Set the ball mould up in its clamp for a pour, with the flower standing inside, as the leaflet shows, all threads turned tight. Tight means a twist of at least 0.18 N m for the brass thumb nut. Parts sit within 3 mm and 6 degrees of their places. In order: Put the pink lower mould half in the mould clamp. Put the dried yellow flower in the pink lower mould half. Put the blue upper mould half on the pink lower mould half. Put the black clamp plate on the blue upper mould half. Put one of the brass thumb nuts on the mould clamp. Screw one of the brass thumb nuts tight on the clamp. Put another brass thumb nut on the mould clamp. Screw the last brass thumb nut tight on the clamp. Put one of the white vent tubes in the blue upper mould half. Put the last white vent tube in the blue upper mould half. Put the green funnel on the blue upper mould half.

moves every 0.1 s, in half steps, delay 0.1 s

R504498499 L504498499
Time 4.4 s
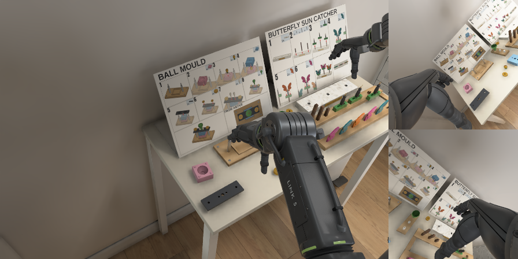C548 R610653452500600500462500593081t513490603i518589604m503590605r489590602l476588586e694605415 L533650366500600500538500408081t513510603i518411604m503410605r489410602l476412586e556624273

B500502500
B500508500
B501516500
B501525500
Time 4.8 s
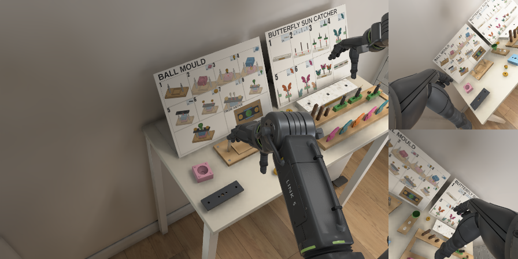C548 R608653451500600500462500593081t513490603i518589604m503590605r489590602l476588586e691605414 L531650366500600500538500408081t513510603i518411604m503410605r489410602l476412586e553624272

R493500495 L493502495 B502532501
B502539501
B502545501
B502550500
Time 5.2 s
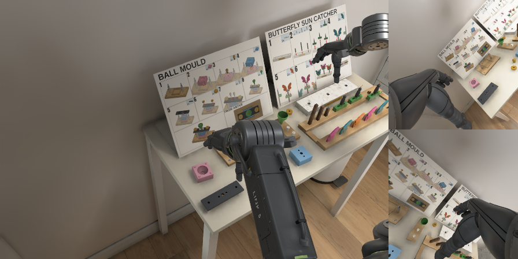C548 R591653445500600500462500592081t513490603i518589604m503590605r489590602l476588586e675605409 L514650359500600500538500408081t513510603i518411604m503410605r489410602l476412586e537624266

B503554501
B503557501
B503559501
B502560501
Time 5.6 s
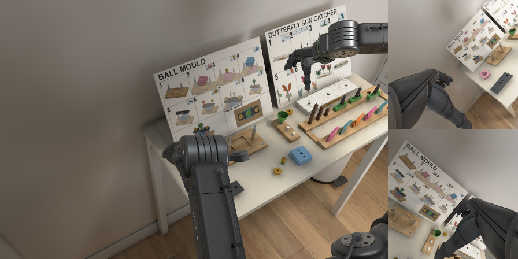C548 R567653436500600500462500592081t513490603i518589604m503590605r489590602l476588586e651605400 L490650351500600500538500408081t513510603i518411604m503410605r489410602l476412586e514624258

B502560501
B503558501
B503555501
B502551500
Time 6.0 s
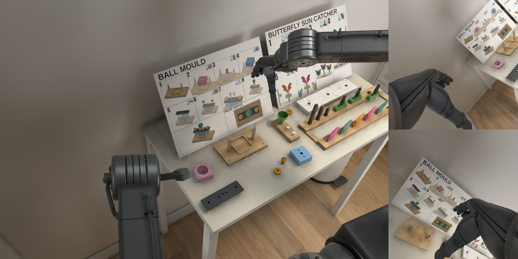C548 R542653427500600500461500592081t513490603i518589604m503590605r489590602l476588586e627605392 L466650341500600500539500408081t513510603i518411604m503410605r489410602l476412586e490624249

B502547500
B502541501
B502534501
B502527500
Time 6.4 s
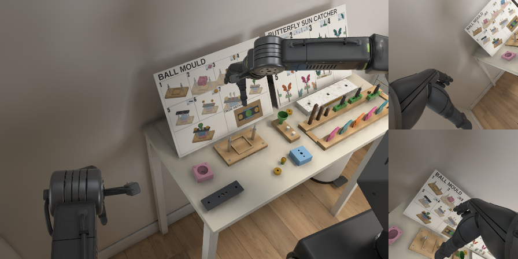C548 R524653421500600500461500592081t513490603i518589604m503590605r489590602l476588586e610605385 L448650334501600500539500408081t513510603i518411604m503410605r489410602l476412586e473624242

B501520500
B500512500
hold
hold
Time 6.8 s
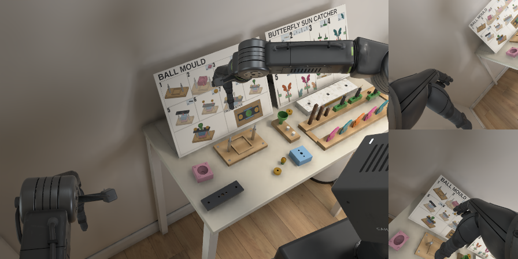C548 R519653419500600500461500592081t513490603i518589604m503590605r489590602l476588586e604605383 L443650333501600500539500408081t513510603i518411604m503410605r489410602l476412586e467624240

hold
hold
hold
hold
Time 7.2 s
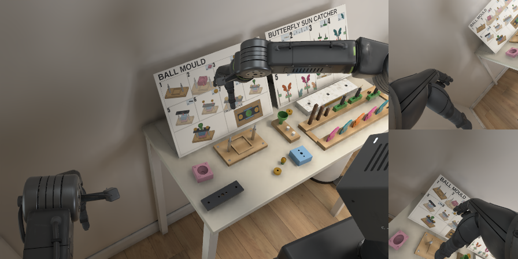C548 R519653419500600500461500592081t513490603i518589604m503590605r489590602l476588586e604605383 L443650333500600500539500408081t513510603i518411604m503410605r489410602l476412586e467624240

hold
hold
hold
hold
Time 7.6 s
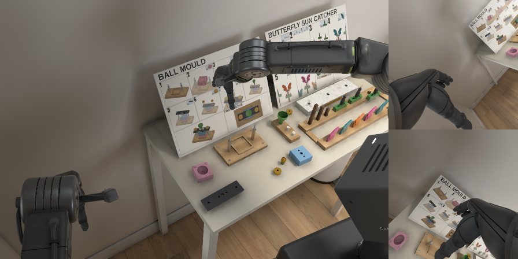C548 R519653419500600500461500592081t513490603i518589604m503590605r489590602l476588586e604605383 L443650333500600500539500408081t513510603i518411604m503410605r489410602l476412586e467624240

hold
hold
hold
Ri501500500r500489501l500497502
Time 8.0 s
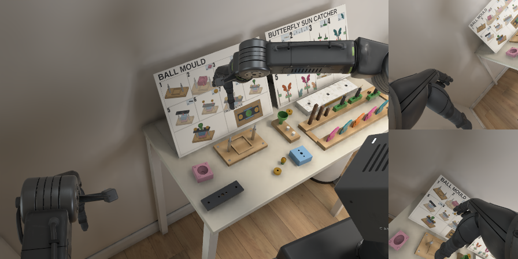C548 R519653419500600500461500592081t513490603i518589604m503590605r489590602l476588586e604605383 L443650333500600500539500408081t513510603i518411604m503410605r489410602l476412586e467624240

Rm501500500r500467495l501480506
Ri502500500m502500500r501449473l505453495
Rr502458459l506450470
Rr502480461l504469461
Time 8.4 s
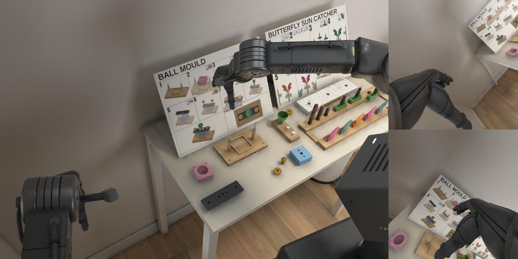C548 R519653419500600500461500592081t513490603i520589604m505590605r491538577l481540580e604605383 L443650333500600500539500408081t513510603i518411604m503410605r489410602l476412586e467624240

Rr501496482l501493471
hold
Rt500501500i500497501m500499500r500500497l500501496
R497500492t500505501i500493501m500495500
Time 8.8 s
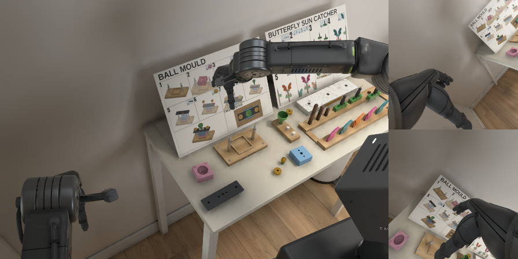C548 R519653419500600500461500592081t513490603i520588605m505589605r492534558l482533551e604605383 L443650333500600500539500408081t513510603i518411604m503410605r489410602l476412586e467624240

R487504484t500505501
R475518472t500506501m500495500
R465538463m500499500
R461568460t500511502i500496501m500496501r500500498l500500499
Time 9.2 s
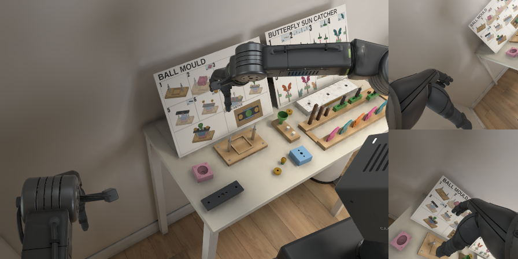C548 R516655415500600500461500592074t513496605i520582605m505584605r492533556l482533550e600606383 L443650333500600500539500408081t513510603i518411604m503410605r489410602l476412586e467624240

R463596462t499500500i500501500m500498500r500501500l501500500e452524502
R470620468t500498500i500501500e453538510
R478632475500502502500t500496499r500500501e459558523
R485638480e465574532
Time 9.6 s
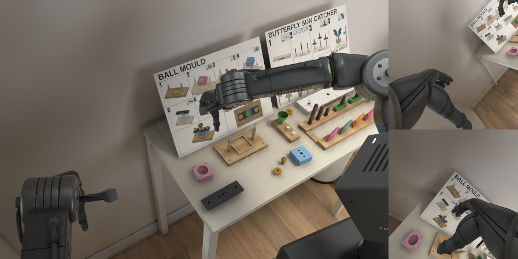C548 R510673410500600500462500592072t512497605i520582606m505582605r492534556l483533550e593611384 L443650333500600500539500408081t513510603i518411604m503410605r489410602l476412586e467624240

R489640484e468588538
R494638487e471592535
R496638490e475602535
R499626492
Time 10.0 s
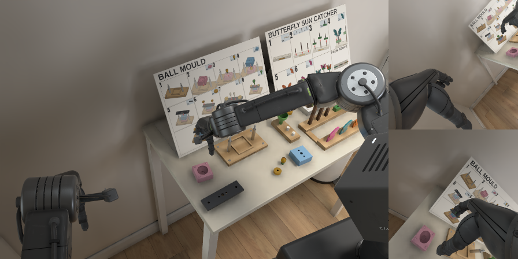C548 R508696408500600500462500593072t513497605i520582606m505582605r492534556l483533550e589625390 L443650333500600500539500408081t513510603i518411604m503410605r489410602l476412586e467624240

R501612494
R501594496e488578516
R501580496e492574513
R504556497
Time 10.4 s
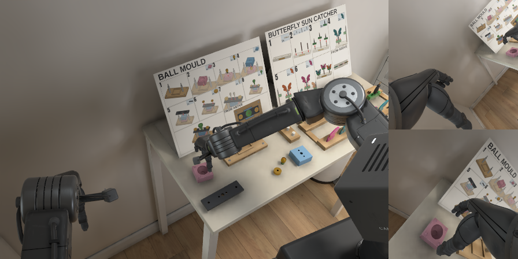C548 R507713408500600500462500593072t513497605i520582606m505582605r492534556l483533550e586638393 L443650333500600500539500408081t513510603i518411604m503410605r489410602l476412586e467624240

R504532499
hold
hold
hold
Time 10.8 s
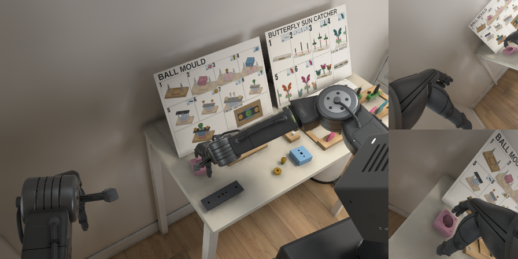C548 R508717408500600500462500593072t513497605i520582606m505582605r492534556l483533550e586642394 L443650333500600500539500408081t513510603i518411604m503410605r489410602l476412586e467624240

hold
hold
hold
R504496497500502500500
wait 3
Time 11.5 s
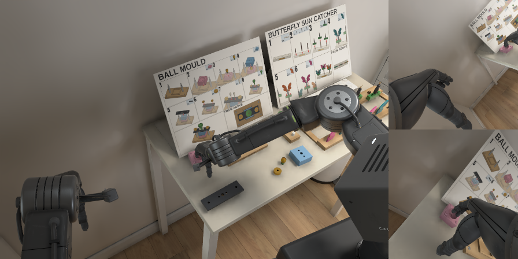C548 R508717408500600500463500593072t513497605i520582606m505582605r492534556l483533550e586642394 L443650333500600500539500408081t513510603i518411604m503410605r489410602l476412586e467624240

R502498510
R497498521
R492498540
R488500553
R486504559
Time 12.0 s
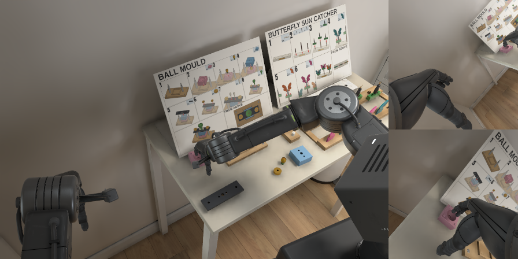C548 R506717413500600500463500593072t513497605i520582606m505582605r492534556l483533550e586644394 L443650333500600500539500408081t513510603i518411604m503410605r489410602l476412586e467624240

R487506559
R489510546
R495512531e487512494
R499510516e489508496
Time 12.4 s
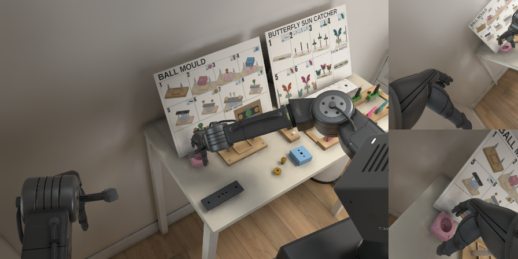C548 R504718421500600500463500593072t513497605i520582606m505582605r492534556l483533550e584647393 L443650333500600500539500408081t513510603i518411604m503410605r489410602l476412586e467624240

hold
hold
hold
hold
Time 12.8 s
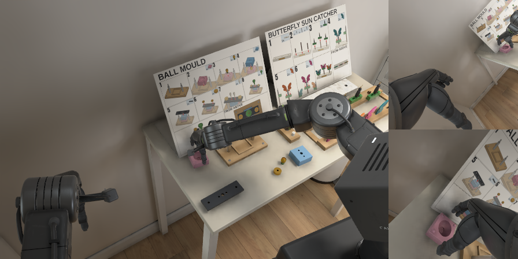C548 R504719422500600500463500593072t513497605i520582606m505582605r492534556l483533550e584647393 L443650333500600500539500408081t513510603i518411604m503410605r489410602l476412586e467624240

R500510500t500501500
R500520500t500510501i500496501m500495500r500500499l500500499
R500530500t500502500i500499500m500498500l499500500
R500532500t500507500i500497500m500496500e496534499
R500528500t501518499i499491500m500491499r500500498l500500498e498536498
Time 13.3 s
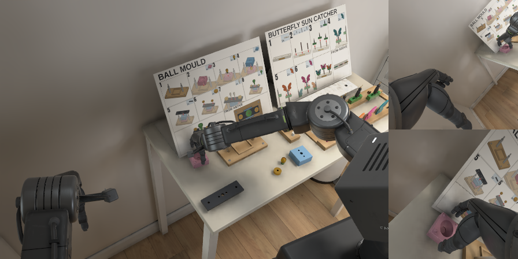C548 R503723422500600500463500593065t513502605i520580606m505579605r492534555l482533550e583651393 L443650333500600500539500408081t513510603i518411604m503410605r489410602l476412586e467624240

R502520500t500498500i500501500m500499500r500500501l501500500e500530500
Rt500492499i500502499m500503500r500500501
Rt500487499i501504499m500505500
R502502498t500495499
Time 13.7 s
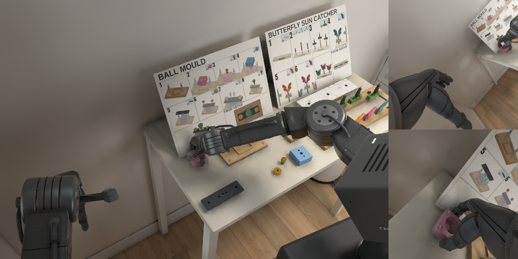C548 R503726423500600500463500593062t513502605i519577606m505577605r492534555l482533550e583654393 L443650333500600500539500408081t513510603i518411604m503410605r489410602l476412586e467624240

Rt500499500m500502500
Ri500502500
R502500500
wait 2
Rt500505500i500496500m500495500
hold
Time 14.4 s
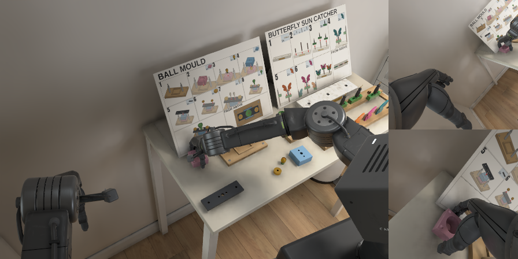C548 R503726422500600500463500593065t513501605i520578605m505578605r492534555l482533550e583654393 L443650333500600500539500408081t513510603i518411604m503410605r489410602l476412586e467624240

Rt500505500i500496500m500495500
Rt500505500i500496500m500495500
Rt500505500i500496500m500495500
Rt500505500i500496500m500495500
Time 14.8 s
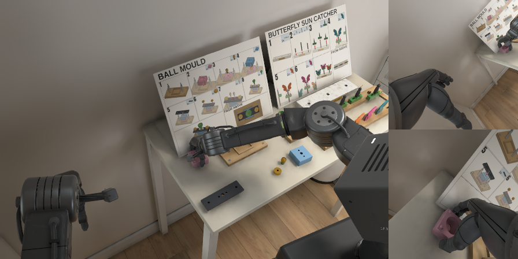C548 R503726423500600500463500593053t513507604i520572605m505572605r492534555l482533550e583654393 L443650333500600500539500408081t513510603i518411604m503410605r489410602l476412586e467624240

Rt499500500i500495500m501500500
Rt500503500i500499500m500499500
Rt500510500i500497500m500495500r500500499l500500499
Rt501518499i499494500m500492499r500500497l500500498
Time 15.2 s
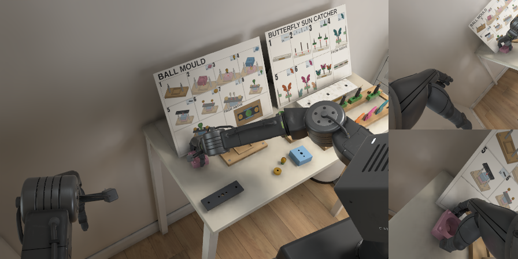C548 R503726423500600500463500593051t513507605i520571605m505571605r492534555l482533550e583654393 L443650333500600500539500408081t513510603i518411604m503410605r489410602l476412586e467624240

R504492499t501519497i499492499m500491498
R504478499t501519497i499491499m500490498l501500498
R504458499498498500500i499490499r500500498l501500498
R506436499498496500500r500500498
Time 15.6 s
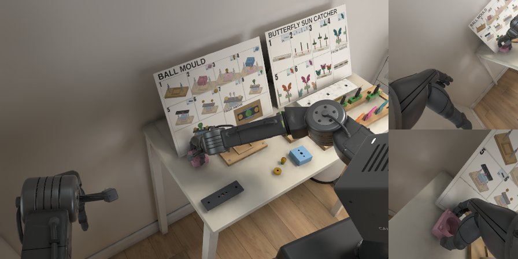C548 R503724423500600500463500593048t513510604i520570605m505570605r492534552l483533547e584653393 L443650333500600500539500408081t513510603i518411604m503410605r489410602l476412586e467624240

R515414504500494500500r500500498l500500498
R526396508500492500500e541438513
R547392516500490500500r500500498l500500498e560432518
R569400525500490500500e581436521
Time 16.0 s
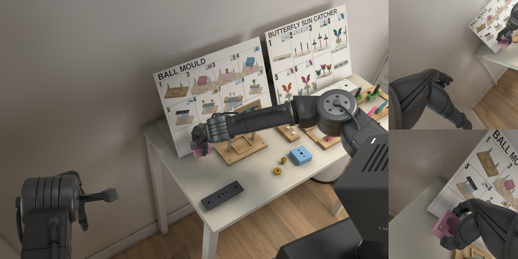C548 R508707424500600500458500591048t513510604i519570605m505570605r492533550l482533545e590644396 L443650333500600500539500408081t513510603i518411604m503410605r489410602l476412586e467624240

R593422535500488500500e599450524
R612450542500488500500r500501498l500501499e613466524
R623472546498490500500e619480521
R623488546498490500500e618492515
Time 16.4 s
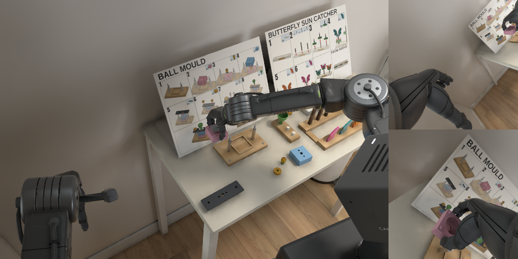C548 R522699430499600500453499588048t513510604i519570605m505570605r492534548l482534544e608637400 L443650333500600500539500408081t513510603i518411604m503410605r489410602l476412586e467624240

R612502542498490498500e603502509
R593518533500492498500r499501499l500501499e582510505
R569538523500494498500e555520503
R543566513500494500500e529534505
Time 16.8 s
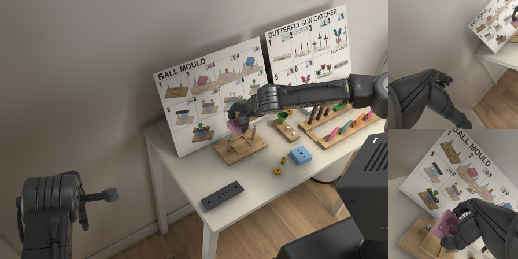C548 R538701436500600500449500586048t513510604i519570605m505570605r492535547l482535543e622638401 L443650333500600500539500408081t513510603i518411604m503410605r489410602l476412586e467624240

R523582506
R512586502
R506576501
R504558499500500500500
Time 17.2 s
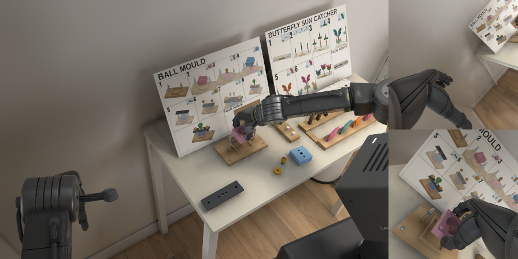C548 R541716438500600499448500585048t513510604i519570605m505570605r491535547l482535543e623645402 L443650333500600500539500408081t513510603i518411604m503410605r489410602l476412586e467624240

R504538497
R504522497
hold
hold
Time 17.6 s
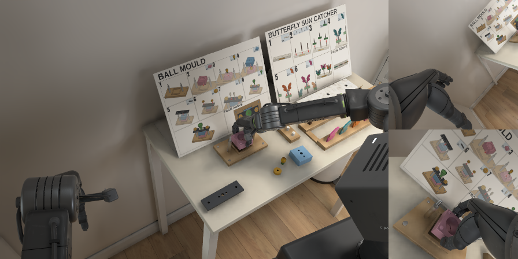C548 R541720437500600499448501585048t513510604i519570605m505570605r491535547l482535543e623648402 L443650333500600500539500408081t513510603i518411604m503410605r489410602l476412586e467624240

R502500500
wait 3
R502498498
R501500494502498498500
R499502494502496498500
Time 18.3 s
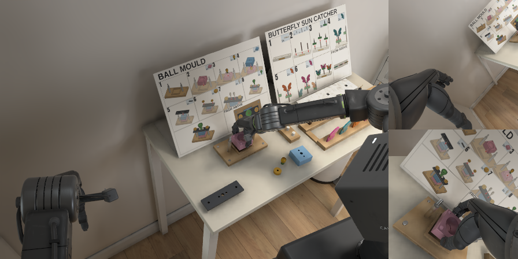C548 R541720437500600500447500585048t513510604i519570605m505570605r491535547l482535543e622648402 L443650333500600500539500408081t513510603i518411604m503410605r489410602l476412586e467624240

R499504496
R502506498502498500500
R502506498
R504506497
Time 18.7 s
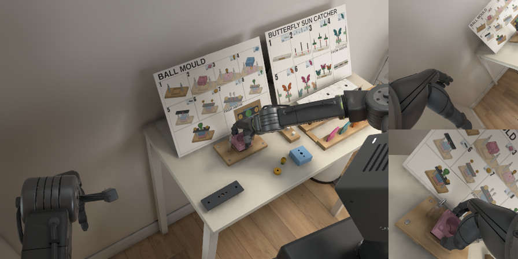C548 R541721437501600501446500584048t513510604i519570605m505570605r491535547l482535543e622649402 L443650333500600500539500408081t513510603i518411604m503410605r489410602l476412586e467624240

R502506498
hold
R502504500
R502504500
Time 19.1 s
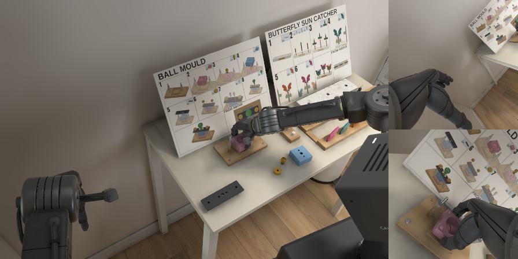C548 R540722437501600501446500584048t513510604i519570605m505570605r491535547l482535543e622649402 L443650333500600500539500408081t513510603i518411604m503410605r489410602l476412586e467624240

hold
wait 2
R504498497
hold
hold
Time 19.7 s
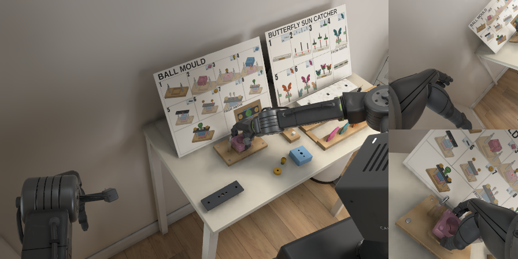C548 R541723437501600501446500584048t513510604i519570605m505570605r491535547l482535543e622650402 L443650333500600500539500408081t513510603i518411604m503410605r489410602l476412586e467624240

hold
Rt500514499i500493500m500492499r500501500
R502496500t500505500i500498500m500497500
Rt500499500i500501500m500501500r500499500
Rt500499500i500501500m500501500r500499500
R502496498t500499500i500502500m500502500
R502494498t500498500i500502500m500502500
R504484497t500494500i500505500m500505500r500500501l500500501e498488500
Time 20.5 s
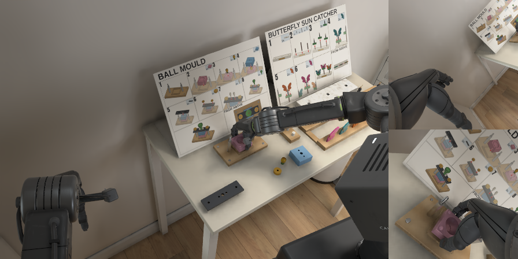C548 R540722437501600501446500584053t513507605i520573605m505573606r492535547l482535543e622649402 L443650333500600500539500408081t513510603i518411604m503410605r489410602l476412586e467624240

R504472497t500491500i500508500m500508500r500500503l500499501e500476498
R507452495t500493500i500505500m500506500r500501504l500499503e510466496
R512436490t500497500r500499505l501498504
R528430475r500499503l501499505
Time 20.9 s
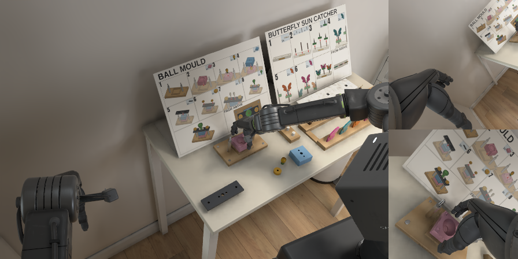C548 R541717436501600501446500584069t513498605i520580605m506580606r492535550l482534545e623645402 L443650333500600500539500408081t513510603i518411604m503410605r489410602l476412586e467624240

R548438460r500500502
R574456443498500500500r500500502l500500502
R595474438l500500501
R614488441r500500502l500500501e613490471
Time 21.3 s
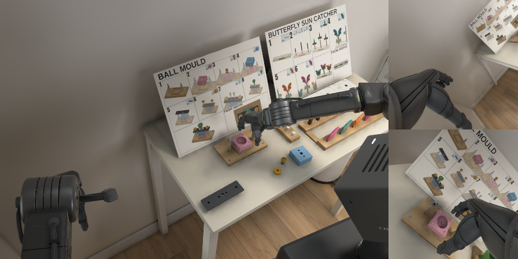C548 R549708430501600501446499584068t513499605i520579605m506580606r492534554l482533549e635640400 L443650333501600500539500408081t513510603i518411604m503410605r489410602l476412586e467624240

R621498449498500500500e619496462
R622512464r500500501
R611528475
R587544486
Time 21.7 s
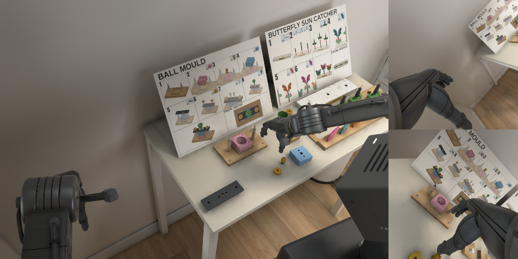C548 R568708423500600501446499584068t513499605i520579605m506580606r492534555l482533550e654641393 L443650333500600500539500408081t513510603i518411604m503410605r489410602l476412586e467624240

R562554494
R536552496498500500500
R518544499
R508528499
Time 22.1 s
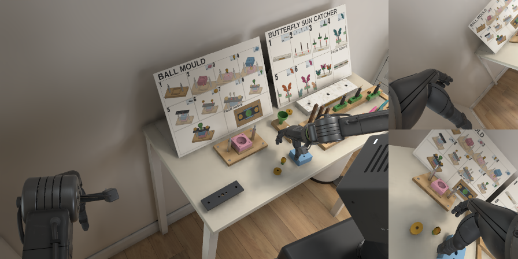C548 R577716422500600500446500584068t513499605i520579605m506580606r492534555l482533550e660646391 L443650333500600500539500408081t513510603i518411604m503410605r489410602l476412586e467624240

hold
hold
hold
hold
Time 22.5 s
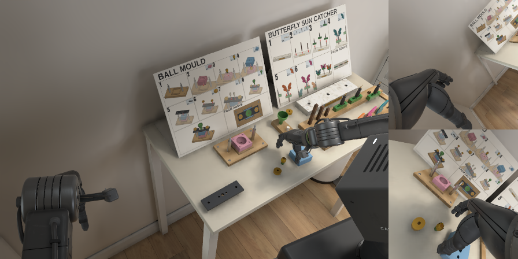C548 R578719422500600500446500584068t513499605i520579605m506580606r492534555l482533550e660647391 L443650333500600500539500408081t513510603i518411604m503410605r489410602l476412586e467624240

hold
R497506494t500502500i500498500m500498500
R492514489t500507500i500492500m500492500
R488522488t500511500i500488500m500489500
R490524489t500510500i500489500m500488500
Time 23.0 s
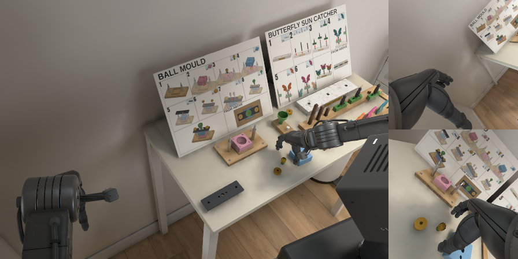C548 R576721421500600500446500584055t513505605i520572605m505573606r492534555l482533550e659648392 L443650333500600500539500408081t513510603i518411604m503410605r489410602l476412586e467624240

R493520493t500510500i500489500m500488500
R497516496t500509500i500495500m500494500
Rt500503500i500496500m500496500
Rt500503500
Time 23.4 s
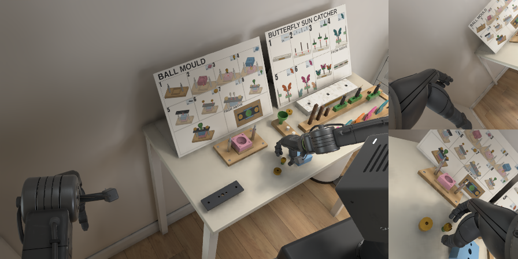C548 R575724420500600500446500584035t513515605i520563606m505563606r492534555l482533550e657650393 L443650333500600500539500408081t513510603i518411604m503410605r489410602l476412586e467624240

Rt500502499i500498499m500497499
Rt500509498i500495499m500495498r500500499l500500499
Rt500501500i501500500m500500499r500499500l501500500
Ri500501501m500502501r500500501l500500501
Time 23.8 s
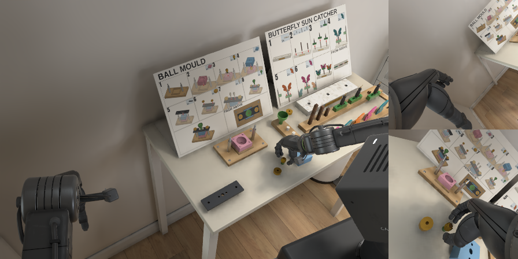C548 R575724420500600500446500584026t513521604i520559605m505559604r492534555l482533549e657650393 L443650333500600500539500408081t513510603i518411604m503410605r489410602l476412586e467624240

Rr500500501l500500501
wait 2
Rt500504500i500496500m500497500
Rt500506500i500493500m500494500
Rt500506500
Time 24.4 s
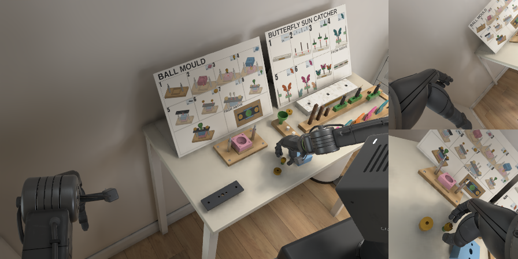C548 R575724420500600500446500584027t513519605i520559606m505560606r492534556l482533550e657650393 L443650333500600500539500408081t513510603i518411604m503410605r489410602l476412586e467624240

Rt500505500i500493500m500494500
Rt500504500i500493500m500494500
Rt500505500i500493500m500494500
Rt500505500i500493500m500494500
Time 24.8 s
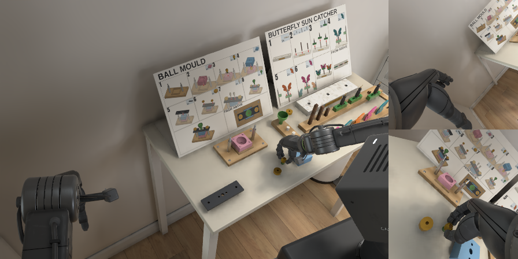C548 R575724420500600500446500584014t513525605i520550606m505552606r492534556l482533550e657650393 L443650333500600500539500408081t513510603i518411604m503410605r489410602l476412586e467624240

Rt500503499i500497499m500498499
Rt501507498i499495498m500497498r500500498l500500499
Rt501508497i499496498l500500498
R502498500r500500497l501500498
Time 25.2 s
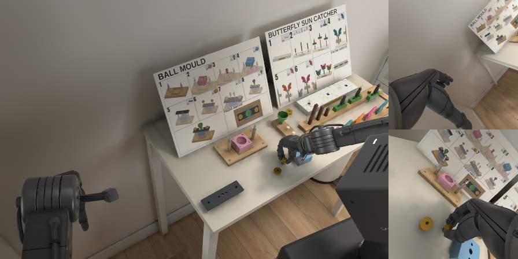C548 R575724420500600500446500584011t513525605i521548606m506551606r492534555l482533550e657650393 L443650333500600500539500408081t513510603i518411604m503410605r489410602l476412586e467624240

R502488498l501500498e498488500
R498476498r500500498l501500498
R482460499
R462452502r500500498l500500498
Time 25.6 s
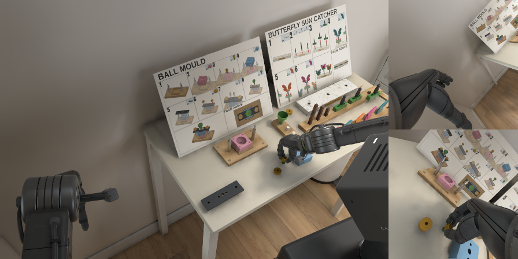C548 R575722420500600500446500584011t513526604i521548606m506551606r492534552l483533547e657648393 L443650333500600500539500408081t513510603i518411604m503410605r489410602l476412586e467624240

R433452509
R408460519502500500500
R392472532e393480538
R388484543e382484534
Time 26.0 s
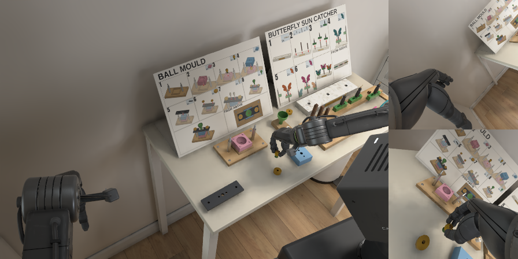C548 R564715422500600500446500584011t513526604i521548606m506551606r492533551l482533546e645644398 L443650333500600500539500408081t513510603i518411604m503410605r489410602l476412586e467624240

R395492554r500501499l500501499
R409494560500502502500
R427496559
R444498552
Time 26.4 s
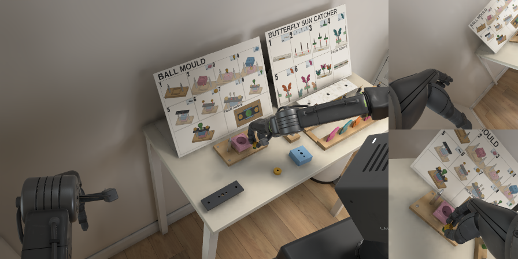C548 R547714431501600500447501585011t513526604i521548606m506551606r492534550l482534545e629643401 L443650333500600500539500408081t513510603i518411604m503410605r489410602l476412586e467624240

R465506536
R485514519
R497514509
hold
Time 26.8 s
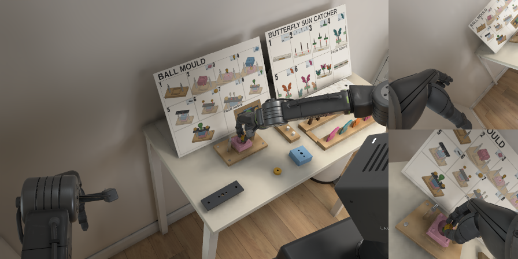C548 R541715437500600500447500585011t513526604i521548606m506551606r492534550l482534545e624645402 L443650333500600500539500408081t513510603i518411604m503410605r489410602l476412586e467624240

hold
R502502500502500500500
hold
hold
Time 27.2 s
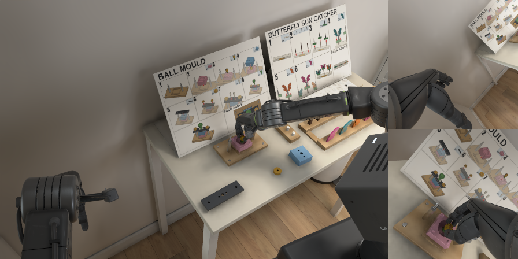C548 R541716437500600500447500585011t513526604i521548606m506551606r492534550l482534545e623646402 L443650333500600500539500408081t513510603i518411604m503410605r489410602l476412586e467624240

hold
hold
R500502498
R498504498
R498506498
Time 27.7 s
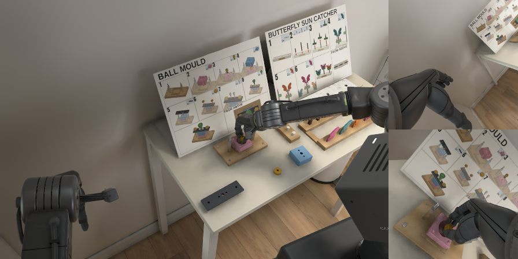C548 R540717437500600501447500585011t513526604i521548606m506551606r492534550l482534545e623646402 L443650333500600500539500408081t513510603i518411604m503410605r489410602l476412586e467624240

R500504498
R502506498
R502508498
R502508498
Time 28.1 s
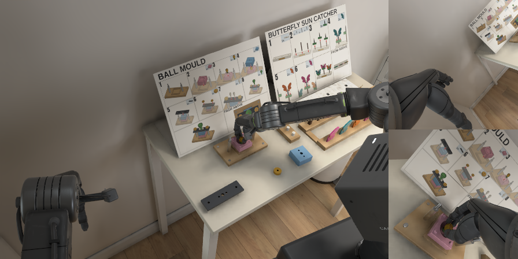C548 R540718437500600501447500585011t513526604i521548606m506551606r492534550l482534545e622647402 L443650333500600500539500408081t513510603i518411604m503410605r489410602l476412586e467624240

R502508500t502507499i498495498r500501500
hold
hold
R504500497
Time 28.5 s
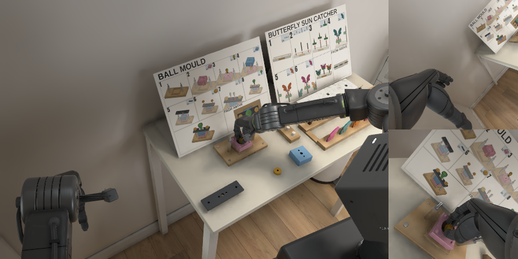C548 R540719437500600501447500585011t513525605i520548606m506551605r492535550l482534545e622648402 L443650333500600500539500408081t513510603i518411604m503410605r489410602l476412586e467624240

hold
hold
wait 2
R502498500t500504499i500498499m500499499
R502496500t500499500i500499500m500499500
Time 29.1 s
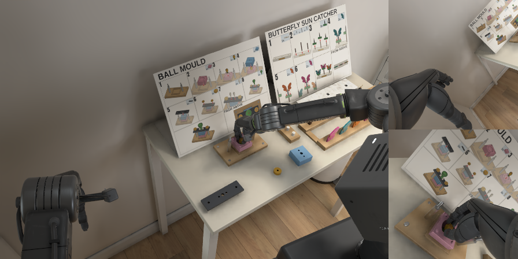C548 R540719437500600501447500585012t513526605i520549606m506551605r492535550l482534545e622648402 L443650333500600500539500408081t513510603i518411604m503410605r489410602l476412586e467624240

Ri500501500m500501500
Rt500498500i499502500m500502500
Rt500498500i500503500m500503500
R504494497t500497500i500503500m500503500
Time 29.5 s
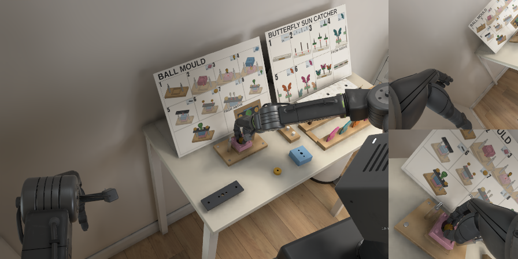C548 R540718437500600501447500585016t513523605i520551606m506553605r492535550l482534545e622647402 L443650333500600500539500408081t513510603i518411604m503410605r489410602l476412586e467624240

R504484497t500493500i500510500m500508500r500500502l500500501
R504470499500498500500t500489500i500514500m500512500r500499504e504478497
R508450499500484500500t500486499i500517499m500516500
R518434497500468500500t500484499i500517499m500517500r500499503l500500501
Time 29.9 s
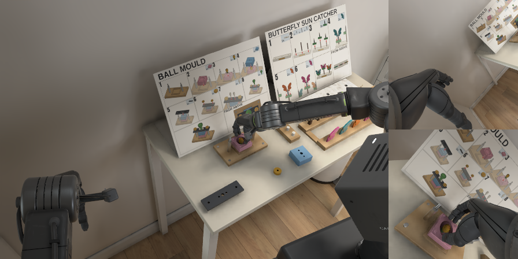C548 R541713437501600501443500582045t513510605i520568606m506568606r492534553l482534546e623645402 L443650333500600500539500408081t513510603i518411604m503410605r489410602l476412586e467624240

R541432491498452500500t500484500i500516500m500516500l500500501
R566438485498440500500t500490500r500500502l500500501
R594456480498430502500i500505500l500500501
R616474477500422502500l500500501e626504467
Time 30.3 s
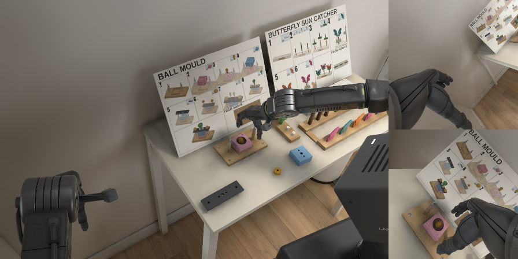C548 R549705435501600500423501563071t513498605i520581606m506581606r492534555l482534547e637640399 L443650333500600500539500408081t513510603i518411604m503410605r489410602l476412586e467624240

R629488472500416502500l500500501
R635494471500414502500l501499503
R635502471498414500500
R633510472498414500500
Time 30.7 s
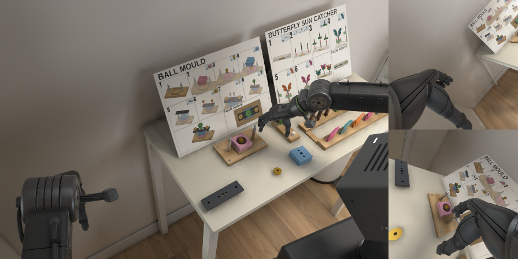C548 R570704431501600501402501522071t513498605i520581606m506581606r492534556l482533550e657645393 L443650333500600500539500408081t513510603i518411604m503410605r489410602l476412586e467624240

R621530474496416501500
R606550476496420503500
R578564481496430501500
R553568487498440500500e493530505
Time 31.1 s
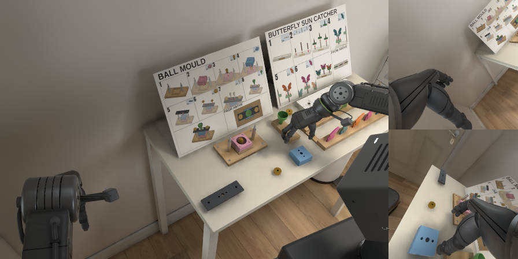C548 R588710427500600500403500477071t513498605i520581606m506581606r492534556l483533550e665652388 L443650333500600500539500408081t513510603i518411604m503410605r489410602l476412586e467624240

R529562491498454500500e480522513
R515550493500466500500
R507532495500478500500
R504516497
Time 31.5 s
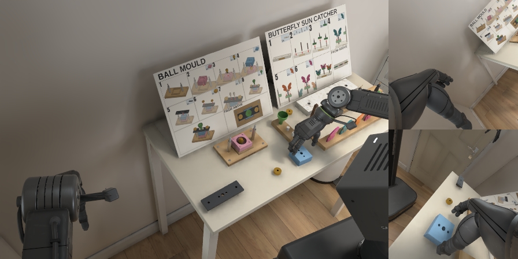C548 R591719426500600500410500456071t513498605i520581606m506581606r492534556l483533550e662656390 L443650333500600500539500408081t513510603i518411604m503410605r489410602l476412586e467624240

hold
hold
hold
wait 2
R502510498t500505500i500496500m500496500
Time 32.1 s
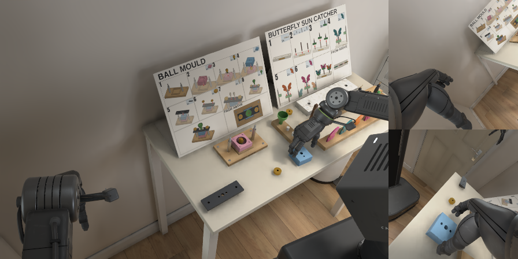C548 R591720426500600500411500455071t513498605i520581606m506581606r492534556l483533550e662656390 L443650333500600500539500408081t513510603i518411604m503410605r489410602l476412586e467624240

R501520496500502500500
R501530496m500496500
R501530496t499504500i500497500m500495500
R502526498t499504500i500497500
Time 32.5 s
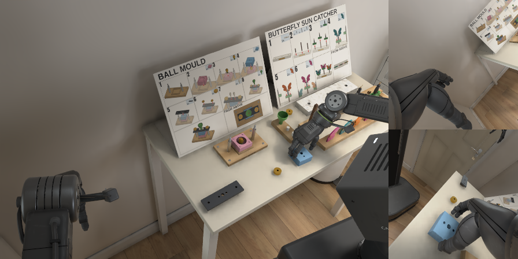C548 R591724426500600499411500455061t513503605i520577606m506576606r492534556l483533550e661658390 L443650333500600500539500408081t513510603i518411604m503410605r489410602l476412586e467624240

R502520498t500504500i500497500m500495500
R502512498t500504500i500497500m500495500
Rt500504500i500497500m500495500
Rt500504500i500496500m499500500
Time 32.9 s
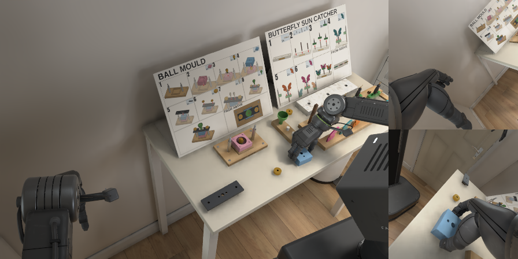C548 R591726426500600500411500455052t512508605i520572606m505572606r492534556l483533550e661659390 L443650333500600500539500408081t513510603i518411604m503410605r489410602l476412586e467624240

Rt500499500
Rt500499500i500501500m500499500
Rt500506500i500498500m500495499r500500499l500500499
Rt501514499i500494500m500492499r500500497l500500498
R502498500t501519497i499491499m500490498
R502486500502504500500l500500498
R500472498502510500500t501518497i499491499m500488498r499500498l500500498
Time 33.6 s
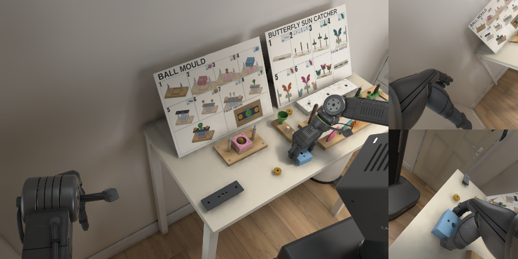C548 R591726426500600500410500456048t513510604i520571605m505571605r492534553l482533548e661659390 L443650333500600500539500408081t513510603i518411604m503410605r489410602l476412586e467624240

R495450497500524500500r499500498
R487430494500538500500m500489498r500500498l501500498
R466416491500556500500r500500498e524458484 Le498500502
R441410489500568500500
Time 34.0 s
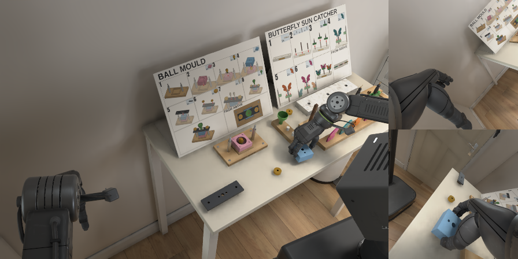C548 R590718426501600500405501469048t513510604i519570605m505570605r492534551l483533546e665654388 L443650333500600500539500408081t513510603i518411604m503410605r489410602l476412586e467624240

R413424490500576500500r500500498l500500498
R391440492498580500500
R376462500498582502500
R368478512501584504500e408446546
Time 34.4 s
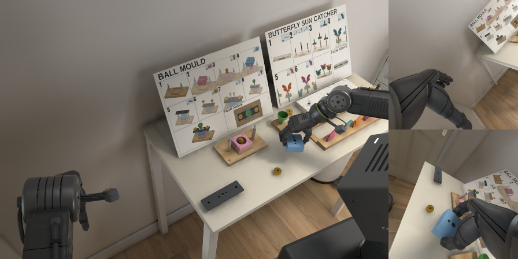C548 R576707425502600499401502511048t513510604i520570605m505570605r492534549l482533544e661647391 L443650333500600500539500408081t513510603i518411604m503410605r489410602l476412586e467624240

R366490524503584504500r500501499l500501499
R370494536503584504500
R380500544503580504500
R395508550503576504500
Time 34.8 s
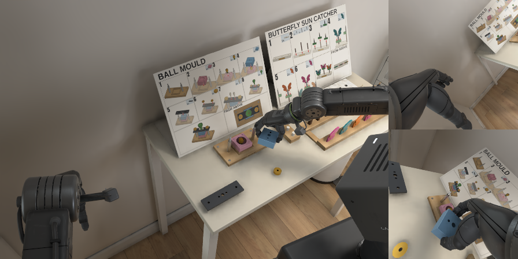C548 R555705429501600498416502555048t513510604i520570605m505570605r492534548l482534543e641640398 L443650333500600500539500408081t513510603i518411604m503410605r489410602l476412586e467624240

R420524544502566502500t500518497r499501499l500501500
R445538534502554502500
R469540521504538501500
R488536510502524500500
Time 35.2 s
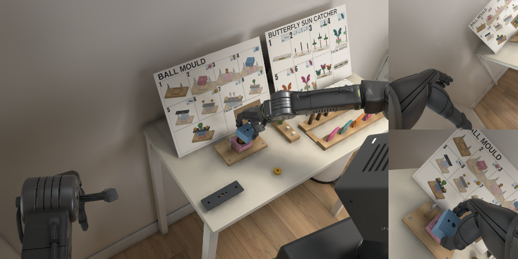C548 R541710436500600499442501582048t512510604i520570605m505570605r491535547l482535543e626643401 L443650333500600500539500408081t513510603i518411604m503410605r489410602l476412586e467624240

R497524505502514500500
R502514502
R502506500
hold
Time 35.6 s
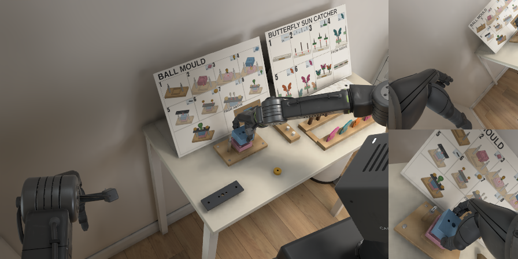C548 R541713437500600499447501585048t512510604i520570605m505570605r491535547l482535543e624645402 L443650333500600500539500408081t513510603i518411604m503410605r489410602l476412586e467624240

hold
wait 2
R502500498
R501504496502500500500
R501508496504500497500e488496500
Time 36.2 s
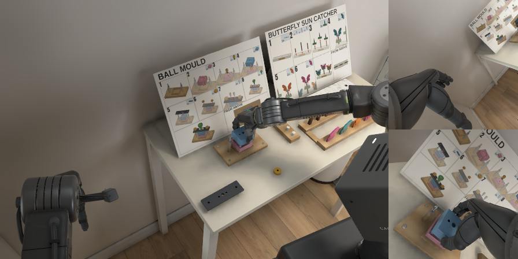C548 R541714437500600500447500585048t512510604i520570605m505570605r491535547l482535543e623645402 L443650333500600500539500408081t513510603i518411604m503410605r489410602l476412586e467624240

R501508496e488496500
R502508498
R502506500
R502506500
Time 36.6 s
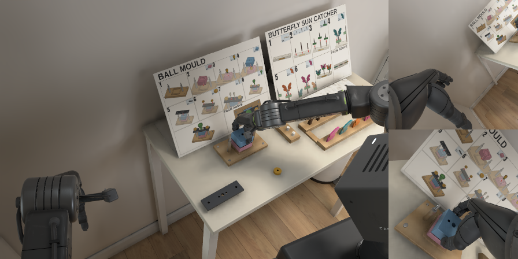C548 R540715436501600501447500585048t512510604i520570605m505570605r491535547l482535543e622645402 L443650333500600500539500408081t513510603i518411604m503410605r489410602l476412586e467624240

R504506499
hold
hold
hold
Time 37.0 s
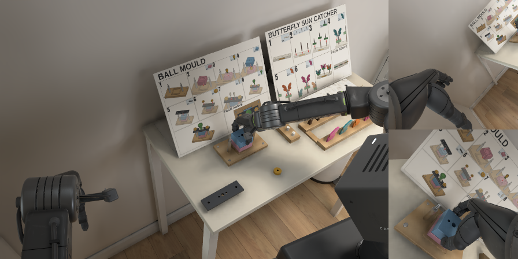C548 R540716437501600501447500585048t512510604i520570605m505570605r491535547l482535543e622645402 L443650333500600500539500408081t513510603i518411604m503410605r489410602l476412586e467624240

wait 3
Rt500509499i500496500m500495499
R502498498t500499500i500499500m500499500
Ri500501500m500501500
R502496498t500499500i500501500m500501500
Rt500499500i500502500m500502500
R502494498t500498500i500503500m500502500
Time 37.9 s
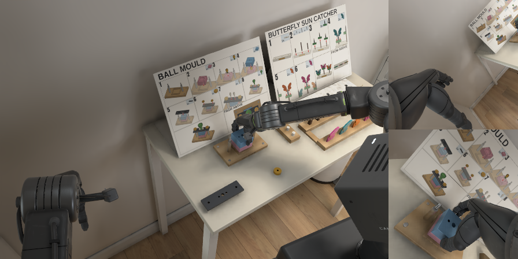C548 R540716437502600501447500585053t512508604i520573605m505573605r491535547l482535543e622645402 L443650333500600500539500408081t513510603i518411604m503410605r489410602l476412586e467624240

R502484500t500491500i500508500m500508500r500500502l500500501
R502472498r500499503l500498505
R497454492i500503500m500504500r501498504l500499503
R487444482r500499505
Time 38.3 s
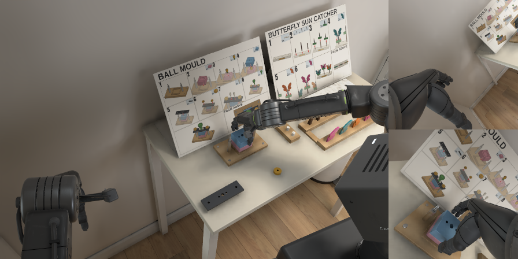C548 R540713436501600501447500585068t512499604i520580605m506580605r491534550l482533546e623644402 L443650333500600500539500408081t513510603i518411604m503410605r489410602l476412586e467624240

R469448461l500500501
R451458435r500501503e463474496
R439474413498498502500r500500502l500500502e449480496
R436488395e442486495
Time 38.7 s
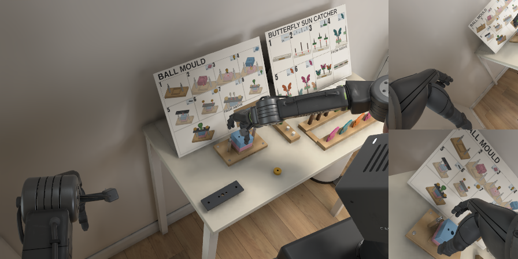C548 R533705428501600501447500585069t512499604i520580605m506580605r492534555l481533548e618639401 L443650333500600500539500408081t513510603i518411604m503410605r489410602l476412586e467624240

R442494382e440490494
R451498374l501500501e440490492
R464504368e444492491
R476512368498498500500e446498491
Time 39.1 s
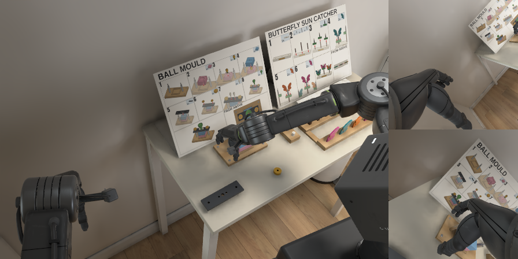C548 R524705408500600501447500585069t512499604i520580605m506580605r491534555l482534549e608638400 L443650333500600500539500408081t513510603i518411604m503410605r489410602l476412586e467624240

R487530374e441496487
R496546389l500499501e441496486
R502558416e445508487
R505564442e458526493
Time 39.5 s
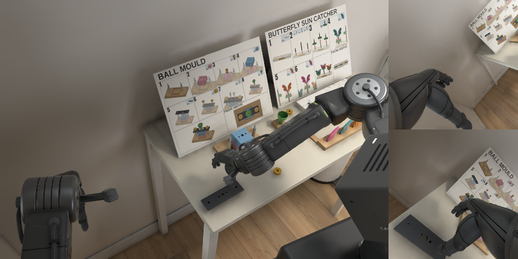C548 R522712390500600500446500584069t512499604i520580605m506580605r491534555l482533550e599637398 L443650333500600500539500408081t513510603i518411604m503410605r489410602l476412586e467624240

R505558467e471532497
R505548481
R503530491
hold
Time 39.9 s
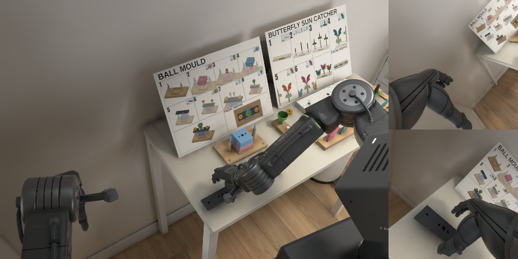C548 R522720386500600500446500584069t512499604i520580605m506580605r491534555l482533550e596642398 L443650333500600500539500408081t513510603i518411604m503410605r489410602l476412586e467624240

hold
hold
hold
R502506500500498502500t500504500i500497500m500497500
R502514500t500506500i500495500m500495500
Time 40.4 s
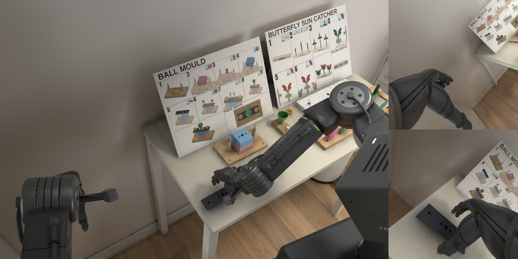C548 R522721385500600500446500584067t512499604i520579605m506579605r491534555l482533550e595643398 L443650333500600500539500408081t513510603i518411604m503410605r489410602l476412586e467624240

R502520500t500506500i500495500m500495500
R500522498t500506500i500495500m500495500
R500518498t500506500i500495500m500495500
R502514498t500505500i500495500m500495500
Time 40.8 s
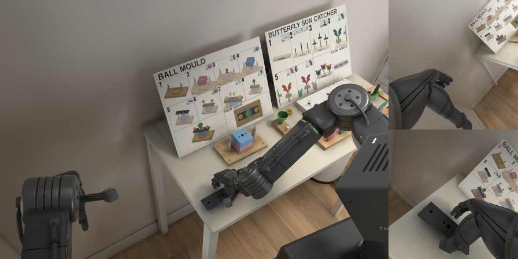C548 R522724385500600500445500584053t512507604i520572605m505573605r491534555l482533550e595645398 L443650333500600500539500408081t513510603i518411604m503410605r489410602l476412586e467624240

Rt500505500i500495500m500495500
R504504499t500505500i500495500m500495500
Ri500495500m500495500
Rt500504500i500495500m500495500
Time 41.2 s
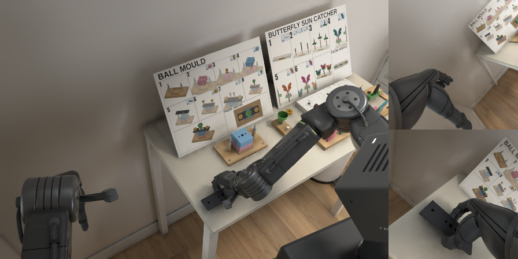C548 R522726385500600500445500584041t512513604i520566605m505566605r491534555l482533550e595646398 L443650333500600500539500408081t513510603i518411604m503410605r489410602l476412586e467624240

Rt500504500i500495500m500495500
Rt500499500i500498500m500495500
Rt501504500m500498500
Rt501514498i499495499m500495498r500500498l500501498
Rt502523495i499491498m500492497l501500498
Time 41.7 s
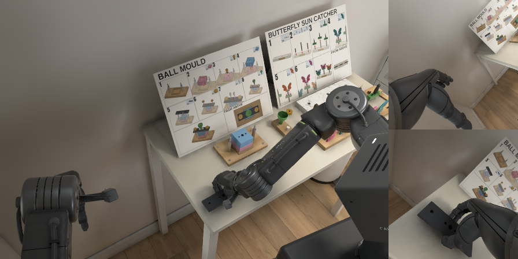C548 R522726385500600500445500584037t513513605i520563605m505563606r491534555l482533550e595646398 L443650333500600500539500408081t513510603i518411604m503410605r489410602l476412586e467624240

R502496500t502523495i499489498m499490497r500500497l501500498
R502486500t502523494i499488497m499488496l501500498
R502472500r500500498
R505450503t501523494r500500498l500500498e510464498
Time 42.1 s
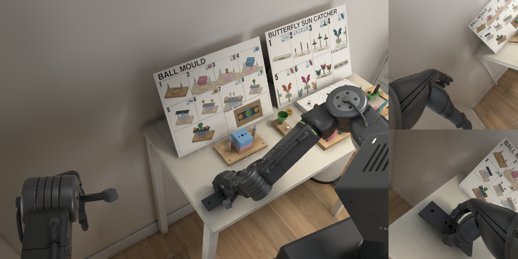C548 R522725385500600500445500584035t513515604i520563605m505563605r492534552l482533547e595645398 L443650333500600500539500408081t513510603i518411604m503410605r489410602l476412586e467624240

R506432511i499488498m500489497r500500498l500500498e522450500
R513414530e536440500
R521408551r500500498l500501498e553438501
R529414576500502500500
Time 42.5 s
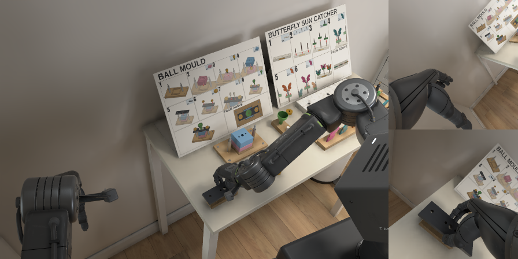C548 R523714388500600500445500584035t512515604i520562605m505563605r492533550l482533545e601636398 L443650333500600500539500408081t513510603i518411604m503410605r489410602l476412586e467624240

R538430595
R543452610r500501499l500501499
R546470620
R549484626
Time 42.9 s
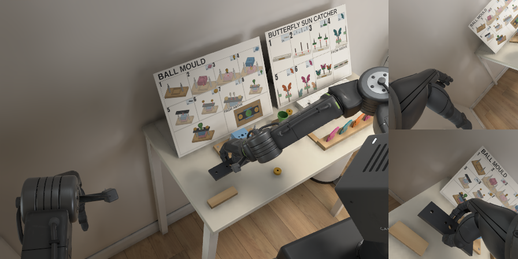C548 R529703404500600500446500584035t512515604i520562605m505563605r492534548l482535543e613632399 L443650333500600500539500408081t513510603i518411604m503410605r489410602l476412586e467624240

R549492626e558508505
R548496618r500501499e545508503
R545498610502502502500e535510502
R538504593e525512502
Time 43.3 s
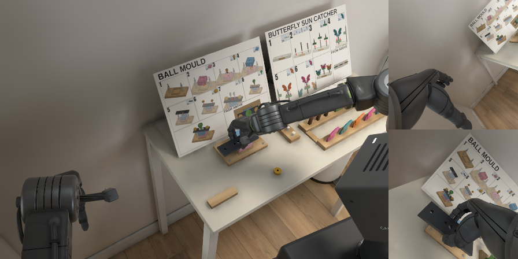C548 R536702424500600499446501584035t512515604i520562605m505563605r492535548l482535543e622634400 L443650333500600500539500408081t513510603i518411604m503410605r489410602l476412586e467624240

R531510576
R521516551
R513518530
R508516513
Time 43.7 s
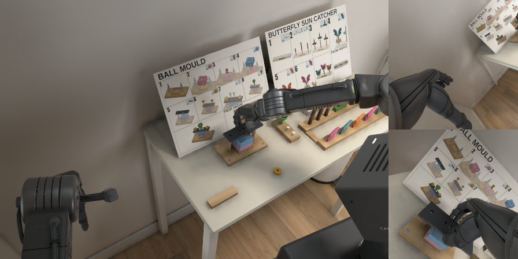C548 R540704436499600500447500585035t512515604i520562605m505563605r492535547l482535543e624636400 L443650333500600500539500408081t513510603i518411604m503410605r489410602l476412586e467624240

hold
R504504501
hold
hold
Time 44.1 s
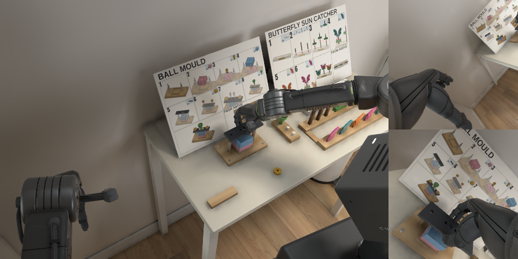C548 R541706437499600500447499585035t512515604i520562605m505563605r492535547l482535543e624637401 L443650333500600500539500408081t513510603i518411604m503410605r489410602l476412586e467624240

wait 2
R502500498498502500500
R502502498498502502500
R502506500498504502500
R502506500498502502500
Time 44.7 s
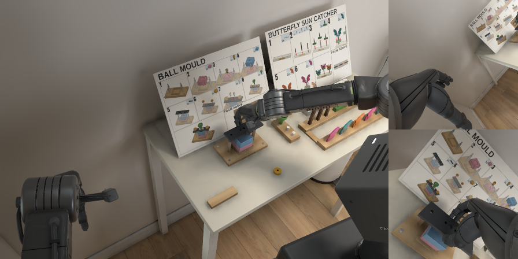C548 R541706437499600500447500585035t512515604i520562605m505563605r492535547l482535543e624637401 L443650333500600500539500408081t513510603i518411604m503410605r489410602l476412586e467624240

R502506500
R502504498
R502506498
R502508498
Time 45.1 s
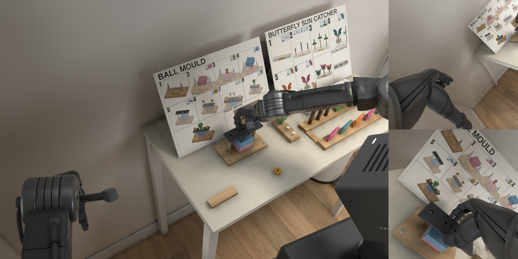C548 R541707437498600499448500585035t512515604i520562605m505563605r492535547l482535543e623638401 L443650333500600500539500408081t513510603i518411604m503410605r489410602l476412586e467624240

R504510499
R504512499
R504512499
R502512500
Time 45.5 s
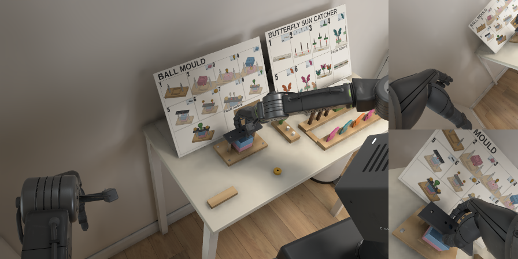C548 R541709437498600499448500585035t512515604i520562605m505563605r492535547l482535543e623639401 L443650333500600500539500408081t513510603i518411604m503410605r489410602l476412586e467624240

R502510498
R502506498
R504504499
R504504499
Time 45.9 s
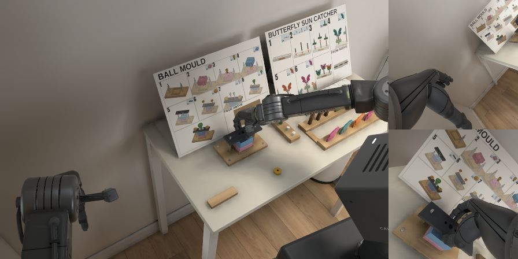C548 R540711437498600499448500585035t512515604i520562605m505563605r492535547l482535543e623640401 L443650333500600500539500408081t513510603i518411604m503410605r489410602l476412586e467624240

R504504499
R502504500
R502504498
hold
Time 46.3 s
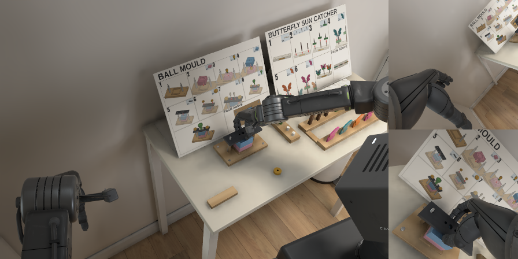C548 R541712437498600499448500585035t512515604i520562605m505563605r492535547l482535543e623641401 L443650333500600500539500408081t513510603i518411604m503410605r489410602l476412586e467624240

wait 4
R502500500t501512498i500494499m500494499
R502498500t499500500i500499500m500499500
Rt500499500i500501500m500501500
Rt500499500i500502500m500502500
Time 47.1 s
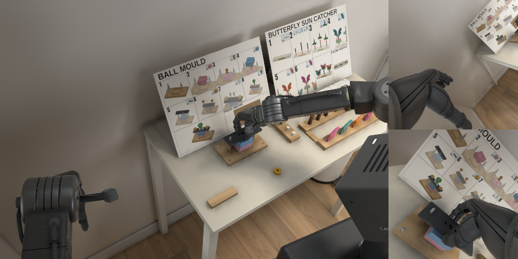C548 R540712437498600499448500585038t512513605i520563605m505563605r492535547l482535543e623641401 L443650333500600500539500408081t513510603i518411604m503410605r489410602l476412586e467624240

Rt500499500i500503500m500503500
R504494499t500498500i500503500m500504500
R504484499t500493500i500508500m500510500r500499503l500500501
R504474497t501493500l500498505
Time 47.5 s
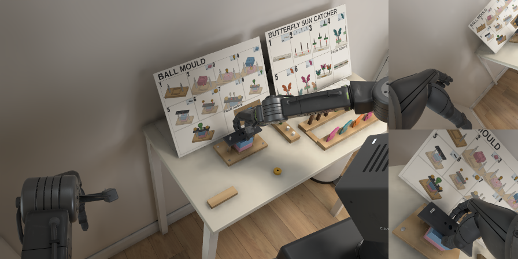C548 R541711437498600499448500585043t512511605i520566605m505566605r492535547l482535543e623641401 L443650333500600500539500408081t513510603i518411604m503410605r489410602l476412586e467624240

R502462498t501495500m500505500r500498504l500499503
R502454498r500500505e503474495
R502456500r500500504l500500501e501476496
R502464500e501480496
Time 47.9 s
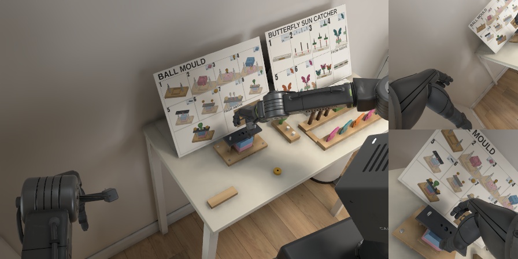C548 R541706437498600499448500585055t513505605i520572605m505573605r492534553l482534546e624637401 L443650333500600500539500408081t513510603i518411604m503410605r489410602l476412586e467624240

Rt500501500r500500502
Rl500500501
Rl501499503
hold
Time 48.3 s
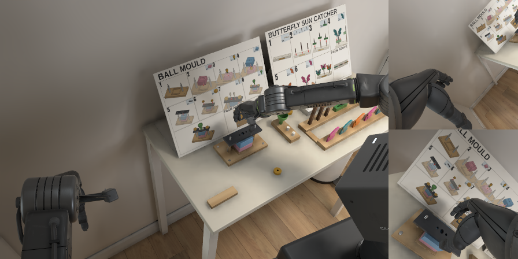C548 R540702437498600499448500585055t513506605i520572605m505573605r492534556l482533548e624636400 L443650333500600500539500408081t513510603i518411604m503410605r489410602l476412586e467624240

hold
Rt500499500i500501500m500499500
Rt500496500i498505500m499490498
Rt500490500i496511500m499472484
Rt500487499i495513499m499468469
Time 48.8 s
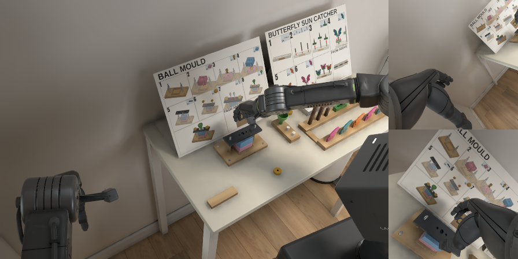C548 R540702437498600499448500585055t513501605i518578606m505560600r492534556l482532550e624636400 L443650333500600500539500408081t513510603i518411604m503410605r489410602l476412586e467624240

Rt500488498i495511498m500477465
Ri498506499m500492477
Ri498502499m501497491
Rm501499495
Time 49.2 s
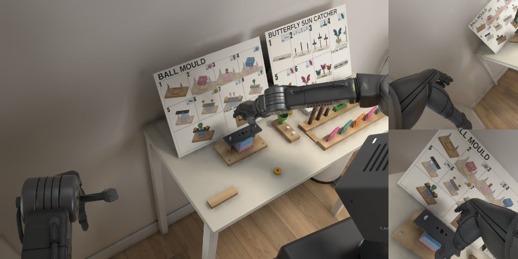C548 R540702437498600499448500585060t513490603i514588604m505537566r492534556l482532550e624636400 L443650333500600500539500408081t513510603i518411604m503410605r489410602l476412586e467624240

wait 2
Rm500500499
hold
R507498495t500511502i500495501
R516498487500496500500t500516502i500489501
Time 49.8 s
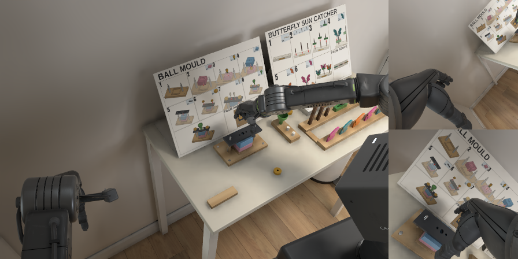C548 R540702437498600499448500585059t513490603i513585605m505537563r492534556l482532550e624636400 L443650333500600500539500408081t513510603i518411604m503410605r489410602l476412586e467624240

R529498477500492500500t500516501i500490500
R545500464500486500500t500512500
R561502451500482500500t500504500i500494499
R577508437500476500500t500504500i500497500e588500483
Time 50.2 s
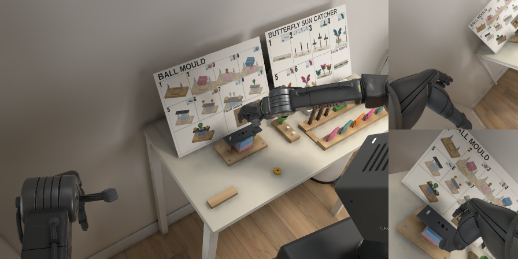C548 R546702432499600499443500582033t513508605i513572606m505537563r492534556l482532550e632635399 L443650333500600500539500408081t513510603i518411604m503410605r489410602l476412586e467624240

R589516426500472500500i500496500e599502475
R594526419500468498500
R592540422500468498500t500509499i500491499m500500498r500500498l500501499
R584556429500468498500t500501500i500499500m500500499r499500500l500501500
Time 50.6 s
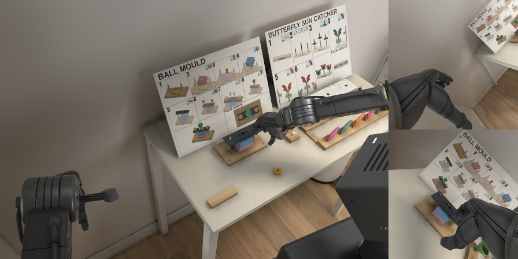C548 R559705422499600500432499573029t513511605i513568606m505537563r492534556l482532550e648637395 L443650333500600500539500408081t513510603i518411604m503410605r489410602l476412586e467624240

R567568442500472498500m500500501e571550476
R548572458500476498500m500500501r500500501l500500501e552556483
R532568472500480500500t500498500e527544491
R518556485500484500500e510530498
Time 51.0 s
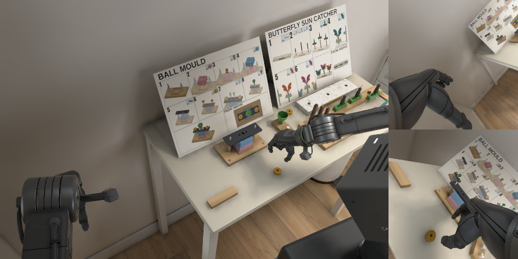C548 R569716414500600500421500562028t512512605i513568606m505537562r491534556l482533550e658645392 L443650333500600500539500408081t513510603i518411604m503410605r489410602l476412586e467624240

R509540492500488500500e502520502
R505524495
hold
hold
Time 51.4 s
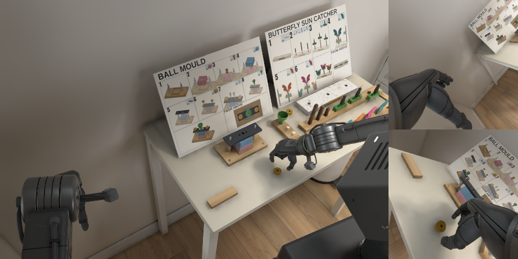C548 R571722412500600500418500557028t512511605i513568606m505537562r492534556l482533550e658648392 L443650333500600500539500408081t513510603i518411604m503410605r489410602l476412586e467623240

hold
hold
R497508492500498500500t500505500i500495500
R493516485500496500500
R493522483t500505500i500495500
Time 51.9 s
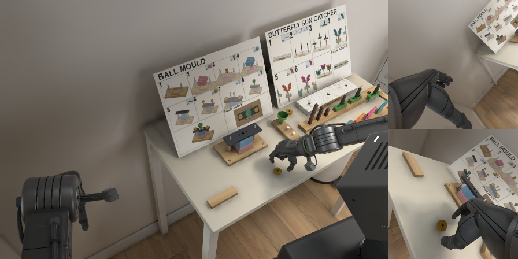C548 R570723412500600500417500556025t512513605i513565606m505537562r492534556l482533550e658648392 L443650333500600500539500408081t513510603i518411604m503410605r489410602l476412586e467623240

R493524485500496500500t500505500i500494500
R496522490t500504500i500494500
R499516494t500504500i500494500
Rt500504500i500494500
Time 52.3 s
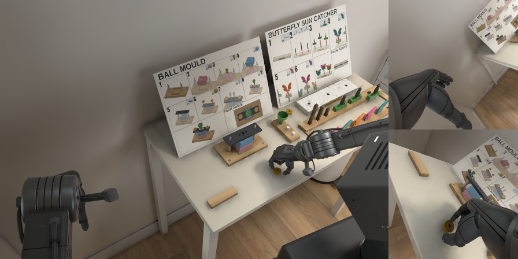C548 R569727410500600500416500554016t513519605i513559606m505537562r492534556l482533550e657651393 L443650333500600500539500408081t513510603i518411604m503410605r489410602l476412586e467623240

R502504498t500505500i500493500
Rt500505500i500493500
Rt500504499i500494498l500500499
Rt501510497i502488496m500500498r500500498l500500498
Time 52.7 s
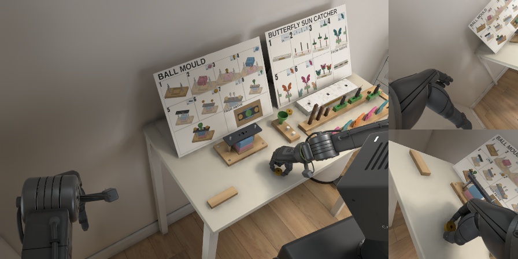C548 R569728410500600500416500554012t512521605i512555607m505537562r492534556l482533550e657651393 L443650333500600500539500408081t513510603i518411604m503410605r489410602l476412586e467623240

Rt502516495i503483494m500500497
Rt502518495i503484494r500500497l501500498
R502498498t502518495i503483494m500500497l501500498
R502486500500498500500r500500498
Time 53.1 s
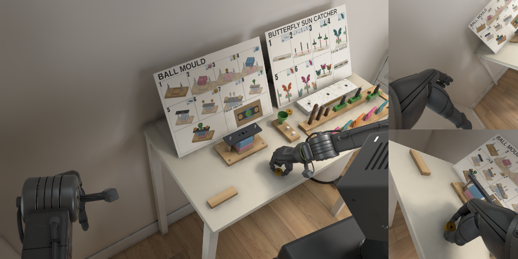C548 R569728410500600500416500554010t513522604i513553606m505537559r492534553l482533548e657651393 L443650333500600500539500408081t513510603i518411604m503410605r489410602l476412586e467623240

R500470500500494500500m500500497r500500498l500500498
R496446501500488500500r500500498e509470494
R490424504500480500500e507462493
R478404512500472500500m500500498r500500498l500501498
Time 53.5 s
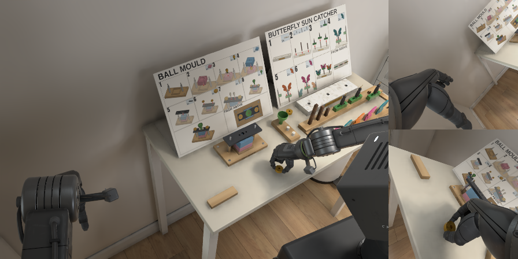C548 R568721410500600500413500549010t513522605i514553606m505537556r492533551l482533546e658647392 L443650333500600500539500408081t513510603i518411604m503410605r489410602l476412586e467623240

R461392521500466500500
R435400533498464500500
R412416545500462500500m500500498r500501498l500501498
R393442554500462500500
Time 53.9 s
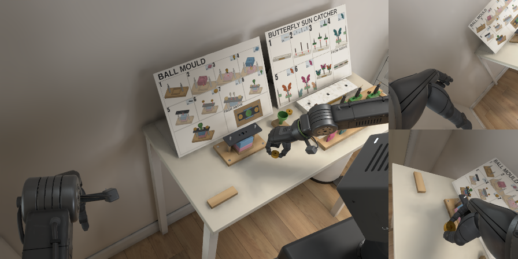C548 R560706415501600500405501532010t513522605i514553606m506537554r492534549l482534544e651638394 L443650333500600500539500408081t513510603i518411604m503410605r489410602l476412586e467624240

R384464558500462502500
R382482556498462502500
R389494553501464504500m500501499r499501500
R404502546501470504500
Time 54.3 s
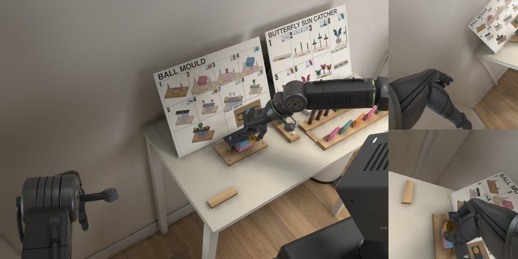C548 R539701426501600499400501508011t513522605i514553606m506537553r492535547l482535543e632641400 L443650333500600500539500408081t513510603i518411604m503410605r489410602l476412586e467624240

R423510537501476504500
R449518525500482502500
R472524513500486502500t503518495r500501499
R489520506
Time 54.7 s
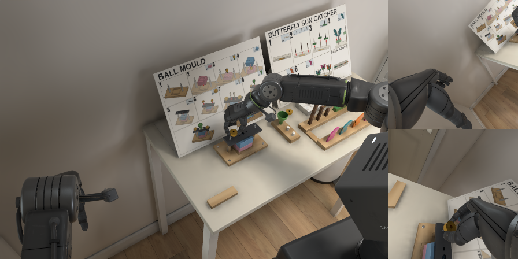C548 R530703430500600499400500498011t513522605i514553606m506538552r491535547l482535543e620648402 L443650333500600500539500408081t513510603i518411604m503410605r489410602l476412586e467624240

R498512502
hold
R502502500502500500500
hold
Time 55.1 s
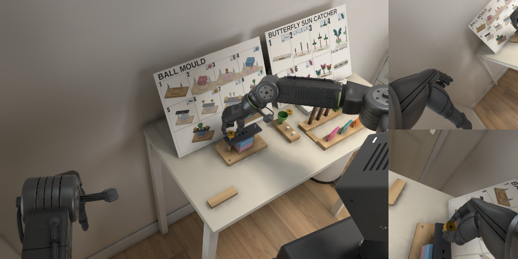C548 R529705430500600500400500497011t514522605i514553606m506538552r491536547l482535542e619649402 L443650333500600500539500408081t513510603i518411604m503410605r489410602l476412586e467624240

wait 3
R504500499
R504502499
R504504499
R502504500e498496498
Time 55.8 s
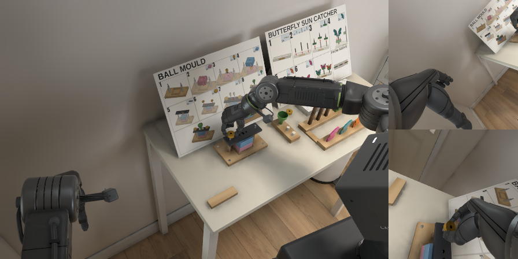C548 R529705430500600500400500497011t514522605i514553606m506538552r491536547l482535542e619649402 L443650333500600500539500408081t513510603i518411604m503410605r489410602l476412586e467624240

R502504500
R502504498
R502506498
R504508497
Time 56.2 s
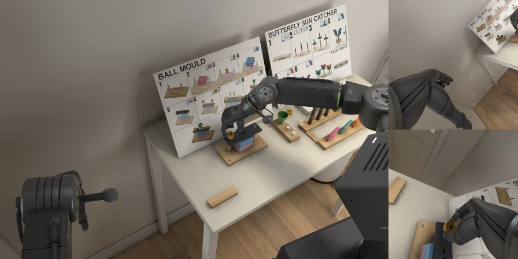C548 R529706430500600500400500497011t514522605i514553606m506538552r491536547l482535542e618649402 L443650333500600500539500408081t513510603i518411604m503410605r489410602l476412586e467624240

R504508499
R504508499
hold
hold
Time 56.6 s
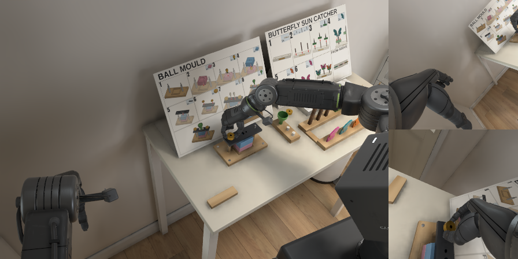C548 R529708430500600500400500497011t514522605i514553606m506538552r491536547l482535542e618650402 L443650333500600500539500408081t513510603i518411604m503410605r489410602l476412586e467624240

hold
hold
hold
R502500500500538498500
R502502500500578500500
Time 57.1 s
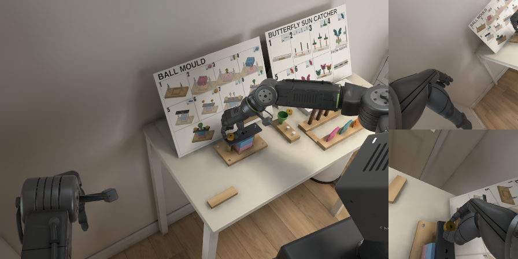C548 R529708430501600500400501501011t514522605i514553606m506538552r491536547l482535542e619649402 L443650333500600500539500408081t513510603i518411604m503410605r489410602l476412586e467624240

R504500497500604500500
R505500495500610502500e475418486
R504500497500614502500e468452489
R502500500500616502500
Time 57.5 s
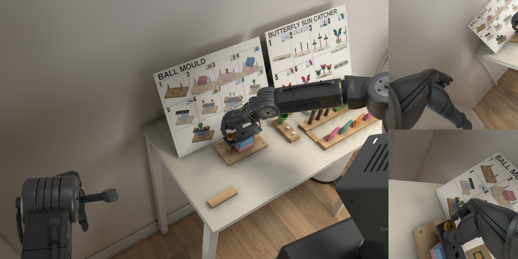C548 R529708430502600499423502563010t512523604i514554606m506538552r491536547l482535542e616636400 L443650333500600500539500408081t513510603i518411604m503410605r489410602l476412586e467624240

R502500500503592504500
R502498500505556503500
hold
hold
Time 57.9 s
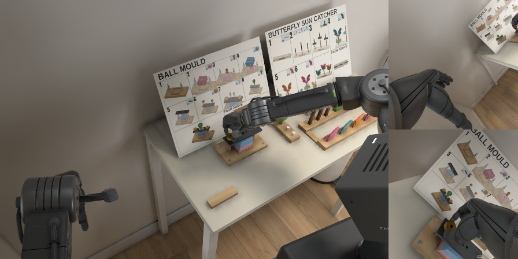C548 R529708430500600500446500584010t513523604i514554606m506538552r491536547l482535542e612635400 L443650333500600500539500408081t513510603i518411604m503410605r489410602l476412586e467624240

hold
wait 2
R504502497t502510498i501489497
R507504493t500502500i500498500
R509506490t500499500i500501500
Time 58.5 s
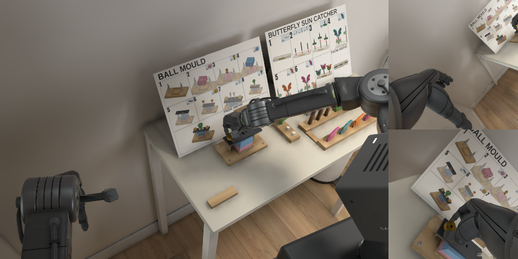C548 R529708430500600500447500585011t513523605i514555606m506538552r491536547l482535542e612635400 L443650333500600500539500408081t513510603i518411604m503410605r489410602l476412586e467624240

R512508488498502500500t500498500i500501500
R512506488t500497500i500500499
R511504490t500497500i500499499
Rt500493500i500503499m500499503r500499502l500499502
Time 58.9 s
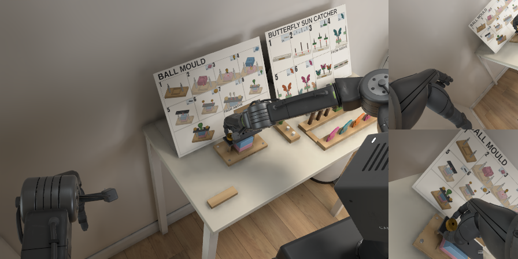C548 R530709429500600500448500585016t513521605i513562606m506538552r491536547l482535542e613635400 L443650333500600500539500408081t513510603i518411604m503410605r489410602l476412586e467624240

R507502495t500488500i500507499m500499506r500499503
Rt500485500i500513499m500498506r500498504l501498505
Rt500487500i500516498m500500505r500499505l500500503
Ri500508500m500500504l500500502
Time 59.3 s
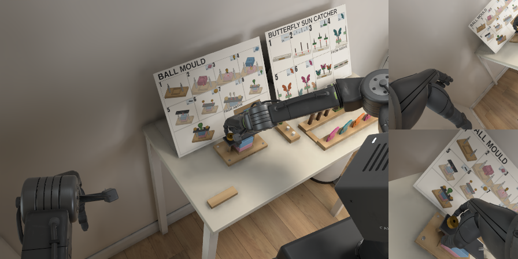C548 R531710428500600500448500585034t513508605i513573605m506536558r491534551l482533546e613635400 L443650333500600500539500408081t513510603i518411604m503410605r489410602l476412586e467624240

Ri499501500r500500503l500500501
R505498491m500500502l500500501
R513494480500498500500r500500502l500500501
R524494476i500499500l500500501
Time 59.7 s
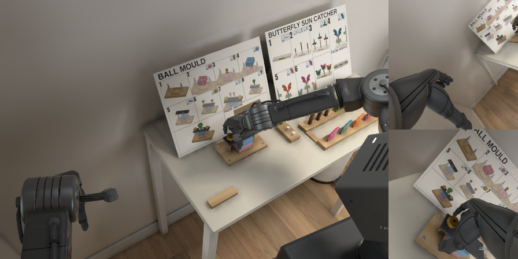C548 R531710428500600500448500585042t513502605i512577605m506536562r491534554l482534548e614635400 L443650333500600500539500408081t513510603i518411604m503410605r489410602l476412586e467624240

R533494480e524486498
R537498482l501500501
R537498478500500498500i500495501
R531498468i500491502
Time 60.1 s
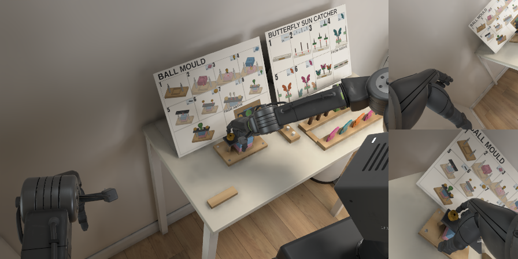C548 R536709425500600500447500585046t513502605i512585604m506536562r491534555l482533549e618633400 L443650333500600500539500408081t513510603i518411604m503410605r489410602l476412586e467624240

R520498462i501488502l500500501
R502498461i502487502
R483500468i503491501l500499501
R469502485i501499500
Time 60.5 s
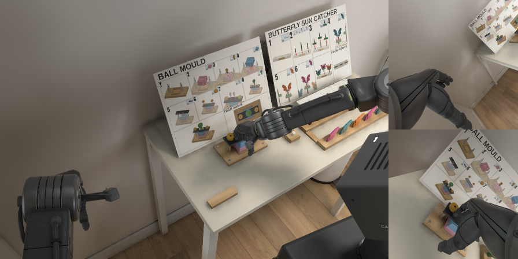C548 R538709420500600500447500585040t513502605i512573606m506536562r491534556l482533550e619632400 L444650333500600500539500408081t513510603i518411604m503410605r489410602l476412586e467624240

R466502506i500504500
R471500521
R479498530i500505500
R489500534i499508499e486506500
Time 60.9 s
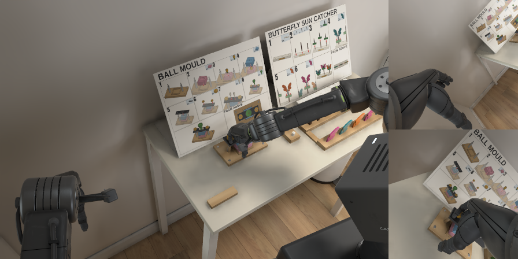C548 R533709420501600500447501585038t513502605i514569606m506536562r492534556l482533550e614634400 L443650332500600500539500408081t513510603i518411604m503410605r489410602l476412586e467624240

R503502532i498511499e498502500
R519502527i497513498e512498500
R535500516i497512498e524496500
R543498503
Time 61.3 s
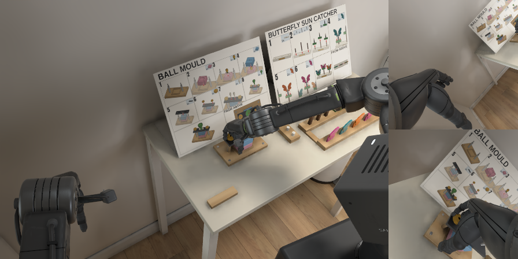C548 R532709424501600499446501584044t513502605i515581605m506536562r492534556l482533550e615634400 L443651333501600500539500408081t513510603i518411604m503410605r489410602l476412586e467624240

R544498485i496499500
R532496470i497495501
R518498463i498492502
R500498465i501490502
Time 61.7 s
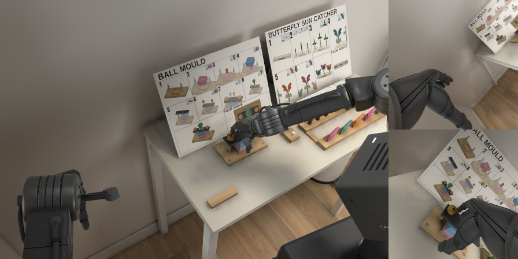C548 R538709423500600500447500585047t513502605i509586603m506536562r492534556l482533550e620633400 L443650333500600500539500408081t513510603i518411604m503410605r489410602l476412586e467624240

R483500470i503489502
R469500485i503492501
R464502502
R469500519i502500500e467502499
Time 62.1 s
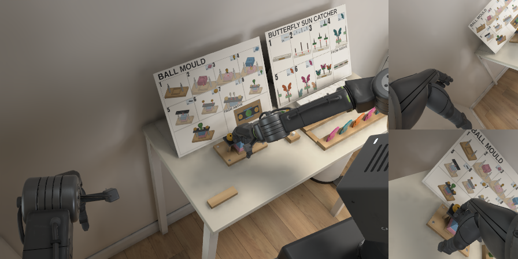C548 R536709419501600500447501585040t513502605i512573605m506536562r492534556l482533550e616633400 L443650333500600500539500408081t513510603i518411604m503410605r489410602l476412586e467624240

R477500530i501504500
R489500534i501508500
R503502532i499512500
R520502525i498513499
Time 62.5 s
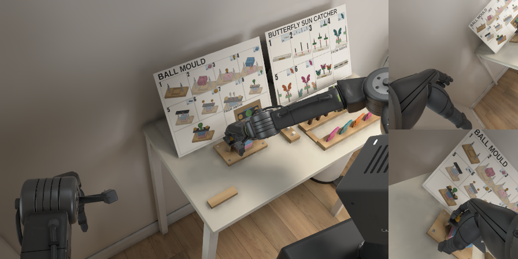C548 R531709422501600500446501584037t513502605i515568606m506536562r492534556l482533550e613634400 L443650332500600500539500408081t513510603i518411604m503410605r489410602l476412586e467624240

R535500516i498512498
R543500503i497506498
R542498485i497500500
R534498472i497495501
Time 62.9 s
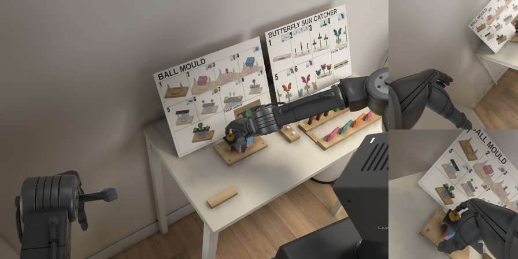C548 R535709425501600500447501585047t513502605i515587603m506536562r492534556l482533550e618634400 L443650333500600500539500408081t513510603i518411604m503410605r489410602l476412586e467624240

R520498462i497490502
R502498463i499487503e498494498
R483498468i502487502e477494498
R471500485i503490501
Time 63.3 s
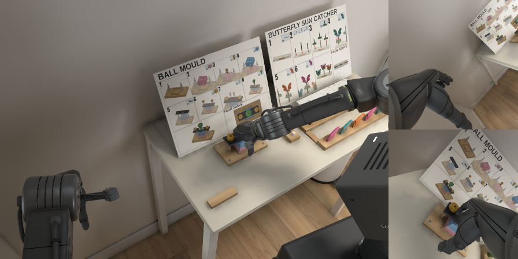C548 R538709420500600500448500585043t513502605i510579605m506536562r492534556l482533550e619633400 L444650333500600500539500408081t513510603i518411604m503410605r489410602l476412586e467624240

R464500504
R471500519i501501501
R479500530i501506500
R491500532i500509500
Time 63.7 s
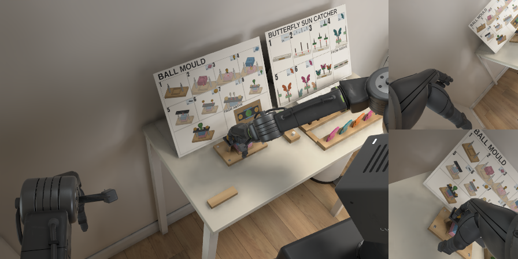C548 R533709420501600500447501585037t513502605i513567606m506536562r492534556l482533550e614633400 L443650332500600500539500408081t513510603i518411604m503410605r489410602l476412586e467624240

R503502532i499513499
R519502527i498516499
R536500518i497515498
R543500505i495509498
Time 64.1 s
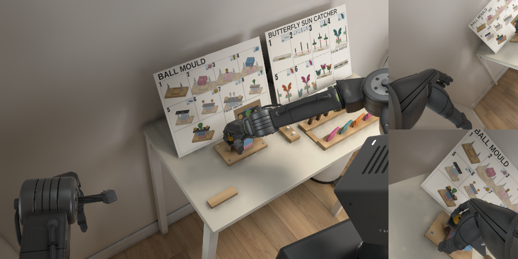C548 R533710425501600500446501584045t513502605i515583605m506536562r492534556l482533550e615634400 L443651333501600500539500408081t513510603i518411604m503410605r489410602l476412586e467624240

R542498485e530490499
R532498470i497496500e522490498
R518498463i499493501e512492498
R500498465i501490502e498494498
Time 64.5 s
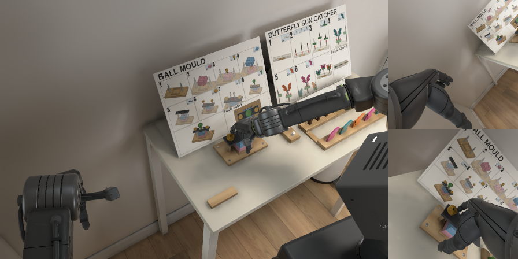C548 R538710423500600500447500585047t513502605i509587603m506536562r492534556l482533550e620633400 L443650333500600500539500408081t513510603i518411604m503410605r489410602l476412586e467624240

R483498470i503489502e482498499
R469500483i503491502e467502499
R464500500500498500500i503495501e465506500
R466500518i503499501e469504499
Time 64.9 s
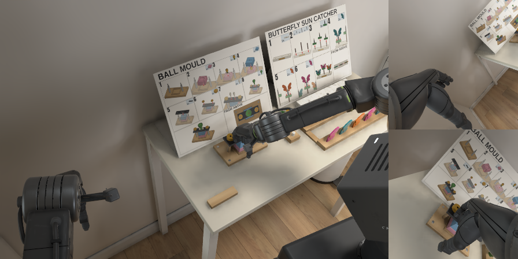C548 R536709419501600500447500585040t513502605i511572605m506536562r492534556l482533550e616633400 L444650333500600500539500408081t513510603i518411604m503410605r489410602l476412586e467624240

R475500531i502503500
R488502535i501507500
R503502532i500511500
R521502527i499513499
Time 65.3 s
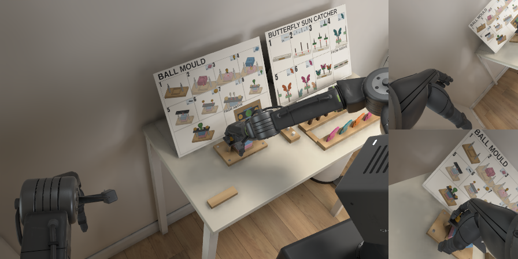C548 R531709422501600500446501584037t513502605i515567606m506536562r492534556l482533550e613634400 L443650332500600500539500408081t513510603i518411604m503410605r489410602l476412586e467624240

R536500522i497513498
R544500509i495509498
R544498487i495501499
R535498466i497497501
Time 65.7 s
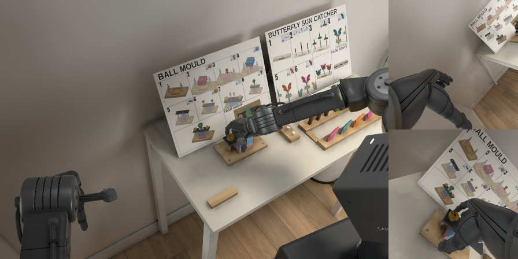C548 R536710425500600500447500585046t513502605i513584604m506536562r492534556l482533550e618634400 L443650333500600500539500408081t513510603i518411604m503410605r489410602l476412586e467624240

R519498456i499495501
R499498458i501493502
R478500465i502492502e473494498
R464500482i503494501
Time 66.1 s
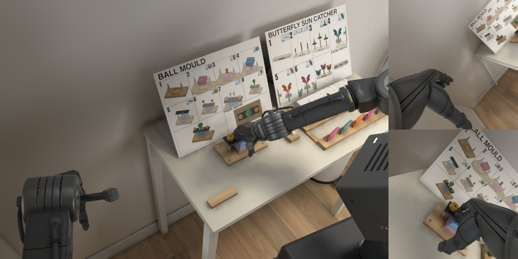C548 R538710419500600500447500585043t513502605i510578605m505536562r492534556l482533550e619633400 L443650333500600500539500408081t513510603i518411604m503410605r489410602l476412586e467624240

R460500505
R465498522i501499500
R476498536i500501500
R487498543i500505500
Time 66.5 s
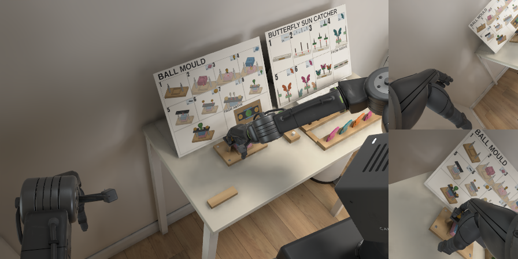C548 R532710420501600500447501585039t513502605i513571606m506536562r492534556l482533550e613634400 L443650333500600500539500408081t513510603i518411604m503410605r489410602l476412586e467624240

R499500545i499508499
R509500539i498508499
R511498529i497506499
R506498513i499500500
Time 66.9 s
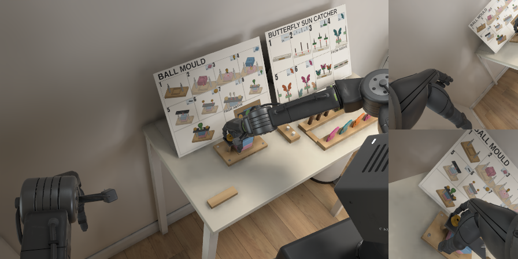C548 R531710427501600499447501585043t513502605i512579605m506536562r492534556l482533550e613635400 L443650333500600500539500408081t513510603i518411604m503410605r489410602l476412586e467624240

Ri500498500
R500498500
hold
hold
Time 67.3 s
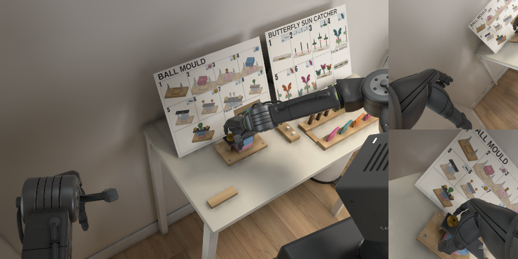C548 R531710428501600500447501585042t513502605i512577605m506536562r492534556l482533550e613635400 L443650333500600500539500408081t513510603i518411604m503410605r489410602l476412586e467624240

hold
hold
hold
R507498493
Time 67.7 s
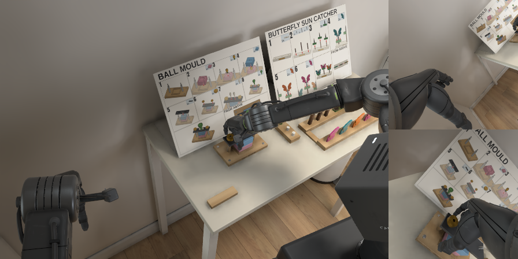C548 R531710428501600500447500585042t513502605i512577605m506536562r492534556l482533550e613635400 L443650333500600500539500408081t513510603i518411604m503410605r489410602l476412586e467624240

R514498486500500502500
R526498486e520490499
R536498488
R539498481
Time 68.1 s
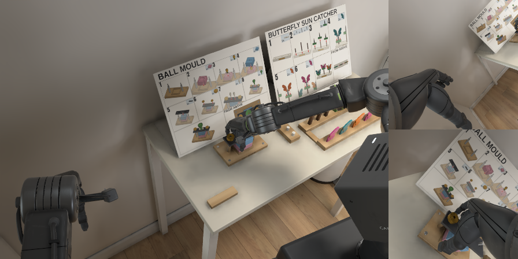C548 R534709426500600500447500585043t513502605i512579605m506536562r492534556l482533550e616634400 L443650333500600500539500408081t513510603i518411604m503410605r489410602l476412586e467624240

R537500469i501496501
R528500459
R513498455500500500500i502491502
R489498459i502490502
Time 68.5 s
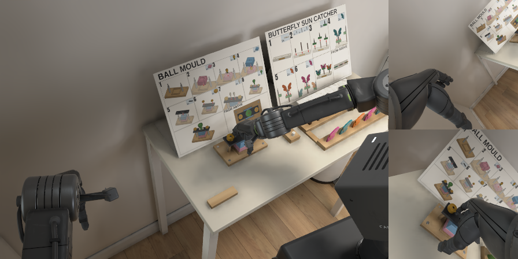C548 R539710421499600500447500585043t513502605i512578605m506536562r492534556l482533550e621633400 L443650333500600500539500408081t513510603i518411604m503410605r489410602l476412586e467624240

R471498470i502495501
R463500494i500501500
R464500514e461502498
R471500531i499503499
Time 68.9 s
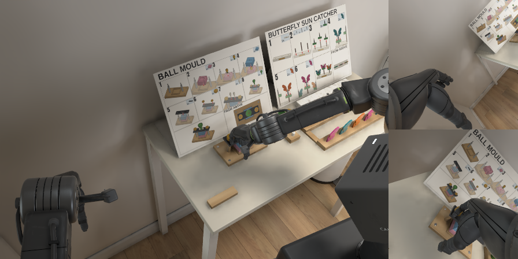C548 R533710419500600500447500585039t513502605i513572606m506536562r492534556l482533550e615634400 L443650333500600500539500408081t513510603i518411604m503410605r489410602l476412586e467624240

R480498540
R493500544i499509499
R505500544i498510499
R510500535i497510499
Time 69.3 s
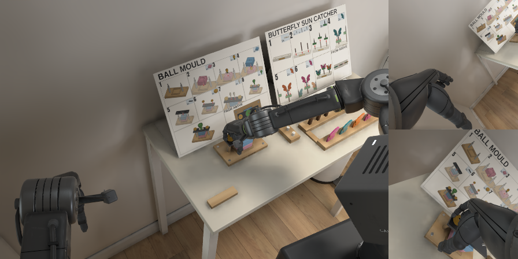C548 R531710426500600500447500585042t513502605i513577606m506536562r492534556l482533550e613635400 L443650333500600500539500408081t513510603i518411604m503410605r489410602l476412586e467624240

R510498523i497506499
Ri500499500
Ri501497500
Ri501497500
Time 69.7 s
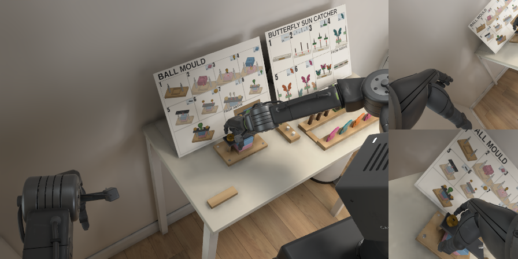C548 R532710428500600500447500585043t513502605i512578605m506536562r492534556l482533550e614635400 L443650333500600500539500408081t513510603i518411604m503410605r489410602l476412586e467624240

Ri500498500
hold
hold
hold
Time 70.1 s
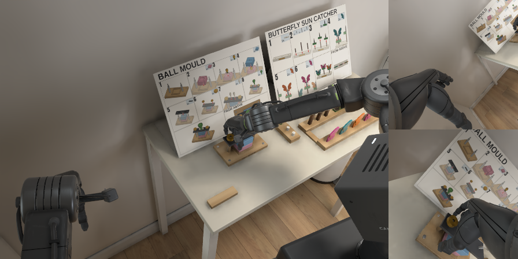C548 R532710428500600500447500585042t513502605i512576605m506536562r492534556l482533550e614635400 L443650333500600500539500408081t513510603i518411604m503410605r489410602l476412586e467624240

hold
R497498507500486500500t500504500i500494500
R494496511500470500500t500510500i500488500
R492496515500458500500t500510500e508500501
R492496513500448500500t500509500i500495500
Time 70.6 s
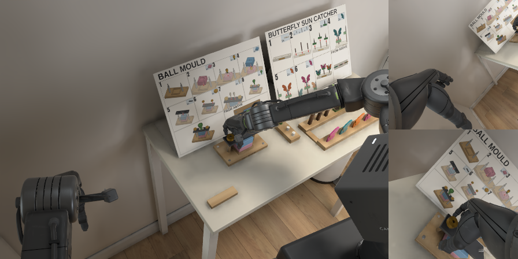C548 R531709429500600500439500580032t513508605i512568605m506536562r492534556l482533550e614636400 L443650333500600500539500408081t513510603i518411604m503410605r489410602l476412586e467624240

R495496509500432500500t500499500i501497500
R499498504500412502500t500505499i501491499m500500499r500500498l500500498
R500498502500396502500t500502500i500499500m499500500r501500500l501500500e533578515
R503496504501386504500t500504500i500497500r501500500
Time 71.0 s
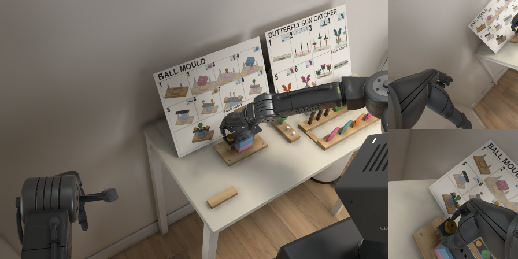C548 R530709430502600500413502550022t513514604i513560605m505536562r492534555l482533549e618640401 L443650333500600500539500408081t513510603i518411604m503410605r489410602l476412586e467624240

R503498504499378504500t499500500i500504500m500500501r500500501l500500501
R504498501499370504500i500503500
R502498498497378507500t500499500
R501498494497416507500
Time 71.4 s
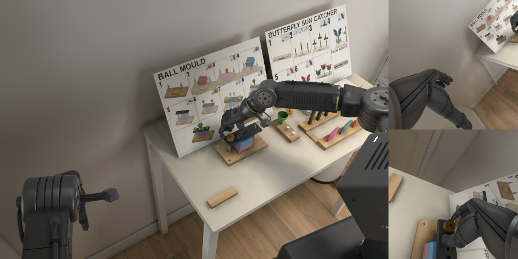C548 R530709431502600500401502485023t512515604i513563605m505536562r492534555l482533550e614656402 L443650333500600500539500408081t513510603i518411604m503410605r489410602l476412586e467624240

R501498494499454504500
R503500495500482502500
hold
hold
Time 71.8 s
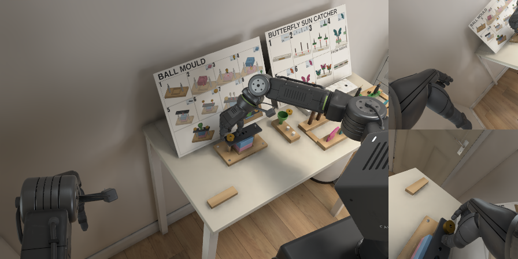C548 R529709430500600500409500458023t513514605i513564605m505536563r492534555l482533550e610658402 L443650333500600500539500408081t513510603i518411604m503410605r489410602l476412586e467624240

hold
R502498500500502500500t500503500i500499500
R502498500500504500500t500508500i500494500
R504498499500506500500t500513500i500489500
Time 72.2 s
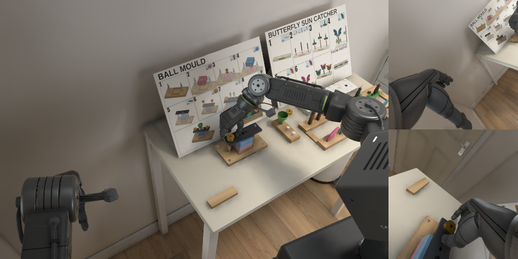C548 R529709430500600499409500458019t513517605i513562605m505536563r492534555l482533550e610658402 L443650333500600500539500408081t513510603i518411604m503410605r489410602l476412586e467624240

R504498499500506500500t500511500i500489500
R504498499500506500500t500503499i500498499
R502498498500508500500t501514495i502488496m500500498r500500498l500501498
R502500498500510500500t503527488i504475489m500500497l501500498
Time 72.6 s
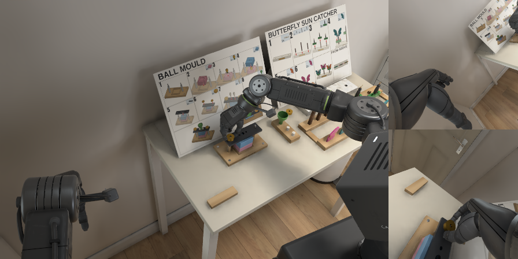C548 R530709431500600500408500461011t513523605i513556605m505536562r492534555l482533550e611658402 L443650333500600500539500408081t513510603i518411604m503410605r489410602l476412586e467624240

R502498498500516500500t504534483i505469484r500500497l501500498
R502498498500526500500m500500497l501500498
R501496496500540500500t504535483i504468483m500500497r500500498e531480503
R502496498502566500500t505534483r500500498l500500498
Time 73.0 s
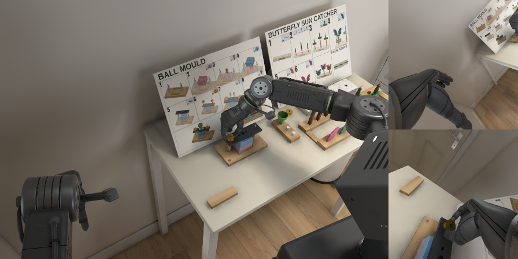C548 R530709431500600499403500474008t511524604i514554604m505536558r492534552l483533547e615657402 L443650333500600500539500408081t513510603i518411604m503410605r489410602l476412586e467624240

R502498500502590500500t507535482m500500497r500500498l500500498
R502498500500606500500r500500498e524418498
R502498500500610502500
R504498499499598504500t511535482m500500498r500501498l500501498
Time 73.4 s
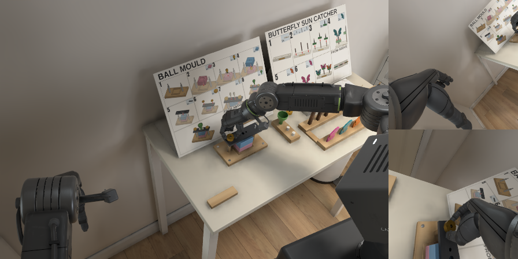C548 R529709430502600500404502527008t507525604i515553604m505536555r492533550l482533545e619646402 L443650332500600500539500408081t513510603i518411604m503410605r489410602l476412586e467624240

R504496499501582504500
R504496501500572502500t515535482i504470484m500501498e474456490
R504496501500566502500
R504496501500566500500t517535482m500501499r499501499l500501499
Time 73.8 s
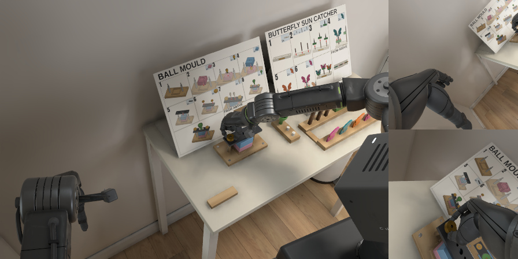C548 R529709430501600499424501565007t505525603i515553604m505537553r492534548l482534544e616637401 L443650333500600500539500408081t513510603i518411604m503410605r489410602l476412586e467624240

R504496501500562500500
R504498499500552500500
R504498499500538500500t519535481r500501499
R504498499500490500500
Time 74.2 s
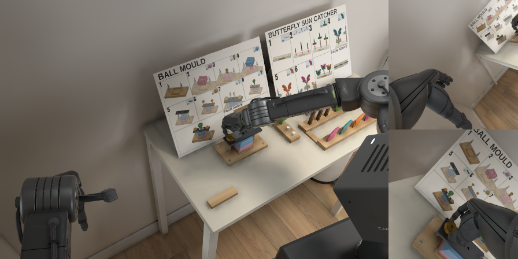C548 R529709430500600499446500584007t503526603i516553604m505538553r491535547l482535543e612636400 L443650333500600500539500408081t513510603i518411604m503410605r489410602l476412586e467624240

R504498499500480500500t521535481
hold
Rt521536480i504470484
hold
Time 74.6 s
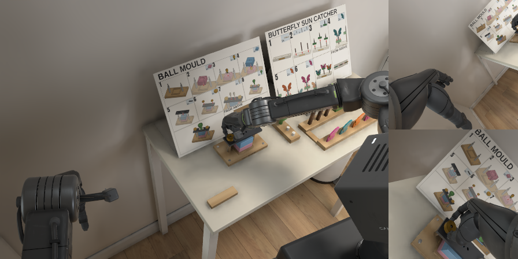C548 R529709431500600500439500579008t506525603i515553604m505538553r492536547l482535543e614637400 L443650333500600500539500408081t513510603i518411604m503410605r489410602l476412586e467624240

Rt514525490i502478490
R504496497t504506499i500495499
Rt500499500i501500500
R506494499i501501500
Rt501499500i501501500
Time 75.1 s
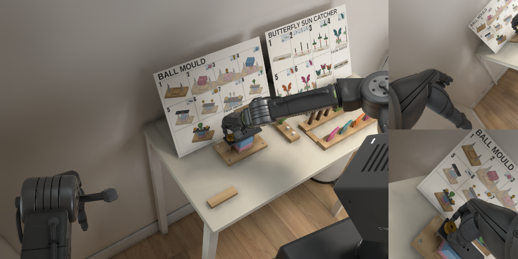C548 R529709430500600499438501579011t504523604i515555605m505538553r492536547l482535543e614637400 L443650333500600500539500408081t513510603i518411604m503410605r489410602l476412586e467624240

Rt501498500i501501500
R502494498t503491500i501507500m500499502r500500501l500500501
R502482498t505487500i499515500m500499506r500497503l501498502
R506474501500502500500t505490500i497513500m500499507r500498505l500498504e501482496
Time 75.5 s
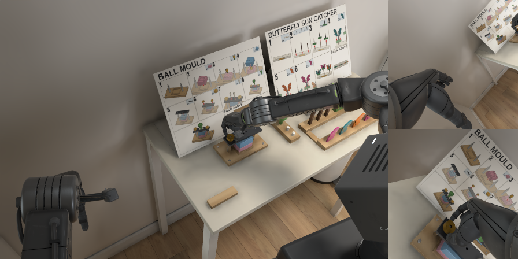C548 R529708430500600499439501579019t507518604i516561605m505537554r492536547l482535543e614636400 L443650333500600500539500408081t513510603i518411604m503410605r489410602l476412586e467624240

R520478513500508500500t504495501i497505500m500500506r500499503l500499503
R539486528500514500500t503499501i499498500m500500504r500500502l500500502
R562492544500524500500i500497500r500500502l500501503
R583496559500532500500
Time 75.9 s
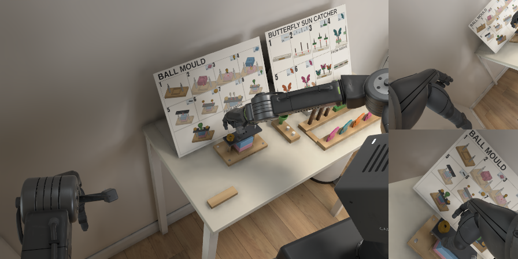C548 R533705433500600499443501582030t512510605i513568605m505536561r492534552l482533547e617634400 L443650333500600500539500408081t513510603i518411604m503410605r489410602l476412586e467624240

R599498571500538500500m500500501r500500502l500500501e551498500
R606498578500542500500i499500500r500500502l500500501e550498498
R611498581500544500500e548498496
R611498583502546500500r500500502e546512498
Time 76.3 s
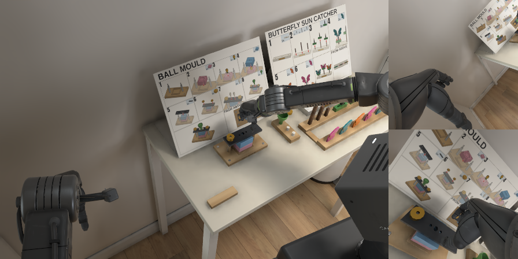C548 R548705445500600499461501592029t512511605i513568605m505536562r492534554l481534549e626634400 L443650333500600500539500408081t513510603i518411604m503410605r489410602l476412586e467624240

R613498585502546498500l501499501e549526500
R613500585502546498500e541530501
R615500584500546498500e535526500
R615504582500546500500e524518500
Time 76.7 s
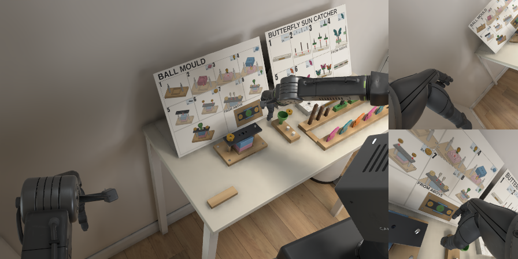C548 R566705459500600499486501599029t512511605i512568605m505536562r492533556l482533550e633638400 L443650333500600500539500408081t513510603i518411604m503410605r489410602l476412586e467625240

R613508583502546500500
R607520580502544500500
R597540571502542498500
R583558559502540500500
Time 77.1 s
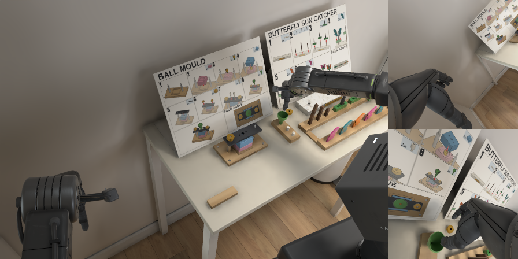C548 R584707472499600499511501599029t512511605i512568605m505536562r492533556l482533550e635642400 L443650333500600500539500408081t513510603i518411604m503410605r489410602l476412586e467624240

R560570543502536500500
R539572526502530500500
R520562513502524500500e463536510
R509548505502516500500
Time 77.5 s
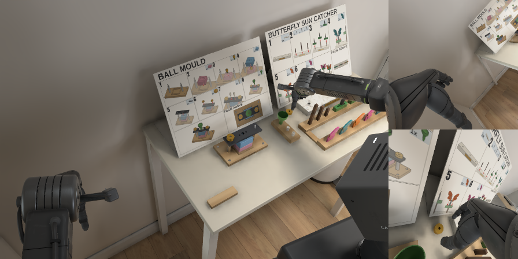C548 R593718479499600499531501595029t512511605i512568605m505536562r492533556l482533550e632649401 L443650333500600500539500408081t513510603i518411604m503410605r489410602l476412586e467624240

R502528502502510500500
hold
hold
hold
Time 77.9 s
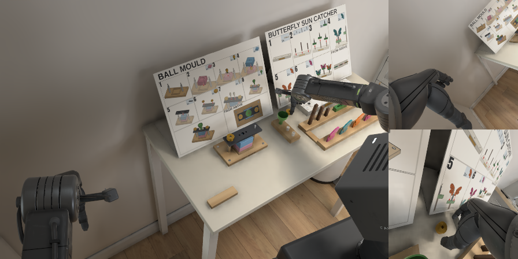C548 R594723480500600500536500593029t512511605i512568605m505536562r492533556l482533550e629651402 L443650333500600500539500408081t513510603i518411604m503410605r489410602l476412586e467624240

R502500498
hold
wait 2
R496506499t500501500i500499500
R490516500t500505500i500495500
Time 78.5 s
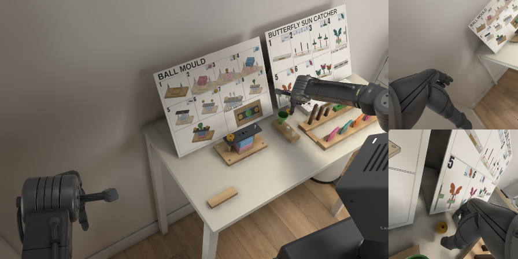C548 R594723480500600500536500593029t512511605i512567605m505536562r492533556l482533550e629651402 L443650333500600500539500408081t513510603i518411604m503410605r489410602l476412586e467624240

R488522500500500498500
R490524500t500505500i500495500
R494520499t500505500i500495500
R498516498t500504500i500495500
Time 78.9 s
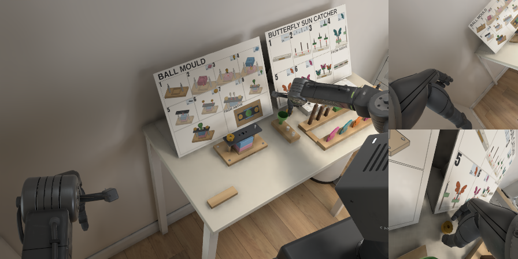C548 R592727480501600500536500593020t512516605i512561605m505536562r492533556l482533550e626654402 L443650333500600500539500408081t513510603i518411604m503410605r489410602l476412586e467624240

Rt500505500i500495500
Rt500505500i500495500
Rt500505500i500495500
Rt500505500i500495500
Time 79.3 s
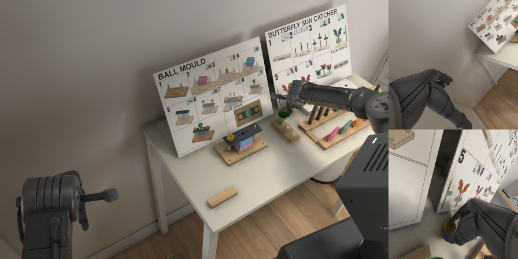C548 R591728480501600500536500593012t512522605i512556606m505536562r492533556l482533550e625655402 L443650333500600500539500408081t513510603i518411604m503410605r489410602l476412586e467624240

Rt500503499
Rt501509497i502490497m500500498r500501498l500500499
Rt502515495i503485494m500500497r500500497l500500498
R502498500t502517495i503484494
R502484498500492500500i502484495m500500497r500500498l501500498
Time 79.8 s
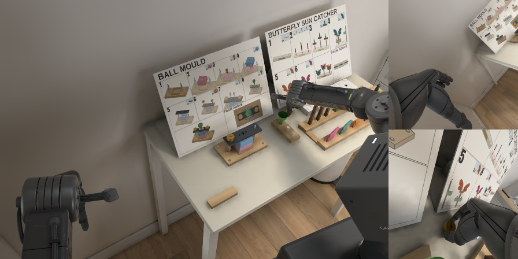C548 R591728480501600500536500593010t513523604i513554605m505536560r492534554l482533549e625655402 L443650333500600500539500408081t513510603i518411604m503410605r489410602l476412586e467624240

R502470498500482502500t501517495r500500498l501500498
R499446494500464502500m500500497r500500498
R494428491500448500500r500500498l500500498
R485414482500432500500e559450488
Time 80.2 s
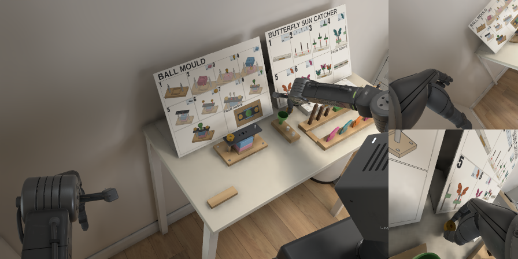C548 R591723480500600500525500597010t513523604i513554605m506537557r492533551l483533547e631651401 L443650333500600500539500408081t513510603i518411604m503410605r489410602l476412586e467624240

R475408474500422500500m500500497r500500498l500500498
R461412462500416500500
R449422450500414502500
R439436439498412502500m500501499r500501498l500501499
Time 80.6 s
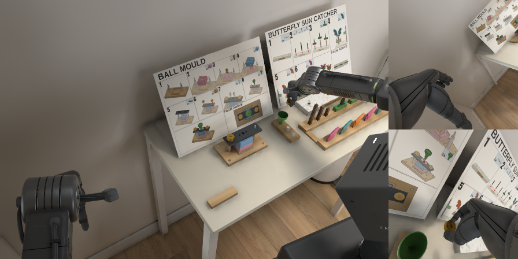C548 R587709476501600500482500598010t513523604i513554605m506537554r492533549l482533545e641644399 L443650333500600500539500408081t513510603i518411604m503410605r489410602l476412586e467624240

R432452432498412502500
R427468429498412502500e512502496
R423482426500412502500
R420490424500412502500
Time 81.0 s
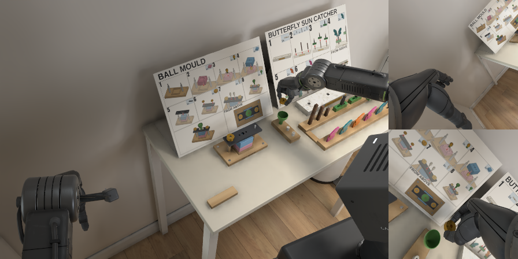C548 R575702465501600500438501578010t513523604i513554605m506538553r492534548l482534544e644643398 L443650333500600500539500408081t513510603i518411604m503410605r489410602l476412586e467625240

R420494424500412502500m500500499r499501499l500501499
R420496424498412502500
R423500426498414500500
R430504431498422500500e454528514
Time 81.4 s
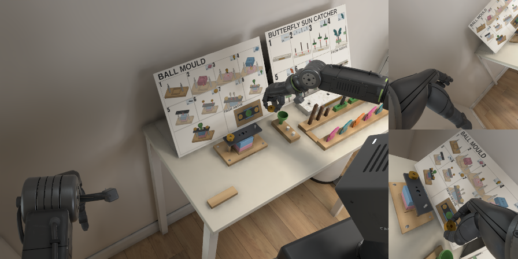C548 R562701454501600501408501540010t513523604i513554605m506538552r491535547l482535543e640648399 L443650333500600500539500408081t513510603i518411604m503410605r489410602l476412586e467625240

R440510441498432502500e453524512
R459516458498446502500
R475520474498462502500
R489518486498476502500
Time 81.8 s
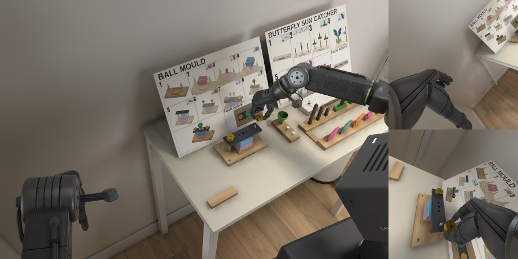C548 R553703445501600501400501504010t513523604i513554605m506537552r491535547l482535543e634651401 L443650333500600500539500408081t513510603i518411604m503410605r489410602l476412586e467625240

hold
hold
R502500498500498500500
hold
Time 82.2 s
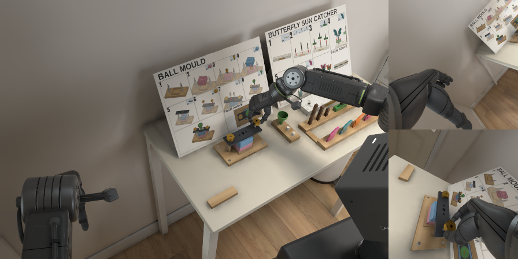C548 R552705444500600500400500497010t513523604i513554605m506537552r491535547l482535543e633653401 L443650333500600500539500408081t513510603i518411604m503410605r489410602l476412586e467625240

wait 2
R502500498
R500502498
R500506498
hold
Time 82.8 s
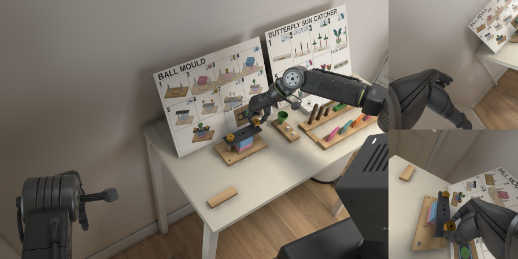C548 R552705444500600500400500497010t513523604i513554605m506537552r491535547l482535543e633653401 L443650333500600500539500408081t513510603i518411604m503410605r489410602l476412586e467625240

R502506500
R502504500
R502506498
R502506498
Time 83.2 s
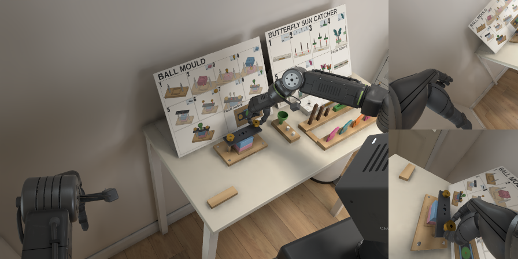C548 R552706444500600500400500497010t513523604i513554605m506537552r491535547l482535543e632654401 L443650333500600500539500408081t513510603i518411604m503410605r489410602l476412586e467625240

R502508498
R502510498
hold
hold
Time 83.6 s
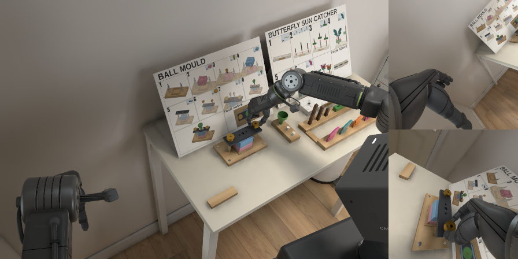C548 R552708444500600500400500497010t512523604i513554605m506537552r491535547l482535543e632655401 L443650333500600500539500408081t513510603i518411604m503410605r489410602l476412586e467625240

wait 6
R502500498
hold
hold
R502500498502540498500
R502500498502578498500e529452493
R502500498502608500500
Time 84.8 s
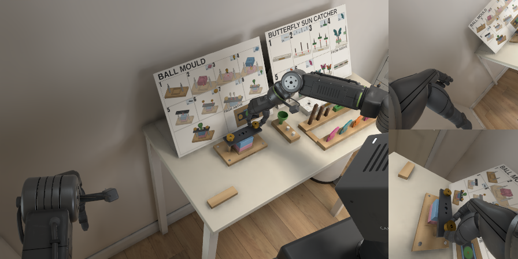C548 R552708444502600500400501507010t512523604i513554605m506537552r491535547l482535543e634652401 L443650333500600500539500408081t513510603i518411604m503410605r489410602l476412586e467624240

R503500495500616502500
R503500495501620504500e483428495
R502500498501616504500
R502498498503586504500t505515496i503483494r500501500
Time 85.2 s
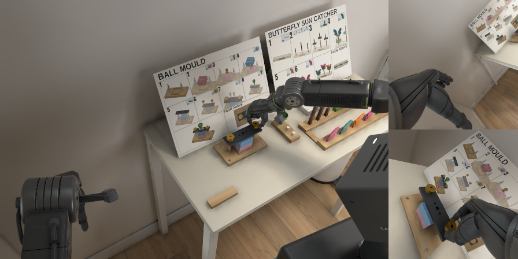C548 R552708444502600499425502566010t511524604i512555605m506537552r491535547l482535543e634640400 L443650333500600500539500408081t513510603i518411604m503410605r489410602l476412586e467624240

hold
hold
hold
hold
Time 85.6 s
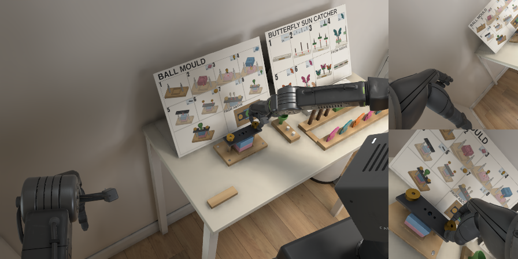C548 R552708444500600500447500585010t513524604i513555605m506537552r491536547l482535543e632639400 L443650333500600500539500408081t513510603i518411604m503410605r489410602l476412586e467624240

hold
R502500498500500500500
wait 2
R503500495t501508498i501491498
R505502493t499500500i500500501
R508504488t500499500i500501500
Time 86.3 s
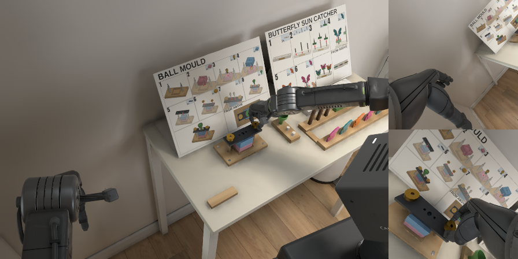C548 R552708444500600500447500585010t512524604i513556606m506537552r491536547l482535543e632639400 L443650333500600500539500408081t513510603i518411604m503410605r489410602l476412586e467624240

R510506488498500500500t500498500i500500499
R510506488t501497500i501500499
R509504490t501496500i501499499
Rt501492500i501503499m500499504r500500502l500499503
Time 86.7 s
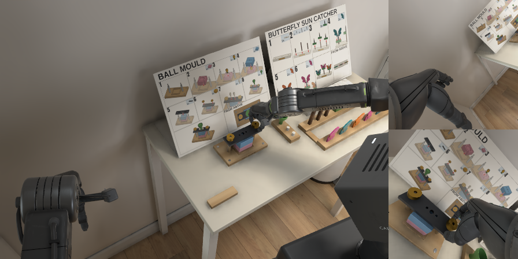C548 R552709442500600500447500585016t513521604i512563606m506537552r491536547l482535543e633639400 L443650333500600500539500408081t513510603i518411604m503410605r489410602l476412586e467624240

R507502495t500487500i501508499m500499505r500499503
Rt500484500i501514499m500500505r500498506l500499505
R504500499i500514499m500500505
Rt500493500i500506500m500500505r500500503
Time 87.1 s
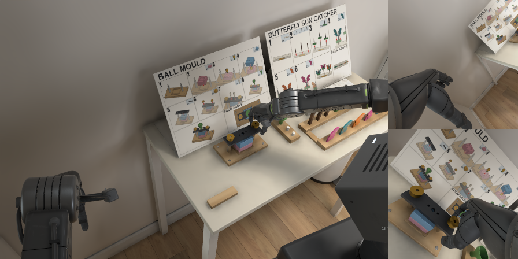C548 R553709442500600500447500585036t513507605i513575605m506537558r491534552l481534547e634640400 L443650333500600500539500408081t513510603i518411604m503410605r489410602l476412586e467624240

Ri500499501r500500502
Rr500500502l501500501
R504498497
R510496486
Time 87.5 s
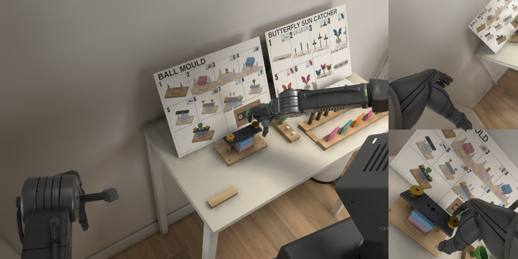C548 R553710442500600499447501585042t513502604i513577606m506537562r491534555l482534549e634640400 L443650333500600500539500408081t513510603i518411604m503410605r489410602l476412586e467624240

R519494479502502500500l500499501
R527494479
R534496484e531490491
R537498480i499498500
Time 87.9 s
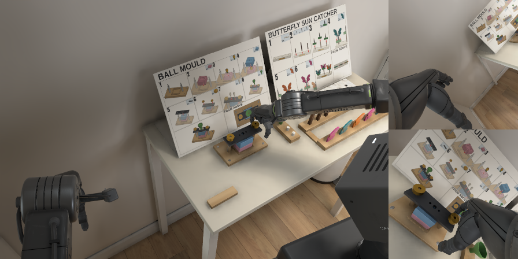C548 R556709439500600500448500585043t513502605i514580605m506537562r491534555l482533550e637639399 L443650333500600500539500408081t513510603i518411604m503410605r489410602l476412586e467625240

R536498472
R527498465i499491501
R512498462i501488502
R492498465i503489502
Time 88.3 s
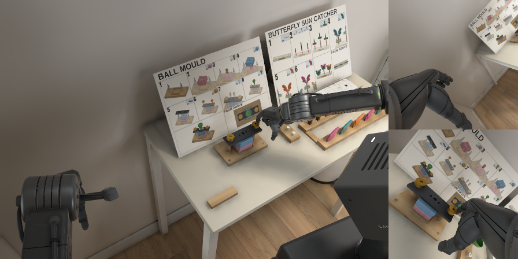C548 R561709436500600501448500586044t513502605i510580604m506537562r491534555l482533550e642638398 L443650333500600500539500408081t513510603i518411604m503410605r489410602l476412586e467625240

R474500476
R465502496i501501500
R466502514i500504499
R474500525
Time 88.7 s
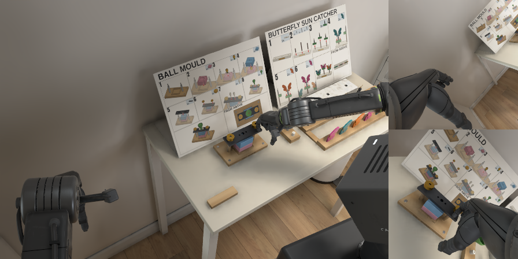C548 R557709433500600500448500585039t513502605i513570606m506537562r491534555l482533550e638638399 L443650333500600500539500408081t513510603i518411604m503410605r489410602l476412586e467625240

R483500533i499508499
R496500535i499511499
R511500531i497513499e500498500
R528500522i497513499e517494495
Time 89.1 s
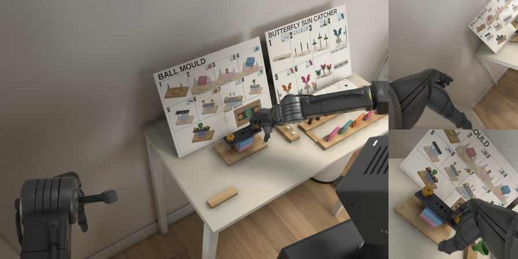C548 R553709437501600500447500585039t513502605i515572606m506537562r491534555l482533550e635639399 L443650332501600500539500408081t513510603i518411604m503410605r489410602l476412586e467624240

R540500508i497507499
R541498489i497502500
R535498476i498498500
R523498468i499494501
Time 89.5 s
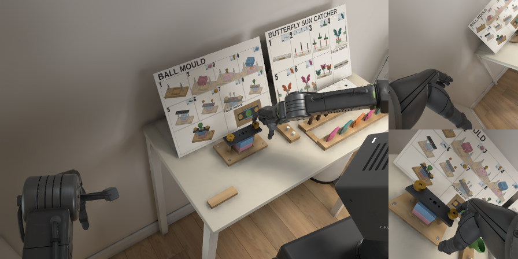C548 R559709438500600500448500585047t513502604i511586604m506537562r491534555l482533550e640638398 L443650333500600500539500408081t513510603i518411604m503410605r489410602l476412586e467625240

R511500466i501491502
R493500469i503490502
R476500476i504490502
R464500492i504493501
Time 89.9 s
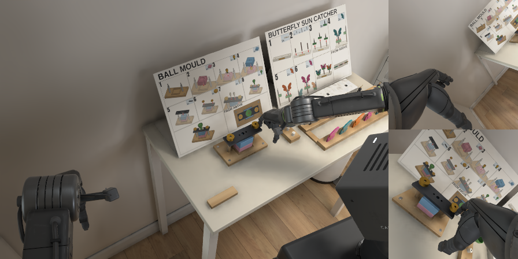C548 R560709433500600501448500586041t513502604i510575605m506537562r491534555l482533550e641638398 L444650333500600500539500408081t513510603i518411604m503410605r489410602l476412586e467624240

R463500508
R469500523
R479502532i501506500e471500507
R493502534i500510500e482496503
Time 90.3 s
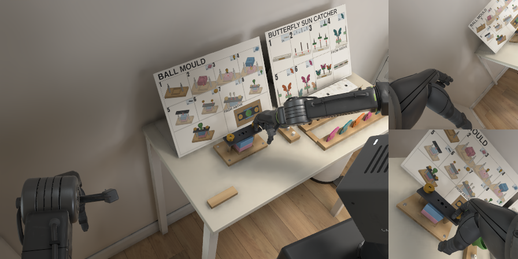C548 R554709434500600500448500585036t513502604i514565606m506537562r491534555l482533550e636639399 L443650332500600500539500408081t513510603i518411604m503410605r489410602l476412586e467624240

R509502531i499514499
R528502522i499515499
R540500512i498513498
R544498495i497505499
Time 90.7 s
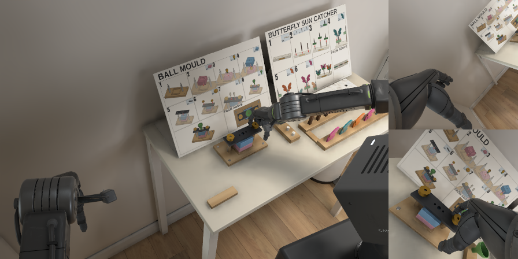C548 R555709438500600500447500585044t513502605i517581605m506537562r491534555l482533550e637639399 L443651333501600500539500408081t513510603i518411604m503410605r489410602l476412586e467624240

R539498477i496499500
R525498467i497493501
R510498464i497489502
R492498467i500487502
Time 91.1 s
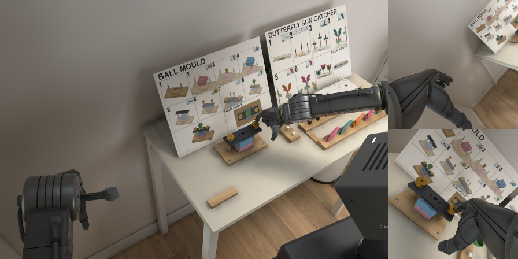C548 R561709436500600500448500585047t513502604i510587603m506537562r491534555l482533550e642639398 L443650333500600500539500408081t513510603i518411604m503410605r489410602l476412586e467625240

R475498474i502488502
R464500492i503492501
R463500510i502497501
R470500525i501501501e465498508
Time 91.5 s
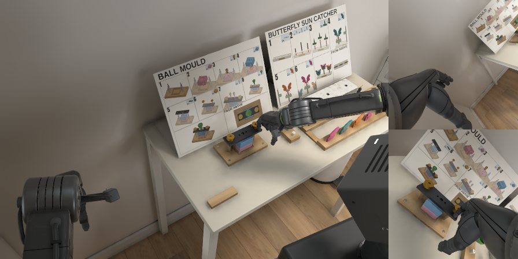C548 R557709433500600500448500585038t513502604i512570605m506537562r491534555l482533550e638639399 L443650333500600500539500408081t513510603i518411604m503410605r489410602l476412586e467625240

R481502532i501507500e471500507
R495502533i501512500e486498502
R511502531i499516499
R528502524i498517499
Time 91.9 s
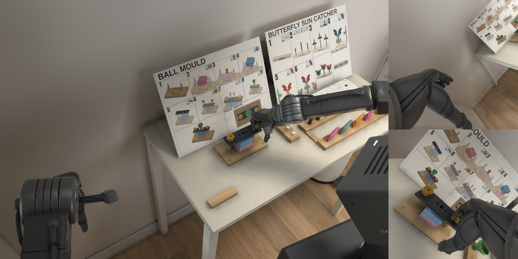C548 R553709436500600500447500585037t513502605i516567606m506537562r491534555l482533550e635639399 L443650332500600500539500408081t513510603i518411604m503410605r489410602l476412586e467625240

R541502513i496514498
R544500495i495505498
R536498476i497500499
R523496466i498496501
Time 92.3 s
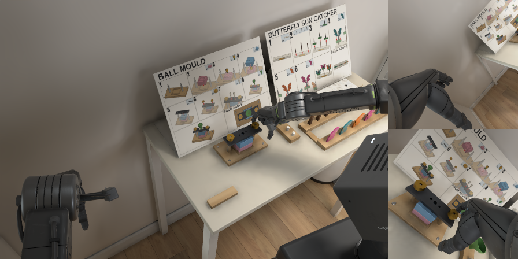C548 R559710438500600500448500585046t513502604i511585603m506537562r491534555l482533550e640639398 L444650333500600500539500408081t513510603i518411604m503410605r489410602l476412586e467625240

R508498464i500494501
R491498469i502490502
R476500476i503490502
R464500490i504492502
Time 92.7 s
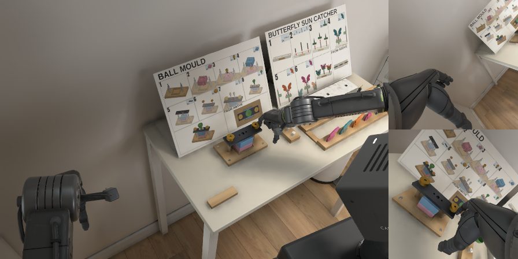C548 R560709434500600501449500586043t513502604i510579604m506537562r491534555l482533550e641639398 L444650333500600500539500408081t513510603i518411604m503410605r489410602l476412586e467625240

R461500509i504497501e461498511
R467500524e463496508
R477502532i502506500
R495502533i500510500
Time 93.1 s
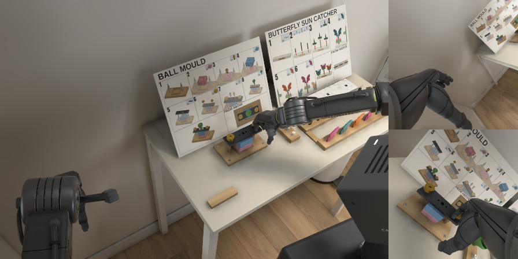C548 R554709434500600500448500585036t513502604i514566606m506537562r491534555l482533550e636638399 L443650332500600500539500408081t513510603i518411604m503410605r489410602l476412586e467625240

R511502531i499512500
R528502522i498512499
R541502513i496509498
R544500495i496502499
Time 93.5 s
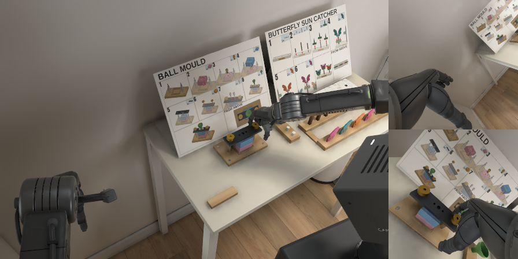C548 R555710439500600500447500585044t513502605i516581605m506537562r491534555l482533550e637639399 L443650333500600500539500408081t513510603i518411604m503410605r489410602l476412586e467625240

R539498477i496497500
R524498464i498494501
R510498460i500492501
R490498463i502491502e494494501
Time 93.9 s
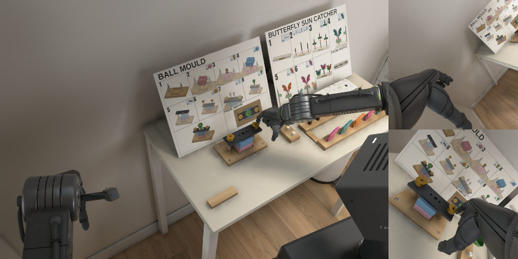C548 R561710436500600501448500585045t513502604i510584604m506537562r491534555l482533550e642639398 L443650333500600500539500408081t513510603i518411604m503410605r489410602l476412586e467625240

R473498474i503492501e477494506
R463500494i503495501e463496510
R462500512i501499500e459500511
R470500527i501503500e463500508
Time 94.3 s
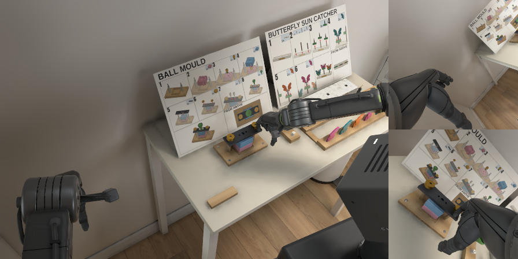C548 R556709433500600500448500585039t513502604i513570606m506537562r491534555l482533550e638638399 L443650333500600500539500408081t513510603i518411604m503410605r489410602l476412586e467624240

R480500538i500506500
R493500544i499510500
R503500544i498511499
R510500533i498509499
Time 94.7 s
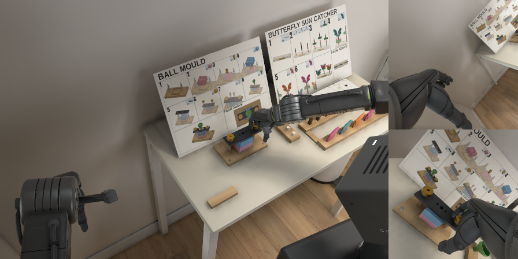C548 R553709438501600500447500585041t513502605i515575606m506537562r491534555l482533550e634639400 L443650333500600500539500408081t513510603i518411604m503410605r489410602l476412586e467625240

R507498519500500502500i498502499
Ri500498500
R500498502i500497500
hold
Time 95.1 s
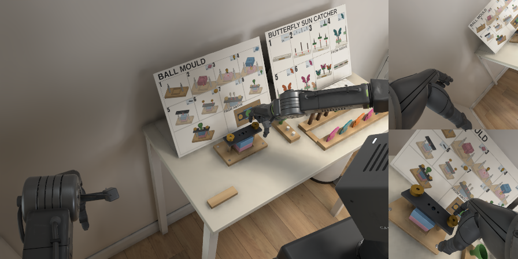C548 R554709441500600500447500585043t513502604i513578605m506537562r491534555l482533550e634639400 L443650333500600500539500408081t513510603i518411604m503410605r489410602l476412586e467625240

hold
Ri500499500
hold
hold
R507498495
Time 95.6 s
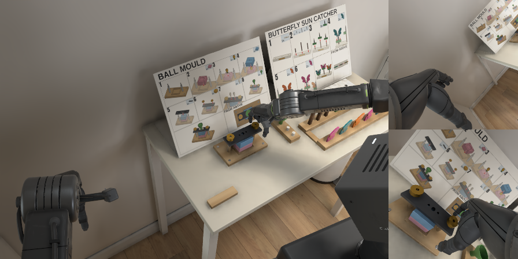C548 R553710442500600500447500585042t513502604i513577605m506537562r491534555l482533550e634639400 L443650333500600500539500408081t513510603i518411604m503410605r489410602l476412586e467625240

R511498490
R525498490
R537500490
R543500481
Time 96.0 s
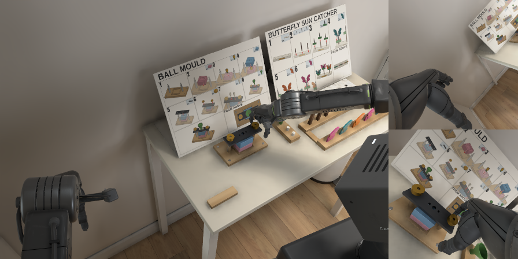C548 R555709440500600500447500585042t513502604i513577605m506537562r491534555l482533550e637639399 L443650333500600500539500408081t513510603i518411604m503410605r489410602l476412586e467625240

R539500467
R527498455e527494491
R510498450i501496501
R488498455i502495501
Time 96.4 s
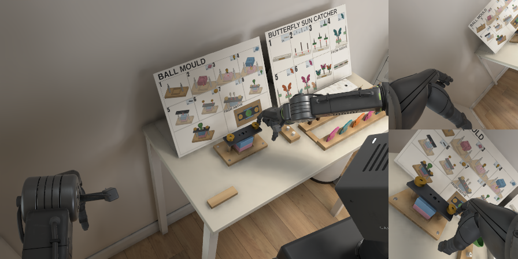C548 R561710436500600500448499585043t513502604i511579605m506537562r491534555l482533550e643639398 L443650333500600500539500408081t513510603i518411604m503410605r489410602l476412586e467624240

R470498468
R458500493i500499500
R458500515i500501500
R467500534
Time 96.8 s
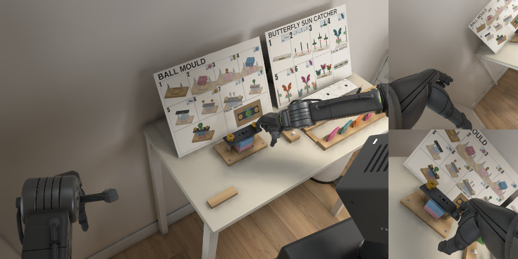C548 R555710432500600500447500585041t513502605i513575605m506537562r491534555l482533550e638639399 L443650333500600500539500408081t513510603i518411604m503410605r489410602l476412586e467624240

R479498544
R493498546i499505499e480498503
R507498541i498506499
R511498531i498505499
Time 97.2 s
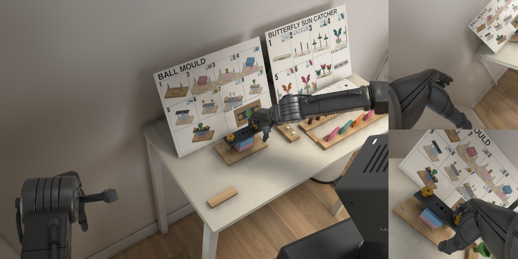C548 R552710438500600500447500585041t513502605i514575605m506537562r491534555l482533550e634639400 L443650333500600500539500408081t513510603i518411604m503410605r489410602l476412586e467624240

R509498519i499501500
Ri500499500
hold
hold
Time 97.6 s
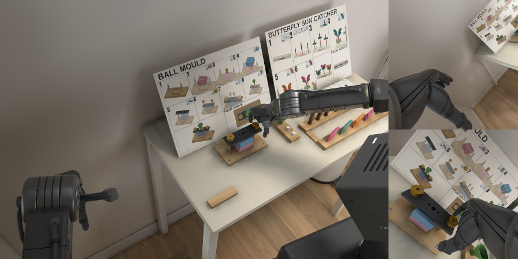C548 R554710441500600500447500585042t513502604i512577605m506537562r491534555l482533550e634639400 L443650333500600500539500408081t513510603i518411604m503410605r489410602l476412586e467625240

hold
hold
R499498504500484500500t500505500i500493500
R493498509500468500500t500511500i500487500
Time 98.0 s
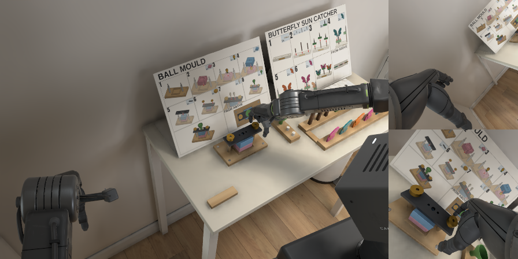C548 R553710442500600500446500584040t513503605i512575605m506537562r491534555l482533550e634639400 L443650333500600500539500408081t513510603i518411604m503410605r489410602l476412586e467625240

R492496513500456500500t500511500i500494500
R492496512500450500500t500503500i500495500
R495496509500432500500t500502500i500497500
R499496504500414502500t500502500
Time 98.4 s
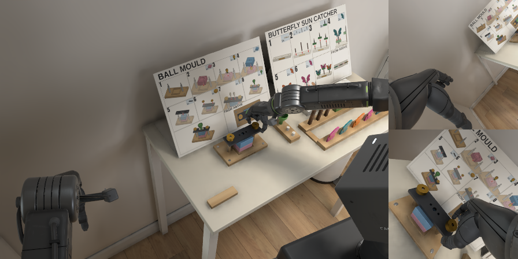C548 R552709443501600499425501566027t513512605i512566605m506537562r491534555l482533550e634641400 L443650333500600500539500408081t513510603i518411604m503410605r489410602l476412586e467625240

R500496502500400502500t500499500i500500501
R502498502501392504500t500504500i501495500
R502498502501390504500t500502500i500499500
R502498498501394504500
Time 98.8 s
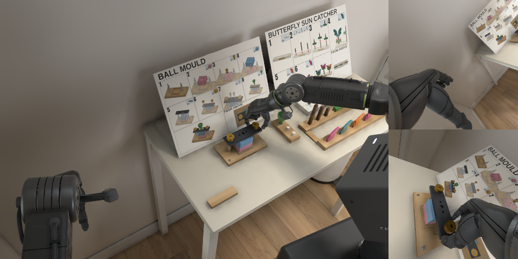C548 R552709444502600500401502515022t513514605i513562605m506537562r491534555l482533550e634651401 L443650333500600500539500408081t513510603i518411604m503410605r489410602l476412586e467625240

R501498496499422506500e453532508
R501498496499454504500i500501500
hold
hold
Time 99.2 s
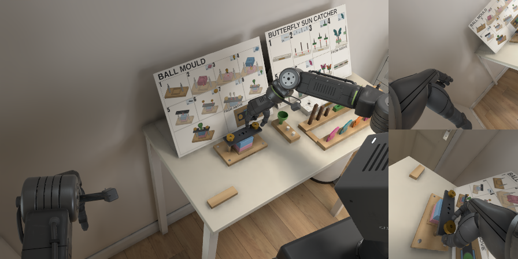C548 R552709444500600499402500480023t513515605i513564605m506537562r491534555l482533550e628655402 L443650333500600500539500408081t513510603i518411604m503410605r489410602l476412586e467624240

hold
hold
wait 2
R502498498502502500500t500503500i500497500
R502498498502504500500t500509500i500492500
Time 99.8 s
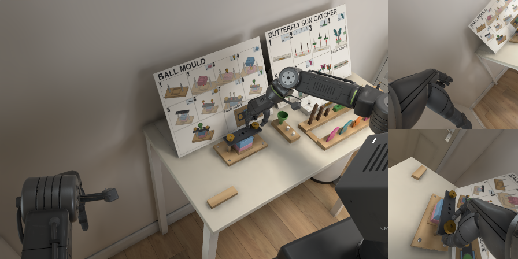C548 R552709444500600500402500480023t513515605i513564605m506537562r491534555l482533550e628655402 L443650333500600500539500408081t513510603i518411604m503410605r489410602l476412586e467624240

R502498500500506500500t499512500i500488500
R502500500500506500500t500504499i501496499
R502500498500506500500t501514496i502486496m500500499r500500499l501500499
R502500498500508500500t503527489i505474489m500500497r500500497l501500498
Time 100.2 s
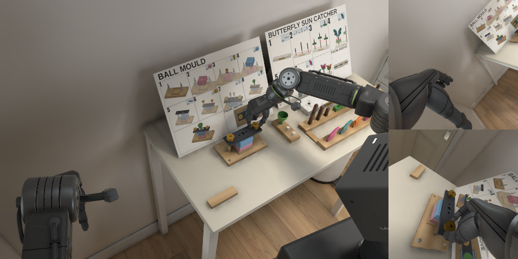C548 R552709444500600500401500483012t513522605i513556605m506537562r491534555l482533550e629655402 L443650333500600500539500408081t513510603i518411604m503410605r489410602l476412586e467624240

R502498498500510500500t504535483i506467483
R502498500500516500500t505535483i506469483m500500497l501500498
R502498498500526500500t505536482i507468482m500500497r500500498l501500498
R502498498500538500500r500500498
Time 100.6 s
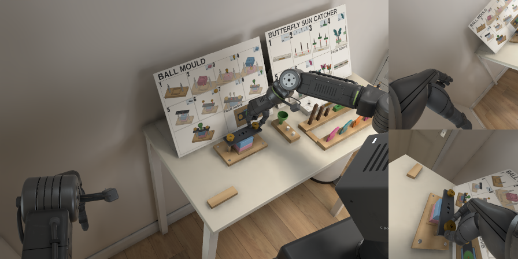C548 R552709444501600500401501489009t512524604i513554605m506537558r492534552l483533547e631654402 L443650333500600500539500408081t513510603i518411604m503410605r489410602l476412586e467625240

R502498498500548500500i506467482m500500497r500500498l500500498
R502498500500556502500
R502498498500558502500t506535482m500500498r500500498l500500498
R502498498500560502500
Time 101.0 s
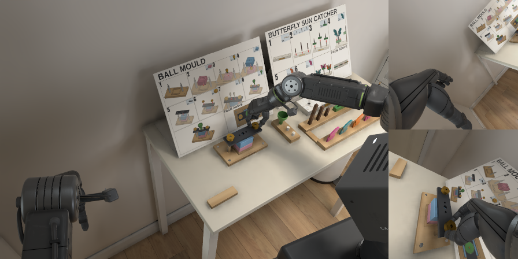C548 R552709444501600500401501517009t511524604i513554605m506537555r492534550l482533545e635650401 L443650333500600500539500408081t513510603i518411604m503410605r489410602l476412586e467624240

R502498498500562500500m500501498r500501498l500501499e499448496
R502498498500562500500
R502498498500562500500
R502498498500562500500
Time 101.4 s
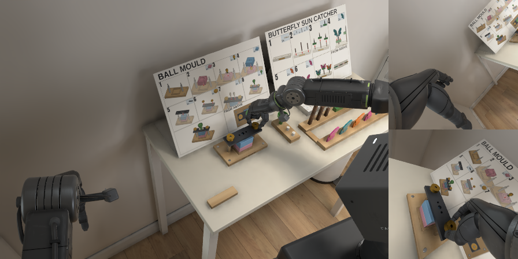C548 R552709444501600500413501549009t511524604i513554605m506538553r492534548l482534544e635642400 L443650333500600500539500408081t513510603i518411604m503410605r489410602l476412586e467624240

R502498500500562500500t508535482r500501499l500501499
R502498500500562500500
R502498500500562500500e472482501
R502498500500564500500
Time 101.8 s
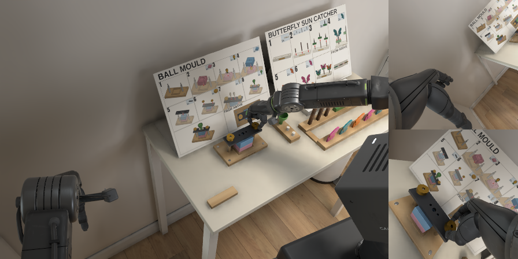C548 R552709444501600499434501575009t510524604i514554605m506538553r492535548l482535543e631638400 L443650333500600500539500408081t513510603i518411604m503410605r489410602l476412586e467624240

R502498498500564500500
R504498499500564500500e462492502
R504498499502562500500t511535482r499501499
R504498499502562500500
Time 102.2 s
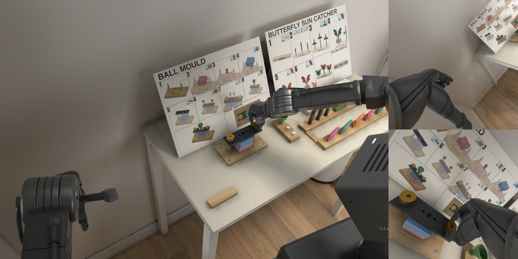C548 R551709444501600499464501593009t508525604i514554605m506538553r492535547l482535543e626636400 L443650333500600500539500408081t513510603i518411604m503410605r489410602l476412586e467625240

R504498499500562500500
R504498497500560500500t513535481e449496500
R504498497500550500500
R504498497500538500500
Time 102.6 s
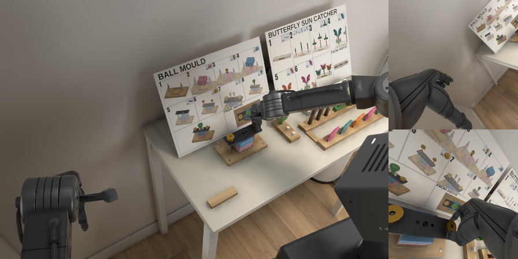C548 R551709444500600499497501600009t507525604i515554605m506538553r491536547l482535543e619636400 L443650333500600500539500408081t513510603i518411604m503410605r489410602l476412586e467624240

R504498497500528500500t515535481
R504498497500500500500
Rt517535481
R504498499500490500500
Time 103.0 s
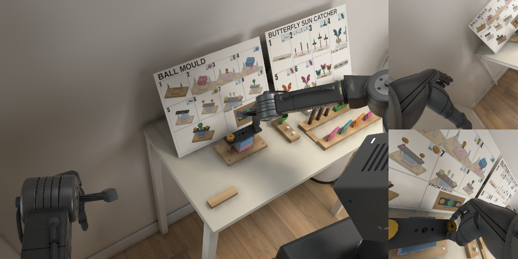C548 R551709444500600499507501600008t507525603i515554605m506538553r491536547l482535543e618636400 L443650333500600500539500408081t513510603i518411604m503410605r489410602l476412586e467624240

hold
Rt517536480i505468482
Rt516534483i504469483
Rt509516495i501485495
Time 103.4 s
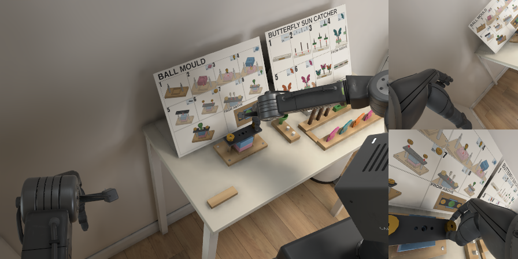C548 R551709444500600500504500600009t508524604i515554605m506538553r491536547l482535543e618636400 L443650333500600500539500408081t513510603i518411604m503410605r489410602l476412586e467624240

R504496497t499500500i501500500
Rt500499500i500501500
R504496497t501499500i500502500
Rt501498500i500501500
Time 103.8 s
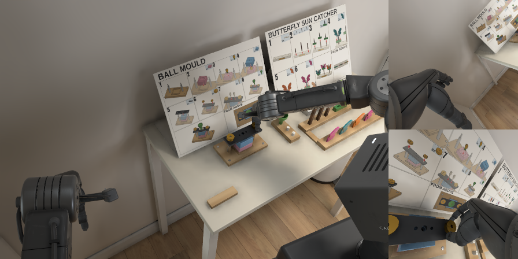C548 R551709444500600499505501600012t507522604i515556605m506538553r491536547l482535543e618636400 L443650333500600500539500408081t513510603i518411604m503410605r489410602l476412586e467624240

R502494498t501497500i500503500
R502488500t503490500i499510500m500499504r500499504l500500502
R502478500t504492500i498511500m500498506r500499503l500499503
R514476500500502500500i498506500m500499506r500498506l501498505
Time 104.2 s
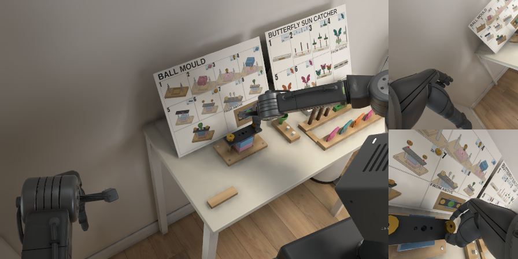C548 R551708444500600499505501600021t509516604i515563605m506537555r491535549l482535544e619635400 L443650333500600500539500408081t513510603i518411604m503410605r489410602l476412586e467624240

R531480501500506498500i498499500m499500505r500500503
R556488505499514496500r500500503l500500502
R579494511499520492500t501500501m500500502l500500501e538488496
R600500514498524490500r500499502l500500502e546490494
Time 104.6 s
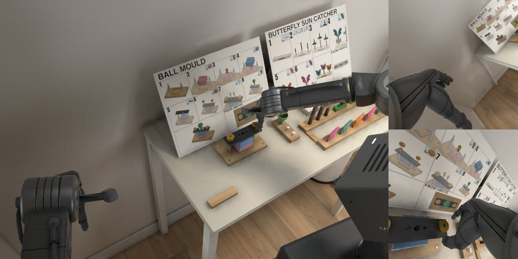C548 R557705445501600499509501600025t512513604i513565605m505536561r491534553l482533548e623633400 L443650333500600500539500408081t513510603i518411604m503410605r489410602l476412586e467624240

R614506515498528488500m500500501r500500501e554492493
R620512514498530488500r500500501e556500493
R616516513498530488500r500500501e552504493
R601524512496526488500e540510495
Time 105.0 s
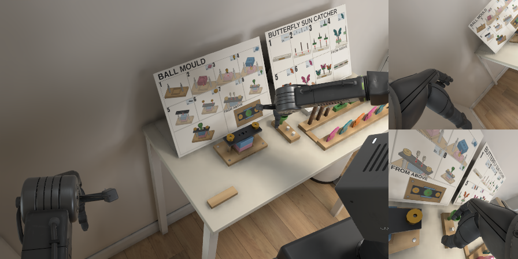C548 R577707448508600497526501596025t512513605i513565605m505536562r491534555l482533550e632633399 L443650333500600500539500408081t513510603i518411604m503410605r489410602l476412586e467625240

R583530509496522490500e526516500
R558532507499518492500e511516502
R537530504499512494500
R518522501499508496500
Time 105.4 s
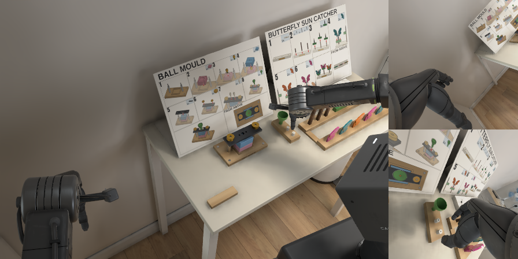C548 R587711449511599495536501593025t512513605i513565605m505536562r491534555l482533550e636635398 L443650333500600500539500408081t513510603i518411604m503410605r489410602l476412586e467624240

R510514500
hold
hold
hold
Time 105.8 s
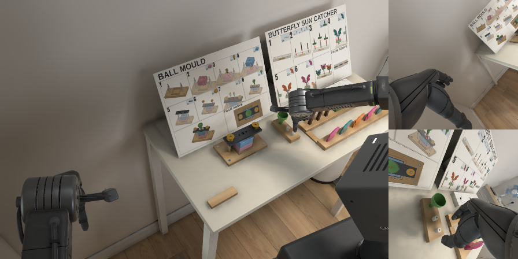C548 R589713449512599494539500592025t512513605i513565605m505536562r491534555l482533550e636636399 L443650333500600500539500408081t513510603i518411604m503410605r489410602l476412586e467624240

hold
hold
R502510498t500505500i500496500
R499522496t500506500i500495500
R499534496i500494500
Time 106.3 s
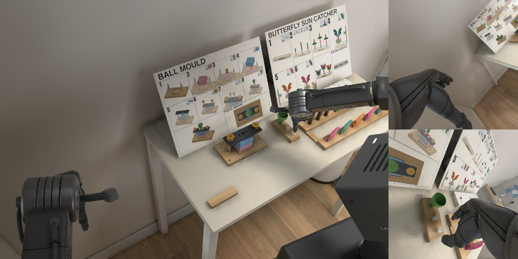C548 R589715449513599494539500592020t512517605i513562605m505536562r491534555l482533550e635637399 L443650333500600500539500408081t513510603i518411604m503410605r489410602l476412586e467624240

R500538498i500498500
R500538498t501511497i501489497m500500499r500500499l501500499
R502534498502500500500t500503500i500498500m500501500r501500500l501500500
R502526498t501508498i501492498r500500499l500500499
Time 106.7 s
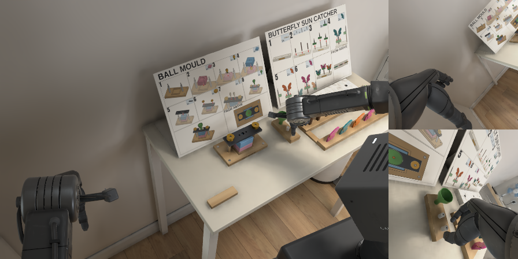C548 R588721449513599494539500592008t513525604i513554604m505536562r492534555l482533550e634640400 L443650333500600500539500408081t513510603i518411604m503410605r489410602l476412586e467624240

R504520497t500497501i500503501m500500501r500500501l500500501
hold
R502504500500500500500i499504501
hold
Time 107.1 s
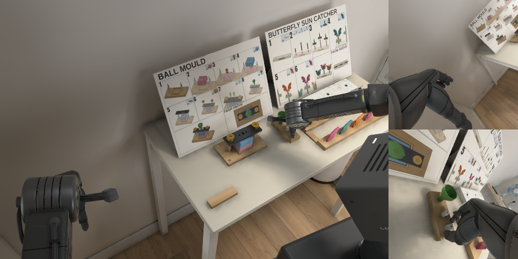C548 R589724449513599495539500592011t513522604i513556605m505536563r492534556l482533550e633641400 L443650333500600500539500408081t513510603i518411604m503410605r489410602l476412586e467624240

hold
R502500498
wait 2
Rt500506500i500496500
hold
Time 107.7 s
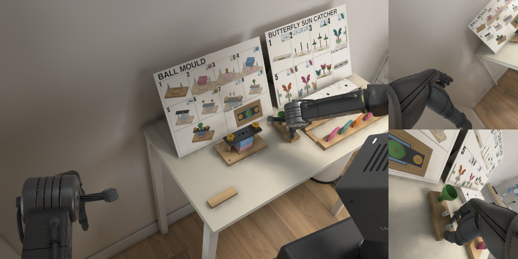C548 R589724449513599495539500592011t513523605i513556605m505536563r492534556l482533551e633641400 L443650333500600500539500408081t513510603i518411604m503410605r489410602l476412586e467624240

Rt500506500i500496500
Rt499505500i500496500
Rt500505500i501496500
Rt500505500i501495500
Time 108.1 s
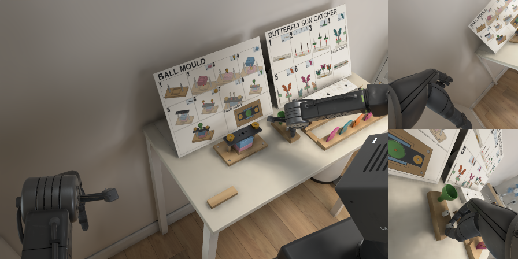C548 R589724449513599495539500592002t512529605i513551605m505536563r492534556l482533551e633642400 L443650333500600500539500408081t513510603i518411604m503410605r489410602l476412586e467624240

Rt500502499i500498499
Rt501507498i501494498m500500498r500500498l500500498
Rt501508497i501493497m500500497
Rt501509497i501493498r500500497l501500498
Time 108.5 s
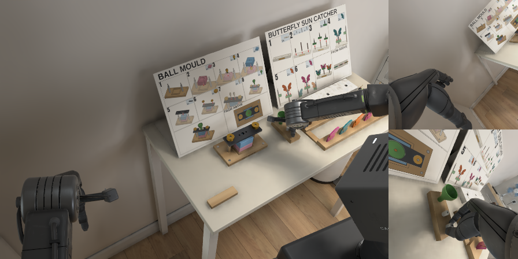C548 R589724449513599495539500592000t513530605i514550605m505537561r492534554l482533549e633642400 L443650333500600500539500408081t513510603i518411604m503410605r489410602l476412586e467624240

R502492500i501493498m500500497l501500498
R502480500r500500498e500488498
R502462498t501507498i501492498m500500497r500500498l500500498e503476495
R499442496e507468493
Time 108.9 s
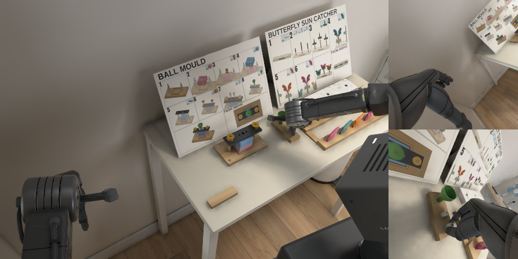C548 R589720449513599495539500592000t513531604i513550606m505537557r492534552l482533547e633640400 L443650333500600500539500408081t513510603i518411604m503410605r489410602l476412586e467624240

R488424488500498500500m500500497r500500498l500500498e506456489
R471412474e496450488
R449414460500496500500e471436487
R425426450498496500500m500501499r500501498l500501499e441430486
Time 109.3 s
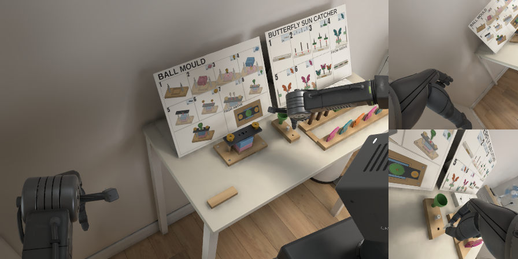C548 R584709446513599495538500593000t513531605i513550606m505537555r492534550l482533545e633632398 L443650333500600500539500408081t513510603i518411604m503410605r489410602l476412586e467624240

R404444445498494500500e413434486
R390464445e390442484
R381480453500496500500e380466486
R374490464500496500500e378488486
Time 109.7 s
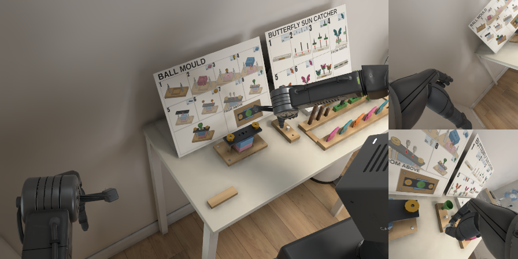C548 R567701437513599495535500594001t513531605i513550606m505538554r492535549l482534544e618622396 L443650333500600500539500408081t513510603i518411604m503410605r489410602l476412586e467624240

R374496476500494500500e382504485
R380498487e390518486
R394502495e404526486
R411508501500496502500
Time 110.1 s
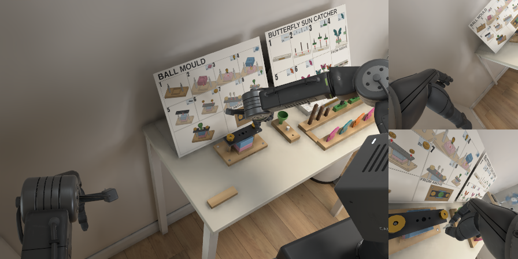C548 R545701435514599495533500594001t513531605i513550606m505538554r492535548l482534544e599624393 L443650333500600500539500408081t513510603i518411604m503410605r489410602l476412586e467624240

R434514503500496502500
R460520503
R480518503
R494512501
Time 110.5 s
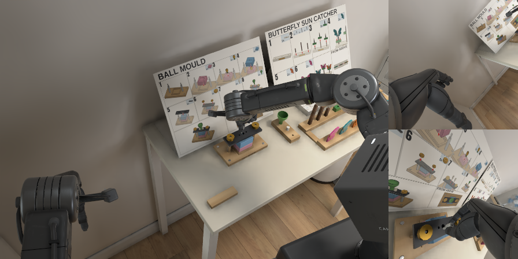C548 R538704435514599495532500595001t513531605i513550606m505538554r492535548l482534544e592629392 L443650333500600500539500408081t513510603i518411604m503410605r489410602l476412586e467624240

R500506500
hold
hold
hold
hold
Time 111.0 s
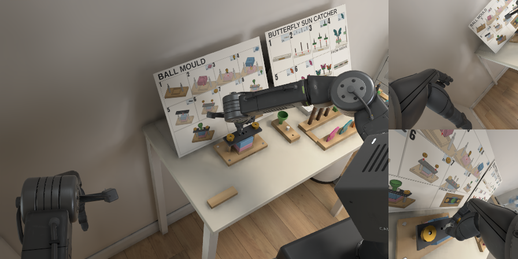C548 R538705435513599495531500595001t513531605i513550606m505538554r492535548l482534544e591629393 L443650333500600500539500408081t513510603i518411604m503410605r489410602l476412586e467624240

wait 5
R502500498506500499500
R501502496513500496500
R501504494517500495500
R501504494
R501504496
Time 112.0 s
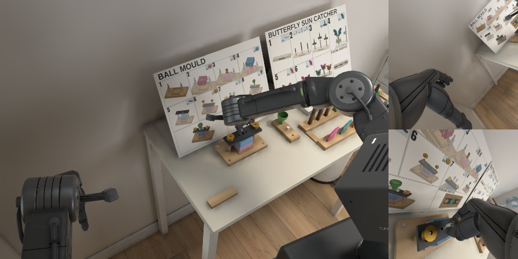C548 R538705435515599502531493595001t513531605i513550606m505538554r492535548l482534544e589629392 L443650333500600500539500408081t513510603i518411604m503410605r489410602l476412586e467624240

R502504498
hold
R502504500
R502504500
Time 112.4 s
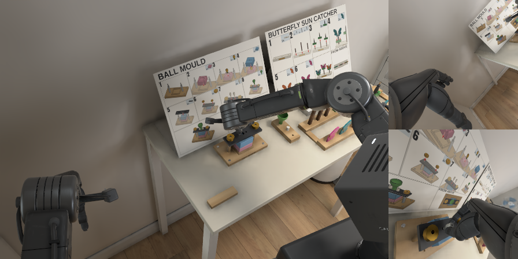C548 R538706435516599504531492595001t513531605i513550606m505538554r492535548l482534544e589629392 L443650333500600500539500408081t513510603i518411604m503410605r489410602l476412586e467624240

R504504497
R504504497
R504504497
R502506500
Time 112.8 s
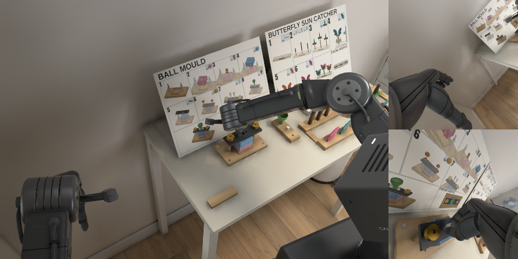C548 R538707435516599504531492595001t513531605i513550606m505538554r492535548l482534544e589630392 L443650333500600500539500408081t513510603i518411604m503410605r489410602l476412586e467624240

R502508500
R502510500
R504510499
R504508499
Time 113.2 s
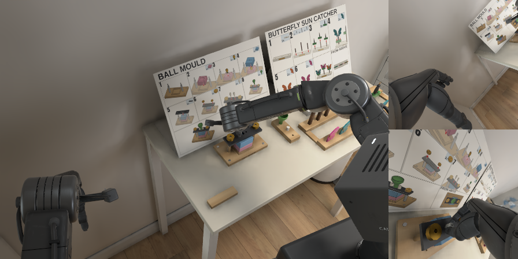C548 R538709435516599504531492595000t513531605i513550606m505538554r492535548l482534544e588631392 L443650333500600500539500408081t513510603i518411604m503410605r489410602l476412586e467624240

hold
hold
hold
hold
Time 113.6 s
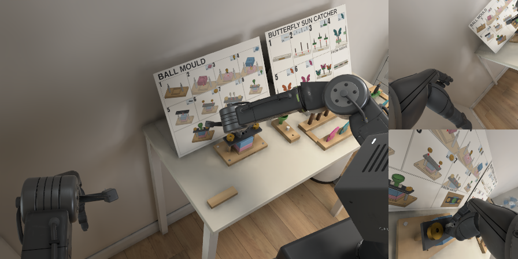C548 R538709435516599504531492595001t513531605i513550606m505538554r492535548l482534544e588631392 L443650333500600500539500408081t513510603i518411604m503410605r489410602l476412586e467624240

hold
R502498500t500504499i500496499
R502496500t499500500i500499500
Rt500499500i500501500
Rt500498500i500502500
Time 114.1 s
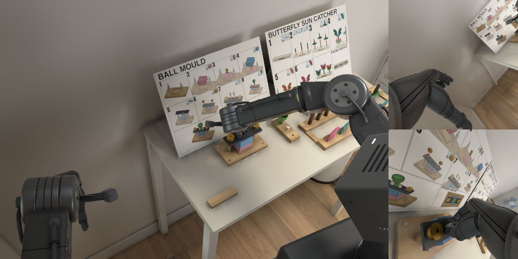C548 R538709435516599504531492595002t512529605i513551606m505538554r492535548l482534544e588631392 L443650333500600500539500408081t513510603i518411604m503410605r489410602l476412586e467624240

Rt501498500i500502500
R504494497t501497500i500503500
R504484497t500492500i500507500m500500502r500500502l500500501
R506472499i500505500m500501503r500499504l501498502e501480494
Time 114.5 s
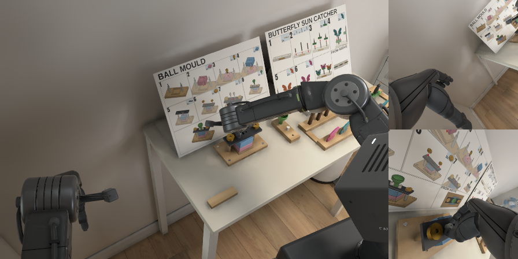C548 R538708435516599504531492595008t513525605i513555606m505538555r492535549l482534545e589631392 L443650333500600500539500408081t513510603i518411604m503410605r489410602l476412586e467624240

R515462506500502500500m500499505r500499503l500499504
R532460511500506500500m500500503
R561468524498512500500m500500502r500500502
R587480536496518501500m500500502l500500501
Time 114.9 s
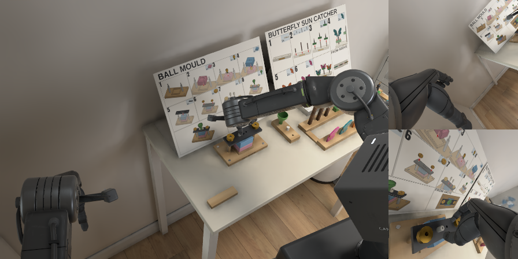C548 R543702438515599503535492593015t513520605i513558606m505538559r492534553l482533548e592626392 L443650333500600500539500408081t513510603i518411604m503410605r489410602l476412586e467624240

R609490547494520503500r500500502l501500501
R624496552494522503500r500500502l501500501e580490519
R631500555494524503500m500500501l500500501e582494517
R633504555494524501500m500500501l500500501e580500515
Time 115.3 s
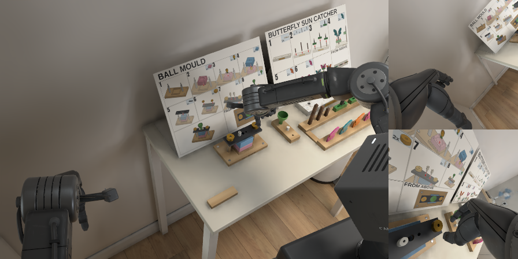C548 R560702445514599498545495589015t513520605i513558606m505537561r492534555l482533549e605625395 L443650333500600500539500408081t513510603i518411604m503410605r489410602l476412586e467625240

R628514552496524503500m500500501e573508514
R620526549496524501500
R598542540496520501500
R572550531496518501500
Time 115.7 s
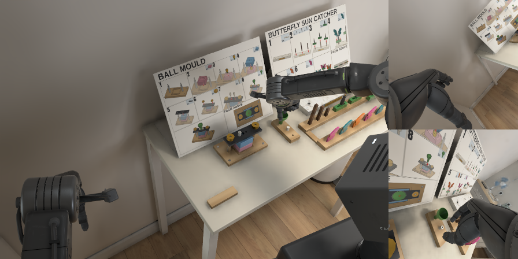C548 R581706454512599493557498582015t513520605i513558606m505537562r492534555l482533550e616627398 L443650333500600500539500408081t513510603i518411604m503410605r489410602l476412586e467625240

R545550517498512500500
R526542508500510500500
R512528502
R506514499
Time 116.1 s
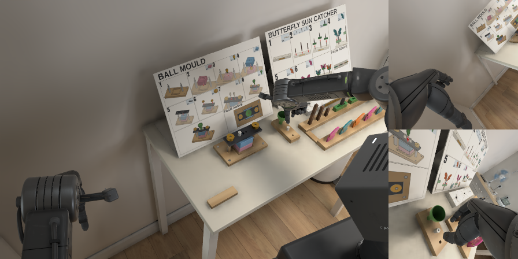C548 R585713456512599492561499579015t513520605i513558606m505537562r492534555l482533550e618632399 L443650333500600500539500408081t513510603i518411604m503410605r489410602l476412586e467625240

R504506499
R502502500500500502500
hold
hold
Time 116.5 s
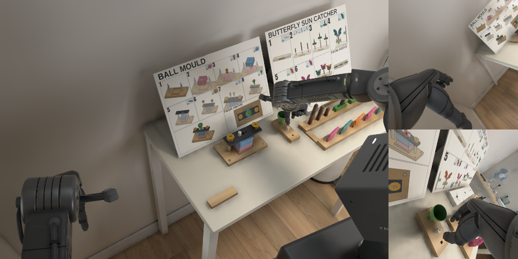C548 R585714456511599492562499579015t513520605i513558606m506537562r492534555l482533550e618632399 L443650333500600500539500408081t513510603i518411604m503410605r489410602l476412586e467625240

hold
R502510498t500501500i499499500
R502522498498500500500
R502534498
R500538498
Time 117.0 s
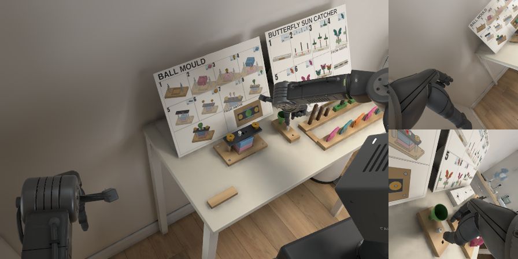C548 R585716456511599491562500579013t513521605i512557606m506537562r492534555l482533550e617634400 L443650333500600500539500408081t513510603i518411604m503410605r489410602l476412586e467625240

R499538496
R502532498
R502526498
R504518499e503524506
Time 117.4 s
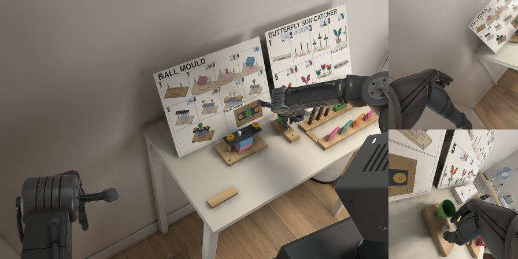C548 R585722455511599491562500579013t513521605i512557606m506537562r492534555l482533550e616638401 L443650333500600500539500408081t513510603i518411604m503410605r489410602l476412586e467625240

R502512498
hold
hold
hold
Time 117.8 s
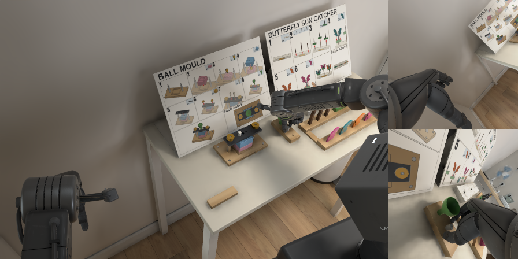C548 R585724455511599491562500579013t513521605i512557606m506537562r492534555l482533550e617640401 L443650333500600500539500408081t513510603i518411604m503410605r489410602l476412586e467624240

hold
Rt500506500i501493500
hold
Rt500506500i501492500
Rt500506500i501492500
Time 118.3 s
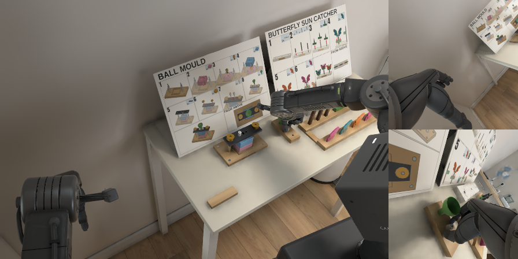C548 R584724455511599491562500579005t513526605i513551606m506537562r492534555l482533550e617640401 L443650333500600500539500408081t513510603i518411604m503410605r489410602l476412586e467624240

Rt500506499i501493499
Rt500503499i501495498
Rt500507498i501491497m500499499r500500499l500500499
Rt501509497i501490496m500500497r500500497l500500498
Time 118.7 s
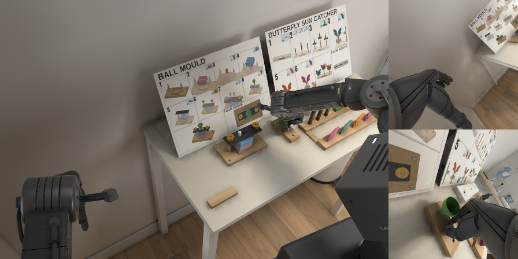C548 R585724455511599491562500579002t512528605i514548606m506537562r492534555l482533550e617640401 L443650333500600500539500408081t513510603i518411604m503410605r489410602l476412586e467624240

R504492499t501510497i501490497l501500498
R504478499m500500497l501500498
R502454498m500500497r500500498l501500498
R499430496500494500500
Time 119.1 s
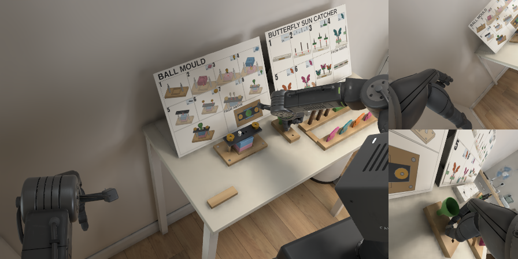C548 R585722455511599491562500579001t512529605i513547606m506537558r492534552l483533548e618638401 L443650333500600500539500408081t513510603i518411604m503410605r489410602l476412586e467624240

R490408488500488500500m500500497r500500498l500500498
R475392474500482502500e517432481
R452394455500480500500
R429410439500478500500r500501499l500501499
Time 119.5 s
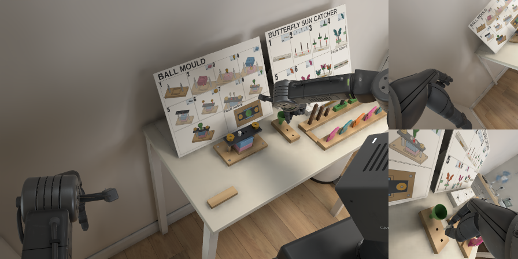C548 R582707453511599492556500583001t512528605i513547606m506537555r492533550l482533546e621628398 L443650333500600500539500408081t513510603i518411604m503410605r489410602l476412586e467625240

R404438433500478500500e445444477
R384464436498478500500e419460479
R373484446498478500500t502509498r499501499l500501499e404482482
R368496461498478500500e400506486
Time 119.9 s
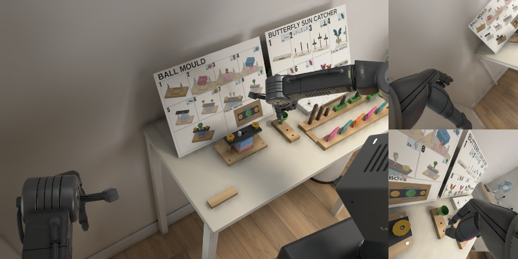C548 R566698443512599494545500589001t512528605i513547606m506537555r492534549l482534545e611621395 L443650333500600500539500408081t513510603i518411604m503410605r489410602l476412586e467624240

R382508475500480500500
R404524486500482502500
R434536493500486502500
R463538496500490502500
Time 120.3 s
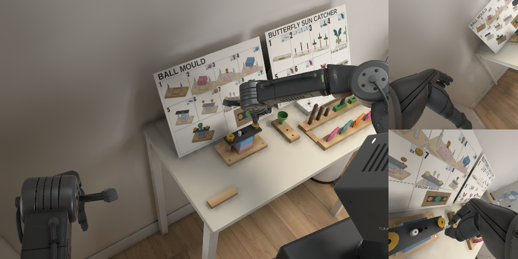C548 R546700439513599495535500594001t513528605i513547606m506537555r491535549l482535544e598625394 L443650333500600500539500408081t513510603i518411604m503410605r489410602l476412586e467624240

R484532499500492502500
R494520499
R500510500
hold
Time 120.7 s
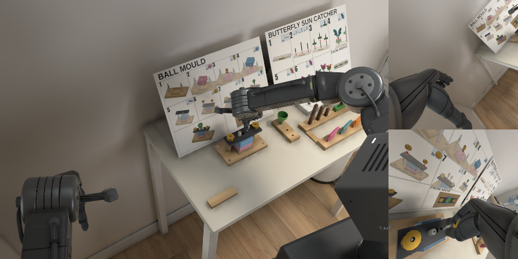C548 R544704439513599495532501595001t513528605i513547606m506537555r491535549l482535544e596628394 L443650333500600500539500408081t513510603i518411604m503410605r489410602l476412586e467624240

hold
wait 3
R502500498
R500504500502500498500
R500506500
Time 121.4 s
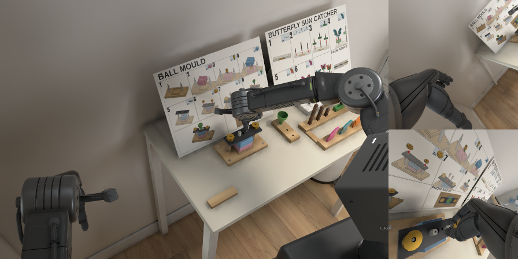C548 R544705439513599495531500595001t513528605i513547606m506537555r491535549l482535544e595629394 L443650333500600500539500408081t513510603i518411604m503410605r489410602l476412586e467624240

R500506500
R502504500
R504504499
R504504499
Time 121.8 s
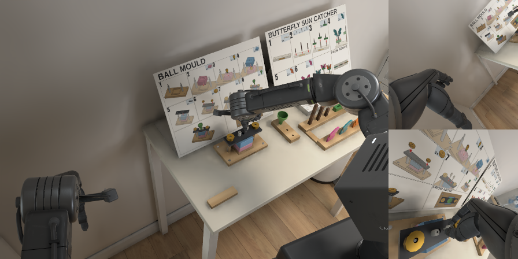C548 R543706439514599496531499595001t513528605i513547606m506537555r491535549l482535544e595630394 L443650333500600500539500408081t513510603i518411604m503410605r489410602l476412586e467624240

R504504497
R502504498
R502504498
R502506500
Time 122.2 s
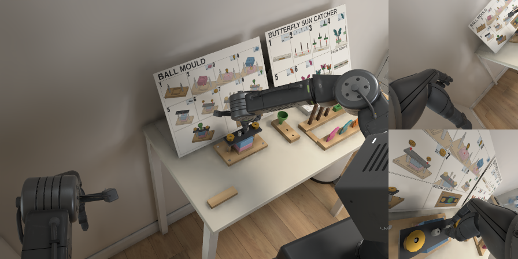C548 R543707439514599496531499595001t513528605i513547606m506537555r491535549l482535544e594630394 L443650333500600500539500408081t513510603i518411604m503410605r489410602l476412586e467624240

R504508499
R504510499
R502510500
R502508500
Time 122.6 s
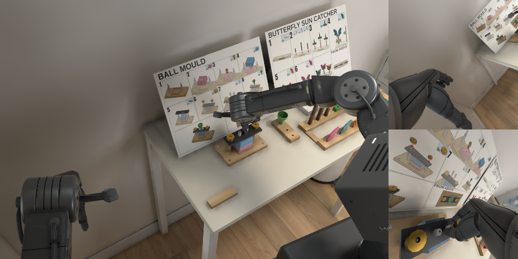C548 R543708439514599496531499595001t513528605i513547606m506537555r491535549l482535544e594631394 L443650333500600500539500408081t513510603i518411604m503410605r489410602l476412586e467624240

hold
hold
R504500497
hold
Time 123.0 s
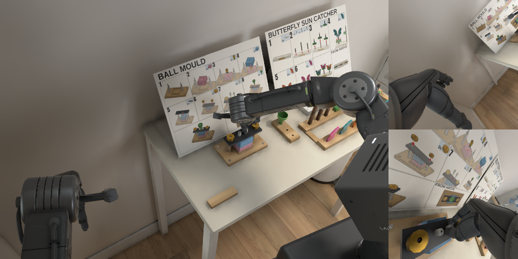C548 R543709440514599496531499595001t513528605i513547606m506537555r491535549l482535544e594632395 L443650333500600500539500408081t513510603i518411604m503410605r489410602l476412586e467624240

hold
hold
R502498500t501505499i501496499
R502496500t500501500i500499500
Rt500499500i500501500
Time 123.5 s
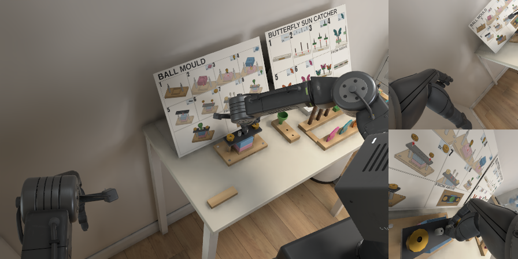C548 R543709439514599496531499595002t513528605i513548607m506537555r491535549l482535544e594631395 L443650333500600500539500408081t513510603i518411604m503410605r489410602l476412586e467624240

Rt500498500i500501500
Rt500498500i500502500
R504494497t500497500i499503500
R504484497t500493499i499509499m500500502r500500502l500499502
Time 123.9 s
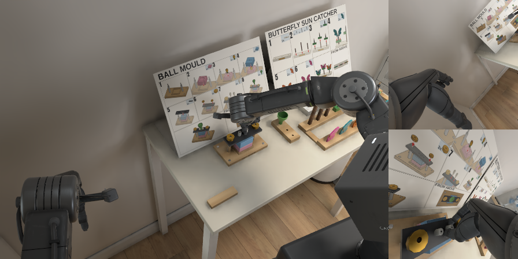C548 R543709439514599496531499595005t512526605i513549606m506537555r491535549l482535544e594631394 L443650333500600500539500408081t513510603i518411604m503410605r489410602l476412586e467624240

R504474499t500489499i499513499l500498503
R511464504500496500500t501486499i500516499m500498504r500499505l501498503
R524460512500490502500t500486500i500515500m500498504l501499502
R547468527501482506500t500492500i500509500m500500505r500499504
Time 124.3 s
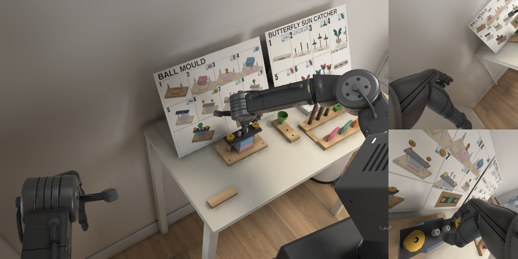C548 R544704440514599496529499596028t513511605i513567606m506535559r491534553l482532547e597628394 L443650333500600500539500408081t513510603i518411604m503410605r489410602l476412586e467624240

R569478539499476508500r500500502l500500501
R590488552499470508500l500500501
R604494562500466510500r500500501l500500501e637520522
R612498566500464510500l500500501e656548521
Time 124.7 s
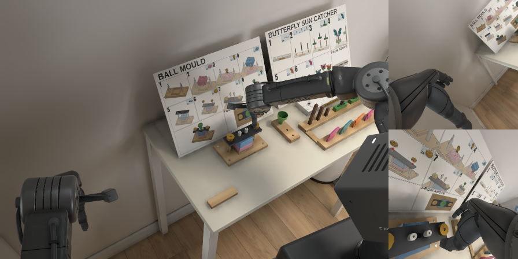C548 R555702447511599498517500599034t512507605i512571606m506536562r491534555l482532549e613627397 L443650333500600500539500408081t513510603i518411604m503410605r489410602l476412586e467624240

R615502568500462512500l500500501e654562513
R612510566502464512500e634554500
R603518560502466510500
R583530547502472510500
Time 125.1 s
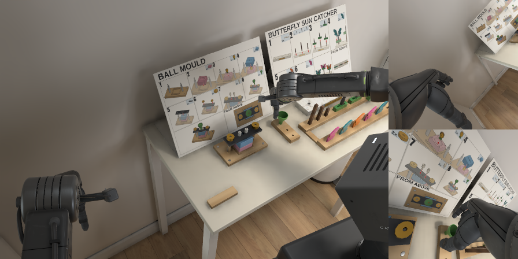C548 R574703459504600499493501600034t512507605i512571606m506536562r492534556l482532550e636635398 L443650333500600500539500408081t513510603i518411604m503410605r489410602l476412586e467625240

R562540534501476508500e560550494
R540542522501482506500
R524538512503486504500
R513524504
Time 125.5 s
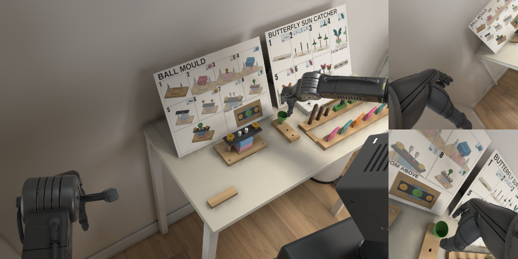C548 R582709464501600499482501598034t512507605i512571606m506536562r492534556l482532550e644642398 L443650333500600500539500408081t513510603i518411604m503410605r489410602l476412586e467625240

hold
R502504498
hold
hold
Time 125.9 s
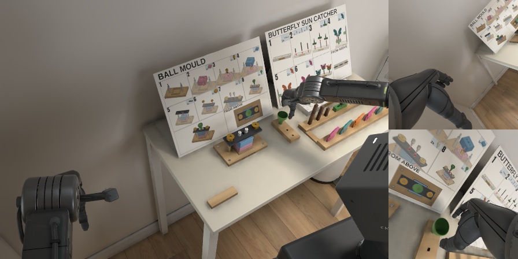C548 R582711464500600501480500598034t512507605i512571606m506536562r492534556l482532550e645643398 L443650333500600500539500408081t513510603i518411604m503410605r489410602l476412586e467624240

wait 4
R500498498
hold
hold
hold
R495506497498500500500
R489514494
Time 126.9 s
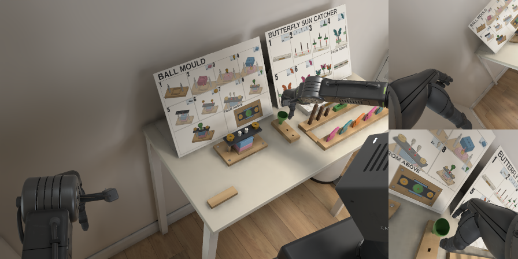C548 R582711464500600500480500598034t512507605i512571606m506536562r492534556l482532550e644643398 L443650333500600500539500408081t513510603i518411604m503410605r489410602l476412586e467624240

R487522494498498502500
R487524494
R493520495
R497514496
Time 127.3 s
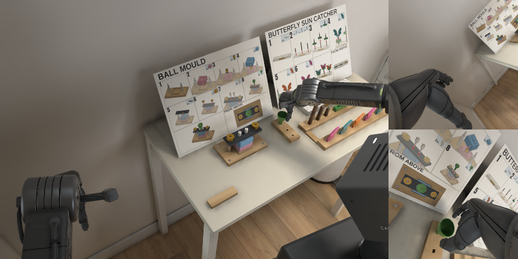C548 R580715463500600499479500598034t512507605i512571606m506536562r492534556l482532550e643645399 L443650333500600500539500408081t513510603i518411604m503410605r489410602l476412586e467624240

R500508498
hold
hold
hold
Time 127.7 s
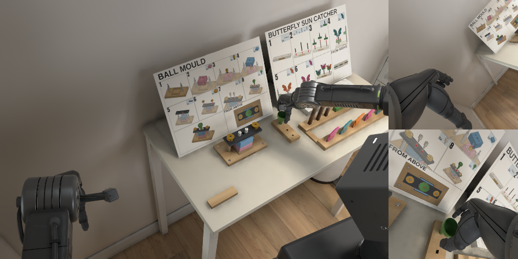C548 R579716463500600500479500598034t512507605i512571606m506536562r492534556l482532550e642646399 L443650333500600500539500408081t513510603i518411604m503410605r489410602l476412586e467624240

hold
Rt500505500i500496500
hold
Ri500496500
Rt500504500i500495500
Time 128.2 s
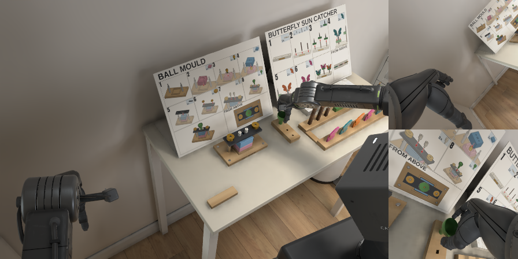C548 R579716463500600500479500598028t513511605i512567606m506536562r492534556l482532550e642646399 L443650333500600500539500408081t513510603i518411604m503410605r489410602l476412586e467624240

Rt500504500i500495500
Rt500504500i500494500
Rt500504500i500494500
Rt500501500i500498500
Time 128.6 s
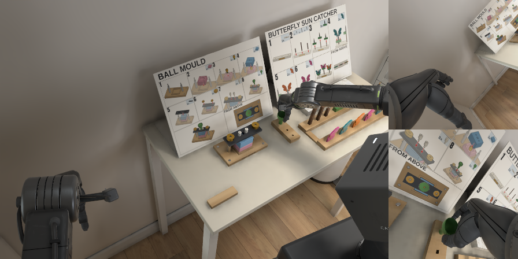C548 R579716463500600500479500598022t513515605i512561606m506536562r492534556l482532550e642646399 L443650333500600500539500408081t513510603i518411604m503410605r489410602l476412586e467624240

Rt500504499i501495499r500500499
Rt500509499i501491498m500500498r500500498l501501499
Rt501511498i502489497m500500497r500500497l501501498
Rt501512498i501489498
R502492498t501512498m500500497r500500498l501500498
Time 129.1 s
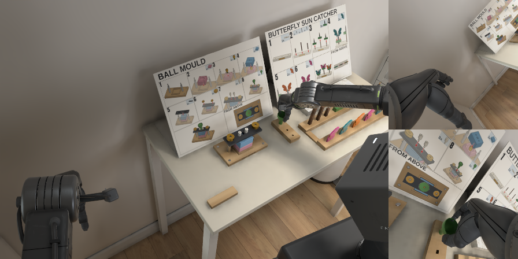C548 R579716463500600500479500598020t512515605i513560605m506536560r492534553l482533548e642646399 L443650333500600500539500408081t513510603i518411604m503410605r489410602l476412586e467624240

R502478498r500500498l500500498
R502456498m500500497r500500498
R499430496
R488406490m500500497r500500498l500500498e503454491
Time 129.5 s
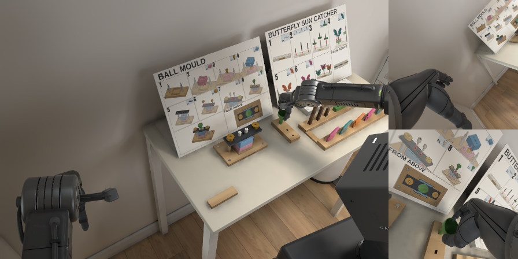C548 R579712463499600500479500598020t513516604i512560606m506536557r492534551l482533546e644643398 L443650333500600500539500408081t513510603i518411604m503410605r489410602l476412586e467624240

R474388480
R452386465
R429398449500500498500m500501498r500501498l500501499
R408424436
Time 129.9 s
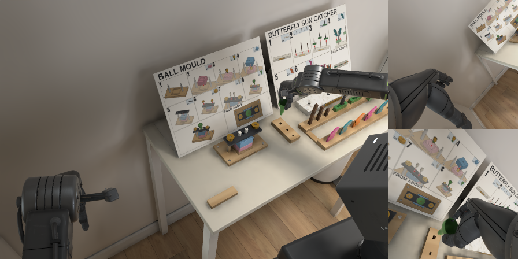C548 R574695460499600500479500598020t513516604i512560606m506536554r492534549l482533544e642635397 L443650333500600500539500408081t513510603i518411604m503410605r489410602l476412586e467625240

R392452427e430462506
R385476420e418470508
R383488420e412476507
R392498425e414482504
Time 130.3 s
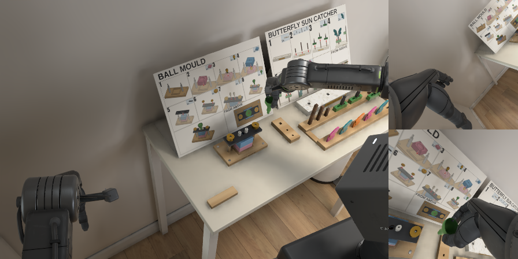C548 R557687448500600500479500598020t513516604i512560606m506537553r492534548l482534544e630629398 L443650333500600500539500408081t513510603i518411604m503410605r489410602l476412586e467625240

R408506434e421492503
R433520450
R460538468
R481548483
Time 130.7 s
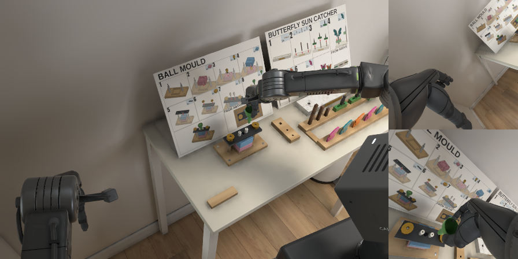C548 R542689438500600500479500598020t513516604i512560606m506537553r492534548l482534544e619629398 L443650333500600500539500408081t513510603i518411604m503410605r489410602l476412586e467625240

R495548493
R500536498r500501499l500501499
R502522498
hold
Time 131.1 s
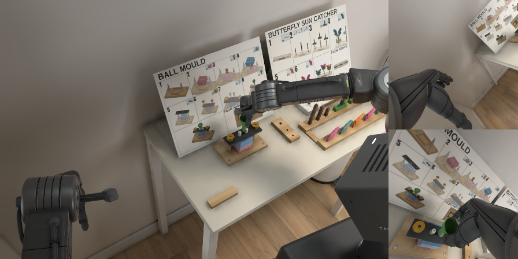C548 R540696437500600500479500598020t513516604i512560606m506537553r492535547l481535543e618632399 L443650333500600500539500408081t513510603i518411604m503410605r489410602l476412586e467625240

hold
hold
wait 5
R502500500
R502504502502502502500
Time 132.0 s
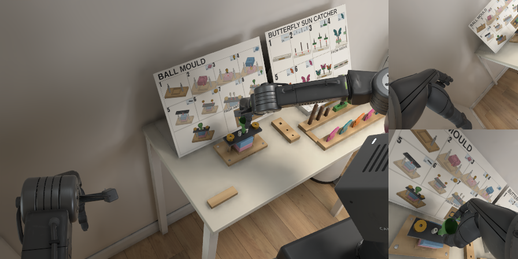C548 R540697437500600500479500598020t513516604i512560606m506537553r492535547l481535543e618633399 L443650333500600500539500408081t513510603i518411604m503410605r489410602l476412586e467625240

R502506502
R502506502
R502504500500500500500
R502504500
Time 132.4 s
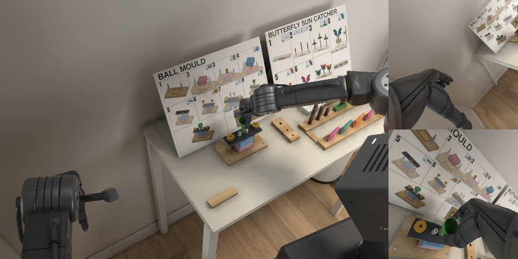C548 R540698438500600500480500598020t513516604i512560606m506537553r492535547l481535543e617633400 L443650333500600500539500408081t513510603i518411604m503410605r489410602l476412586e467625240

R504506497
R504506497
R504508497
R502510500
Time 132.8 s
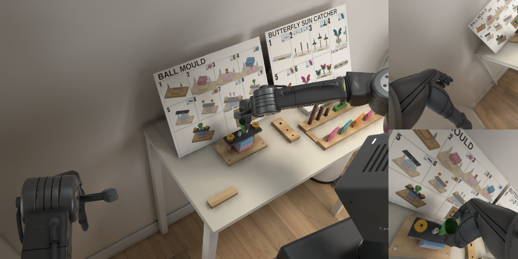C548 R540699437500600500480500598020t513516604i512560606m506537553r492535547l481535543e617634400 L443650333500600500539500408081t513510603i518411604m503410605r489410602l476412586e467625240

R502512500
R502512500
R504508499
hold
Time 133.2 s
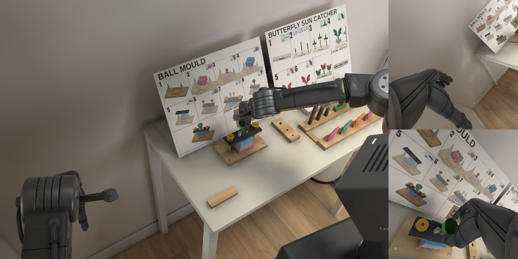C548 R540701438500600500480500598020t513516604i512560606m506537553r492535547l481535543e617635400 L443650333500600500539500408081t513510603i518411604m503410605r489410602l476412586e467625240

hold
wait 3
Rt501509498i501491498r500501500
R502496498t500503500i500497500r500501500
Rt500499500i500501500r500499500
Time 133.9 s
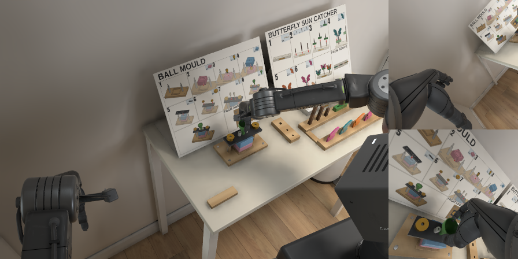C548 R540701438500600500480500598021t513515604i512561606m506537553r492536547l481535543e617635400 L443650333500600500539500408081t513510603i518411604m503410605r489410602l476412586e467625240

Rt500499500i500501500r500499500
Rt500498500i500502500
R504494499t500498500i500502500
R504484499t500495500i500507500m500500501r500500501l500500501
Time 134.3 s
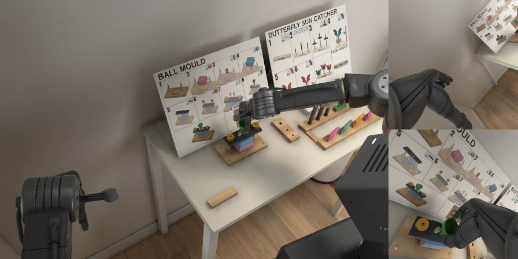C548 R540701437500600500480500598024t512513605i512563606m506537553r492535547l481535543e617635400 L443650333500600500539500408081t513510603i518411604m503410605r489410602l476412586e467625240

R504470499t500492500i500509500m500499505r500498502e501482496
R507448495t500495500m500500506r500499505l501498504e507470493
R516432485t500497500m500500505r500499504l501498505e518462489
R535428468m500500505e542458487
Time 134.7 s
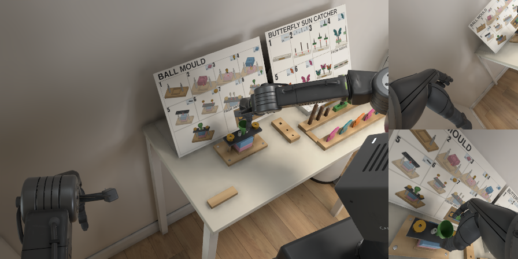C548 R541694437500600500480500598035t512507605i512572606m506537558r492534551l482533546e619631399 L443650333500600500539500408081t513510603i518411604m503410605r489410602l476412586e467624240

R556434448r500500502e564458483
R574448433l500500501e578460479
R583466425r500500502l500500502e578452471
R577482428e570460472
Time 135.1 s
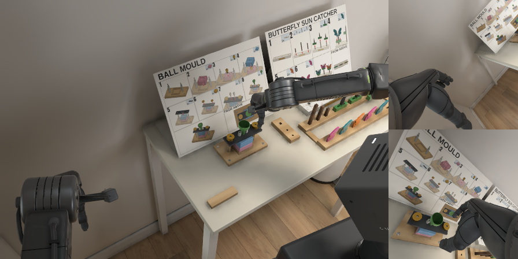C548 R551685428499600501480499598035t512506605i512572606m506537562r492534554l482533549e630624396 L443650333500600500539500408081t513510603i518411604m503410605r489410602l476412586e467625240

R567490438r500500502e559474476
R551496453e546488484
R539500467
R525500480
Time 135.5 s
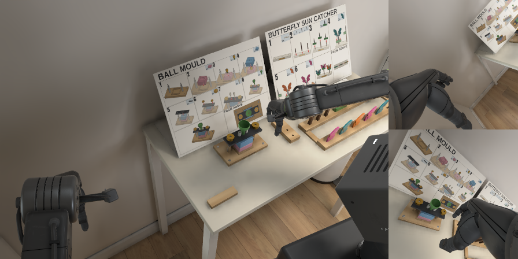C548 R560684419499600501480499598035t512506605i512572606m506537562r492533555l482533550e639620392 L443650333500600500539500408081t513510603i518411604m503410605r489410602l476412586e467625240

hold
hold
hold
hold
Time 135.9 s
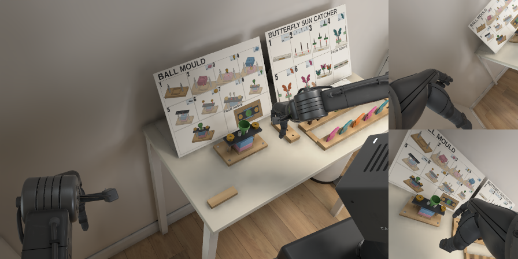C548 R561684418500600500480500598035t512506605i512572606m506537562r492533555l482533550e640620392 L443650333500600500539500408081t513510603i518411604m503410605r489410602l476412586e467624240

hold
hold
hold
hold
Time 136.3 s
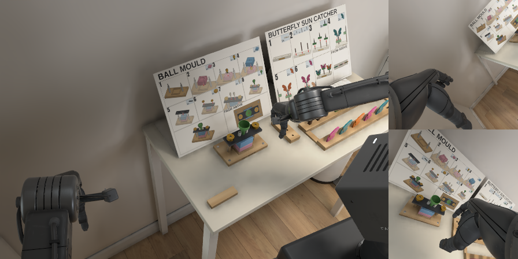C548 R561684418500600500480500598035t512506605i512572606m506537562r492533555l482533550e640620392 L443650333500600500539500408081t513510603i518411604m503410605r489410602l476412586e467624240

hold
hold
hold
hold
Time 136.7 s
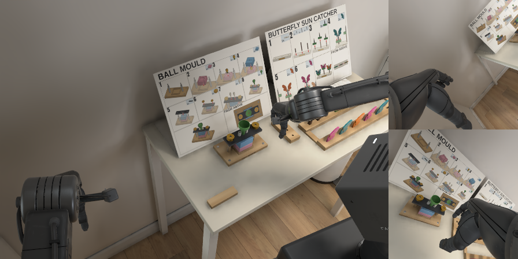C548 R561684418500600500480500598035t512506605i512572606m506537562r492533555l482533550e640620392 L443650333500600500539500408081t513510603i518411604m503410605r489410602l476412586e467624240

done
